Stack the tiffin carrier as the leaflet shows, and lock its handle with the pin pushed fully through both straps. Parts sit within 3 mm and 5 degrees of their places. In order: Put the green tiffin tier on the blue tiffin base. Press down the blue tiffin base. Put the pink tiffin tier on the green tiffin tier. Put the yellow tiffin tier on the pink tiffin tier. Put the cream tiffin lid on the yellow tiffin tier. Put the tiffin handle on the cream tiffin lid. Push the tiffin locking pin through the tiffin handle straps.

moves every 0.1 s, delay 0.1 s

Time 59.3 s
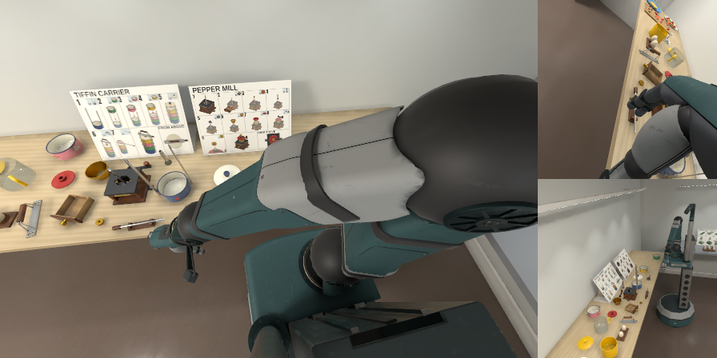C558 R438638284500600499401500516096t515488623i521606624m504606625e531525274

hold
R500498500
R500492500e500492500
R500484500e499483500
R500478500e500478500
R500474500e504478499
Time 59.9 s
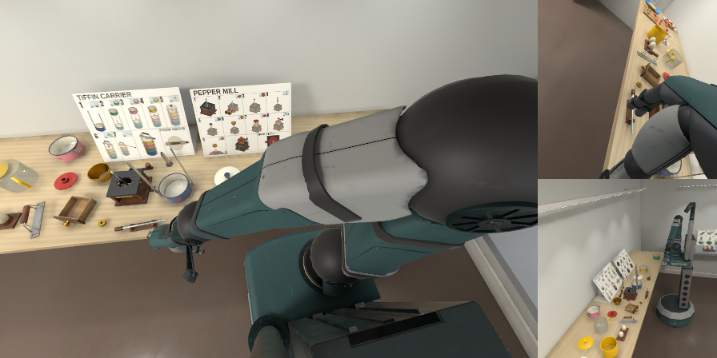C558 R438638284500600499401500516096t515488623i521606624m504606625e531526274

R500474500e505479499
R500477500e502479500
R500480500e500479500
R500481500e499479500
R501480500e499479500
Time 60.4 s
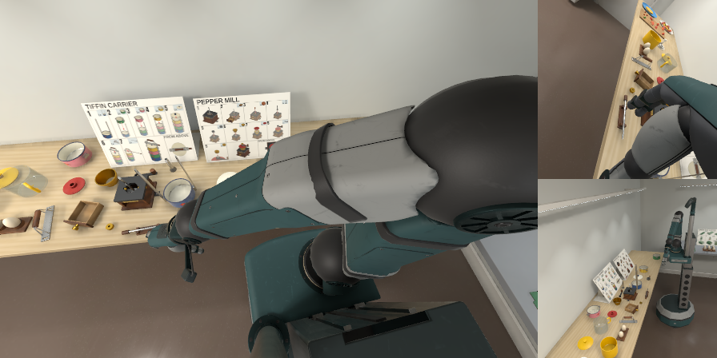C558 R438636284500600499401500516096t515488623i521606624m504606625e533526274

R501478500e500478500
R500478500e499478500
R500483500e496479501
R500490500e494484501
hold
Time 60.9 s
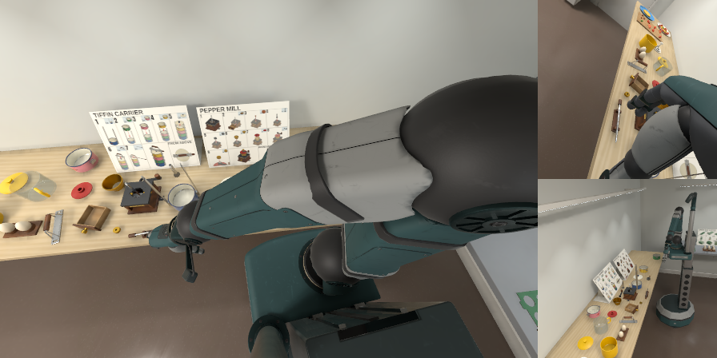C558 R438637284500600499401500516096t515488623i521606624m504606625e532526274

hold
hold
hold
hold
R495499503503497498500t500510501i500490501m500489500
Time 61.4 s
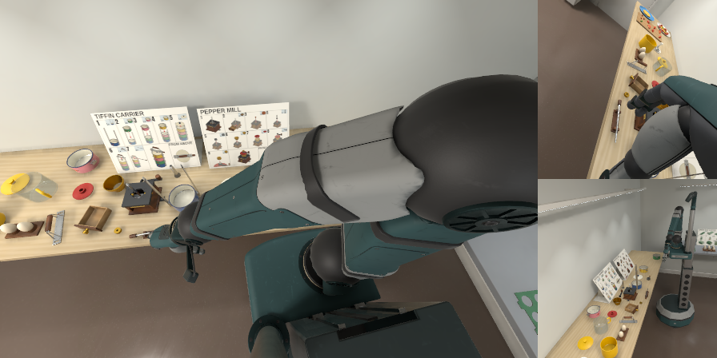C558 R438638284500600499401500516096t515488623i521606624m504606625e531525274

R490499507506492496500t500512501i500488501m500488500
R483498512510486493500t500513501i500487500m500488500
R477498517513481491500t500512500i500489500m500488500
R472497523516475489500t500512500i500488500m500488500
R469497527517471487500t500512500i500488500m500488500
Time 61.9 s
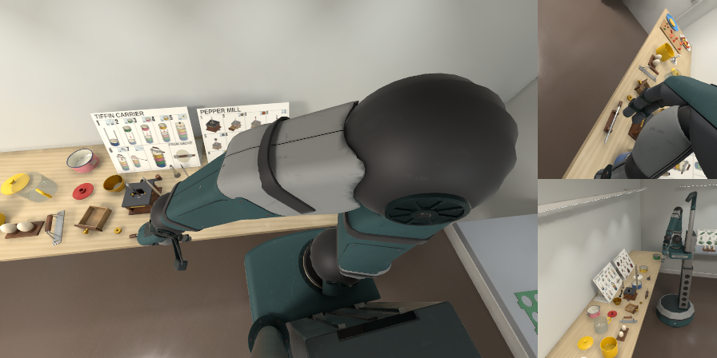C558 R431637291510598517401511493069t515505625i521588625m504589625e523526276

R468497529516469486500t500511500i500488500m500488500
R469498530515468486500t500510500i500488500m500488500
R469498530513467487500t500509500i500489500m500488500
R470499530512466487500t500509500i500495500m500495500
R472500531510465487500t500503500i500497500m500496500
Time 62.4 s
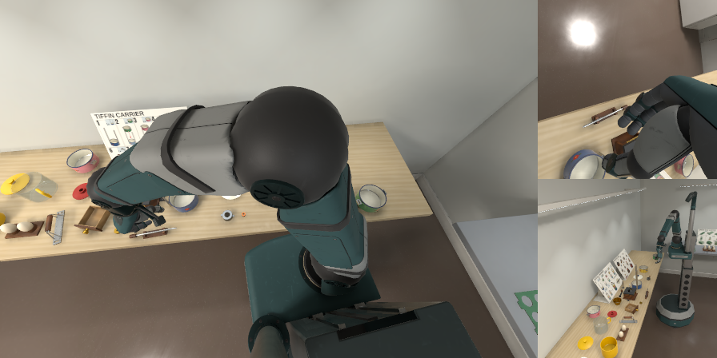C558 R414636307513586550426542447034t515521625i521569625m504570626e502532281

R472500531509465487500t500504500m500498500
R473501530507465488500t500502499i500497499
R475503530505465488500t501509498i500493499m500496499
R477504529504464488500t500501500i500500501m500499500
R478505527502464489500i500502501
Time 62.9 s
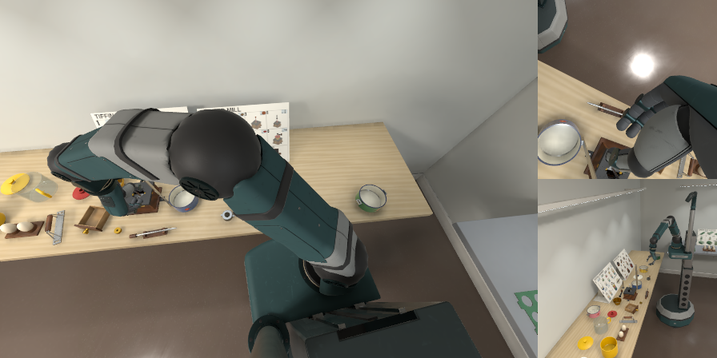C558 R399636323494577563483562423022t516529623i521564625m504566625e483543288

R482506523501467491500
R485506519499471492500m500501500
R490504513499479494500
R494503508499487497500
R497501504500494499500
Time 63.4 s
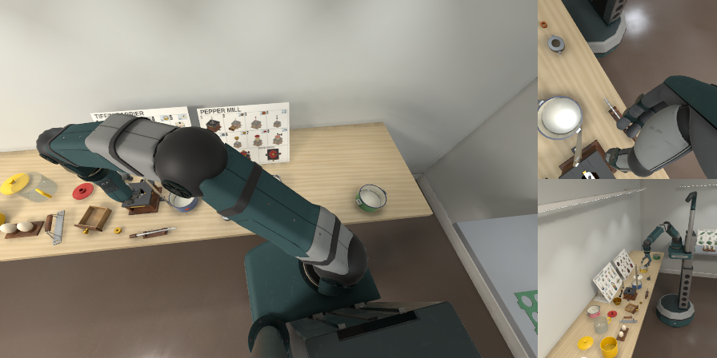C558 R390639333475580555532560427026t515526624i521567626m504567625e472556295

R500500501500498500500
hold
hold
R507500501500501500500
R517500503500502500500
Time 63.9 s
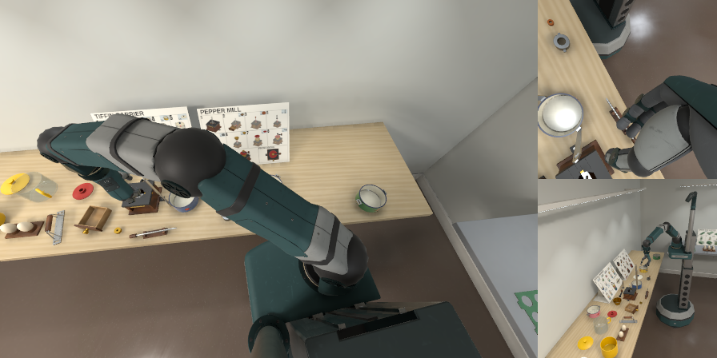C558 R390639333474580554535560428026t515526624i521567626m504567625e471557296

R530499505500504500500
R541499507500506500500
R552499508500508500500
R558499509500511500500
R561499509500514499500
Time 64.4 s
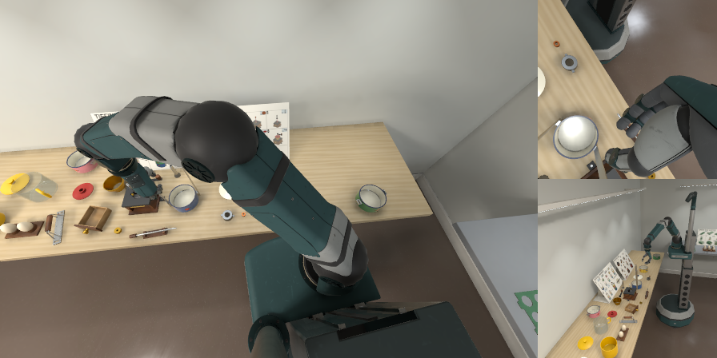C558 R410639337479580557527561425026t515526624i521567626m504567625e482546295

R561500510500516499500
R560500510500518499500
R560500510500520499500
R560499510499522499500
R560499510499522499500
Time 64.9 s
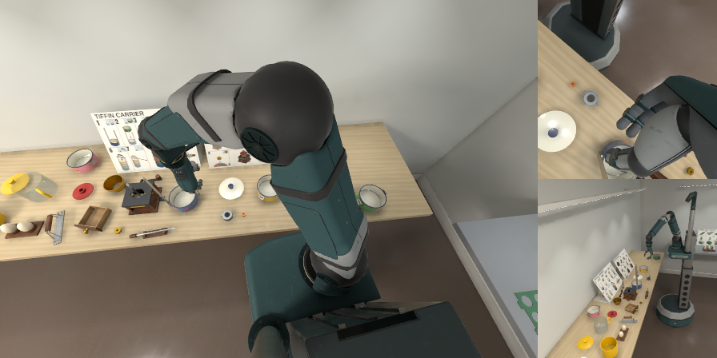C558 R443639342498580560502560420026t515526624i521567626m504567625e502534293

R560500511500524499500
R560500511500525500500
R559499511500526500500
R559499511499527499500
R559500512499528499500
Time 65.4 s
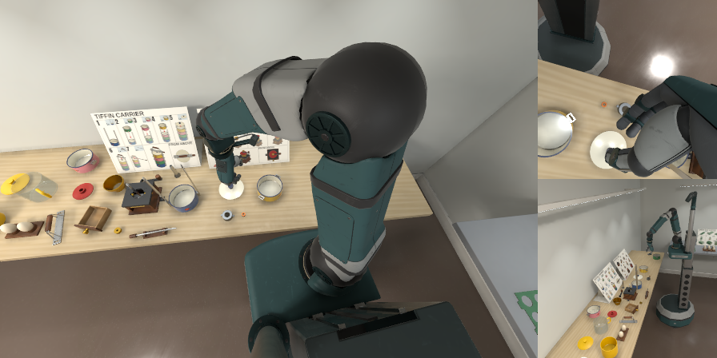C558 R476639347524580555467560427026t515526624i521567626m504567625e518528290

R559500513499529500500
R560499513500531500500
R560499512500532500500
R560499513500533500500
R560499514499533500500
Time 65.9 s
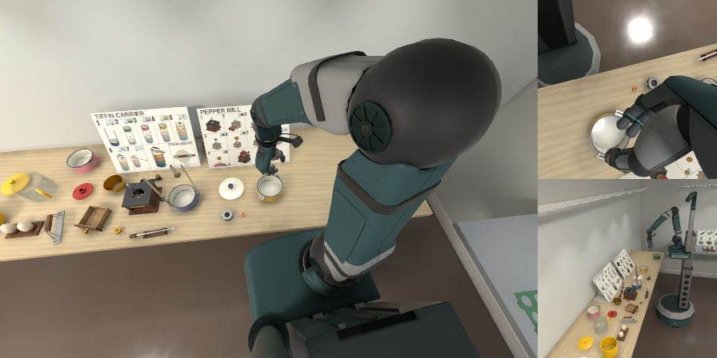C558 R509639353550580534434560455026t515526624i521567626m504567625e528526287

R561500515499534500500
R561501515500534500500
R562502514500533500500
R562504514500533500500
R562506515501532500500
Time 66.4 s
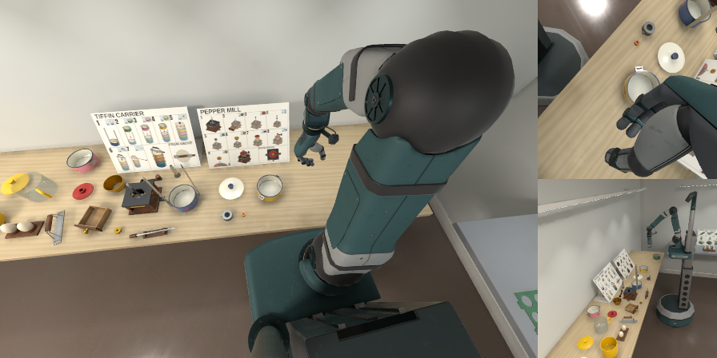C558 R542640358560580498420560501026t515526624i521567626m504567625e533527291

R562508515501531500500
R562511514500530500500
R562515514500529500500
R561520514501527500500
R559524513501526500500
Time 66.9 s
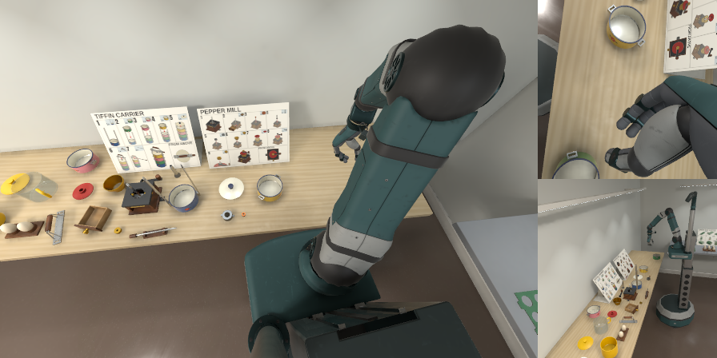C558 R574646364550580466433560543026t515526624i521567626m504567625e544532305

R557529512501524500500
R553535511501521500500
R547543510501518500500
R540549509501515499500
R530555506501511499500
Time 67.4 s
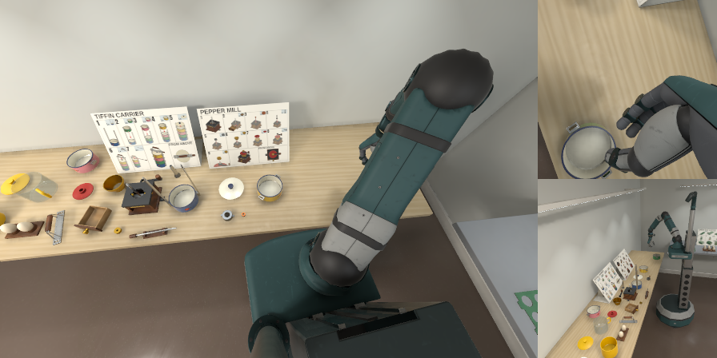C558 R601665368533580449455560566026t515526624i521567626m504567625e562545320

R521558505501507499500
R512555503
R506549502501501499500
R502536501
R500524501
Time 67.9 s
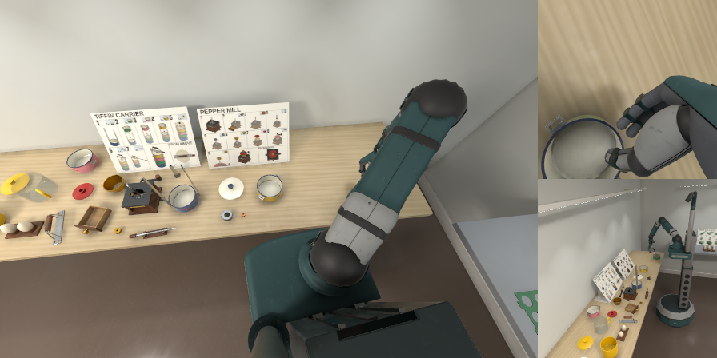C558 R608692369529580447462560570026t515526624i521567626m504567625e575563332

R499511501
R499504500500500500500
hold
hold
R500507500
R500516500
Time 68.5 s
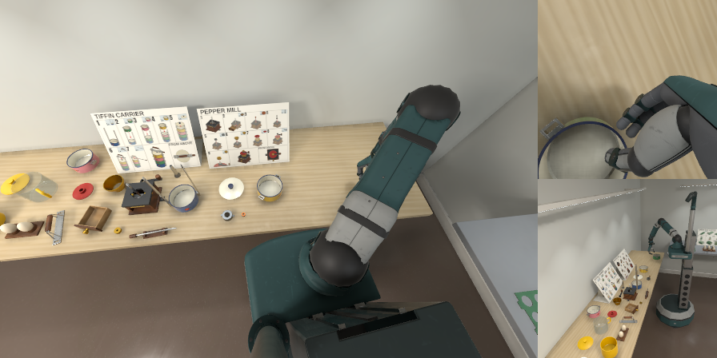C558 R608697370529580447462560570026t515526624i521567626m504567625e576568334

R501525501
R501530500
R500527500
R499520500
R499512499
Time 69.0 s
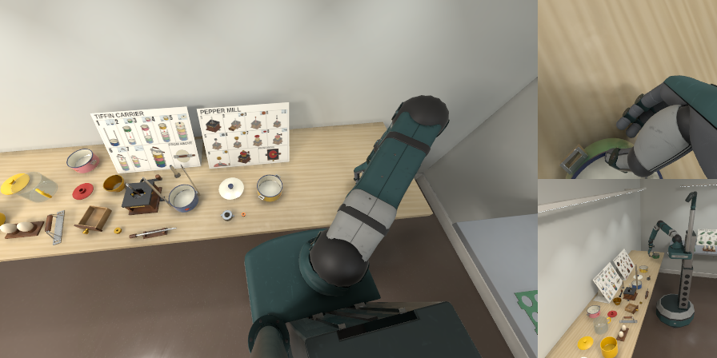C558 R609709370529580447462560570029t515524625i521567626m504567625e579577338

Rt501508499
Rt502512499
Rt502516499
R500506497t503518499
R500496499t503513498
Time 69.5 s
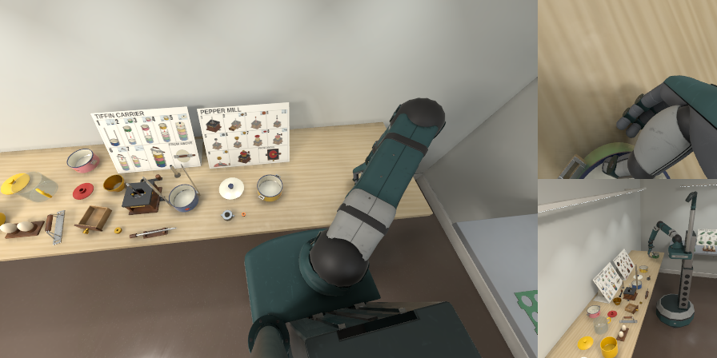C558 R609711370529580447462560570031t514522625i521567626m504567625e580579339

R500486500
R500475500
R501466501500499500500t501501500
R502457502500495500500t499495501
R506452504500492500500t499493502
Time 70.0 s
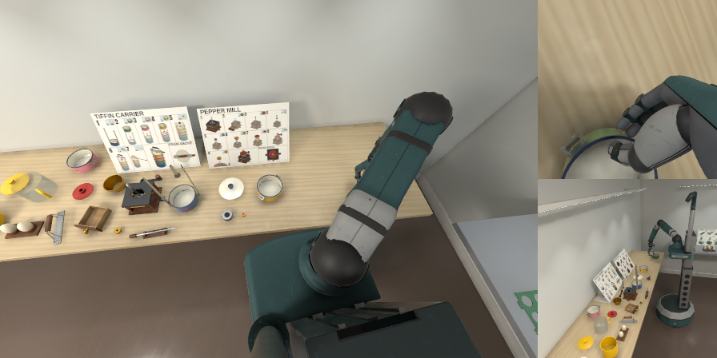C558 R609702370529580447461560570019t516534623i521567626m504568625e578572336

R516462510500491500500t499493501
R524479515499491500500
R519505512499494501500
R509524505
R502526500500499500500
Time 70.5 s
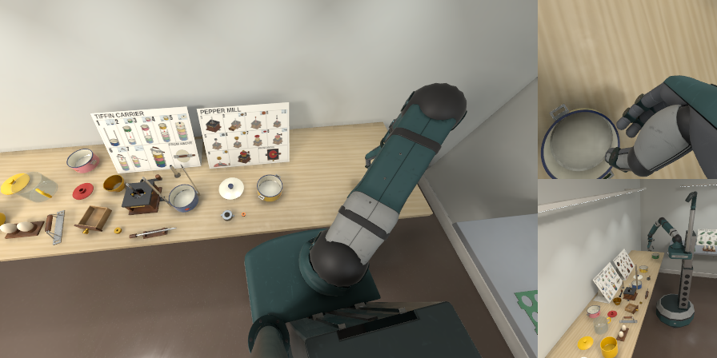C558 R616688375536580452452560563026t515526624i521567626m504568625e577567333

R500519499
R500509500
hold
hold
R499500500
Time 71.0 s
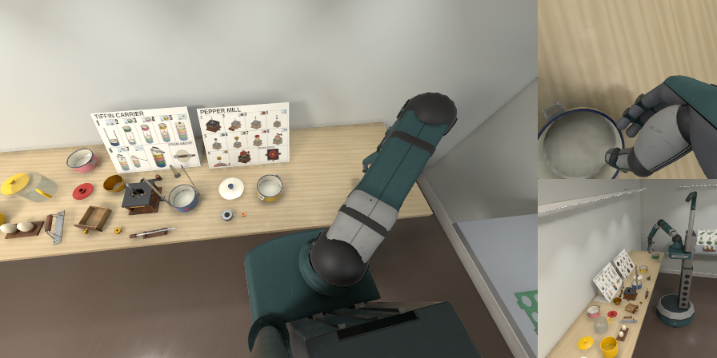C558 R617696375537580452451560563026t515526624i521567626m504568625e579573335

hold
R499503501500502500500
R497506501500505500500
R495512501500508500500
R494518501501510500500
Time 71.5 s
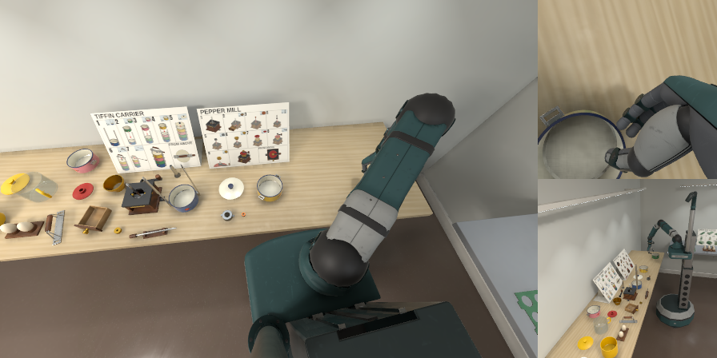C558 R616698375534580450454560565026t515526624i521567626m504568625e579573336

R495524501501507500500
R497527500500503500500
R499524500500501500500
R500517500
R500509500
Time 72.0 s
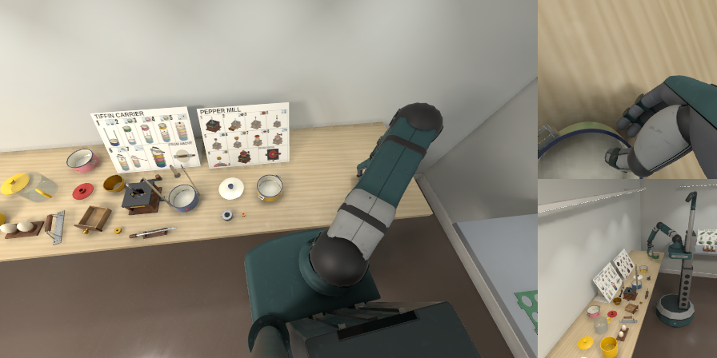C558 R614710375530580448460560569026t515526624i521567626m504568625e581582339

hold
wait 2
Rt499503500i501498500m499498500
Rt500508498i501495499m500495498
Rt501508498
Rt501508498i500495499m500495498
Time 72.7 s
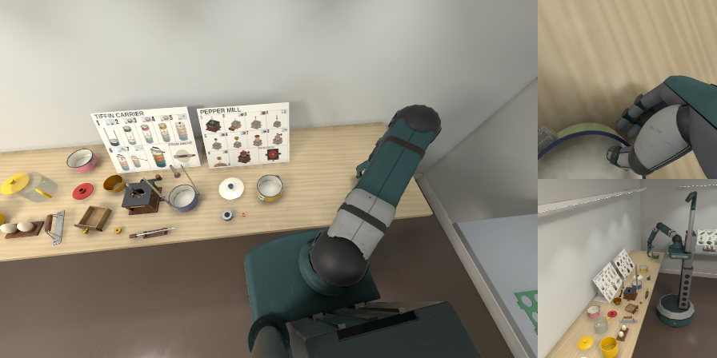C558 R614712376530580448460560569018t515531624i522564625m504564624e581584339

Rt501507499i500495499m500496498
Rt501506499i500495499m500496498
Rt501507498i500495498m500496498
Rt500508498m500496498
Ri499496499m501496498
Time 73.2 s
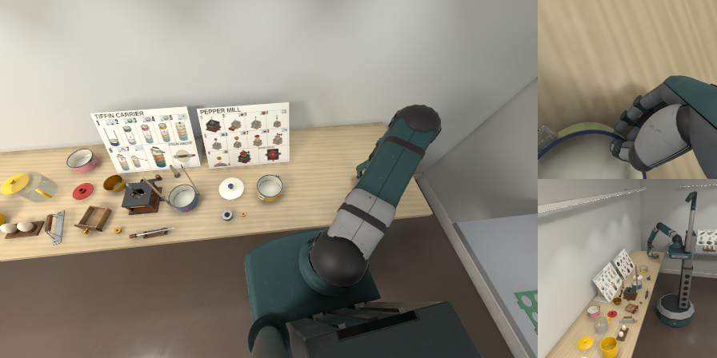C558 R614712376530580448460560569006t516538622i522558624m504559622e581583339

Rt500507498
hold
hold
R500492500
R500482500
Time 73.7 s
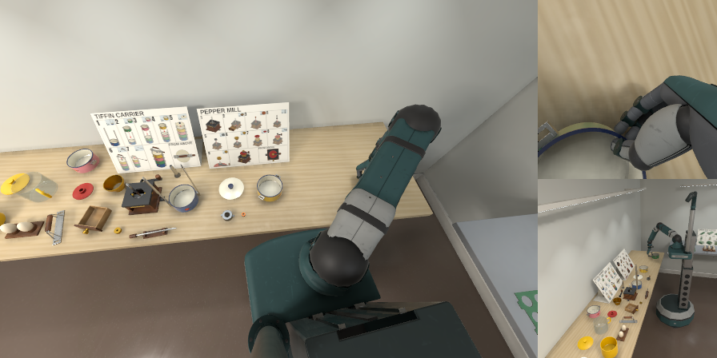C558 R614711376530580448460560569005t516539622i522558624m505558621e581583339

R500469500
R498457499500499500500
R495446499500497500500
R491440499500495500500
R486438498499492501500
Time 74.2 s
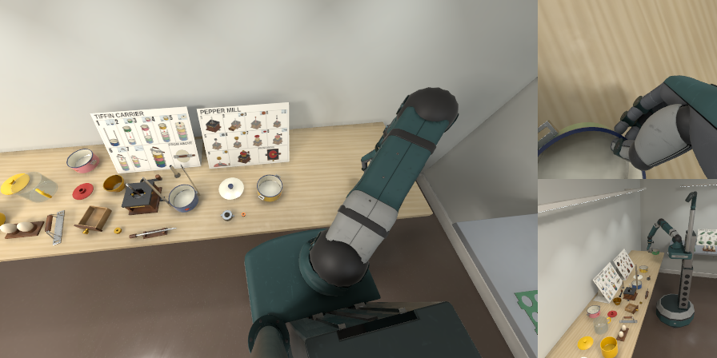C558 R613690375532580450458560569004t516539622i521559624m505558621e577570335

R480440497499490501500
R473443496499486501500
R466446494499482501500
R460450493499480501500
R455455492499478501500
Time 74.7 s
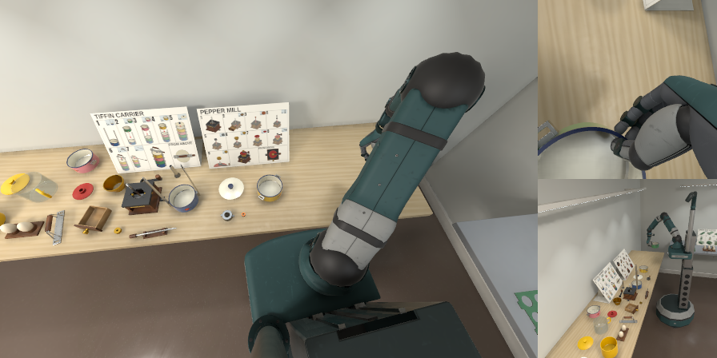C558 R600660373544580459443560556004t516539622i521559624m505558621e563547323

R450461491498476501500
R445467490498474501500
R442473489499473501500
R440477489499472500500
R439482488499470500500
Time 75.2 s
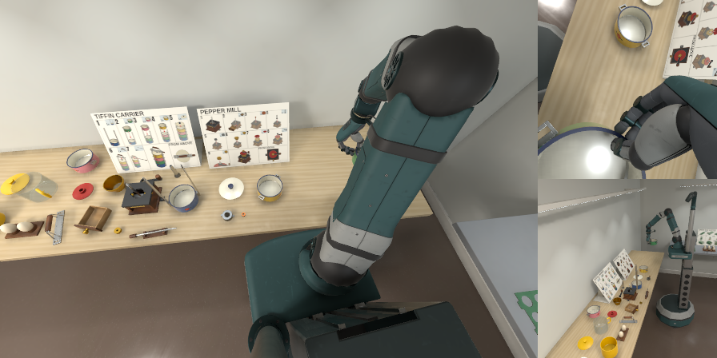C558 R572642369558580482424560523004t516539622i521558624m505558621e546533308

R439486488498469500500
R438489488498468500500
R439492488499467500500
R439496488499466500500
R438498488499466500500
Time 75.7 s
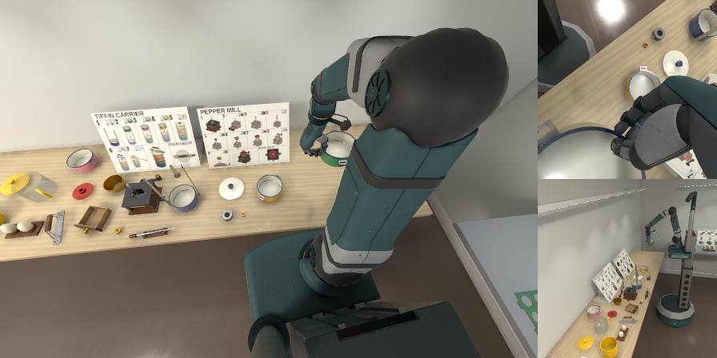C558 R540636364558580516424560476004t516539622i521558624m505558621e534527294

R439499488499466500500
R440500489499466500500
R440500489499466500500
R440500490500467500500
R440500490500467500500
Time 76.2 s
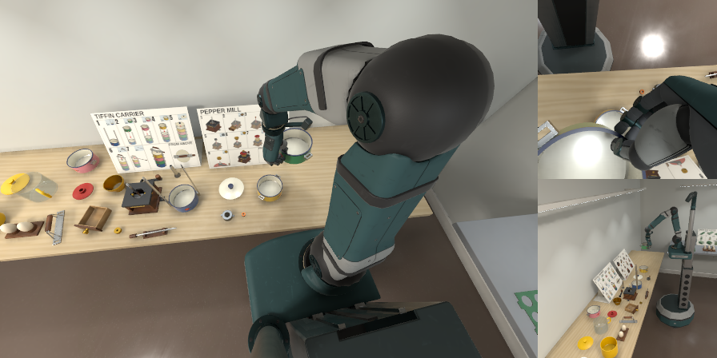C558 R507635359538581545452559435004t516539622i521558624m505558621e528527289

R440500490500468500500
R439500490499469500500
R440500491499470500500
R439501491500470501500
R440501491500472501500
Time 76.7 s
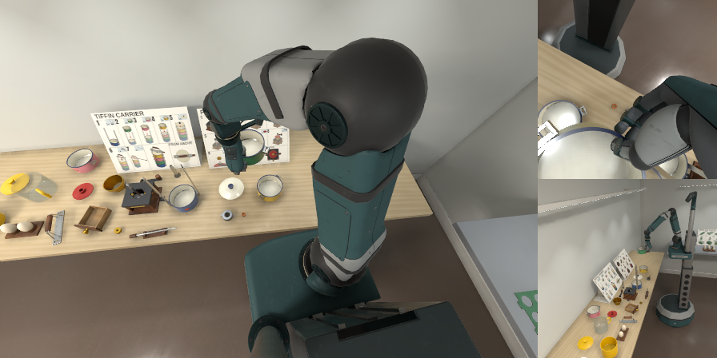C558 R474635354508582557494558419004t516539622i521558624m505558621e519528292

R439501491500473501500
R438502492500474501500
R438503492500476500500
R438503492500478500500
R439504492500481501500
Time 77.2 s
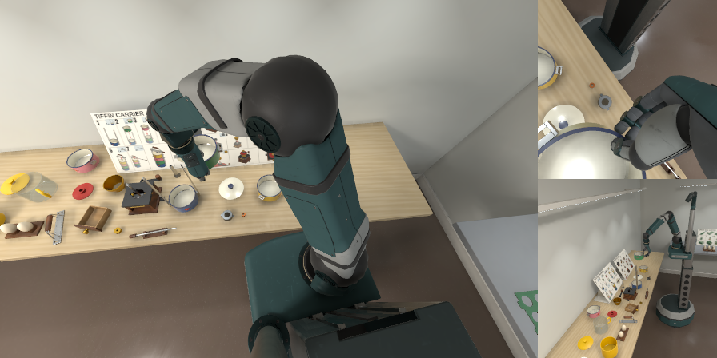C558 R440636349482582554531556424004t516539622i521558624m505558621e503534296

R439505492500484501500
R444506492500488501500
R453508493500491501500
R467509496501494501500
R480509498501496501500
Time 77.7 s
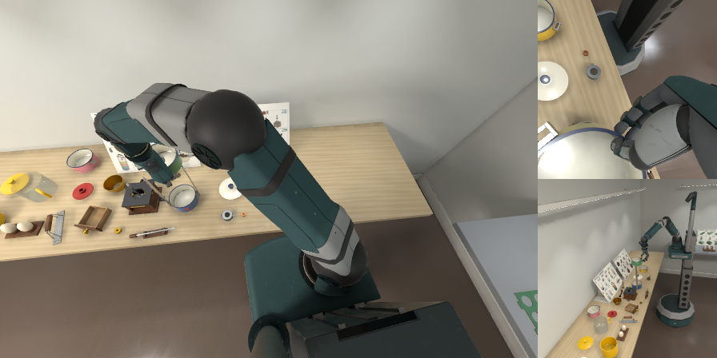C558 R412640345471583547548556432004t516539622i521558624m505558621e485546300

R491506499
hold
R500499499501500501500
hold
R500500500
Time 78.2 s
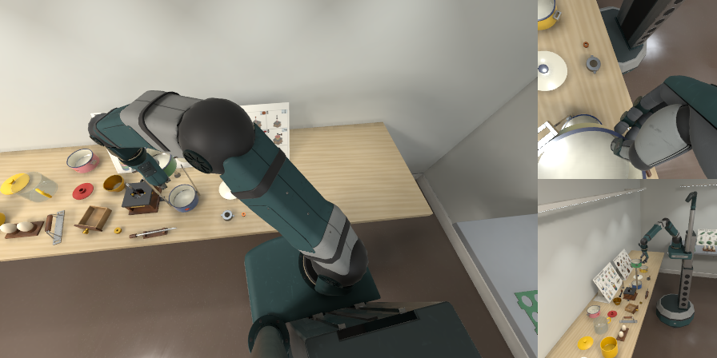C558 R408642344469582547549557434004t516539622i521558624m505558621e481549300

R499506500
R499514500500501500500
R499521499500502500500
R499526499500503500500
R499525500
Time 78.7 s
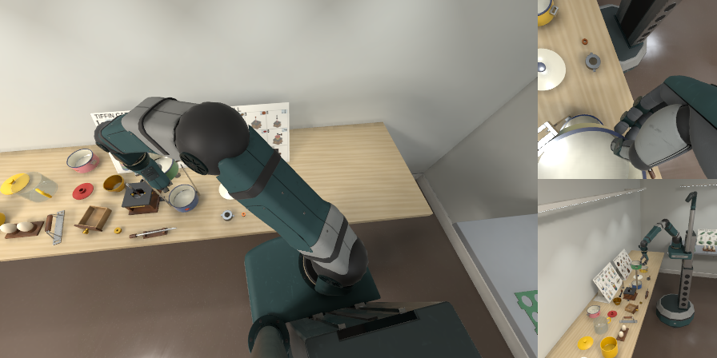C558 R408649344470583548548556433004t516539622i521558624m505558621e479551301

R500522500
R500519500
R501518499
R501516499
R501513499
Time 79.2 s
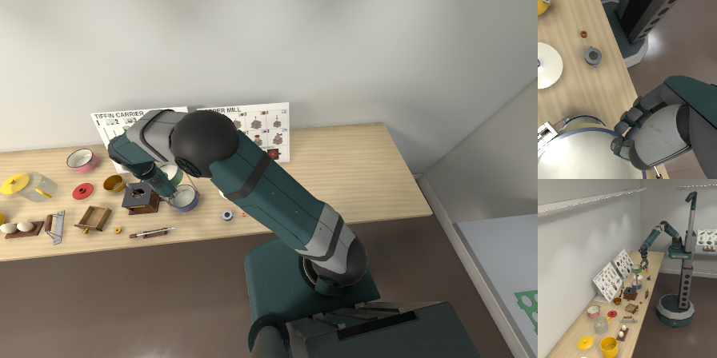C558 R408660344471583548547556432004t516539622i521558624m505558621e475556303

R500507500
hold
hold
hold
R500507500
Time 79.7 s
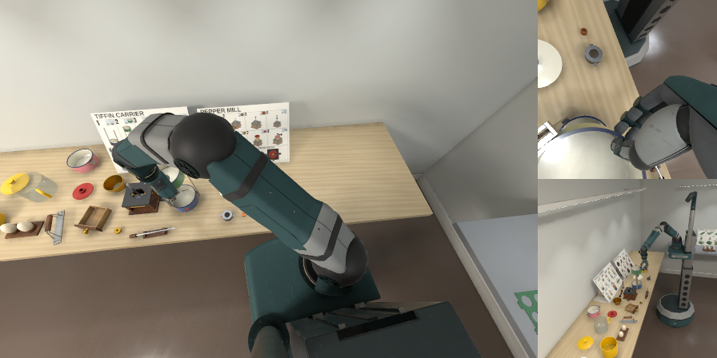C558 R408663344471583548547556432004t516539622i521558624m505558621e474557303

R500516500500500500500
R500527499
R501535499
R501540499500500500500
R501541500
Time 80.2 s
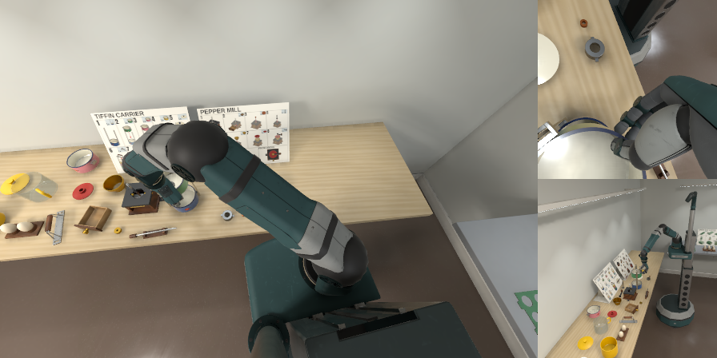C558 R408676344471583548547556432004t516539622i521558624m505558621e471563305

R500541500
R501538499500500500500
R501529499
R500520500
R500514500
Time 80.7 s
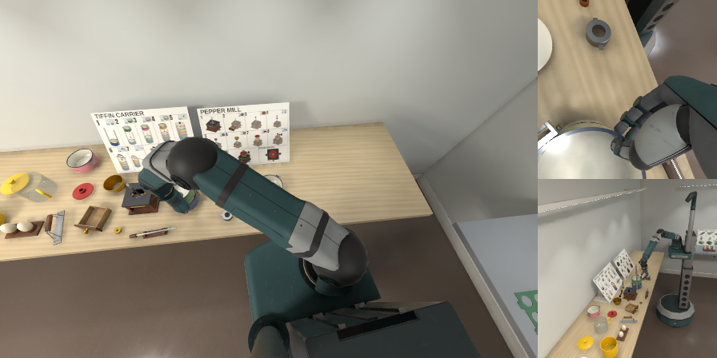C558 R408696344472583548548555432004t516539622i521558624m505558621e464575308

R501510499
R500504499
hold
R500501500
hold
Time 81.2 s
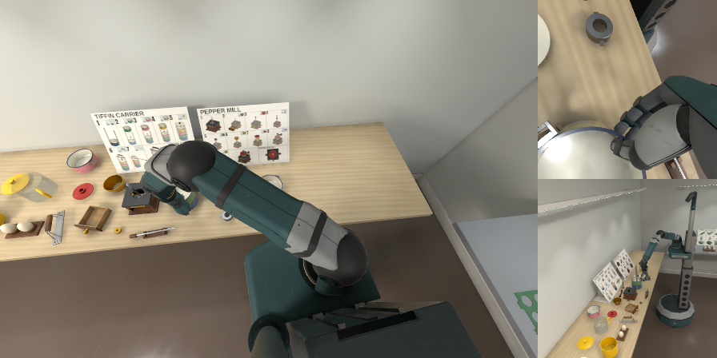C558 R408699344471583548548556432004t516539622i521558624m505557620e463578309

Rt500505498i500498499
R500501500t500502500i500499500m500499500
Rt500499500i500501500m500501500
Rt500497500i500504500m500504500
Rt500497499i500505500m500505500
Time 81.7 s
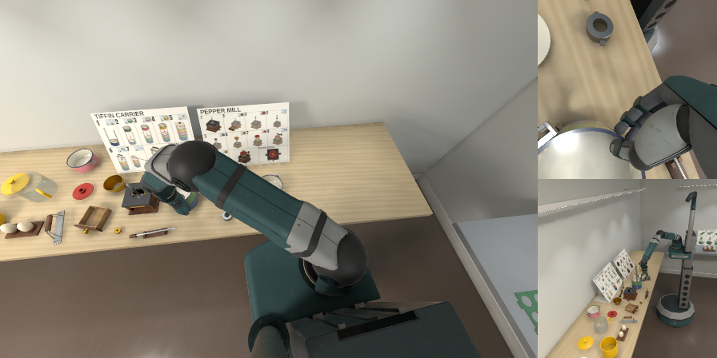C558 R408699344471583548548556432006t516537623i521558624m505557620e463578309

Rm500501500
hold
R501499500t500495502i500503501m500502503
R500493500t500494502i500503501m500505504
R500484500t499494502i500503501m499506504
R501471500t499496501
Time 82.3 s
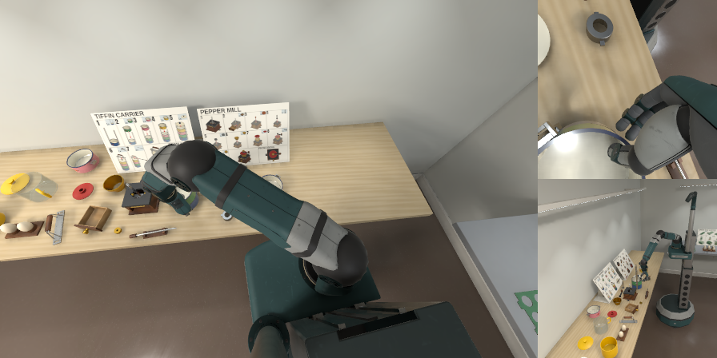C558 R408698344471583548548556432018t516531623i522565625m505562623e463578309

R505461501i500502500m499503501
R521461505500503500500t500498500
R539467508500506500500m500501500
R551477510500508500500
R557486511500510500500
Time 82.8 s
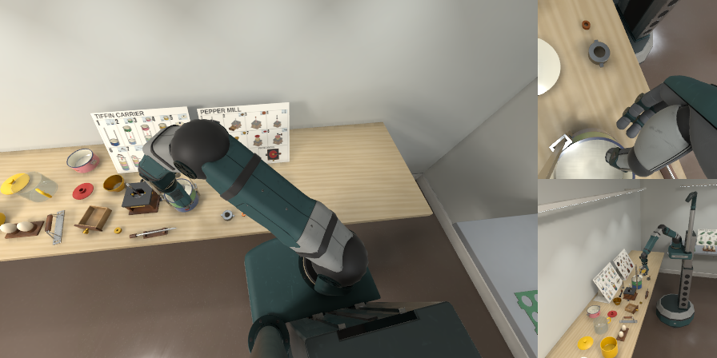C558 R416681346473583549544556430026t515527624i522567625m504567625e472562307

R558492511500511500500
R559496512500512500500
R559498512500513500500
R559499513500514500500
R557500516500516500500
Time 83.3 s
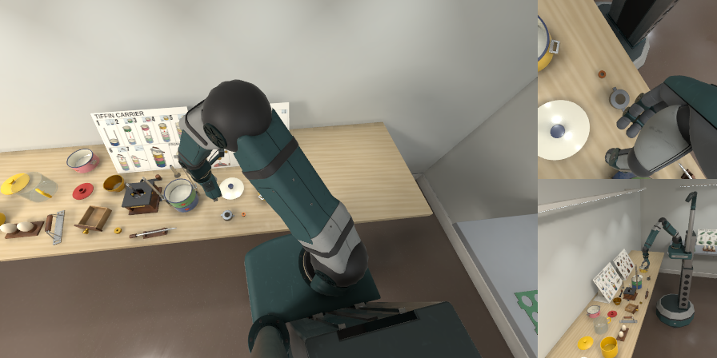C558 R447677352482582554529557423026t515526624i522567625m504567625e488548310

R556500520500517500500
R555500524500517500500
R553500527500518500500
R551500529500519500500
R549500532501519500500
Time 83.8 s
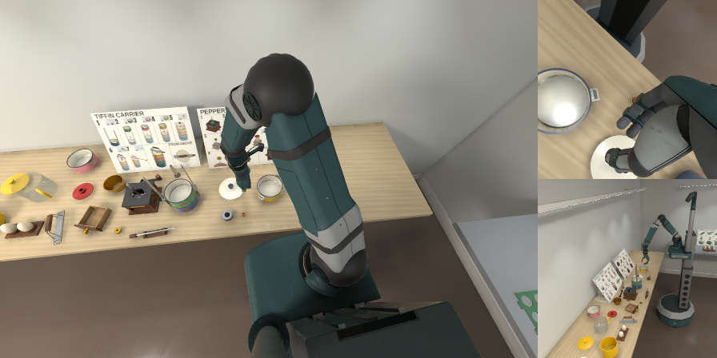C558 R478676364499582558505558419026t515526624i522567625m504567625e503544317

R548500534501518501500
R548500536501518500500
R547500538501517500500
R546501539501517500500
R545500540501516500500
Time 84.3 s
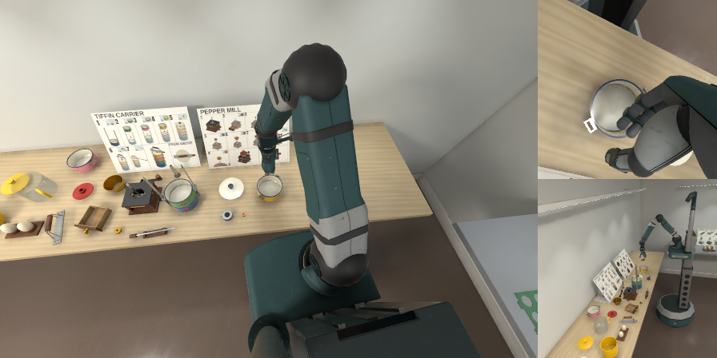C558 R505676382518581556478559422026t515526624i522567625m504567625e516546327

R545500541501515500500
R544500542501514500500
R543500541501513500500
R538500537501511500500
R532500532501508500500
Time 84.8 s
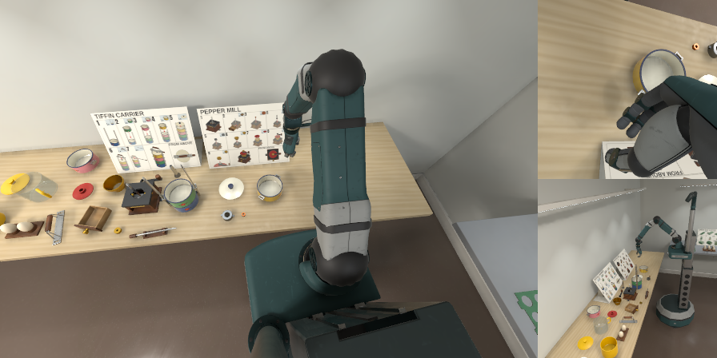C558 R529676403532581550457559432026t515526624i522567625m504567625e528554337

R523500524501505500500
R515500516501503500500
R507500508501502500500
hold
R500500500
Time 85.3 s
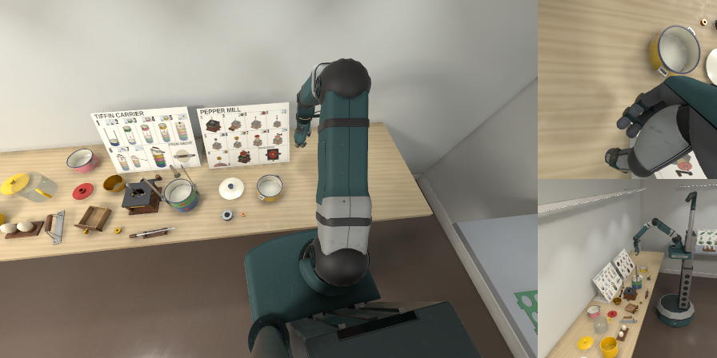C558 R541677414537580547451560437026t515526624i522567625m504567625e533560343

hold
B500500501
B500500507
B500500520
R499500500 B500500535
R498500500 B500500548
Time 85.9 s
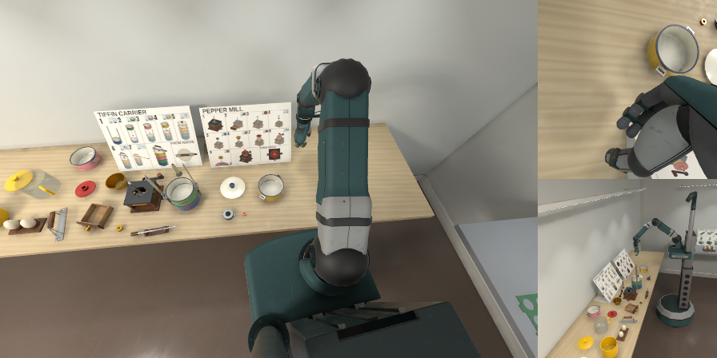C558 R541677414537580547451560437026t515526624i522567625m504567625e533560342

B500500559
R499499500 B500500567
B500500573
R499500500 B500500575
B500500574
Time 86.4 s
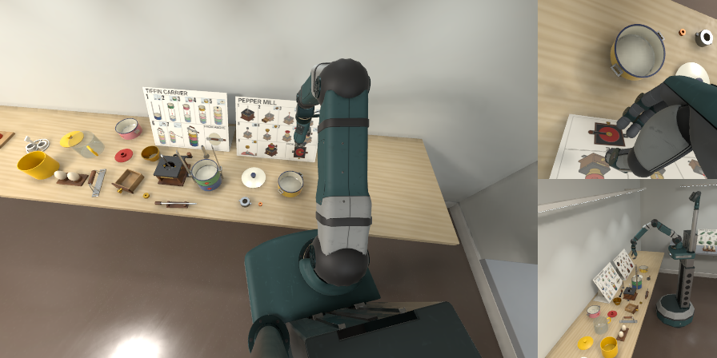C558 R540676415537580547451560437026t515526624i522567625m504567625e533560343

B500500572
B500500565
B500500556
B500500544
R501500500 B500500531
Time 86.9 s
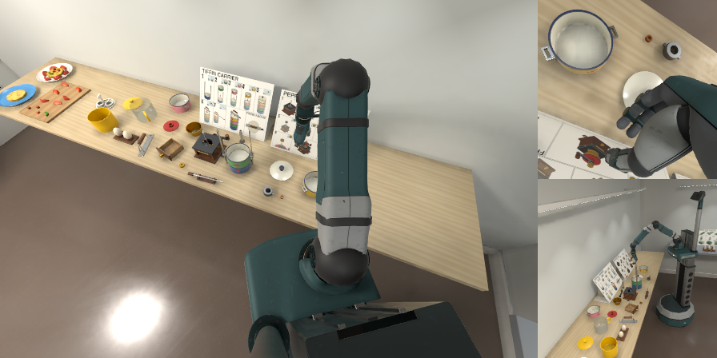C558 R540677415537580547451560437026t515526624i522567625m504567625e533560343

R502500500 B500500517
hold
R502500500 B500500501
B500500502
B500500505
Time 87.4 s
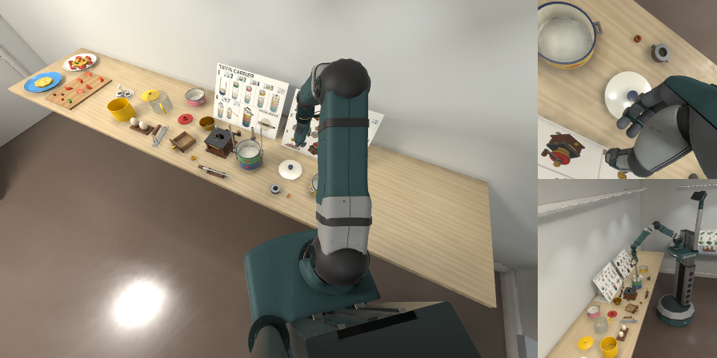C558 R541677415537580547451560437026t515526624i522567625m504567625e533560343

B500500507
B500500509
B500500510
B500500511
B500500512
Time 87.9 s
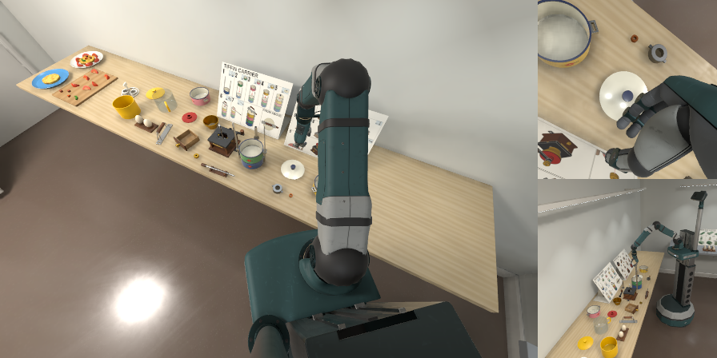C558 R541677415537580547451560437026t515526624i522567625m504567625e533560343

B500500514
B500500515
B500500516
B500500517
B500500517
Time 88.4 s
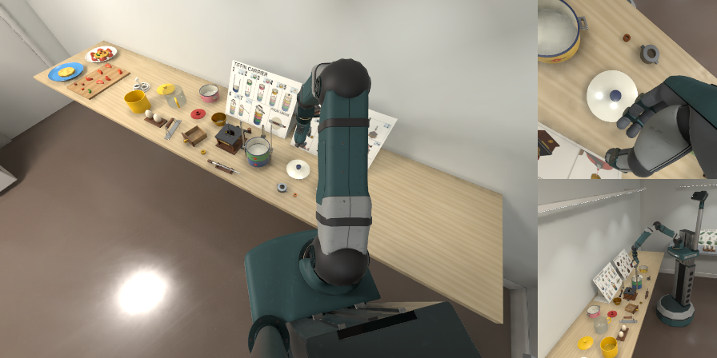C558 R541677415537580547451560437026t515526624i522567625m504567625e533560343

B500500517
B500500518
B500500519
B500500518
B500500517
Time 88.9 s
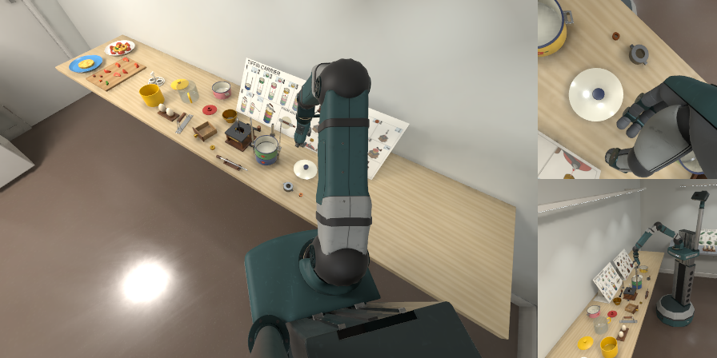C558 R541677415537580547451560437026t515526624i522567625m504567625e533560343

B500500517
B500500517
B500500516
B500500515
B500500514
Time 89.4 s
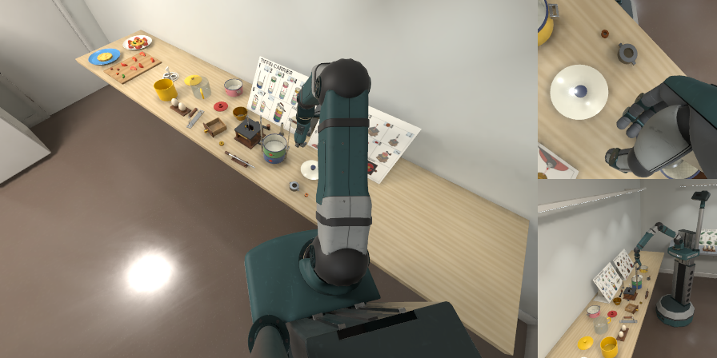C558 R541677415537580547451560437026t515526624i522567625m504567625e533560343

B500500512
B500500511
B500500510
B500500509
B500500507
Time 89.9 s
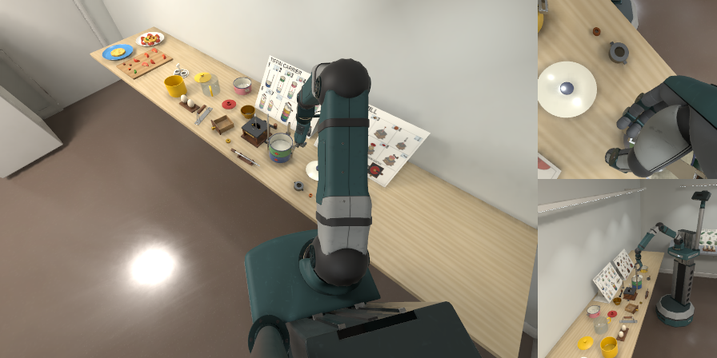C558 R541677415537580547451560437026t515526624i522567625m504567625e533560343

B500500505
hold
B500500501
hold
B500500501
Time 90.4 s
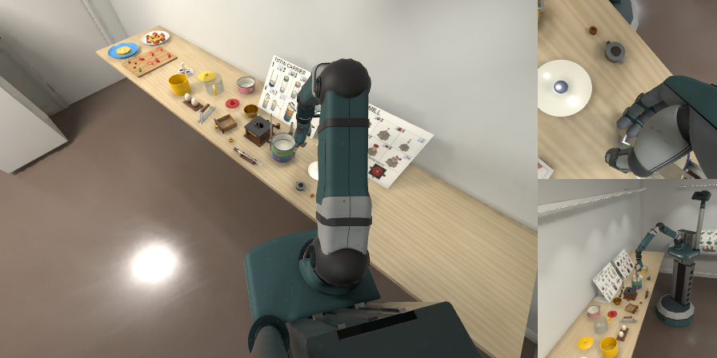C558 R541677415537580547451560437026t515526624i522567625m504567625e533560343

hold
B500500502
B500500503
B500500504
B500500504
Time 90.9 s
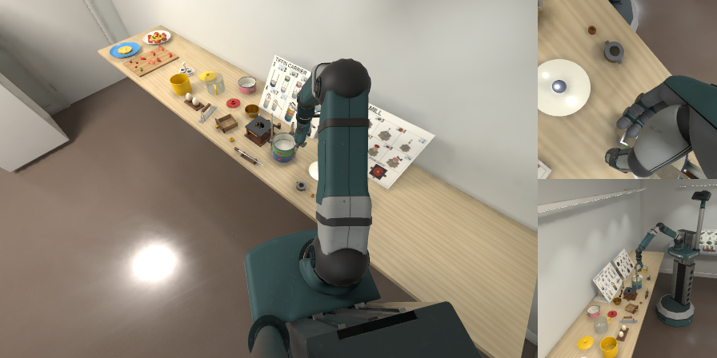C558 R541677415537580547451560437026t515526624i522567625m504567625e534560343

B500500504
B500500505
B500500505
B500500506
B500500506
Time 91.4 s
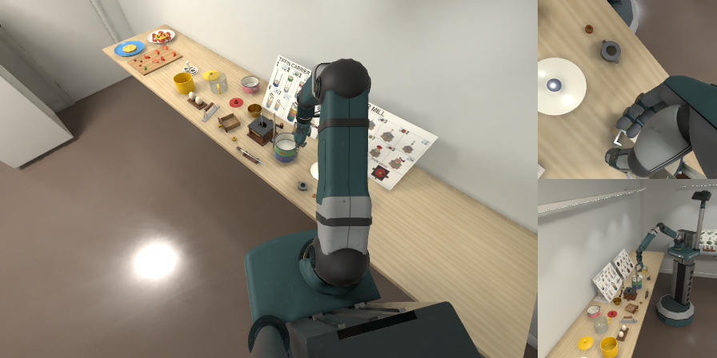C558 R541677415537580547451560437026t515526624i522567625m504567625e534560343

B500500507
B500500507
B500500508
B500500508
B500500508
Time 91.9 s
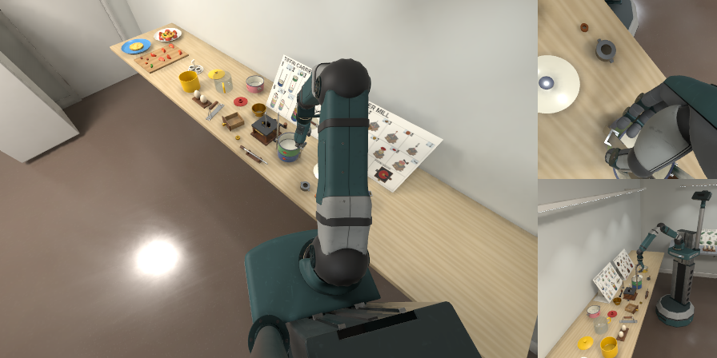C558 R541677415537580547451560437026t515526624i522567625m504567625e534560343

B500500508
B500500509
B500500509
R499500500 B500500509
B500500509
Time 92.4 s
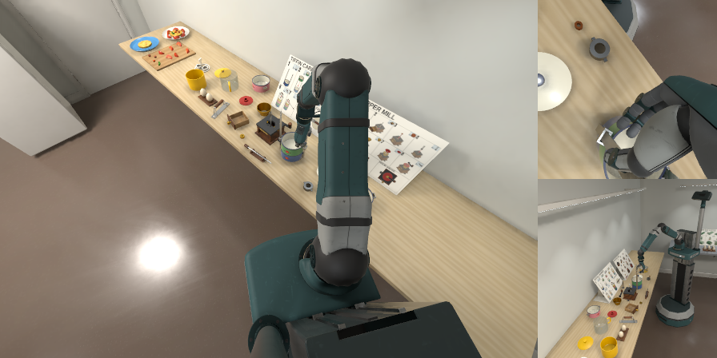C558 R541677415537580547451560437027t516526624i522567625m504567625e534560343

Rt498501500 B500500509
B500500509
B500500509
B500500510
B500500509
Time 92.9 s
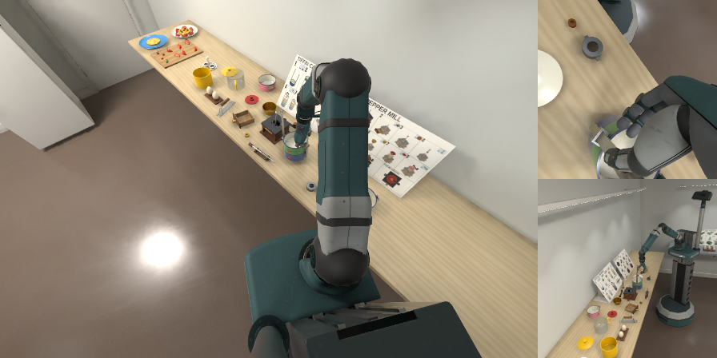C558 R541676414537580547451560437027t516526625i522567625m504567625e534560343

Rt497502500 B500500509
B500500508
B500500509
B500500508
B500500508
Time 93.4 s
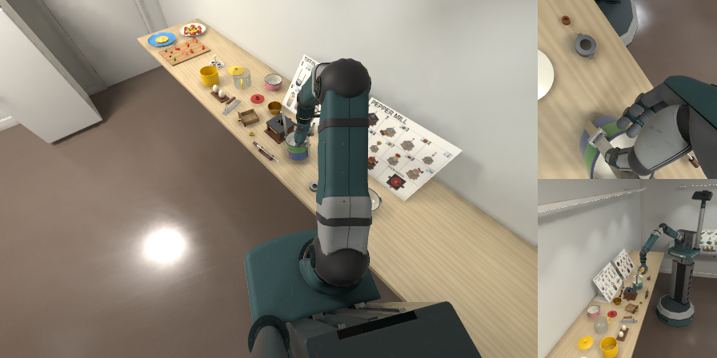C558 R541676414537580547451560437026t515526625i522567625m504567625e534560343

Rt498501499 B500500507
B500500507
B500500507
B500500506
B500500506
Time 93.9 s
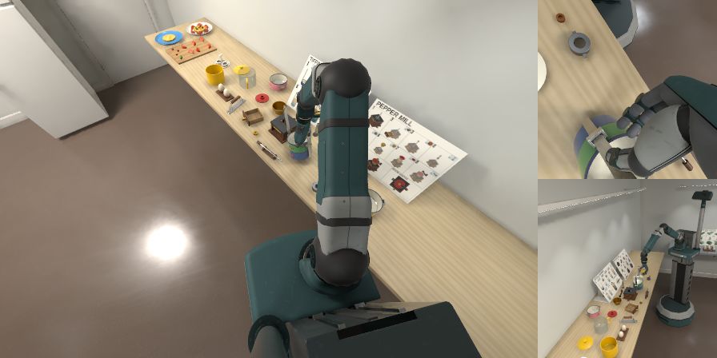C558 R541676414537580547451560437026t515527624i522567625m504567625e534560343

B500500505
B500500505
Rt499500500 B500500504
B500500504
B500500503
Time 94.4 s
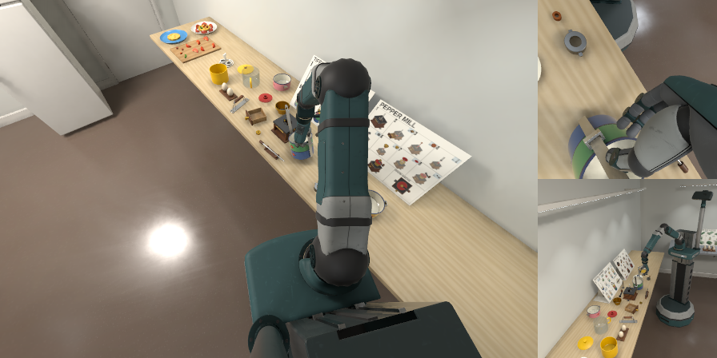C558 R541676414537580547451560437026t515527624i522567625m504567625e533560343

B500500502
Rt499500500 B500500502
hold
hold
Rt499499500 B500500504
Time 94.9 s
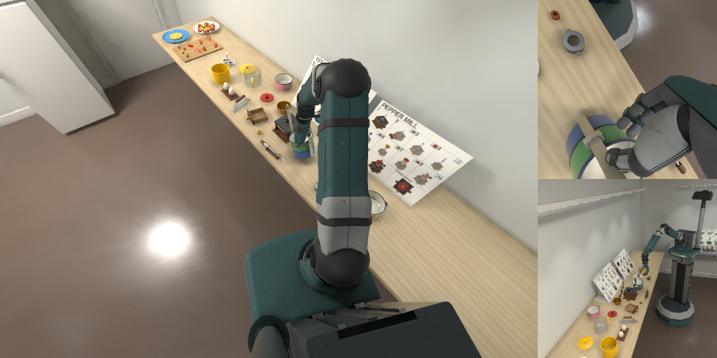C558 R541676414537580547451560437026t515527624i522567625m504567625e533560343

B500500513
B500500526
R499500500 B500500538
R498500500t501500500 B500500549
B500500558
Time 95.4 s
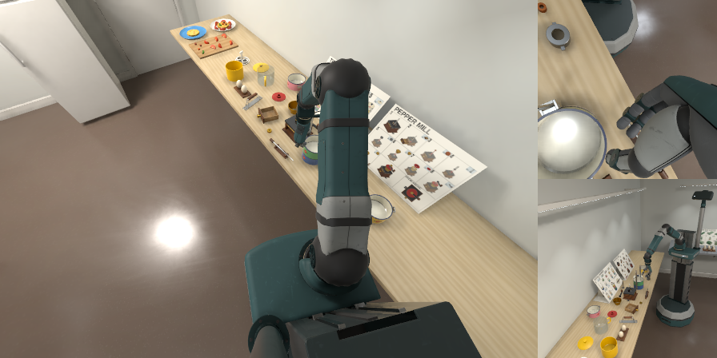C558 R541677414537580547451560437027t514526624i522567625m504567625e535560343

B500500566
B500500573
B500500577
R499500499 B500500579
B500500578
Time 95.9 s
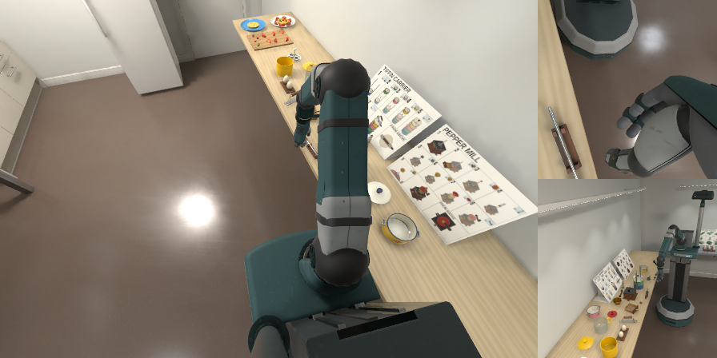C558 R540677415537580547451560437027t515526624i522567625m504567625e536560343

B500500577
B500500572
B500500566
B500500558
R501499500 B500500548
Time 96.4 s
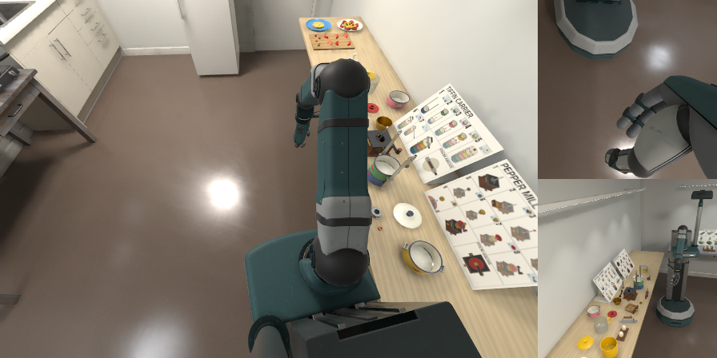C558 R540677414537580547451560437027t515526624i522567625m504567625e535560343

B500500538
R502500500 B500500526
B500500513
R502500500 B502500502
B507500495
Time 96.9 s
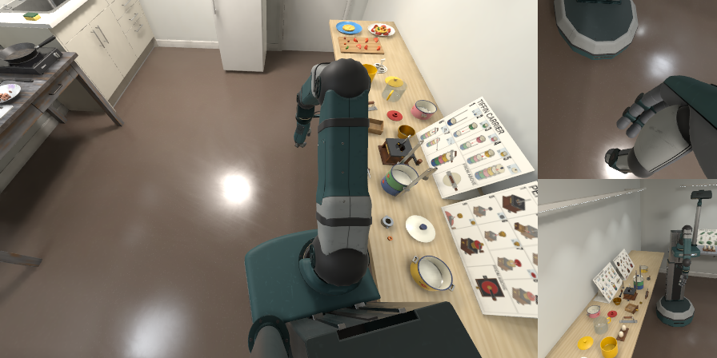C558 R541676414537580547451560437027t515526624i522567625m504567625e533560343

B514500489
B521500484
R500501502 B528499479
B535499474
R501501501 B541499471
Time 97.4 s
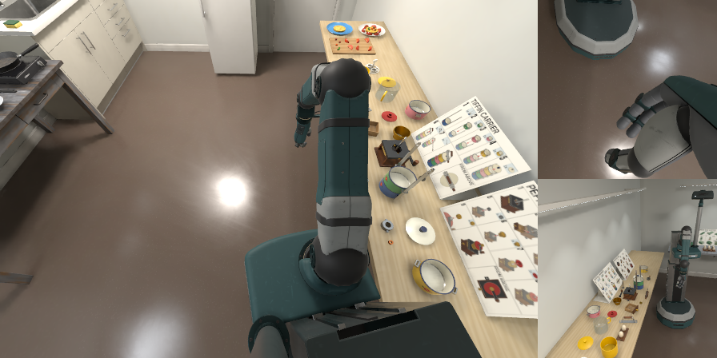C558 R541676415537580548451560437027t515526624i522567625m504567625e533560341

B546499468
B551498464
B557498459
B561498457
B565497454
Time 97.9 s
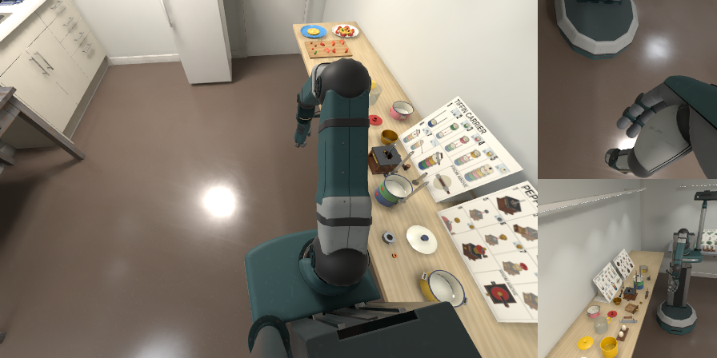C558 R541676415537580548451560437027t515526624i522567625m504567625e533560340

B568497452
B570497451
R501500500 B573497449
B573496448
B575496447
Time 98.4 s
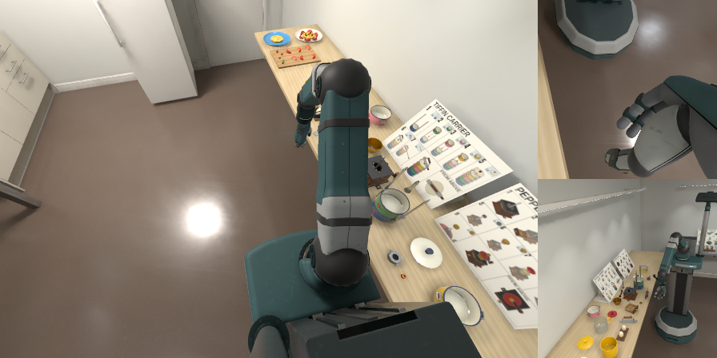C558 R541677414537580547451560437027t515526624i522567625m504567625e533560339

B574496449
B573497450
B572497450
B569497451
B566497453
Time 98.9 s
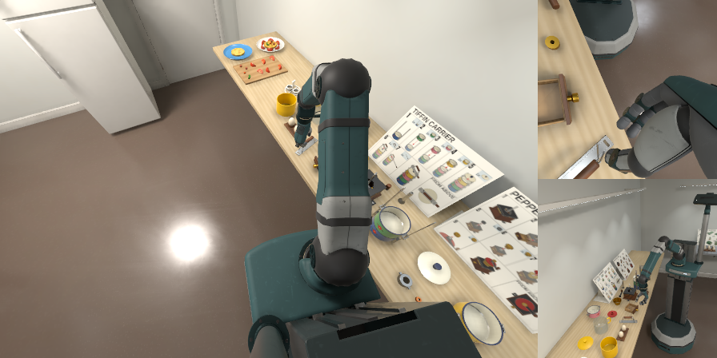C558 R541677414537580547451560437027t515526624i522567625m504567625e533560339

B563497456
B558497459
B553498463
R500499499 B549498467
B543498470
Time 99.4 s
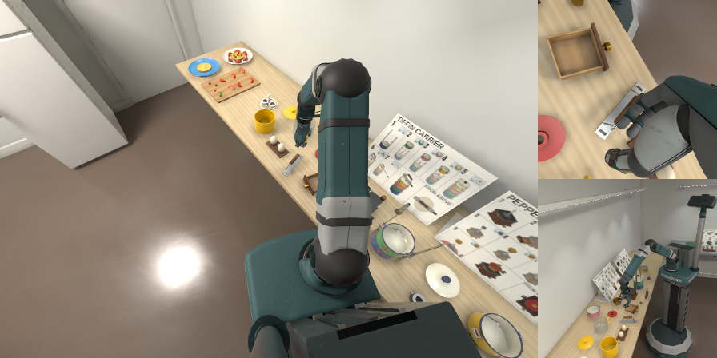C559 R541677414537580547451560437027t515526624i522567625m504567625e533560340

B537498474
B530499481
B523499486
R499499499 B516499489
B509499493
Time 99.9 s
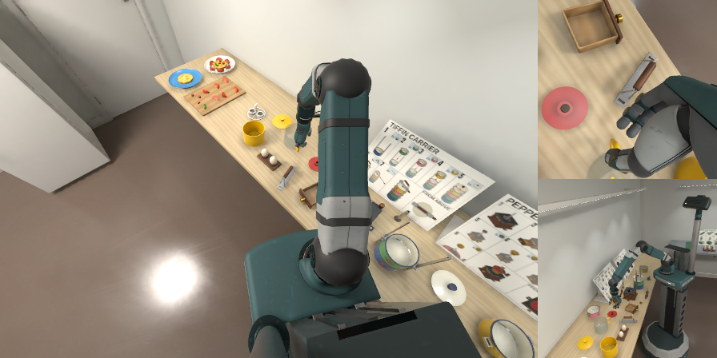C559 R541677414537580547451560437027t515526624i522567625m504567625e534560341

hold
hold
hold
hold
hold
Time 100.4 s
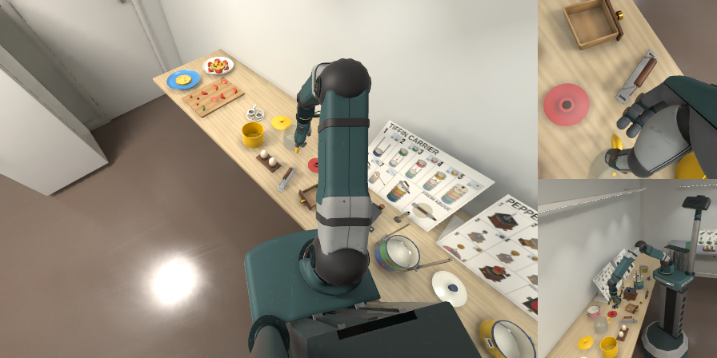C558 R541676414537580547451560437027t515526624i522567625m504567625e533560343

hold
hold
hold
hold
R506500504500502500500 B500500500
R513500509500504500500
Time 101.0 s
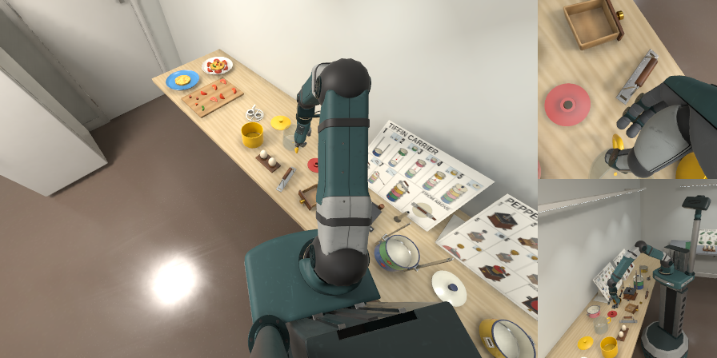C558 R541676414537580547451560437027t515526624i522567625m504567625e533560343

R522501516500508500500
R530502523500513500500
R537505529500517500500
R543509533500520500500
R544516533501521500500
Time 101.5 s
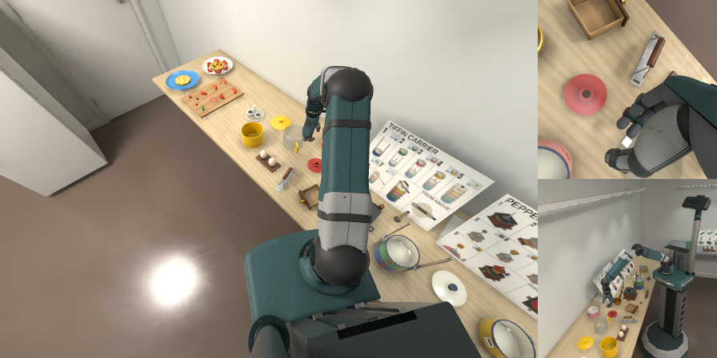C558 R554677424545580539440560447027t515526624i522567625m504567625e540569348

R540524530501519500500
R527532520501513500500
R512536510501506500500
R503530503
R500520501
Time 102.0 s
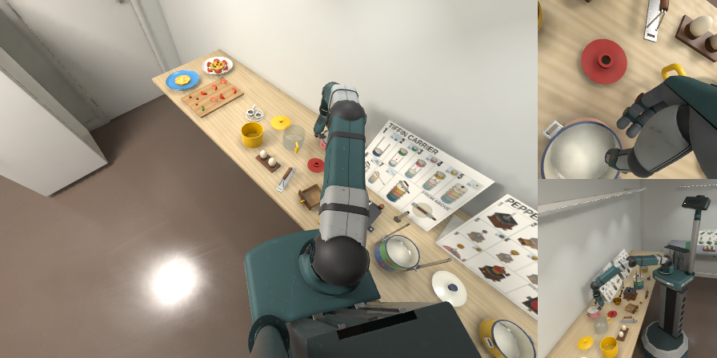C559 R571691436554580525428560465027t515526624i522567625m504567625e548595356

R500510500
hold
hold
hold
R501506499500497500500
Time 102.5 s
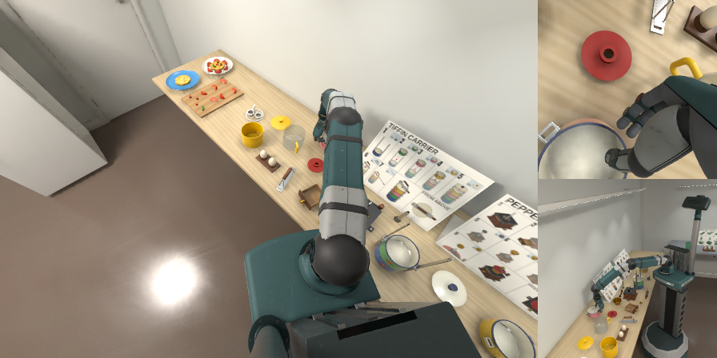C558 R571697436554580526428560466027t515526624i522567625m504567625e549599357

R502514499500495500500
R502524498500495500500
R501530499500496500500
R500529499
R500521500
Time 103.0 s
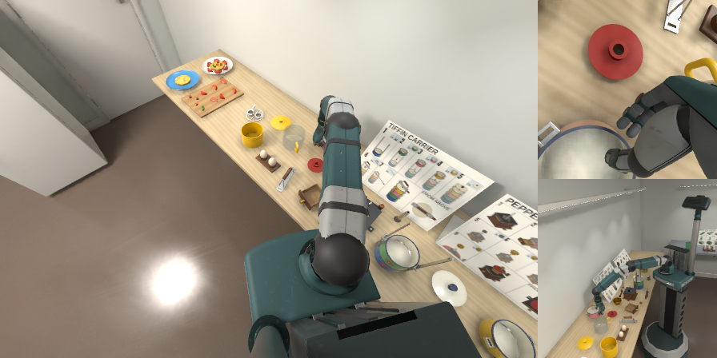C558 R572706436552580529430560461027t515526624i522567625m504567625e549606358

R500511500
hold
hold
hold
Rt499502501i501498501m500498501
Rt500508499i501495499m500495499
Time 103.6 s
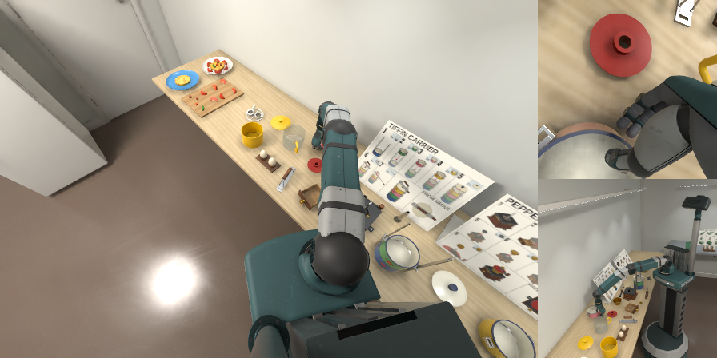C558 R572712436552580530431560460027t515526624i522567625m504567625e549611358

hold
Rt501508498i500495499m500495498
Rt501508498i499495499m500495498
Rt502508498i499495499
Rt501507498i499495499m500496498
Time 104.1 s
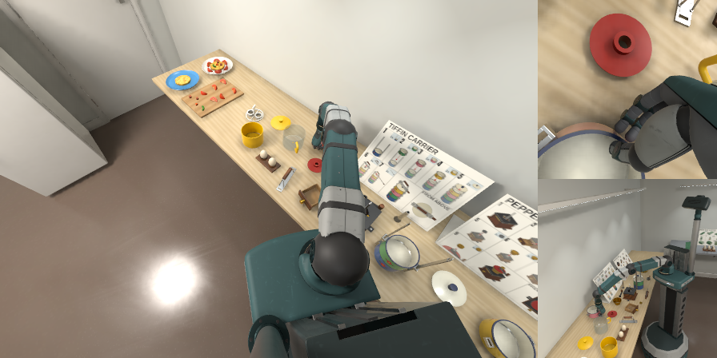C558 R572711436552580530431560461008t516536623i522560624m504560623e549611358

Rt501508497i500495498m501496498
hold
hold
R500492500t500506498
R500482500
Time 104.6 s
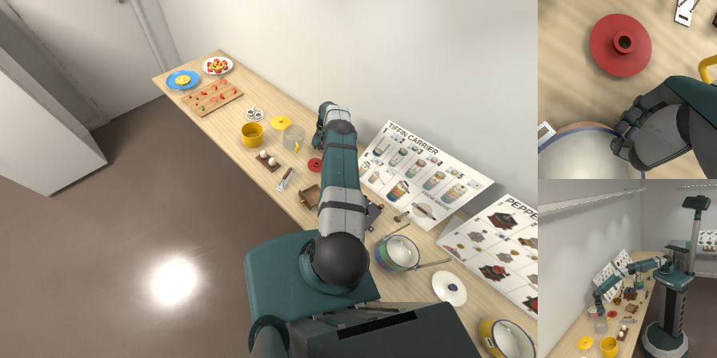C558 R572711435552580529431560460004t516539622i522558623m505559623e549611358

R500467500501501500500
R498454500501503500500
R494444500500510500500
R488439499499518500500
R481438498500525500500
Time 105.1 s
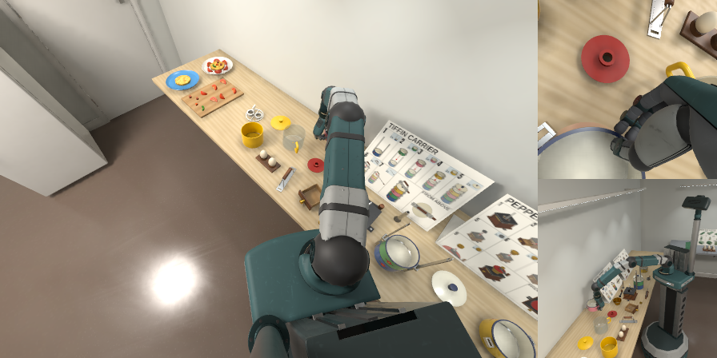C558 R570690435555580525427560468004t516539622i522557623m505559622e548595356

R475440496500530500500
R468443495500531500500
R461449493499530500500
R454455491499529500500
R450461490500528500500
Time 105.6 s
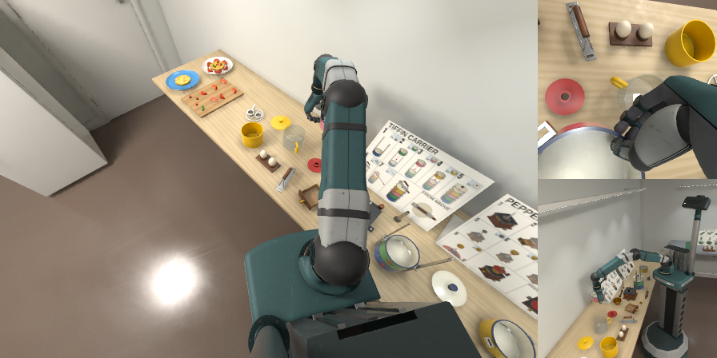C558 R554660431560580494421560509004t516539622i522557623m505559622e541576352

R447468489500527500500
R444474488500527500500
R441480487499526500500
R440483487499525500500
R440488486500524500500
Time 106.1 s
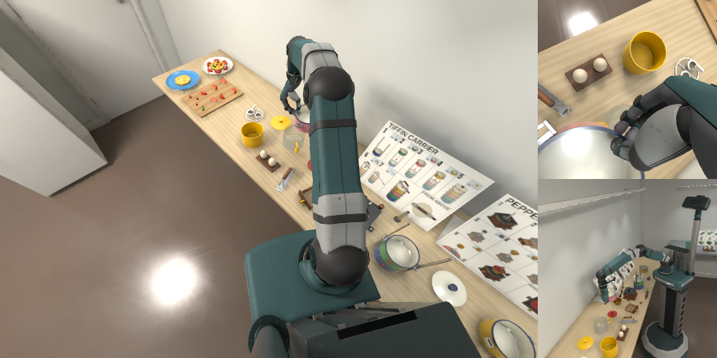C558 R524646424550580466434560545004t516539622i522557623m505558622e529566346

R440491486500522500500
R445494486500515500500
R452496488499507500500
R465498491
R477499494500499500500
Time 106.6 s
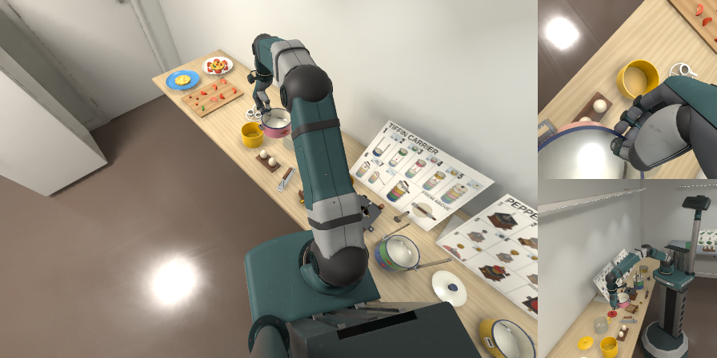C558 R495642417539580454449560561004t516539622i522558623m505558622e516563342

R489499497
R497499499500499500500
hold
R500500500
hold
B495500493
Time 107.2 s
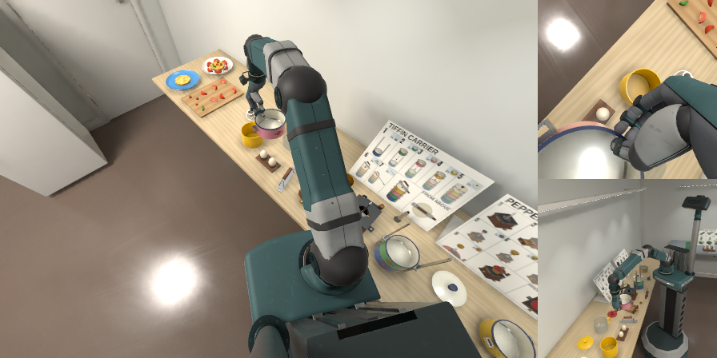C558 R491642416539580455447560560004t516539622i522558623m505558622e513563341

B487500480
R502499499 B477501465
R503498498 B468501451
B461502441
R501498499 B456503432
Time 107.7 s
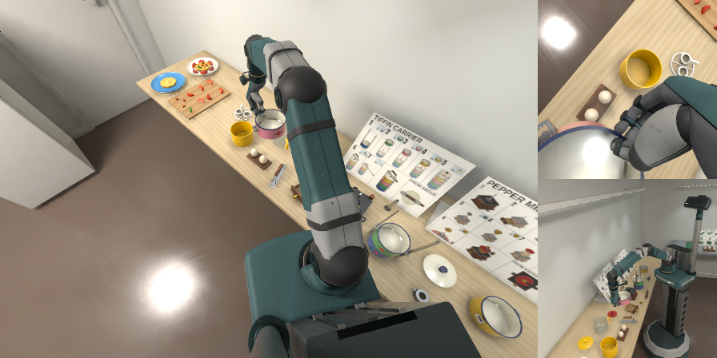C559 R491642416539580455447560560004t516539622i522558623m505558622e514563341

R501499500 B452503426
B449504425
B449504424
R500499499 B452504428
B456503434
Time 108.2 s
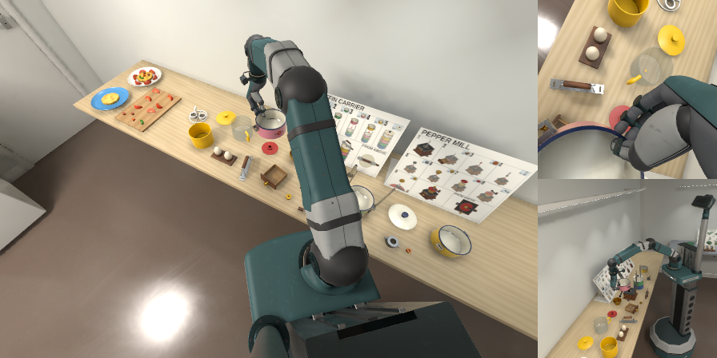C558 R491642416539580455447560560004t516539622i522557623m505558622e513563342

B461503443
B468502454
R499500500 B476501467
R498500500 B486501481
R497500501499500499500 B494501490
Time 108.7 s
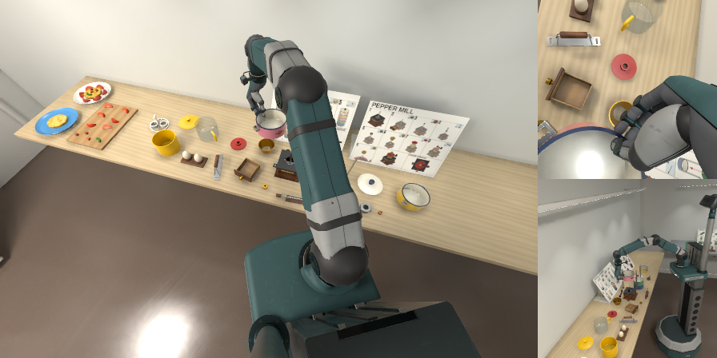C558 R491642416539580455447560561004t516539622i522557623m505558622e513563342

R498500501 B499501488
B501501475
B501501459
R503499501 B500501446
B500501436
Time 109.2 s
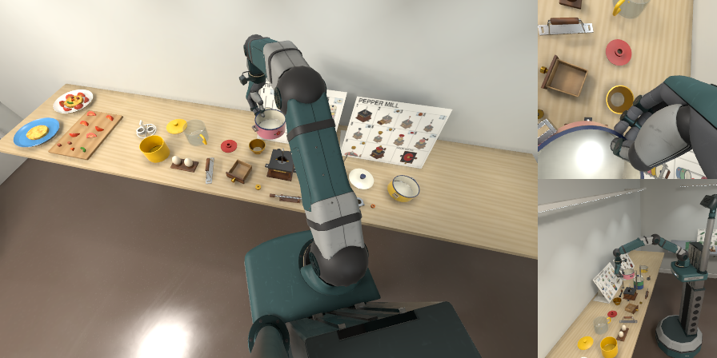C558 R491642416540580454448560560004t516539622i522558623m505558622e514563342

B500501430
B500501428
B500501429
B501501435
B501501445
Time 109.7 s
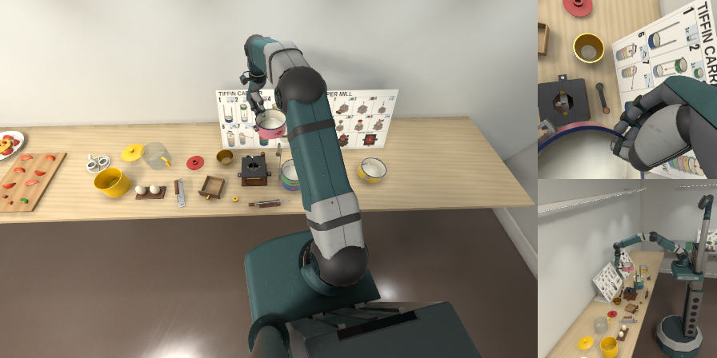C558 R491642416540580454448560560004t516539622i522557623m505558622e514563342

B500501456
B500501471
R499499498 B500501487
R498499499
hold
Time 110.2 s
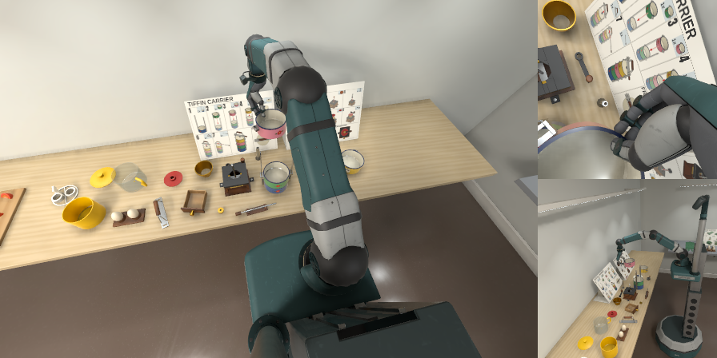C558 R491642416539580454448560560004t516539622i522557623m505558622e513563342

hold
R500500500
hold
hold
hold
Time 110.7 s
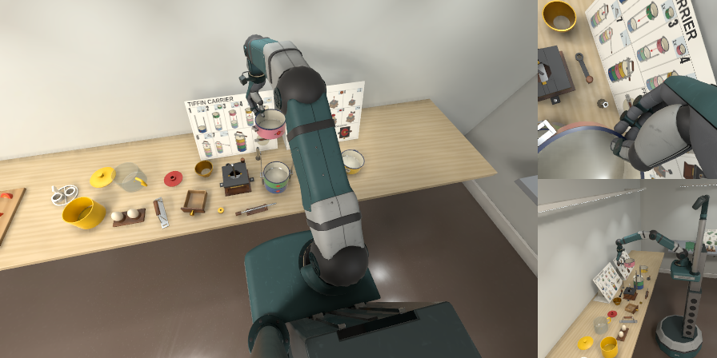C558 R491642416540580454448560560004t516539622i522557623m505558622e513563342

hold
R498497497500504500500 B500500500
R496493492500510500500
R493488486500517500500
R491485482499523500500
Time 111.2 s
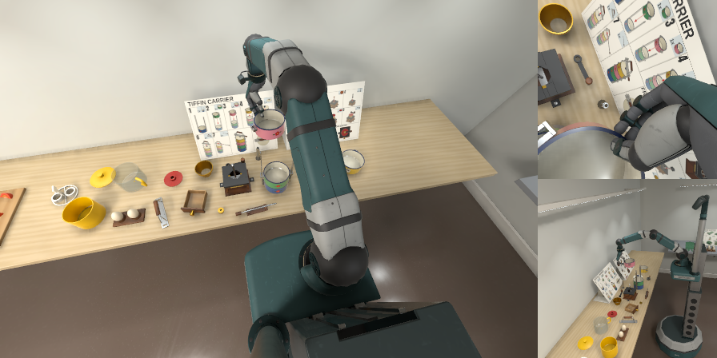C559 R490641414536580452452560564004t516539622i522557623m505558622e513561340

R489482477499528500500
R489481474500532500500
R489481472500534500500
R491482472499534500500
R492483473499534500500
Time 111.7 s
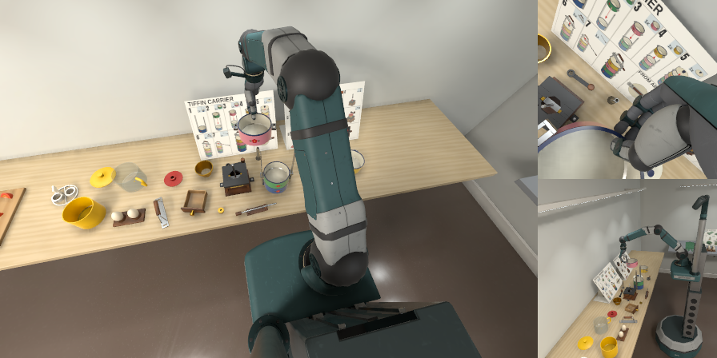C558 R483632401507580441490560580004t516539622i522557623m505558622e514549329

R494484472499535500500
R496486471499535500500
R497487472499534500500
R499489472499534500500
R501490471499534500500
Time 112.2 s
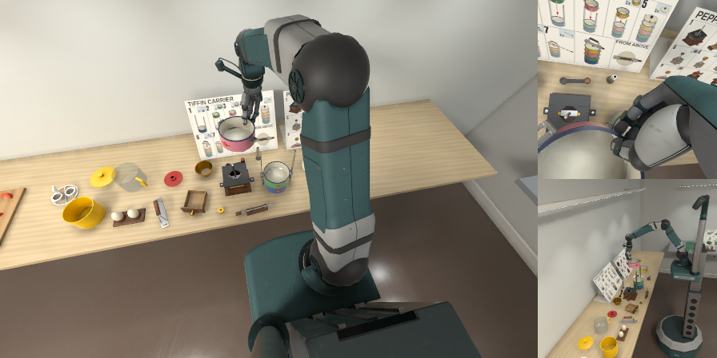C558 R478624387470580448539560570004t516539622i522557623m505558622e518537314

R504491471499534500500
R505493471500535500500
R507495470500534500500
R509496469499534500500
R512498469499534499500
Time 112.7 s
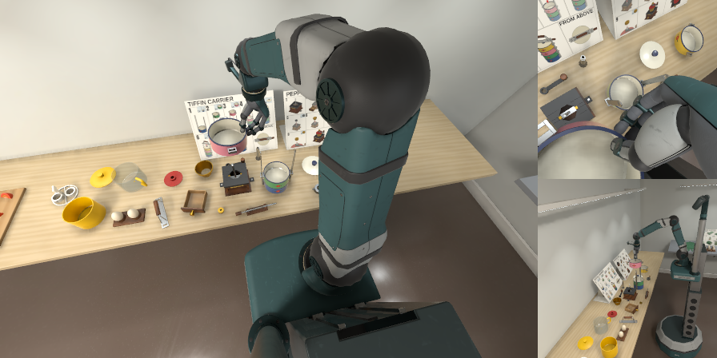C558 R479621372445580476573560533004t516539622i522557623m505558622e523529296

R514500469499534500500
R515501468499534500500
R516502468499534500500
R516504471499531500500
R514504475500526500500
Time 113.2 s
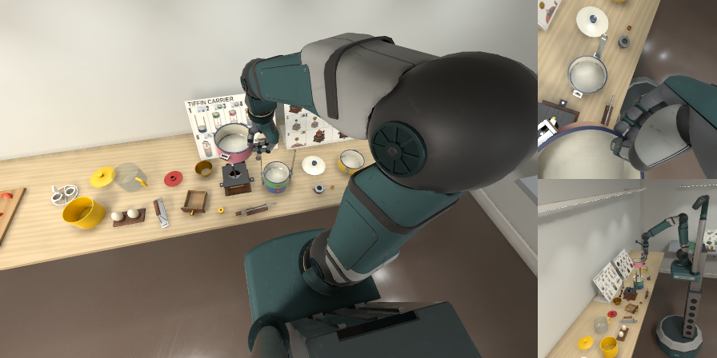C558 R486621356441580513578560482004t516539622i522557623m505558622e531525279

R511504481500519500500
R508502488499512500500
R504501494499506500500
hold
R500500500500500500500
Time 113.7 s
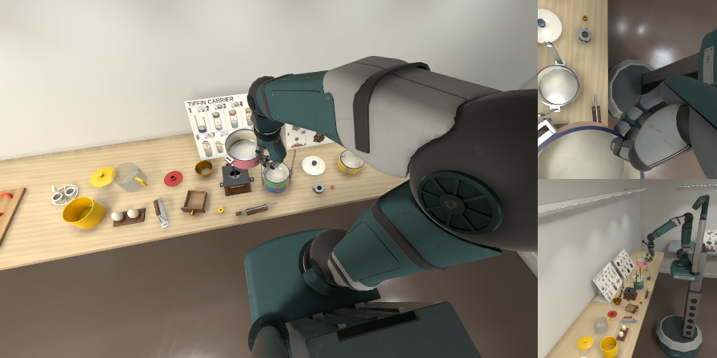C558 R492623348448580531569560459004t516539622i522557623m505558622e536525271

hold
R500499501
R499499504501496500500
R497499507501491501500
R495500511501485501500
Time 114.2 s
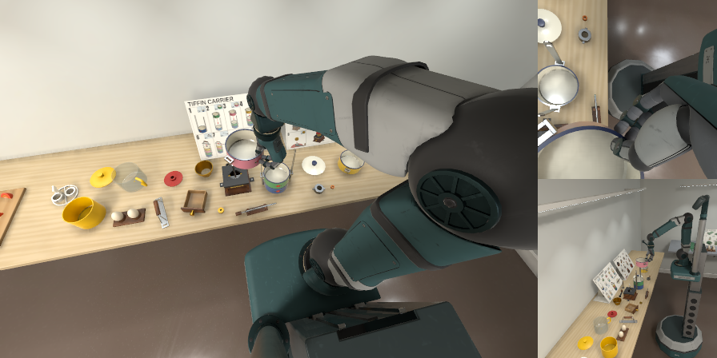C558 R491623349448580530569560460004t516539622i522557623m505558622e535525271

R494500516501479500500
R493500521501474500500
R492501523501470500500
R493503523501468500500
R495504523501467500500
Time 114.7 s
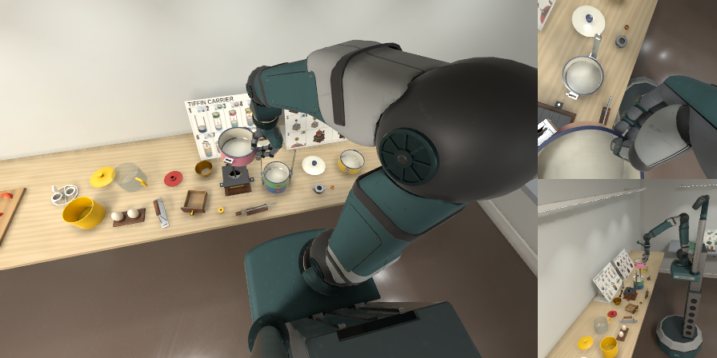C558 R488623357440580507579560492004t516539622i522557623m505558622e531525280

R497504523502467500500
R498505523502468500500
R500506523502468500500
R502507522502468500500
R504508522501467500500
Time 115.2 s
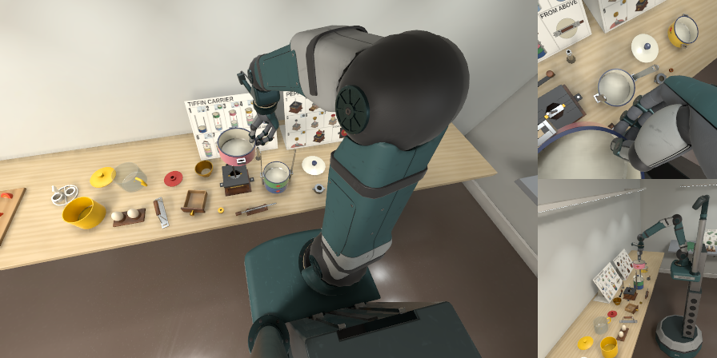C558 R486626368447580473570560539004t516539622i522557623m505558622e526528294

R505509522501467500500
R507511522502467500500
R509511522502468500500
R511512522501468499500
R512513522501467499500
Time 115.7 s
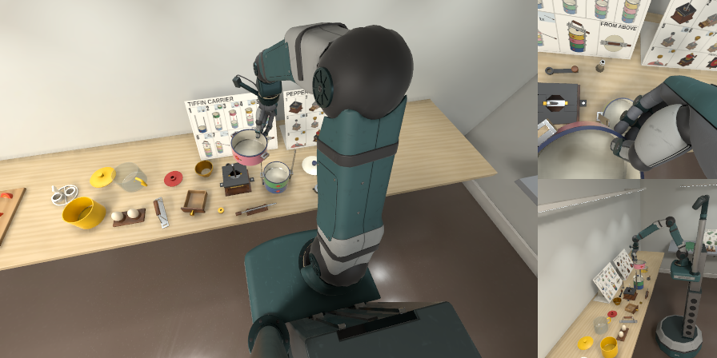C558 R490631379472581449535558574004t516539622i522557623m505558622e523533307

R514514523501467499500
R515514522501468499500
R514513520501472499500
R512511517501476499500
R510508512501482499500
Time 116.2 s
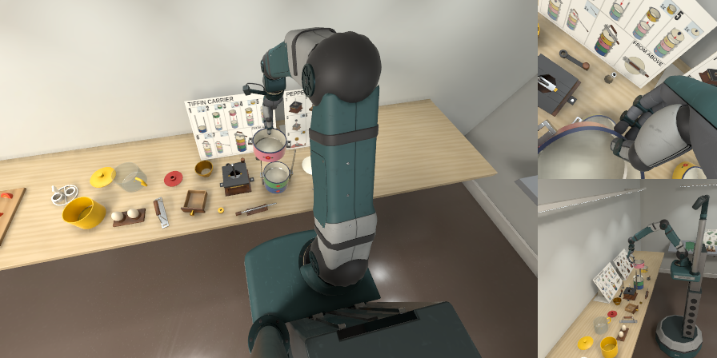C558 R499639391507582444489557582004t516539622i522557623m505558622e522540320

R507506508501489500500
R504503504500495500500
R501500501
hold
hold
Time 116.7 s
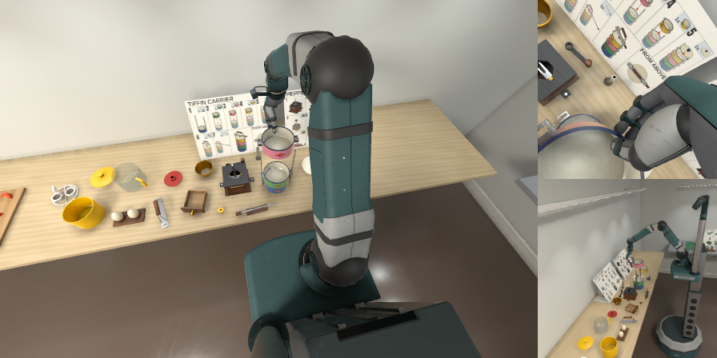C558 R503642395518583447475556579004t516539622i522557623m505558622e522542324

hold
hold
R501506500
R502513501500500500500
R502521501501499500500
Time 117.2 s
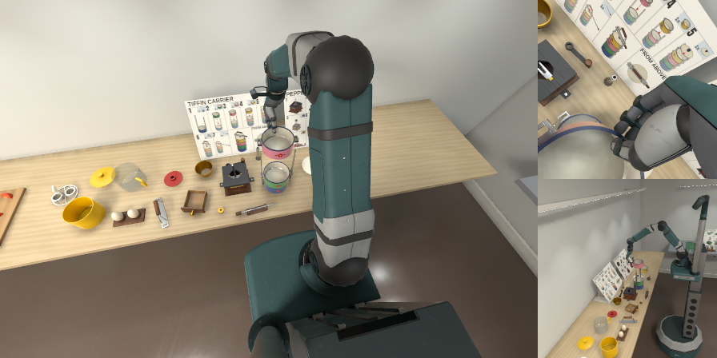C558 R503643395517583447475556579004t516539622i522557623m505558622e522542324

R502525501
R502525500
R501522500
R500519500
R500518500
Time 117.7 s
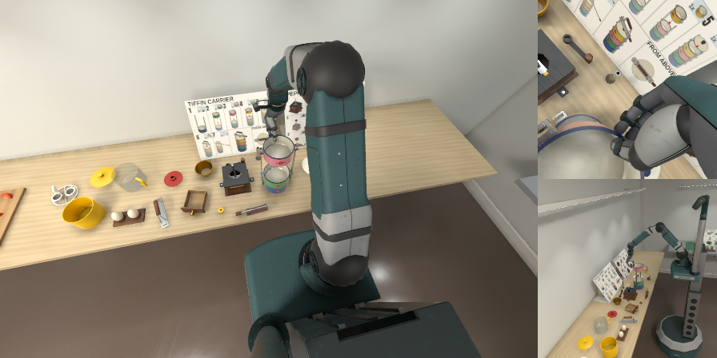C558 R503655395518584448474555579004t516539622i522557623m505558622e522546329

R500516500
R500514500
R500508500
hold
hold
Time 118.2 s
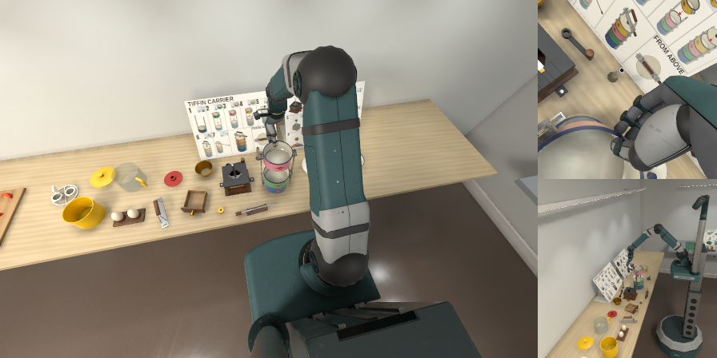C558 R503663395518584448474555579004t516539622i522557623m505558622e521549332

R501506499500501500500
R501514500
R501524500
R500531500500500500500
R500535499
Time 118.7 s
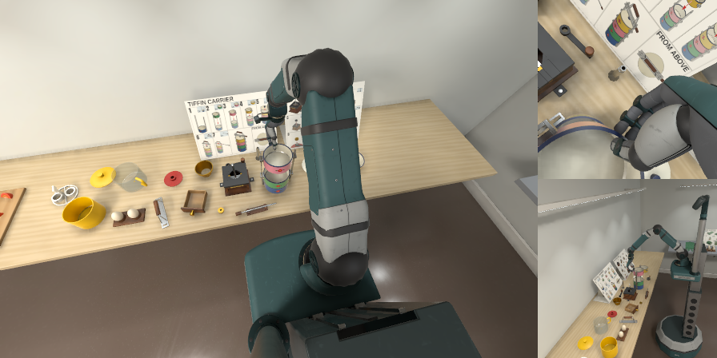C558 R504669395517584448475555580004t516539622i522557623m505558622e520552334

R501533500501501500500
R501525500
R500517500
R500512499
R500509499
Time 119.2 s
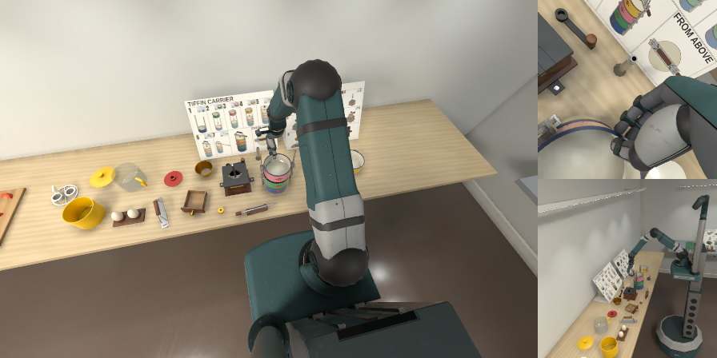C558 R504684395517584449475554580004t516539622i522557623m505558622e519560341

R500505500
hold
hold
Rt500505498i500498499
Rt500502500i500499500m500499500
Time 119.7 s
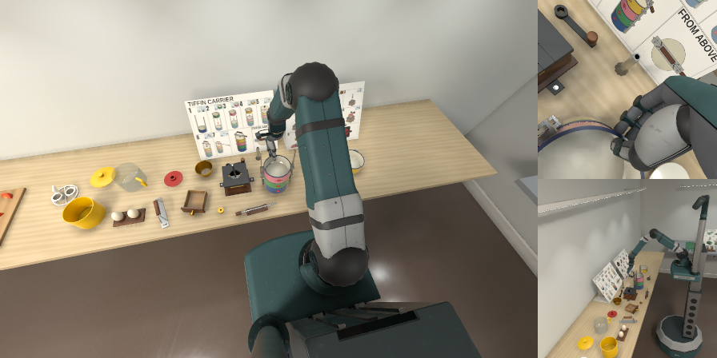C558 R504686395517584449475554581004t516539622i522557623m505558622e519561342

Rt500499500i500501500m500501500
Rt500497500i500503500m500504500
Rt500497500i500504500
Rm500502500
R500499500t500496501i500502501m500502501
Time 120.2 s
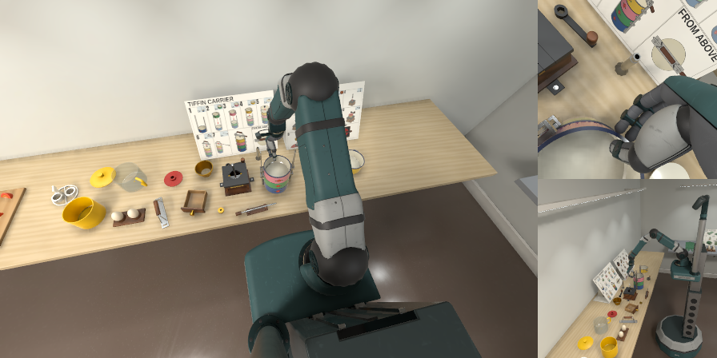C558 R504687395517584449475554580009t516536622i522560623m505560622e519561342

R500492500t500494501i500503501m500504502
R501483500t499493502i499504502m500505503
R503471501500501500500i499504501
R509463503500503500500t500497501i499503501m499502501
R528470512499510500500t500498500m499502500
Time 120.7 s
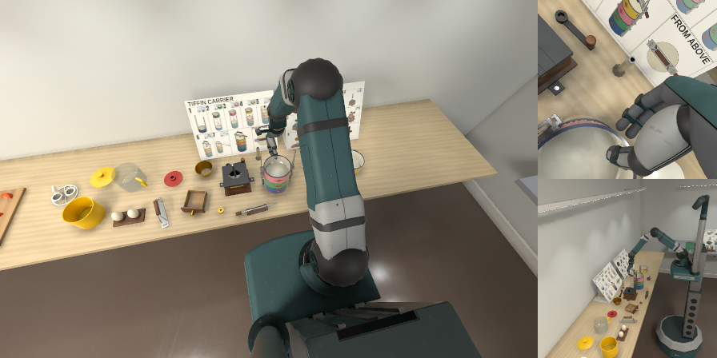C558 R504680395516584449476554581022t515528624i521565625m505566625e520557339

R548482521499519500500
R559493525499527501500i500501500
R562497525499531501500
R563499524499534501500
R563500522499535501500
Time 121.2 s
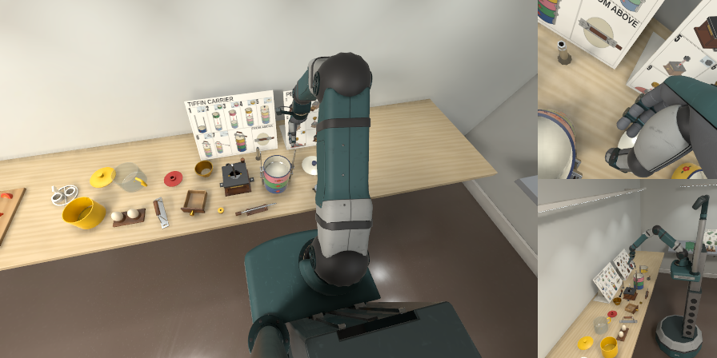C558 R527670405495584445506555583026t515527624i521567625m504568625e533556339

R564501519499535501500
R564501516499534501500
R565501512499534501500
R565500508499534501500
R565500502500533501500
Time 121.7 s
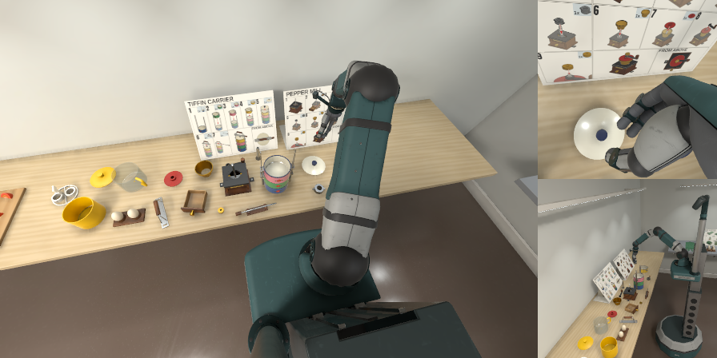C558 R560670415461582458553558562026t515527624i521567625m504568625e550564343

R564501496500533501500
R563501488499533501500
R563502483499534501500
R560506480499533501500
R557513479499531501500
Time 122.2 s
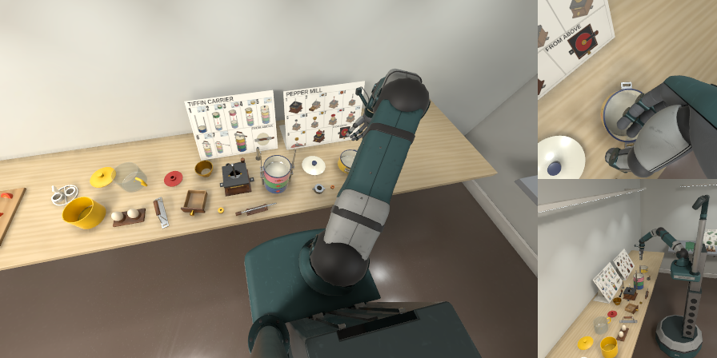C558 R593671413442580488578560518026t515527624i521567625m504568625e567569340

R551526481500527500500
R542538484500521500500
R526544490500513500500
R512544496500506500500
R503535499
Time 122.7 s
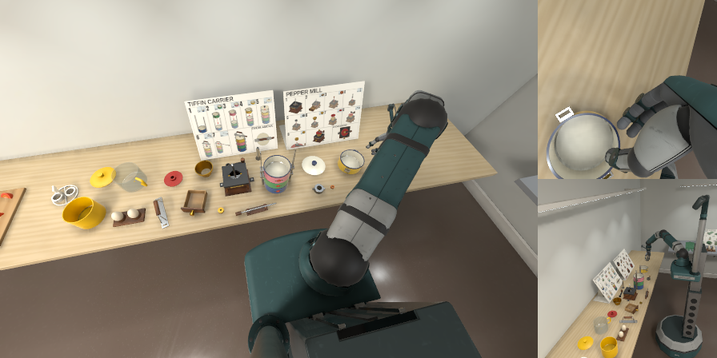C558 R617686405441580513578560482026t515526624i521567625m504568625e581580338

R500524500
R499512500
hold
hold
hold
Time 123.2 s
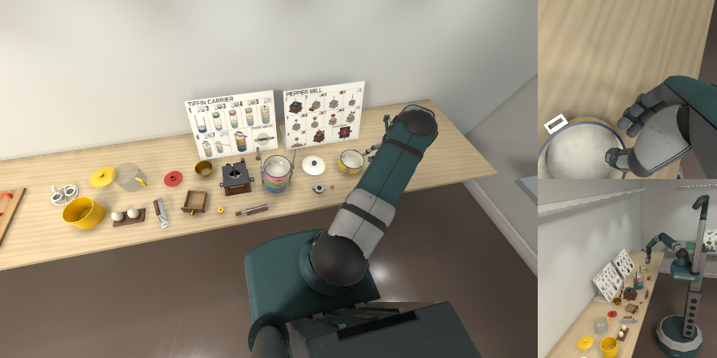C558 R618697405441580514577560481026t515526624i521567625m504568625e582587340

hold
R500507501
R500516501500499500500
R500525501
R499530501
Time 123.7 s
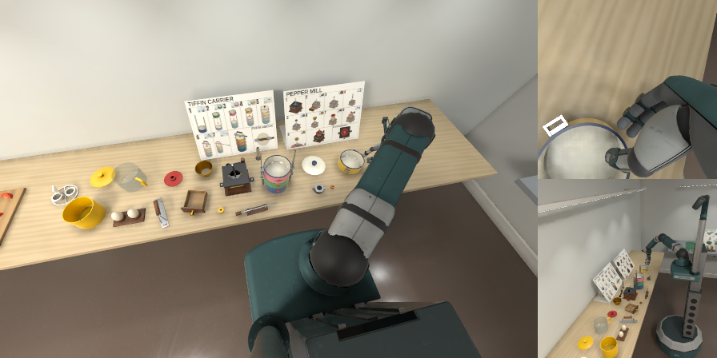C558 R618701405441580513578560482026t515526624i521567625m504568625e583590341

R499527501
R500520500
R500511500
R500503500
hold
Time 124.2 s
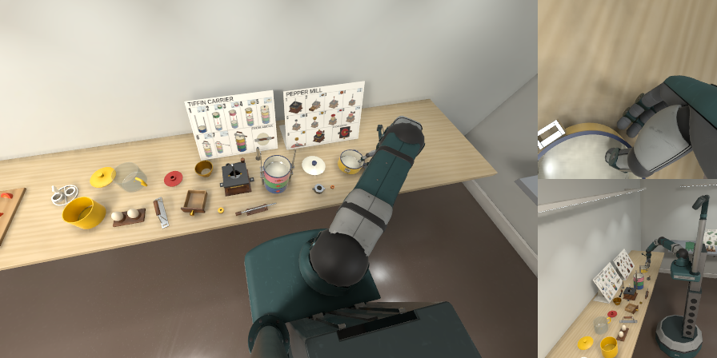C558 R618712405441580513578560482026t515526624i521567625m504568625e584600342

hold
Rt500503500i500498500m500498500
Rt500507499i501495499m500495498
Rt500508498
Rt501508498i501495499m500495498
Rt501507498i500495498m500496498
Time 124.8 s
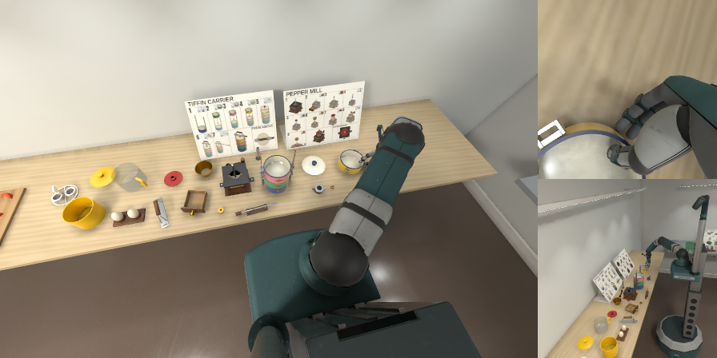C558 R618712405441580513578560482017t515532623i522563624m504564623e584599342

Rt501506499i500495499m500496498
Rt501505499i500495498m501496498
Rt500505499i499495498m501496498
Rt500506499m500496498
Ri499497499m500496498
hold
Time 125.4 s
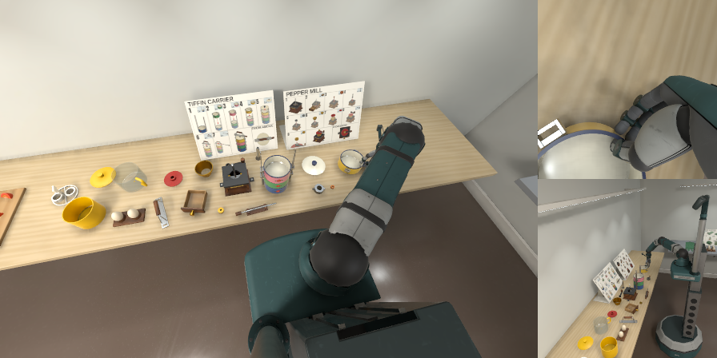C558 R618711405441580513578560482005t516538622i522557622m504558620e584599342

Rt500505498
R500499500
R500493500
R500484500
R500469500
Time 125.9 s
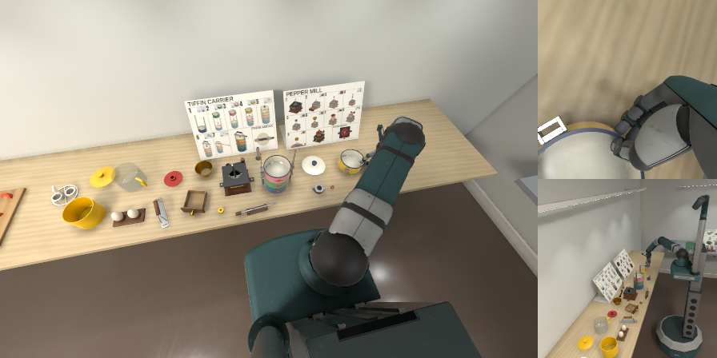C559 R618711405441580513578560482004t516539622i521557623m504557620e584598342

R499457499500501500500
R496446498500505500500
R492441496500509500500
R487439494499514501500
R482440492499518501500
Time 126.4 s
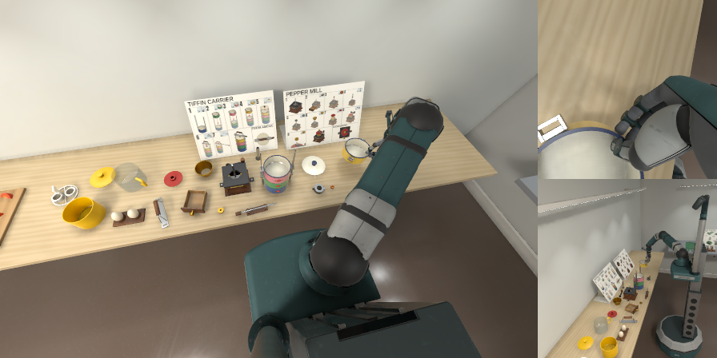C558 R616688405443580518577560477004t516539622i521557623m504557620e580579338

R475442490499520501500
R469445488499521501500
R463450485498520501500
R458455484498518501500
R453461482498517501500
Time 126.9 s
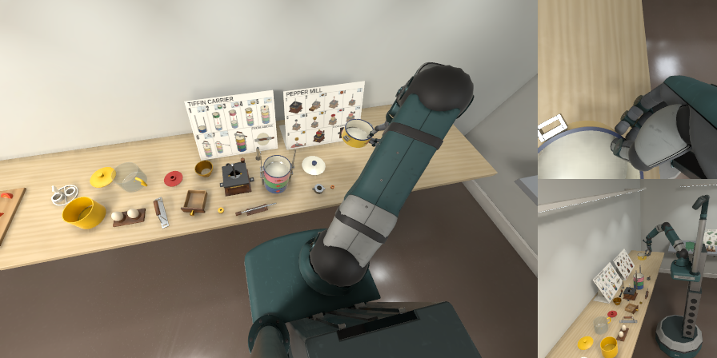C558 R603658400452580537563560451004t516539622i521557623m504556620e567553327

R449466481498516501500
R446472480499515500500
R444477479499514500500
R443481479498513500500
R442484479498512500500
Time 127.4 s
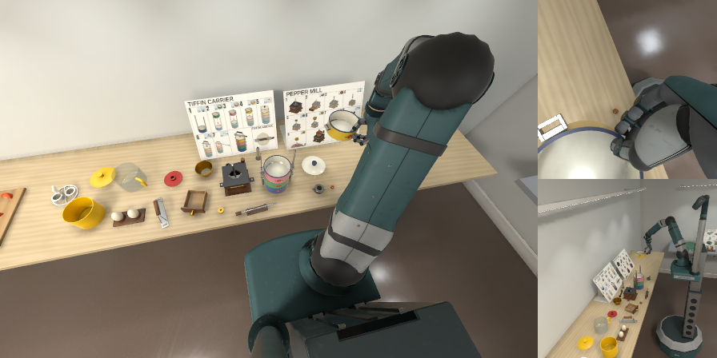C558 R576641390465580548546559434004t516539622i521557623m504556620e550536312

R442489479498511500500
R441492478498510500500
R441494478499508499500
R441496479499506499500
R441498479499504499500
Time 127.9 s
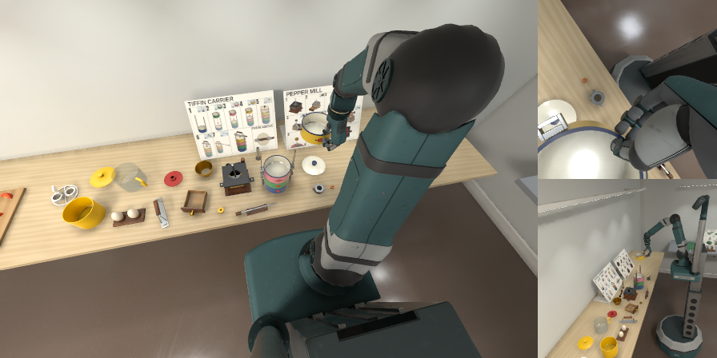C558 R545636379475582552532557425004t516539622i521557623m504556620e537528297

R443501480499501499500
R450506482500496500500
R459510485500494500500
R474513490500495500500
R488514496500496500500
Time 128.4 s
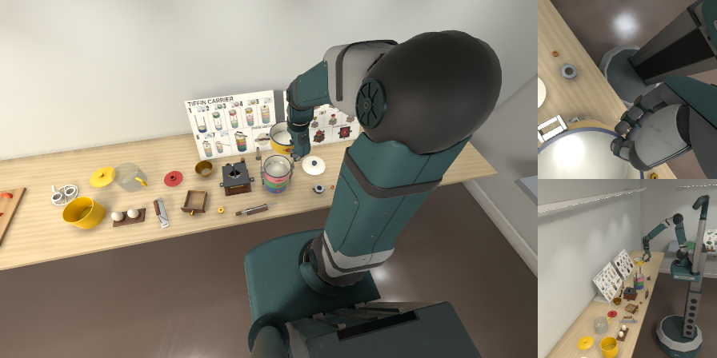C558 R517638369476583551533556424004t516539622i521557622m504556620e531527291

R496510498
hold
hold
hold
R500506501
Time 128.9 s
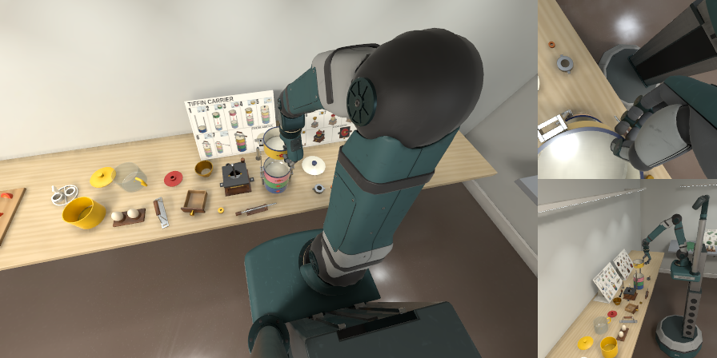C558 R514642367474583550536556425003t516539622i521557622m504556620e529527293

R500513501501500500500
R499521500502500501500
R499525500
R499524500
R500521500
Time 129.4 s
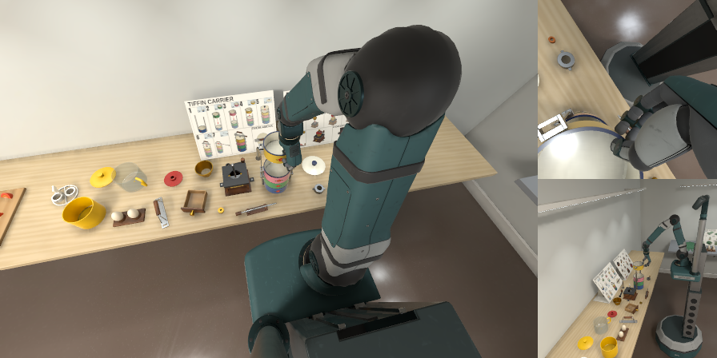C558 R513650367474582551536557426004t516539622i521557622m504556620e528529299

R500519499
R500518499
R500516499
R500514500m500499499
R500509500
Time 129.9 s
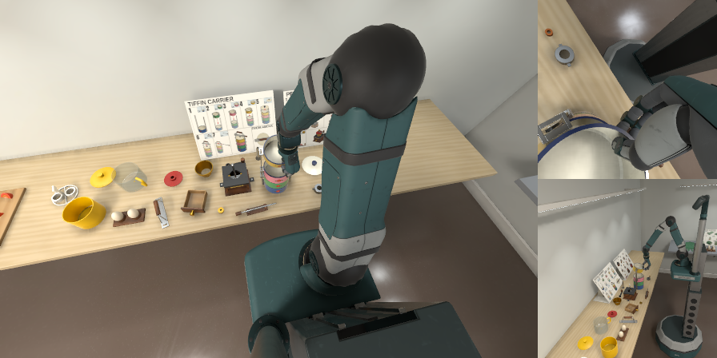C558 R513661367474582551536557426000t515540622i521556622m504555619e526532307

hold
hold
hold
R501504500
R501510500501499500500
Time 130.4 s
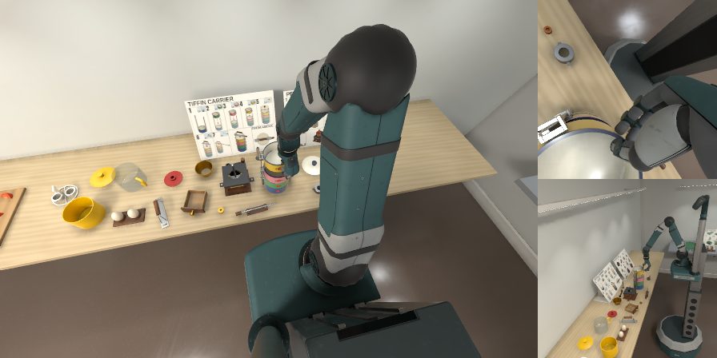C558 R513663367474582551536557426004t516538622i521557623m504556619e525533309

R500516499
R500517500502500500500
R500514499
R501510499
R501508499
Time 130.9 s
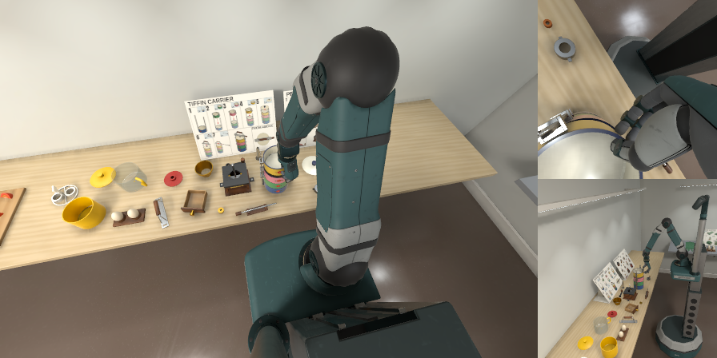C558 R513670367473581552536559427004t516538622i521557623m504556619e524536314

R500507500
R500505500
hold
hold
hold
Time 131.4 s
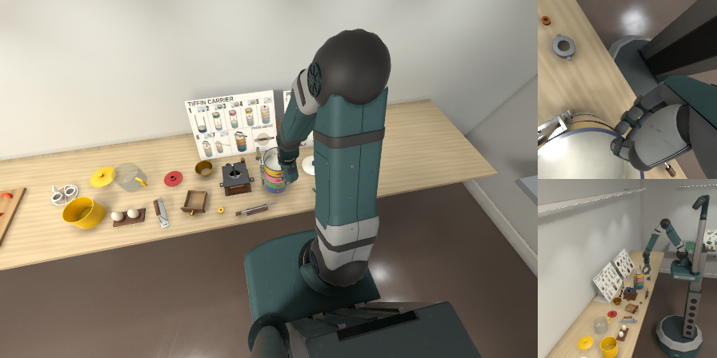C558 R513674367473581552536559427003t516539622i521557622m504555618e524537317

Rt500504499
R500500500500500500500t500501500i500499500m500499500
Rt500499500i500501500m500501500
Rt500497500i500503500m500503500
Ri500503500
hold
R500499500t500493500i500506501m500504501
R500493500t500485501i500512502m500512504
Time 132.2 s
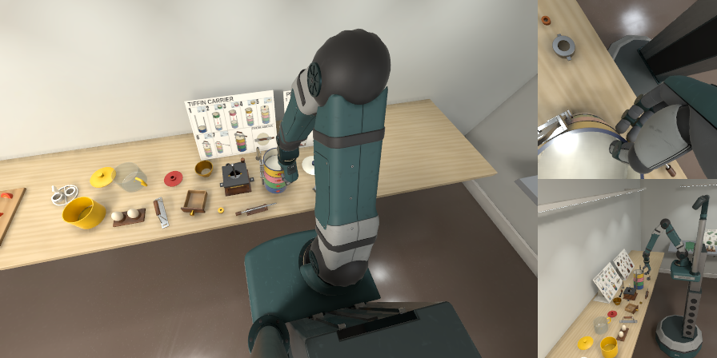C558 R513674367473581552536559427009t516535622i521560622m504558619e524537317

R500484500t499485501i500513502m500514505
R501472499t499489502i500510502m500512505
R505464499501499500500m500507503
R524469495504496501500t500497501
R544481493507491501500i500501500m500502500
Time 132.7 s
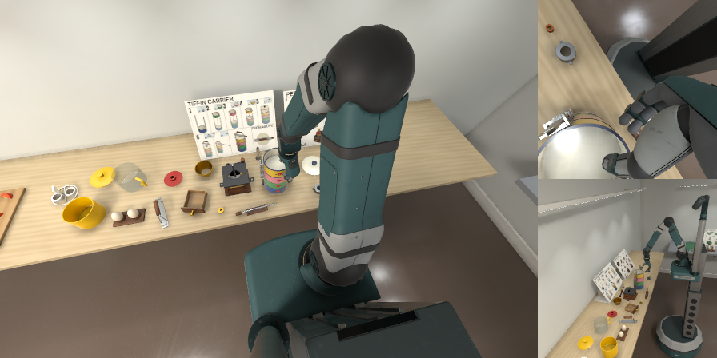C558 R514663367473581553536559428041t515519624i521575625m504574625e526532307

R556492499512482499500i500501500
R559498509515473495500m500501500
R553501521515469491500
R546501530514468488500
R540501535512468486500
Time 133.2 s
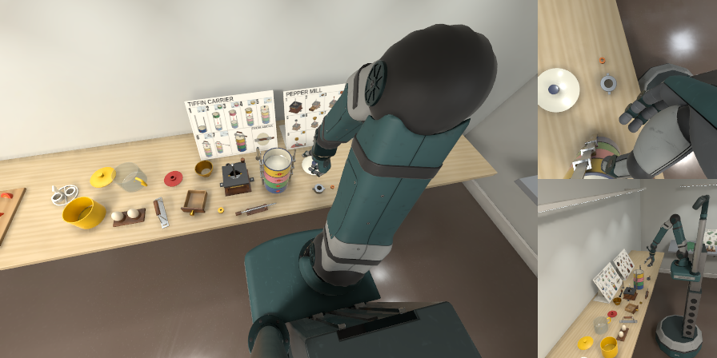C558 R538657370456571555561568460044t515517625i521576625m504576625e536529299

R535501536511468484500
R530504536510469483500
R526508535509469482500
R523515533508470480500
R520520530507470479500
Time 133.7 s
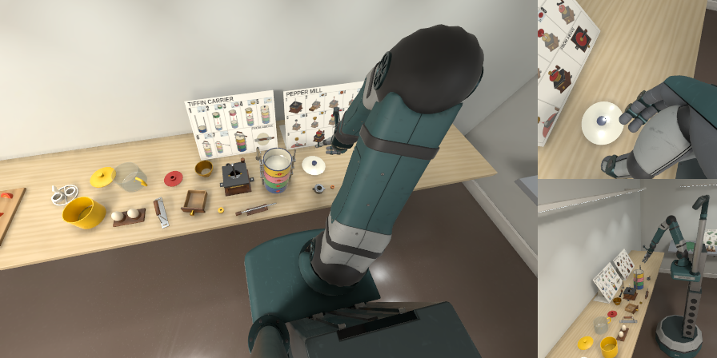C558 R554659388449576540586549516044t515517625i521576625m504576625e544534311

R516526524507471478500
R512532519506471478500
R509540515505473478500
R506546512505475479500
R502547508504483485500
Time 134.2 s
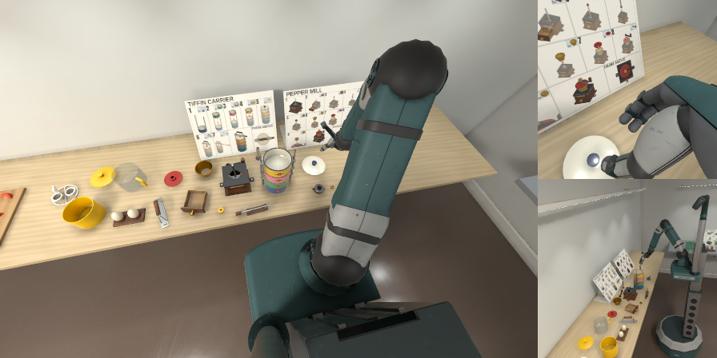C558 R562674400464590524576513564044t515517625i521576625m504576625e550546328

R498544505502491492500
R497534503
R497523502
R498511501501499500500
hold
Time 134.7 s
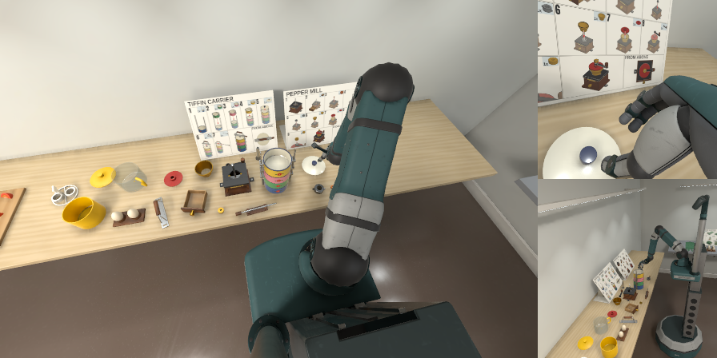C558 R562694402474594522564500576044t515517625i521576625m504576625e553562341

R499500500500500500500
hold
R500500500
Rt506499500m500495501
Rm499496501
Rm500492498
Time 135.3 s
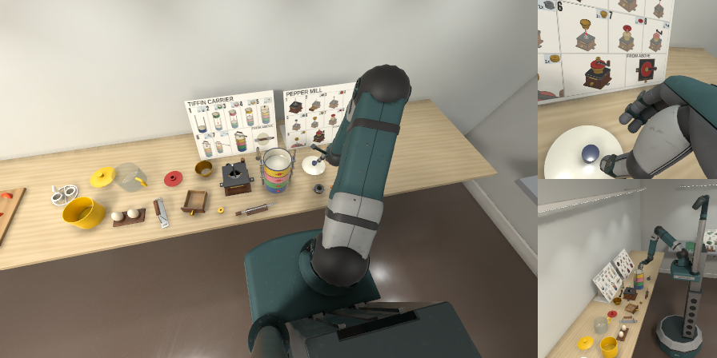C558 R562695402474594522564500577043t518517625i521576625m504574626e553562342

Rt501500500m500492497
Rm501492497
Rm501492497
Rm500492497
Rm500493496
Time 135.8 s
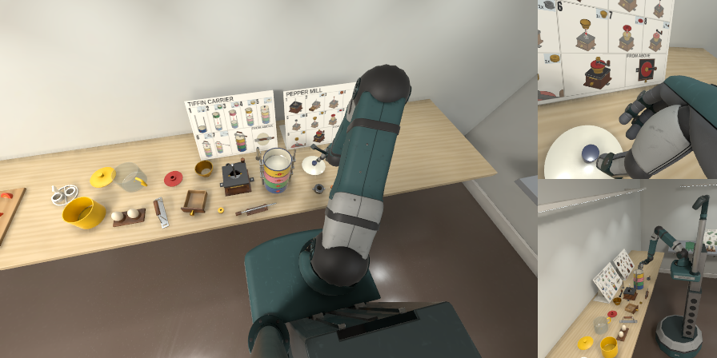C558 R562695402474594522564500577037t520517625i521576625m505562622e553562342

Rm500493496
Rm500493496
Rm500493496
Rm500493496
Rm500494495
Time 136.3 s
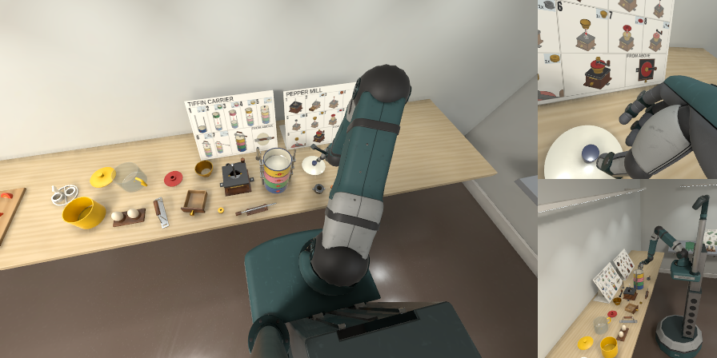C558 R562695402474594522564500577031t520517625i521576625m505550615e553562342

R500501500m500494495
R499505501m501494495
R498511502m500494495
R497520503500499500500m500494495
R495527504m500495494
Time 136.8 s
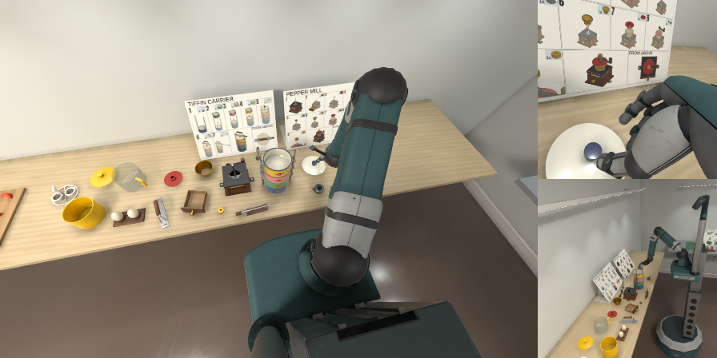C558 R561698403474594522564500577027t520517625i521576625m505541608e553564343

R494530505500498500500m500495494
R494528505m500495494
R495522504500499500500m500495494
R496514503500499500500m500496494
R498507501m500496494
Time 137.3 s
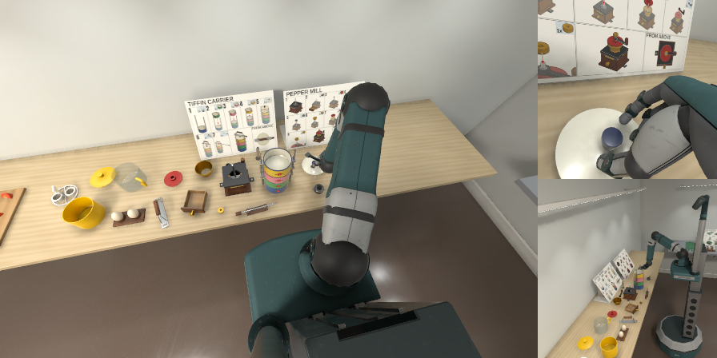C558 R558712405473594521562501579023t520517625i521576625m505533598e553577350

Rm500496494
R500500500m500497494
Rm500497494
Rt500508500i500495500m500498495
Rt498508501i501496501m500499496
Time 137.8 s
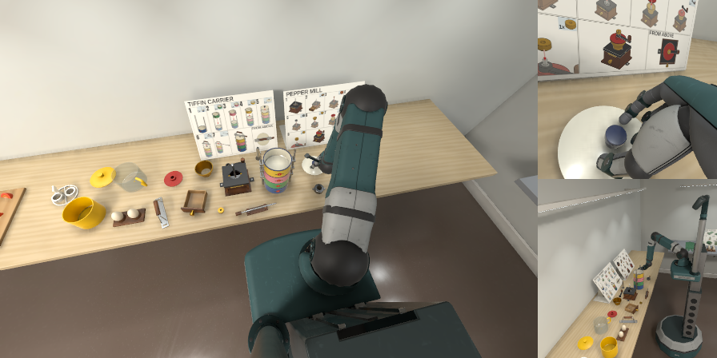C558 R558713406473594521562500579020t520517625i521576625m505527589e553579351

Rt499514499i501491499m500500497
Rt500514497i501491498m500500497
Rt501514497i500492498m500501497
Rt501513497i500492498
Rt501513497m500501498
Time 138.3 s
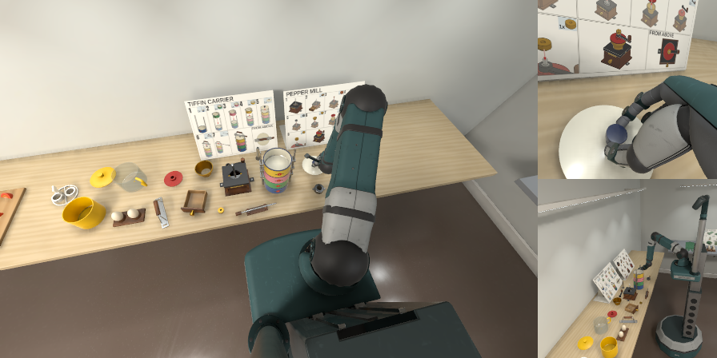C558 R558713405473594521562500579001t519532624i523567625m505527583e553579351

Rt502513497m500501498
Rm500501498
Rm500501497
Ri499490497
Rm500501497
hold
R500499500
R500493500
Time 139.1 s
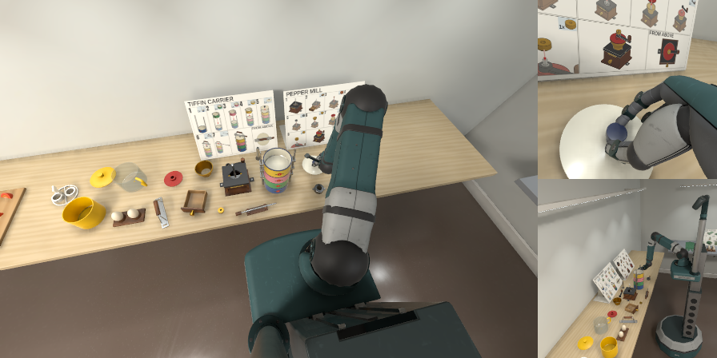C558 R558713405473594521562500579000t519534624i524569625m505530577e553579351

R500484500
R500471500
R499460500
R498449499
R496443498500499500500
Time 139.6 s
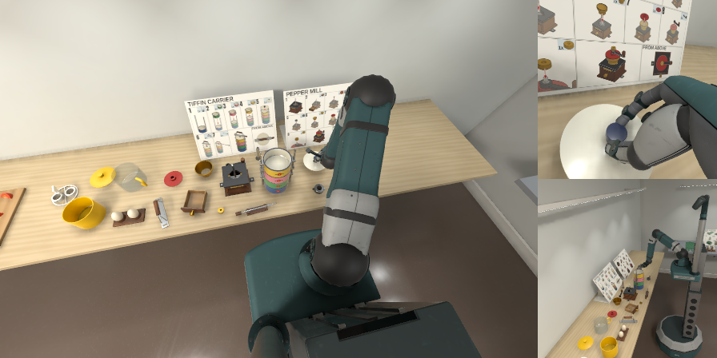C558 R558702405473594521562500579000t519534624i524569625m505530577e552569346

R494440497
R491439496500498500500
R487440495500497500500
R484442493500497500500
R479444490499496500500
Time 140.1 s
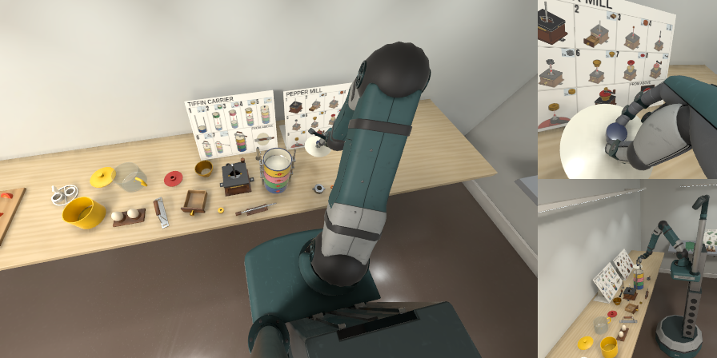C558 R554671404473594521559499580000t519534624i524569625m505530577e546545327

R473446488499495500500
R467451484500493500500
R460457481500492500500
R454466478499490500500
R450474477499489500500
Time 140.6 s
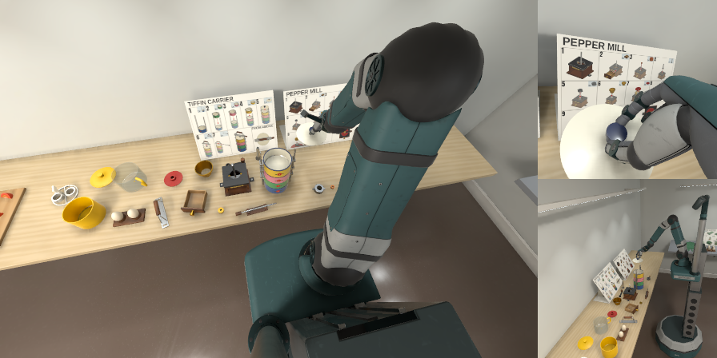C558 R540644396471594518551499586000t519534624i524569625m505530577e537530302

R446484476500487501500
R445493475500487501500
R452506478499488501500
R462516483499490501500
R476520490500494501500
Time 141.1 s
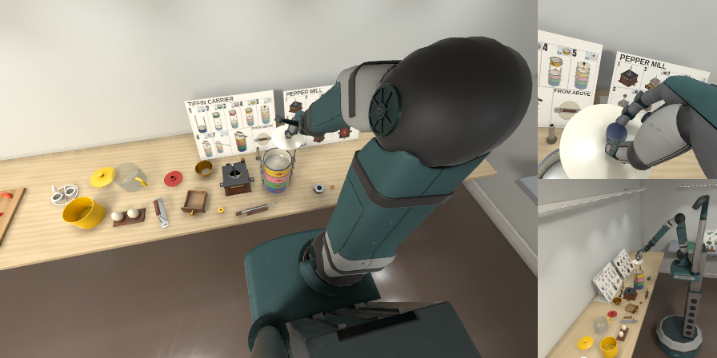C558 R515637383468594511531500595000t519534624i524569625m505530577e533526288

R488518496
R495511498
hold
hold
hold
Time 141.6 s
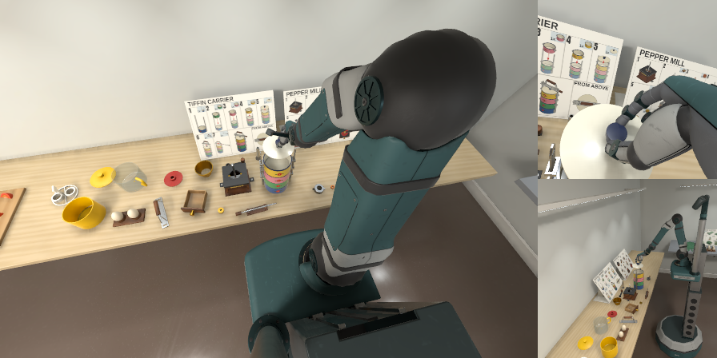C558 R509644380467594509526500596000t519534624i524569625m505530577e531527292

R499507499500499500500
R499516498
R499525499
R499530499
R500530499
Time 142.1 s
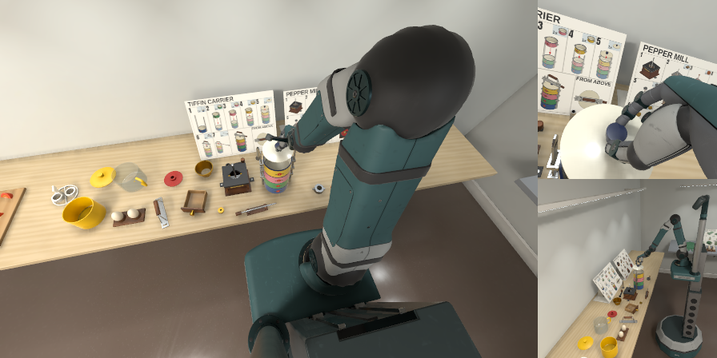C558 R508650380467594509526500597000t519534624i524569625m505530577e530529298

R500526499
R501519500
R501512500
R500506500
hold
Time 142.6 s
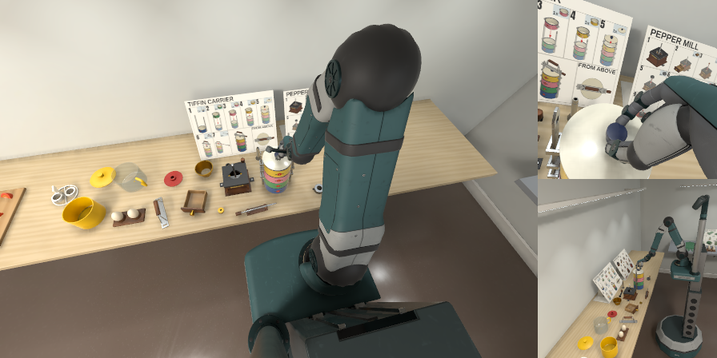C558 R508662379467594509526500597000t519534624i524569625m505530577e528534311

hold
Rt503506498i499494498m500501498
Rt506490501i500505500
Rt506489501m500501498
R500501500t506487501i500505500m500501498
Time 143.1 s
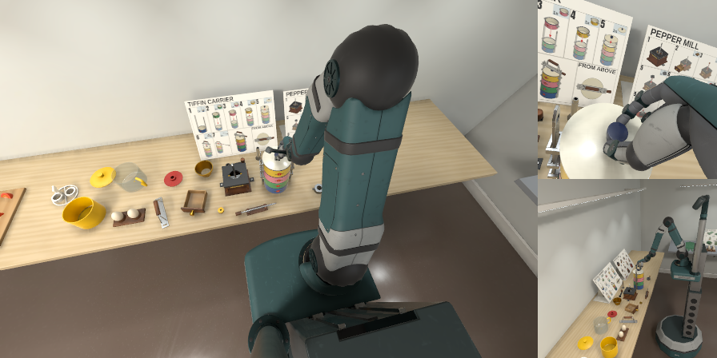C558 R508663379467594509526500597006t523530625i524571625m505531575e528534311

Rt500490500i499506500m500501498
Rt496492500i498504501m500501498
Ri498502501m500501498
Rt496498500m500501498
Ri499499500m500501498
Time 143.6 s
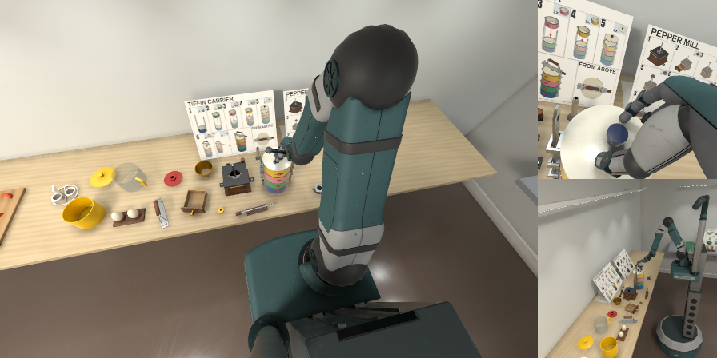C558 R508663379467594509526500597024t522517625i522577626m505533572e528534311

Rm500502498
hold
Rm500502499
Rm500502498
R501499500t494502499i500498500m500502517
R502492500m499533554
R503483499500501500500m499534550
R505469498t499500500
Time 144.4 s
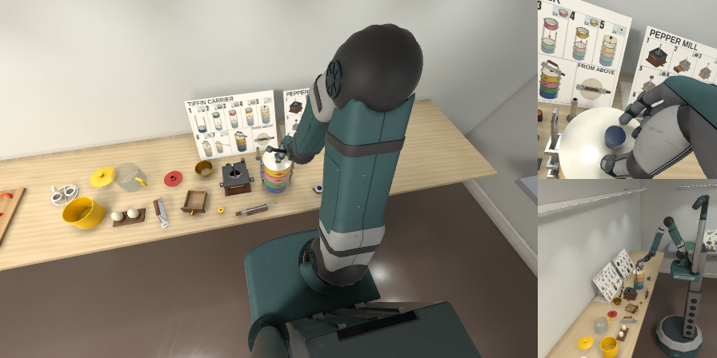C559 R509661379467594509526500597028t516518624i521575626m505547609e528533310

R501460496m500517507
R479466491500494500500m500509504
R453479487499487500500
R439490486499483500500
R435495485500483500500m500501500
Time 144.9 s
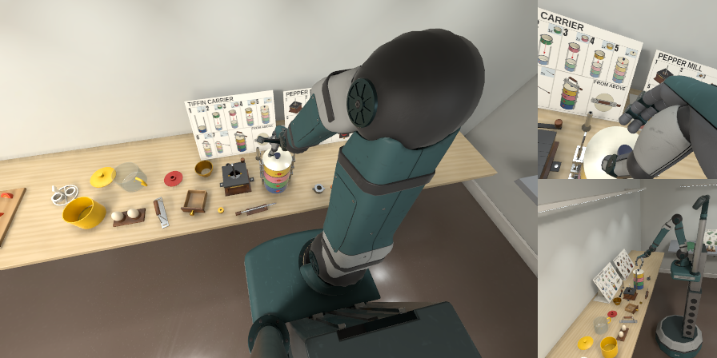C558 R498646375466594505515500599042t515518624i521575626m504575626e529527293

R434497483500483501500
R433499482500483501500
R432500483498485501500
R431501483496488502500
R432502482491495504500
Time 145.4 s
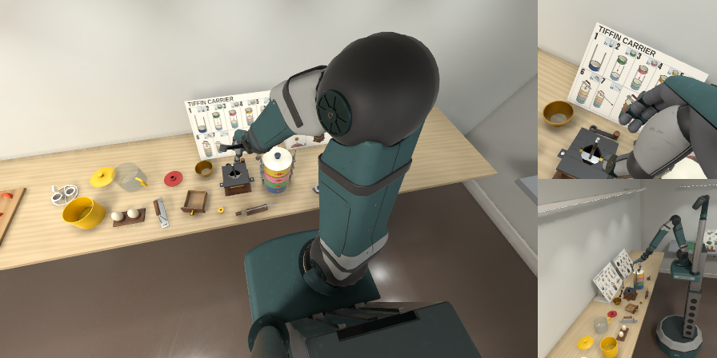C558 R465645367466594494486502599042t515518624i521575626m504575625e522528294

R433502482485503506500
R434504483480511506500
R435506483477515504500
R435508483477518502500
R435510483479520500500
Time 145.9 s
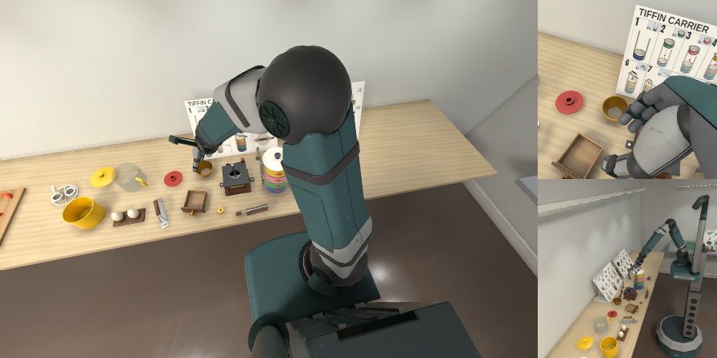C558 R431646358457585470499532595042t515518624i521575626m504575625e507534300

R437513483480520498500
R439516483482522496500
R440520483483523495500
R442524483485524493500
R445531484487525492500
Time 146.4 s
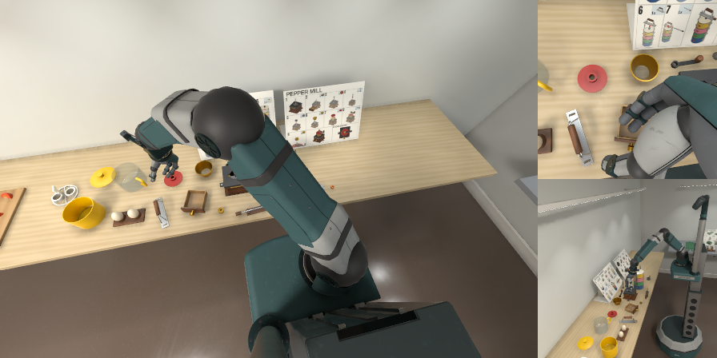C558 R398655349448576462536560571042t515518624i521575626m504575625e484549306

R451538486489525491500
R460547488492524491500
R469552491495520493500
R481552494497513496500
R492547498499506498500
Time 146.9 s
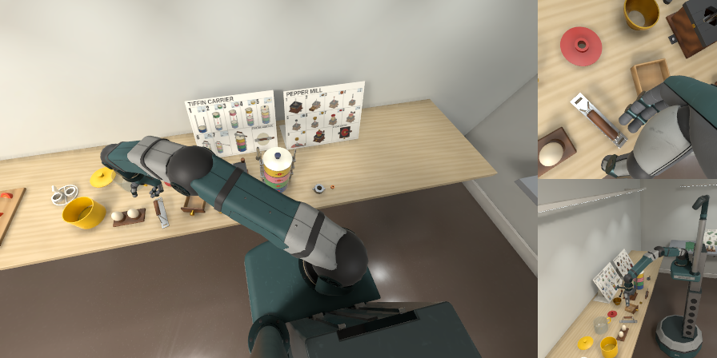C558 R376678343447580471569561539042t515518624i521575626m504575625e462582308

R498536500
R500524501
R500511500
hold
hold
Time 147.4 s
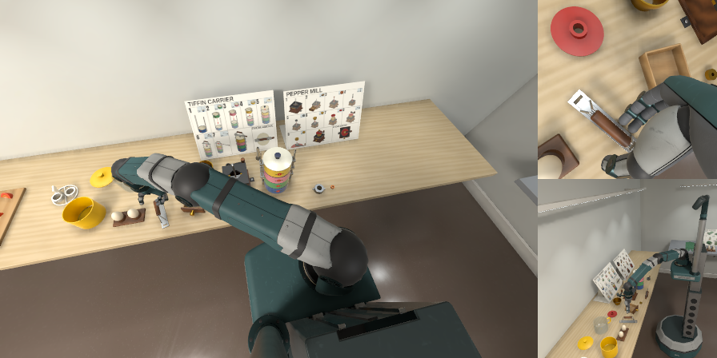C558 R375693342447580472571560537042t515518624i521575626m504575625e458597309

hold
R500507501
R500515501
R500525501500501500500
R500531501
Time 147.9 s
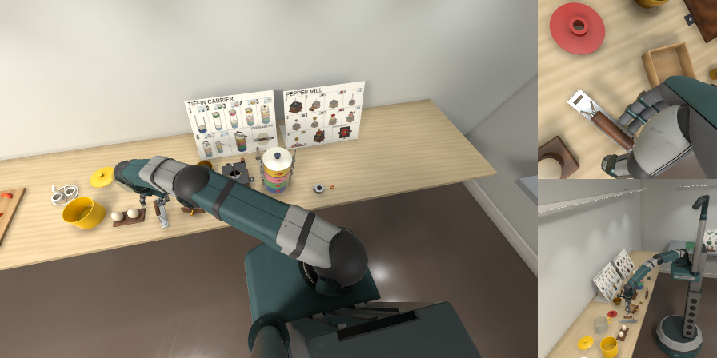C558 R375697343447580472571560537042t515518624i521575626m504575625e457599309

R501528500
R501520500
R500510500
hold
hold
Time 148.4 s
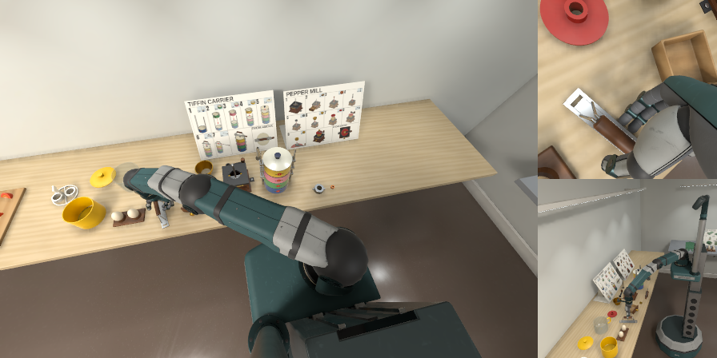C558 R375708343446580473571560536042t515518624i521575626m504575625e457610310

hold
Rt500507501i501497501m499497501
Rt500511499i502493499m499493498
Rt501512499i501493499m500493498
Rt501512498i500493499m500493498
Rt502511498i500493499m501493498
Rt502511497i500493498m500493497
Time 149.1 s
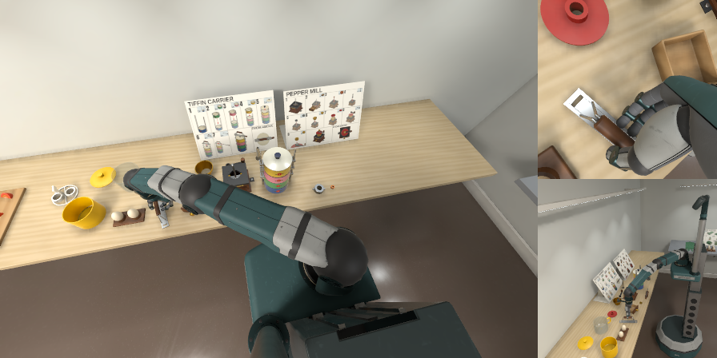C558 R375708343446580473571560536022t516531624i523567625m504568624e457610310

Rt501511497i499493498m500493497
Rt500511497i499493498m500493497
Rt499511497i499493498
Rt499512496
hold
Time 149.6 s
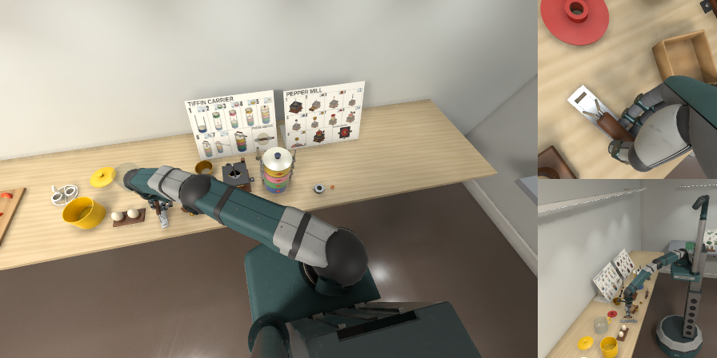C558 R375708343446580473571560536013t517536623i522563624m504563622e457610310

hold
R500491500
R500481500
R501466501500499500500
R502455501500498500500
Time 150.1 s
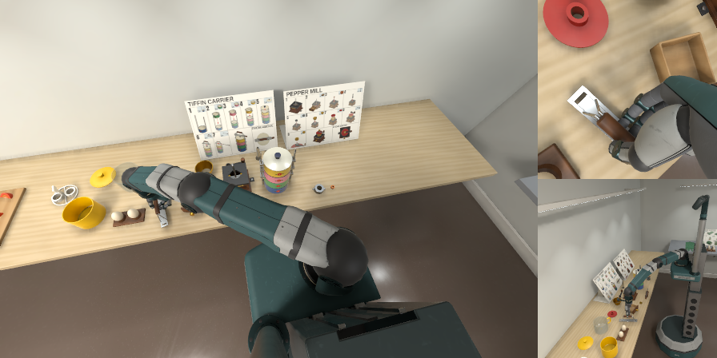C558 R375704343446580473571560536013t516536623i522563624m504563622e457606310

R504443502500495500500
R507438502500492500500
R512436504500487500500
R516437506500483499500
R521438509500480499500
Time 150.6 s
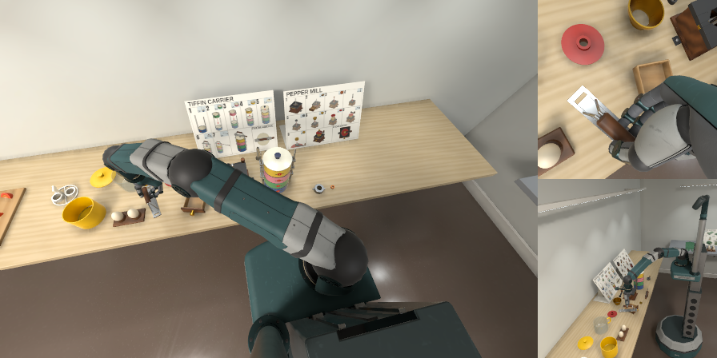C558 R378675344449580467566561545013t516536623i522563624m504563622e462582309

R526441510500479499500
R533445511500479499500
R539449512500480499500
R544455514500481499500
R549461516500481499500
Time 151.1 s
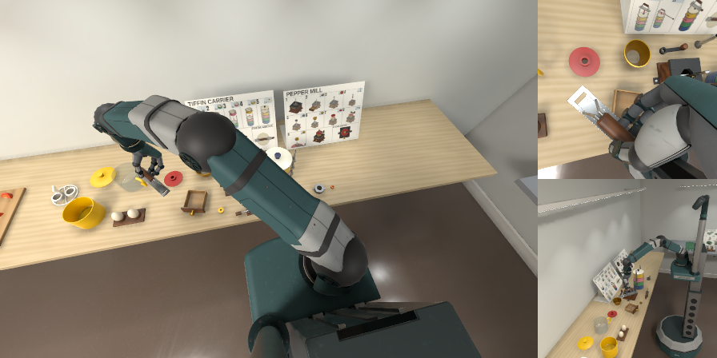C558 R394645348465580451546560565013t516536623i522563624m504563622e475560309

R553467517500482499500
R556472517500483499500
R558477518500484499500
R559482518500485499500
R560487518500485499500
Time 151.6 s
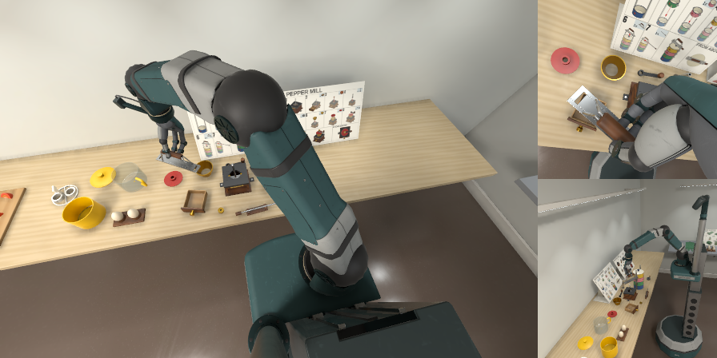C558 R422628357482580443523560577013t516536623i522563624m504563622e494544308

R561490518500485499500
R562493519500486499500
R563496519500487500500
R562499519499488500500
R562500519499488499500
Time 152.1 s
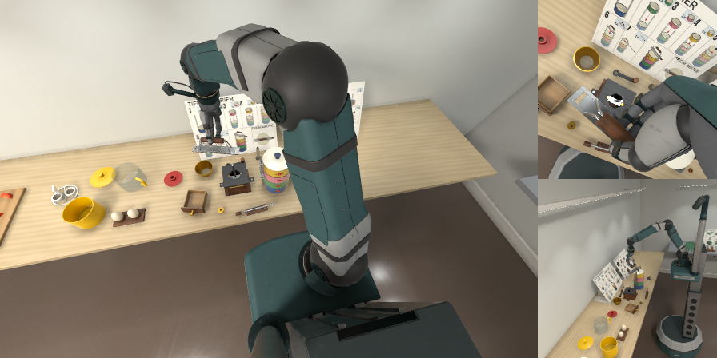C558 R455623366497580440503560580013t516536623i522563624m504563622e510535306

R561501519500488500500
R562504518500489500500
R562508518500493500500
R560513518
R552520516500500500500
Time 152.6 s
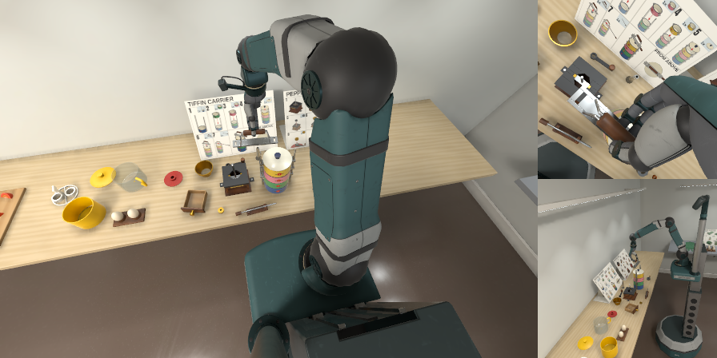C558 R488625376508580441489560579013t516536623i522563624m504563622e521533307

R542526512500502500500
R525526508500502500500
R511521504
R503512501500501500500
hold
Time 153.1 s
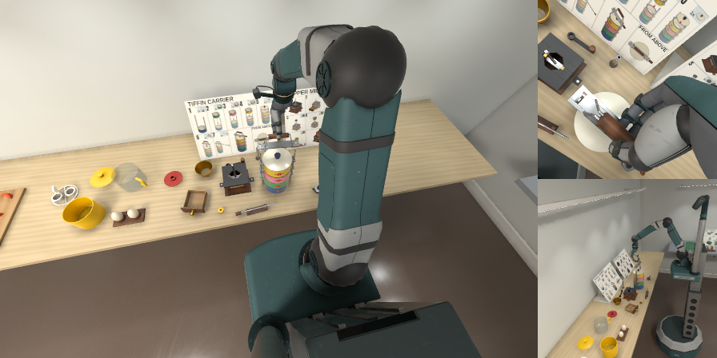C558 R506636381507580440490560579013t516536623i522563624m504563622e526535313

hold
hold
R499504501498499499500
R498509501496498499500
R498513501497498499500
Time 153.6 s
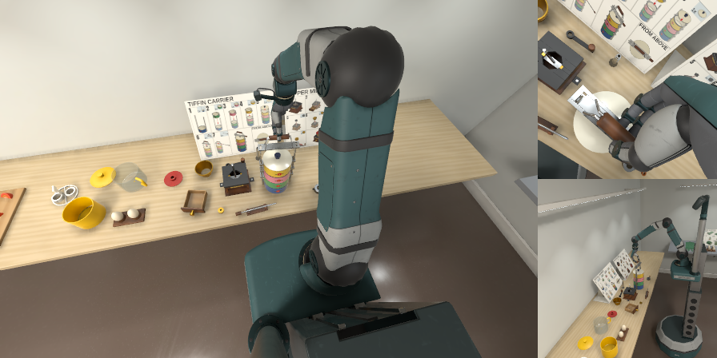C558 R507638381508579439490561579013t516536623i522563624m504563622e525536315

R499514500498499500500
R500513499
R500511499
R500510500500500500500
R500510500
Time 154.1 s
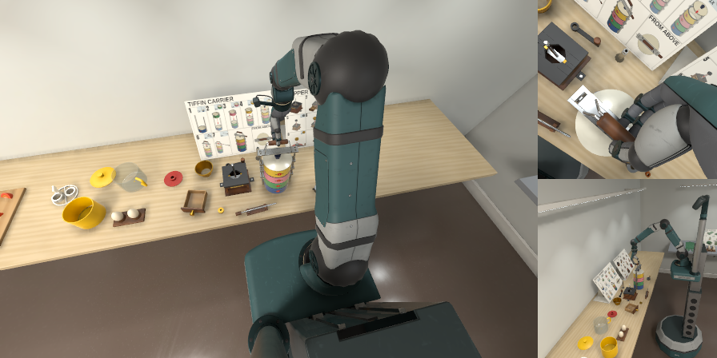C558 R506645381509577437490564576013t516536623i522563624m504563622e524539319

R501510500
R501509500
R500505500
hold
R500500500
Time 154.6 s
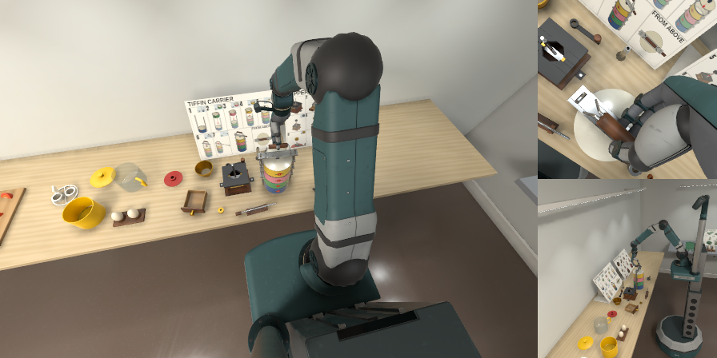C558 R506649381509577437490564576013t516536623i522563624m504563622e524540321

hold
Rt500509497i500495498m500496498
Rt500503499i500498499m500499499
Rt500499500i500501500m500501500
Rt500497500i500503500m500503500
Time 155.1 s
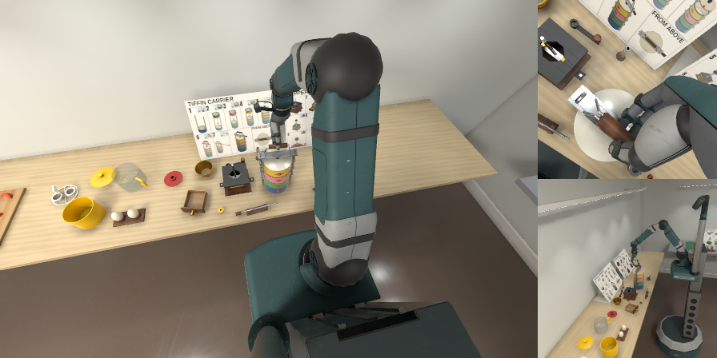C558 R506649381509577437489564576013t516535623i522563624m503563622e524540321

Rt500495500i500505500m500505500
Rt499486501i500510501m500511502
Rt499488501i499507502m500507503
Ri499504501
Ri499501500
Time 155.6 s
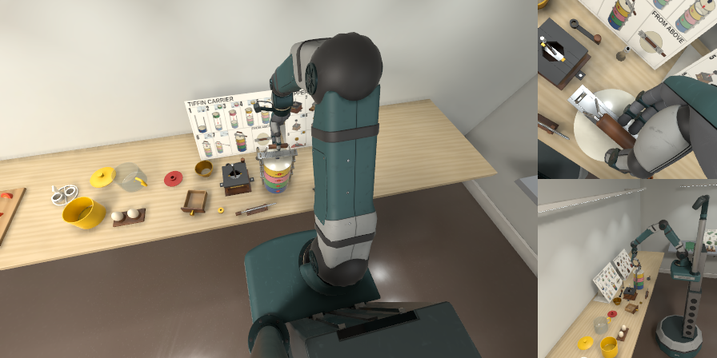C558 R506649381509577437489564576035t515523624i522573625m503573624e524540321

Rm501500500
Rt500499500
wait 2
R500492500t500505500i500496500m500496500
R500482500
R498468498500498500500t500505500i500496500m500496500
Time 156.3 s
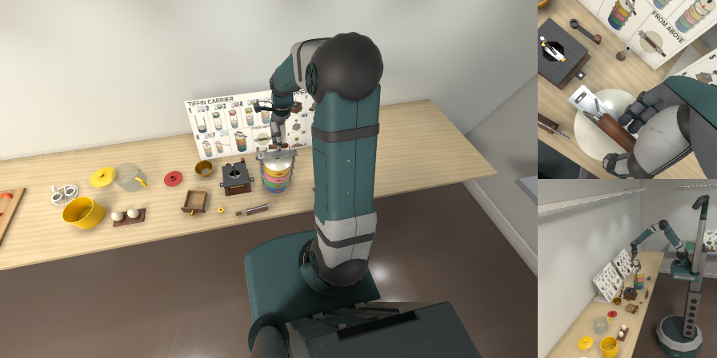C558 R506648381509577437489564576037t515521624i521573625m504573625e524540321

R493460493500495500500t500504500i500496500m500496500
R480469482500482500500t500503500i500496500m500496500
R469484471499469501500t500503499i500498500m500499500
R467495469499463501500t500501500i500498500m500499500
R471501472500461501500t501506499i500497499m500499500
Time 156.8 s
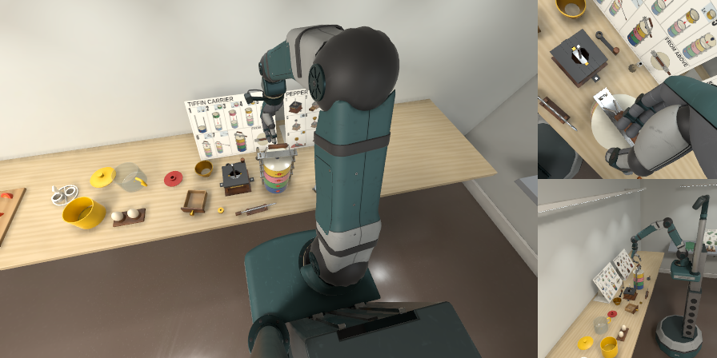C558 R499633374524577441470564571024t515527624i521566625m504567625e522534311

R475504475500460501500t500498500i500501500m500501500
R477506476500461501500t500505499i500496500m500498500
R477508476500461501500t500498501i500502501m500501501
R478509476500461501500t500504500i500498500m500499500
R479511476499461501500t500497501i500502500
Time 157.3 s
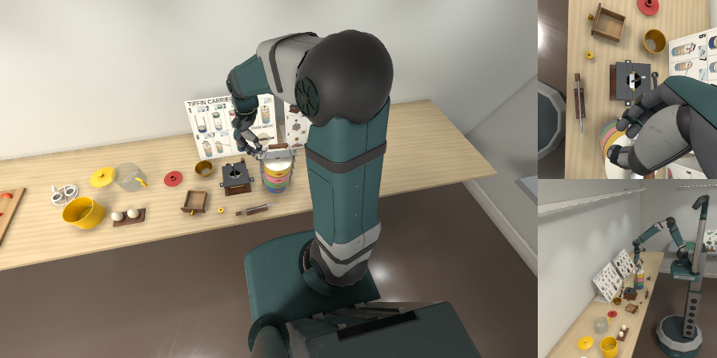C558 R486636361555578472429562533019t515531624i521564625m504566625e517532303

R481514477500461501500
R482517478500461501500
R483518478500461501500
R484521479500461501500
R486524481500460501500
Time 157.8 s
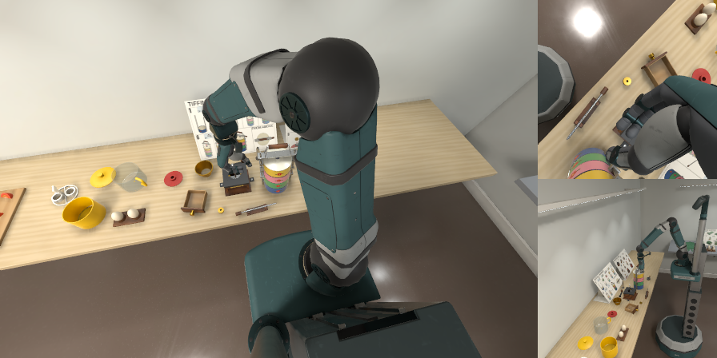C558 R476643351559579515424561477023t515528624i521566625m504566625e512532299

R489527483500461501500
R490529484500461501500
R492532486500461501500
R493534488500461501500
R495536490500460501500
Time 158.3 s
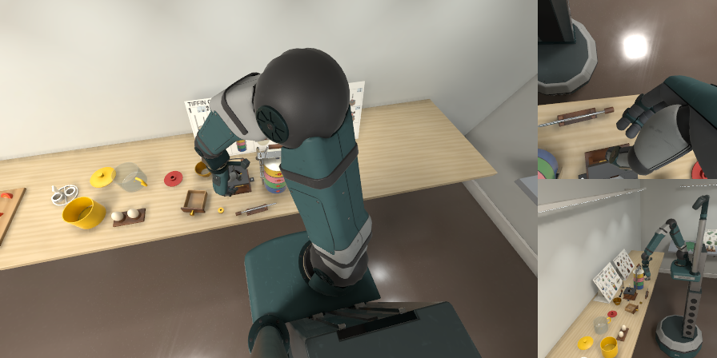C558 R469658343533580550458560432023t515528625i521566625m504566625e505534299

R497538492500460501500
R498544494500461501500
R499549495500465501500
R500551497500475501500
R500548498500487501500
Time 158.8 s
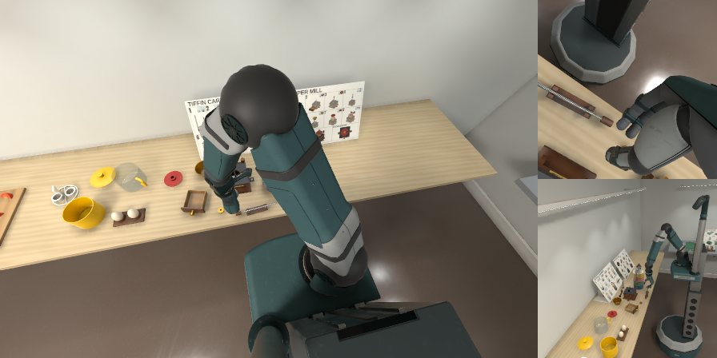C558 R465681339491580559512560421023t515528625i521566625m504566625e493543306

R500537499500495500500
R500523500
R501511500
hold
hold
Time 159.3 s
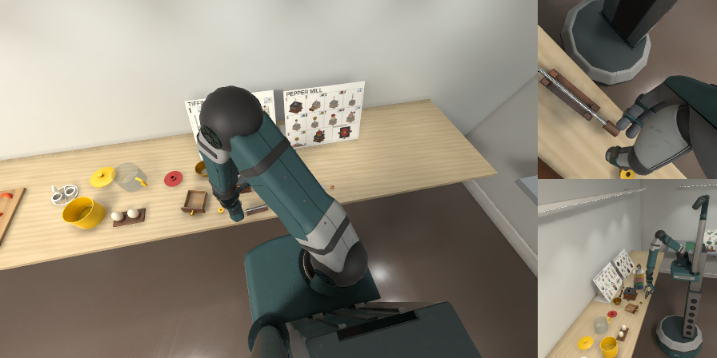C558 R465698339484580558522560423023t515528625i521566625m504566625e484554314

R500500500
R500501500
R500505498
R501510496
R502519493500499501500
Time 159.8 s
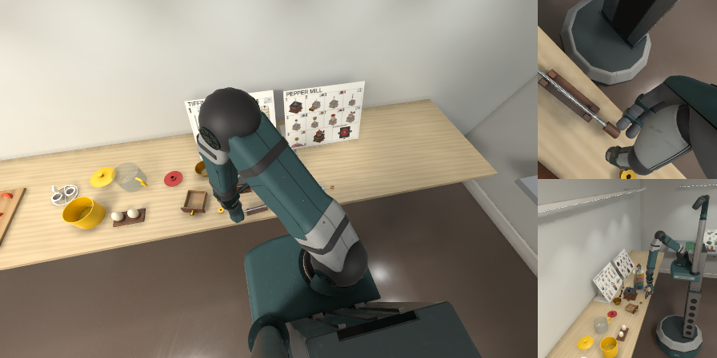C558 R465700338484580558522560423023t515528625i521566625m504566625e483555314

R502526492
R501529497
R499528504500501500500
R498521508
R498513508500501500500
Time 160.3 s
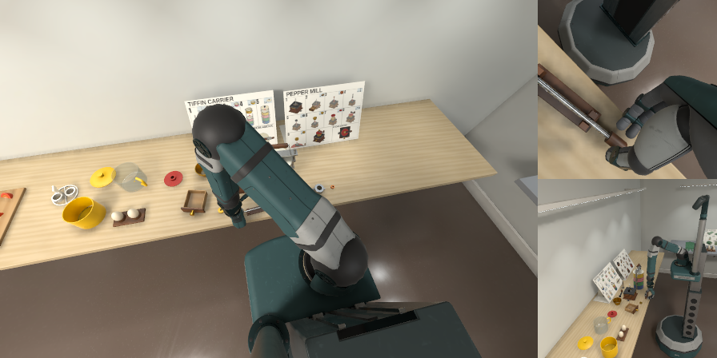C558 R465713337484580558521560423023t515528625i521566625m504566625e477566318

R499506504
R500502501
Rm500501501
hold
Rt500508500i500495500m500500501
Rt502516496i500490497
Rt502517495i500490497m500491496
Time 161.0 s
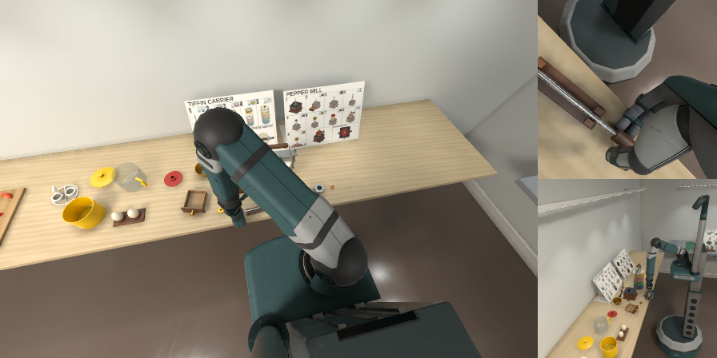C558 R465715339484580558521560423021t515529625i521565625m504565625e475569320

Rt503518494i500490497m500491496
Rt502518493i500490497
Ri501490497
hold
hold
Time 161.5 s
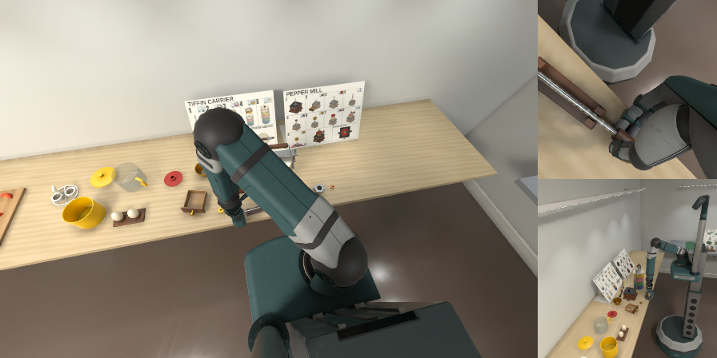C558 R465716339484580558521560423011t516537623i523561625m504562624e475569320

Rt501518492
hold
hold
R500492500
R500482500
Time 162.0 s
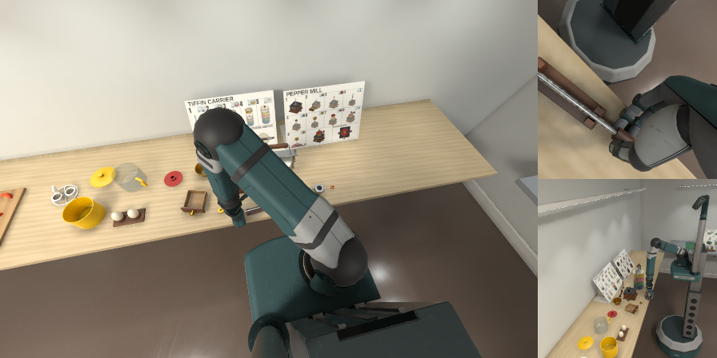C558 R465715339484580558521560423010t516537623i524561625m504562624e476569320

R500469500500501500500
R501457501500502500500
R503446502500507500500
R506440503500512500500
R510438505500519500500
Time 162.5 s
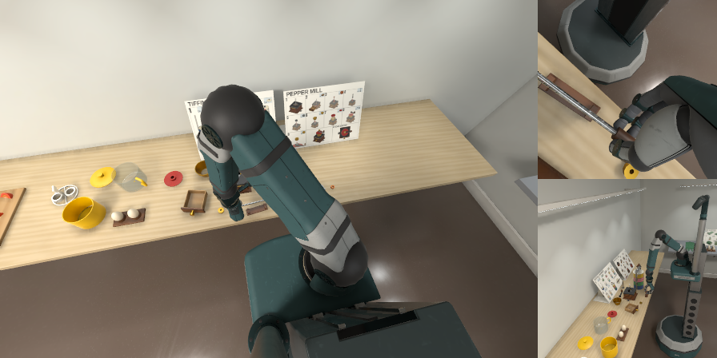C558 R466694339488580559515560422010t516537623i524561625m504562624e484554314

R514439507500525500500
R519442510500530500500
R524445513499533500500
R528451515499535500500
R531457517499536500500
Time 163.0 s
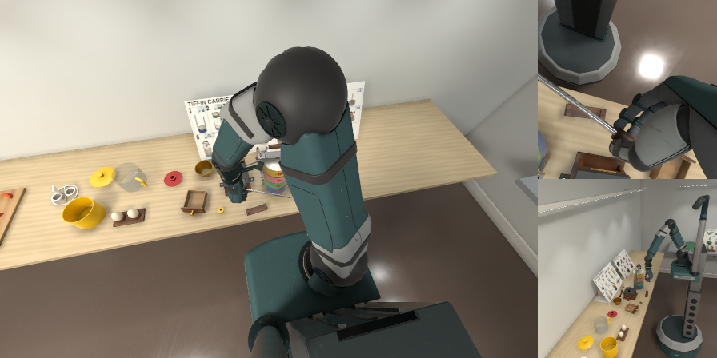C558 R476663344517580558476560424010t516537623i524561625m504562624e506534300

R533463519499536500500
R535468520499536500500
R537473520500536500500
R538477520500536500500
R539481521499536500500
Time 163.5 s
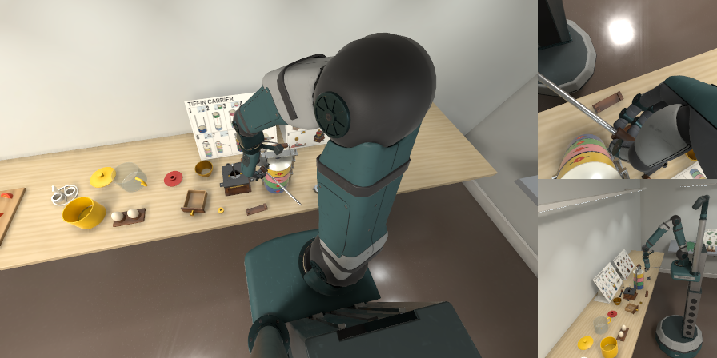C558 R496645353549580535435560454010t516537623i524561625m504562624e521528294

R540484522499536500500
R540487522500535500500
R541489522500535500500
R542491522500536500500
R543493523500536500500
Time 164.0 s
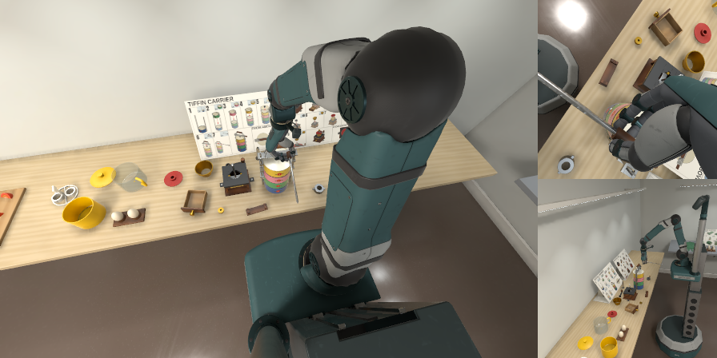C558 R518638362560580498420560503010t516537623i524561625m504562624e528528296

R544495523500535500500
R545497523500535500500
R546498523500535500500
R547500523500535500500
R549502523500535500500
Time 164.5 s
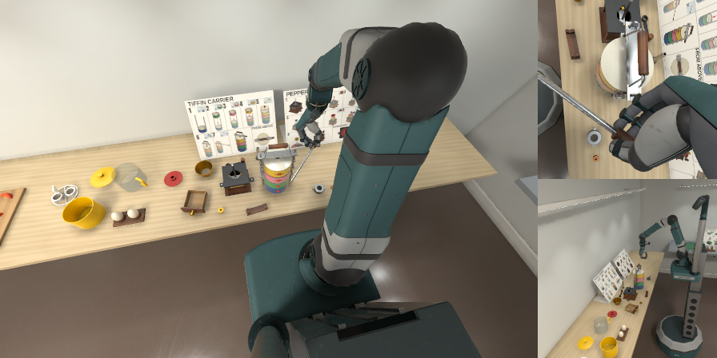C558 R541635373547580462438560550010t516537623i524562625m504562624e534530304

R550504523501535500500
R553507524501535500500
R554512524500534500500
R553523524500531500500
R549533521501525500500
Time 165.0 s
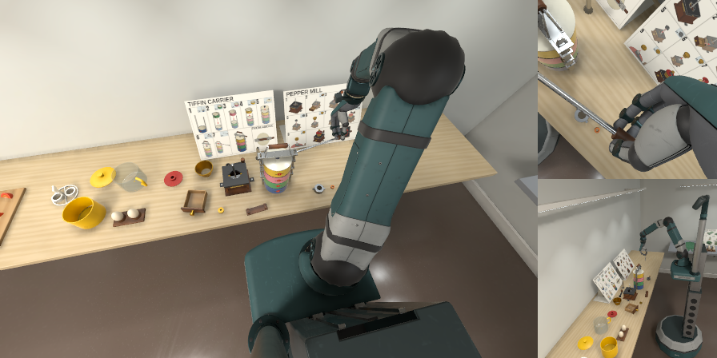C558 R566639384515579441480561577010t516537623i524562625m504562624e545537317

R533539514501516500500
R516539508501508500500
R498525503501501500500
R487510499501498500500
R489502498
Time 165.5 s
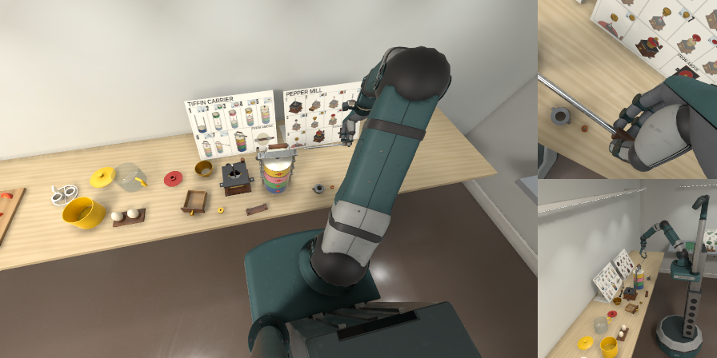C559 R576655389503579439495561579010t516537623i524562625m504562624e554548328

R496500499501499500500
hold
hold
R496497499500501500500
R493494499500502500500
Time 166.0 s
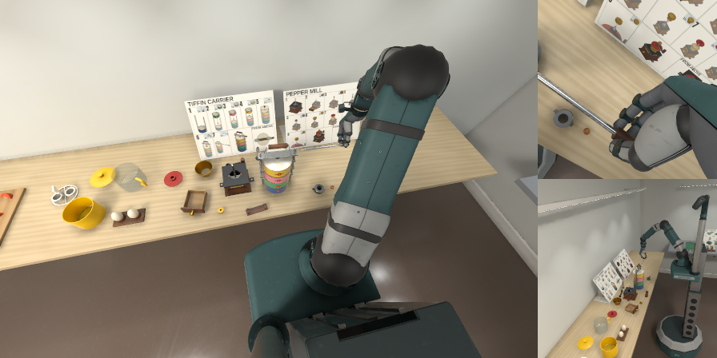C558 R574655389504580440494560580010t516537623i524562625m504562624e553547328

R492495499
R492499499
R494504499
R496508499
R497510499
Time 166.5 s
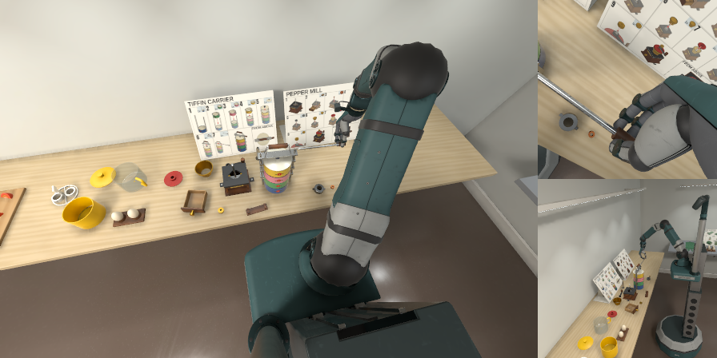C558 R570655388503580440496560580010t516537623i524562625m504562624e551546327

R498510500
R498507500
R498502500
R496500500
R494499499
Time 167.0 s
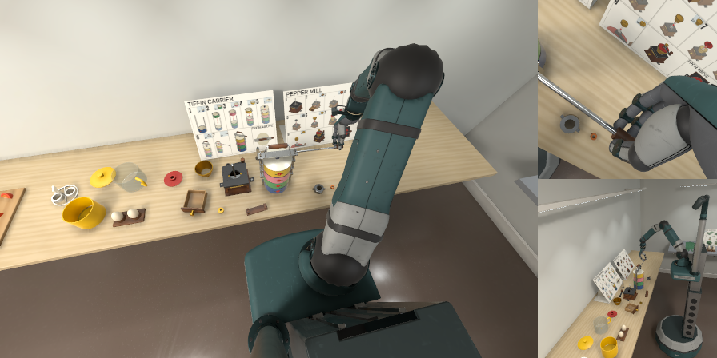C558 R569658388503580440496560580010t516537623i524562625m504562624e551547328

R491500499
R491500499
R494500499
hold
hold
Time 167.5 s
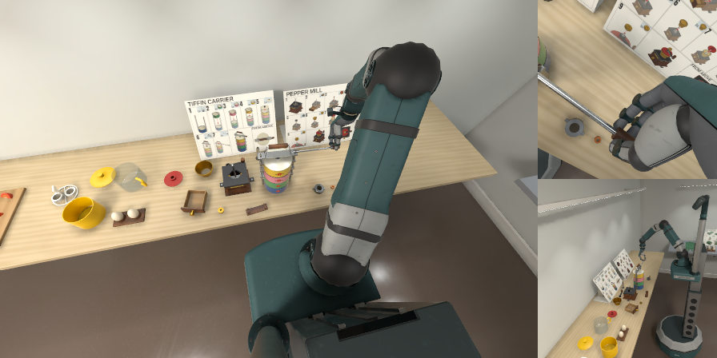C558 R565658388503580440496560580010t516537623i524562625m504562624e549546328

hold
R493500499
R485501498
R478502497
R475502497
R474501498
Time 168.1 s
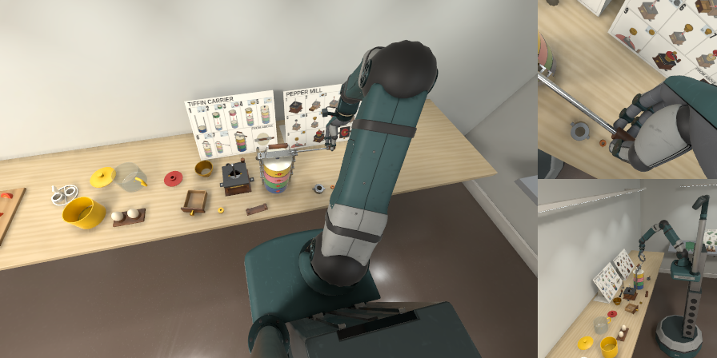C558 R560659387503580440496560580010t516537623i524562625m504562624e547545327

R473501497
R471500496
R469500496
R473500497500499500500
R480500498
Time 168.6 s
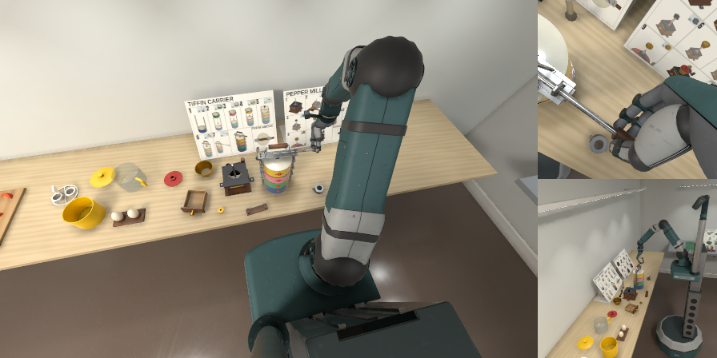C558 R544659385503580440496560580010t516537623i524561625m504562624e540543326

R490500499
hold
hold
hold
R496500500
R492500499
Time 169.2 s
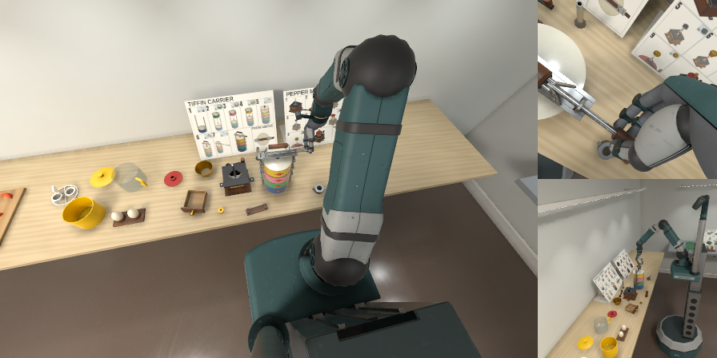C558 R539659385504580440495560580010t516537623i524561625m504562624e538543326

R489500499
R488499499
R487499499
R488500498
R488500498
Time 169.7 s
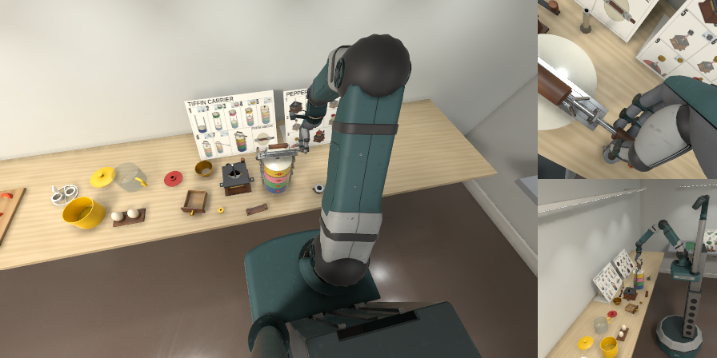C558 R534659384504580440495560580010t516537623i524562625m504562624e535542325

R490500499
R494500499
hold
hold
hold
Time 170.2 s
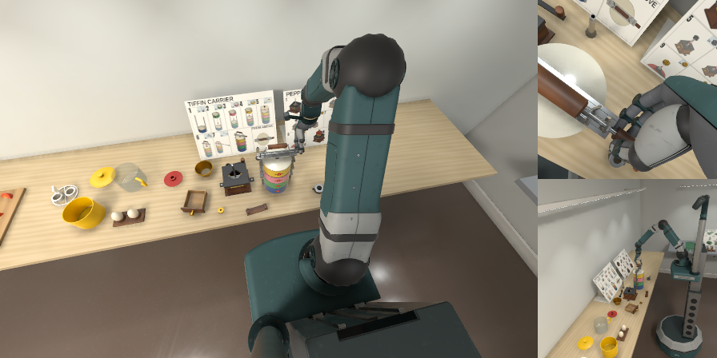C558 R529659384504580440495560580010t516537623i524562625m504562624e533542325

hold
Rt500509497i499495499m500496499
Rt500499500i500499500m500499500
Rt500498500i500502500m500502500
Rt500497500i501504500m500504500
Rt500498500
Rm500502500
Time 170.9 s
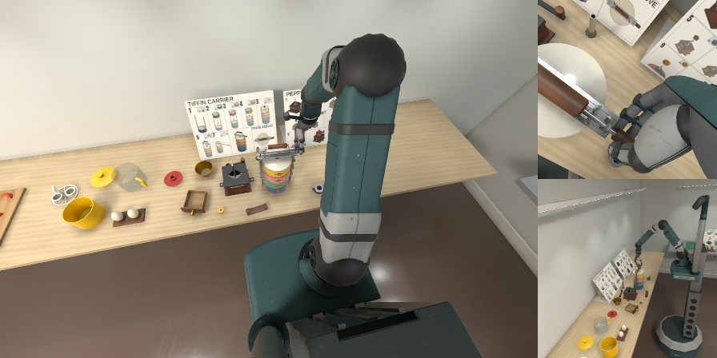C558 R529659384504580440495560580015t516534623i524563625m504565625e533542325

Rm500499500
Ri500502500
hold
hold
R506498501500499500500t500494500i501506500m500504500
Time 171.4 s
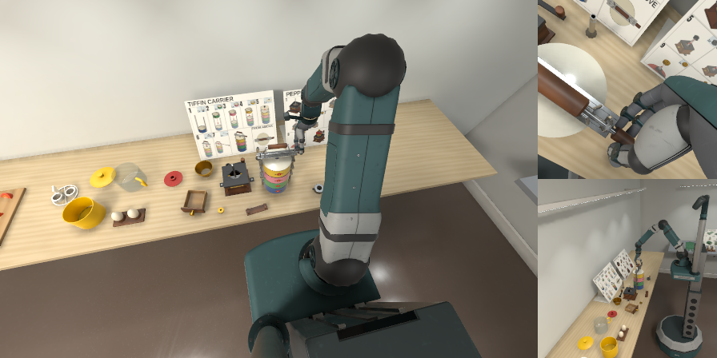C558 R529659384504580440495560580018t516533623i524565625m504566625e533542325

R513495502500498500500t500488501i500513500m500509500
R521490503500497500500t499488501i498510500
R527486503500496500500i497504501
R529483504500497500500t499496500
R529480504t500498500
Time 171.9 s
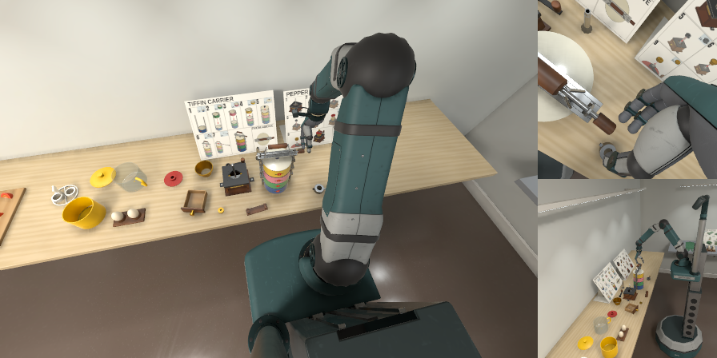C558 R538656385506580440492560580040t515521624i523577625m504574625e537541324

R530477504
R532473504
R533473504
R531475504i499499499
R523481503500499500500
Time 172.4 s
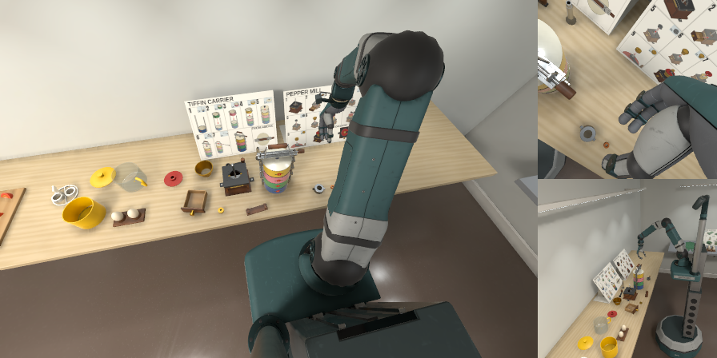C558 R554643387507580440491560580041t515519624i522576626m504575625e543539320

R515487502
R508493501
hold
hold
hold
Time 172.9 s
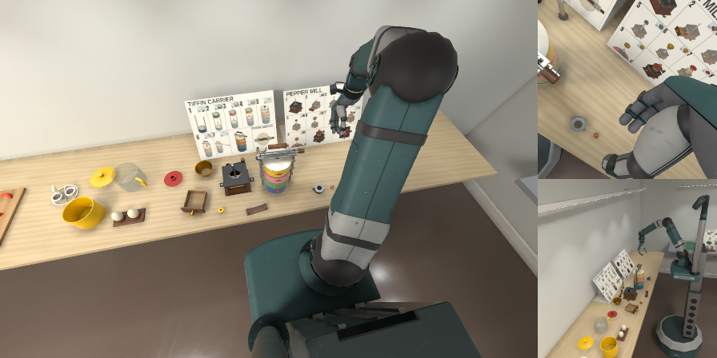C558 R562637388507580441490560580041t515519624i521575625m504575625e545539319

hold
hold
hold
hold
hold
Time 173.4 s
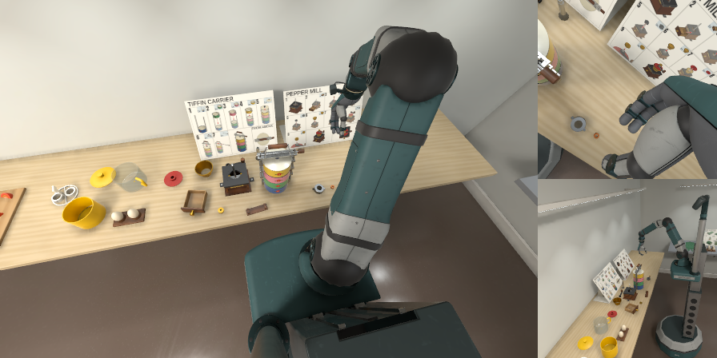C558 R562637388508580441490560579041t515519624i521575625m504575625e545539319

hold
hold
hold
hold
hold
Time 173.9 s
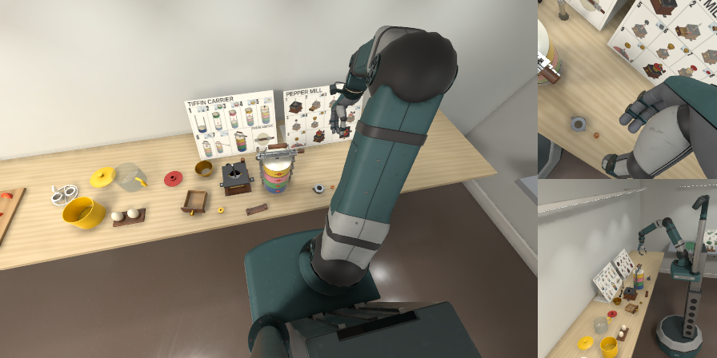C558 R562637388508580441490560579041t515519624i521575625m504575625e545539319

done
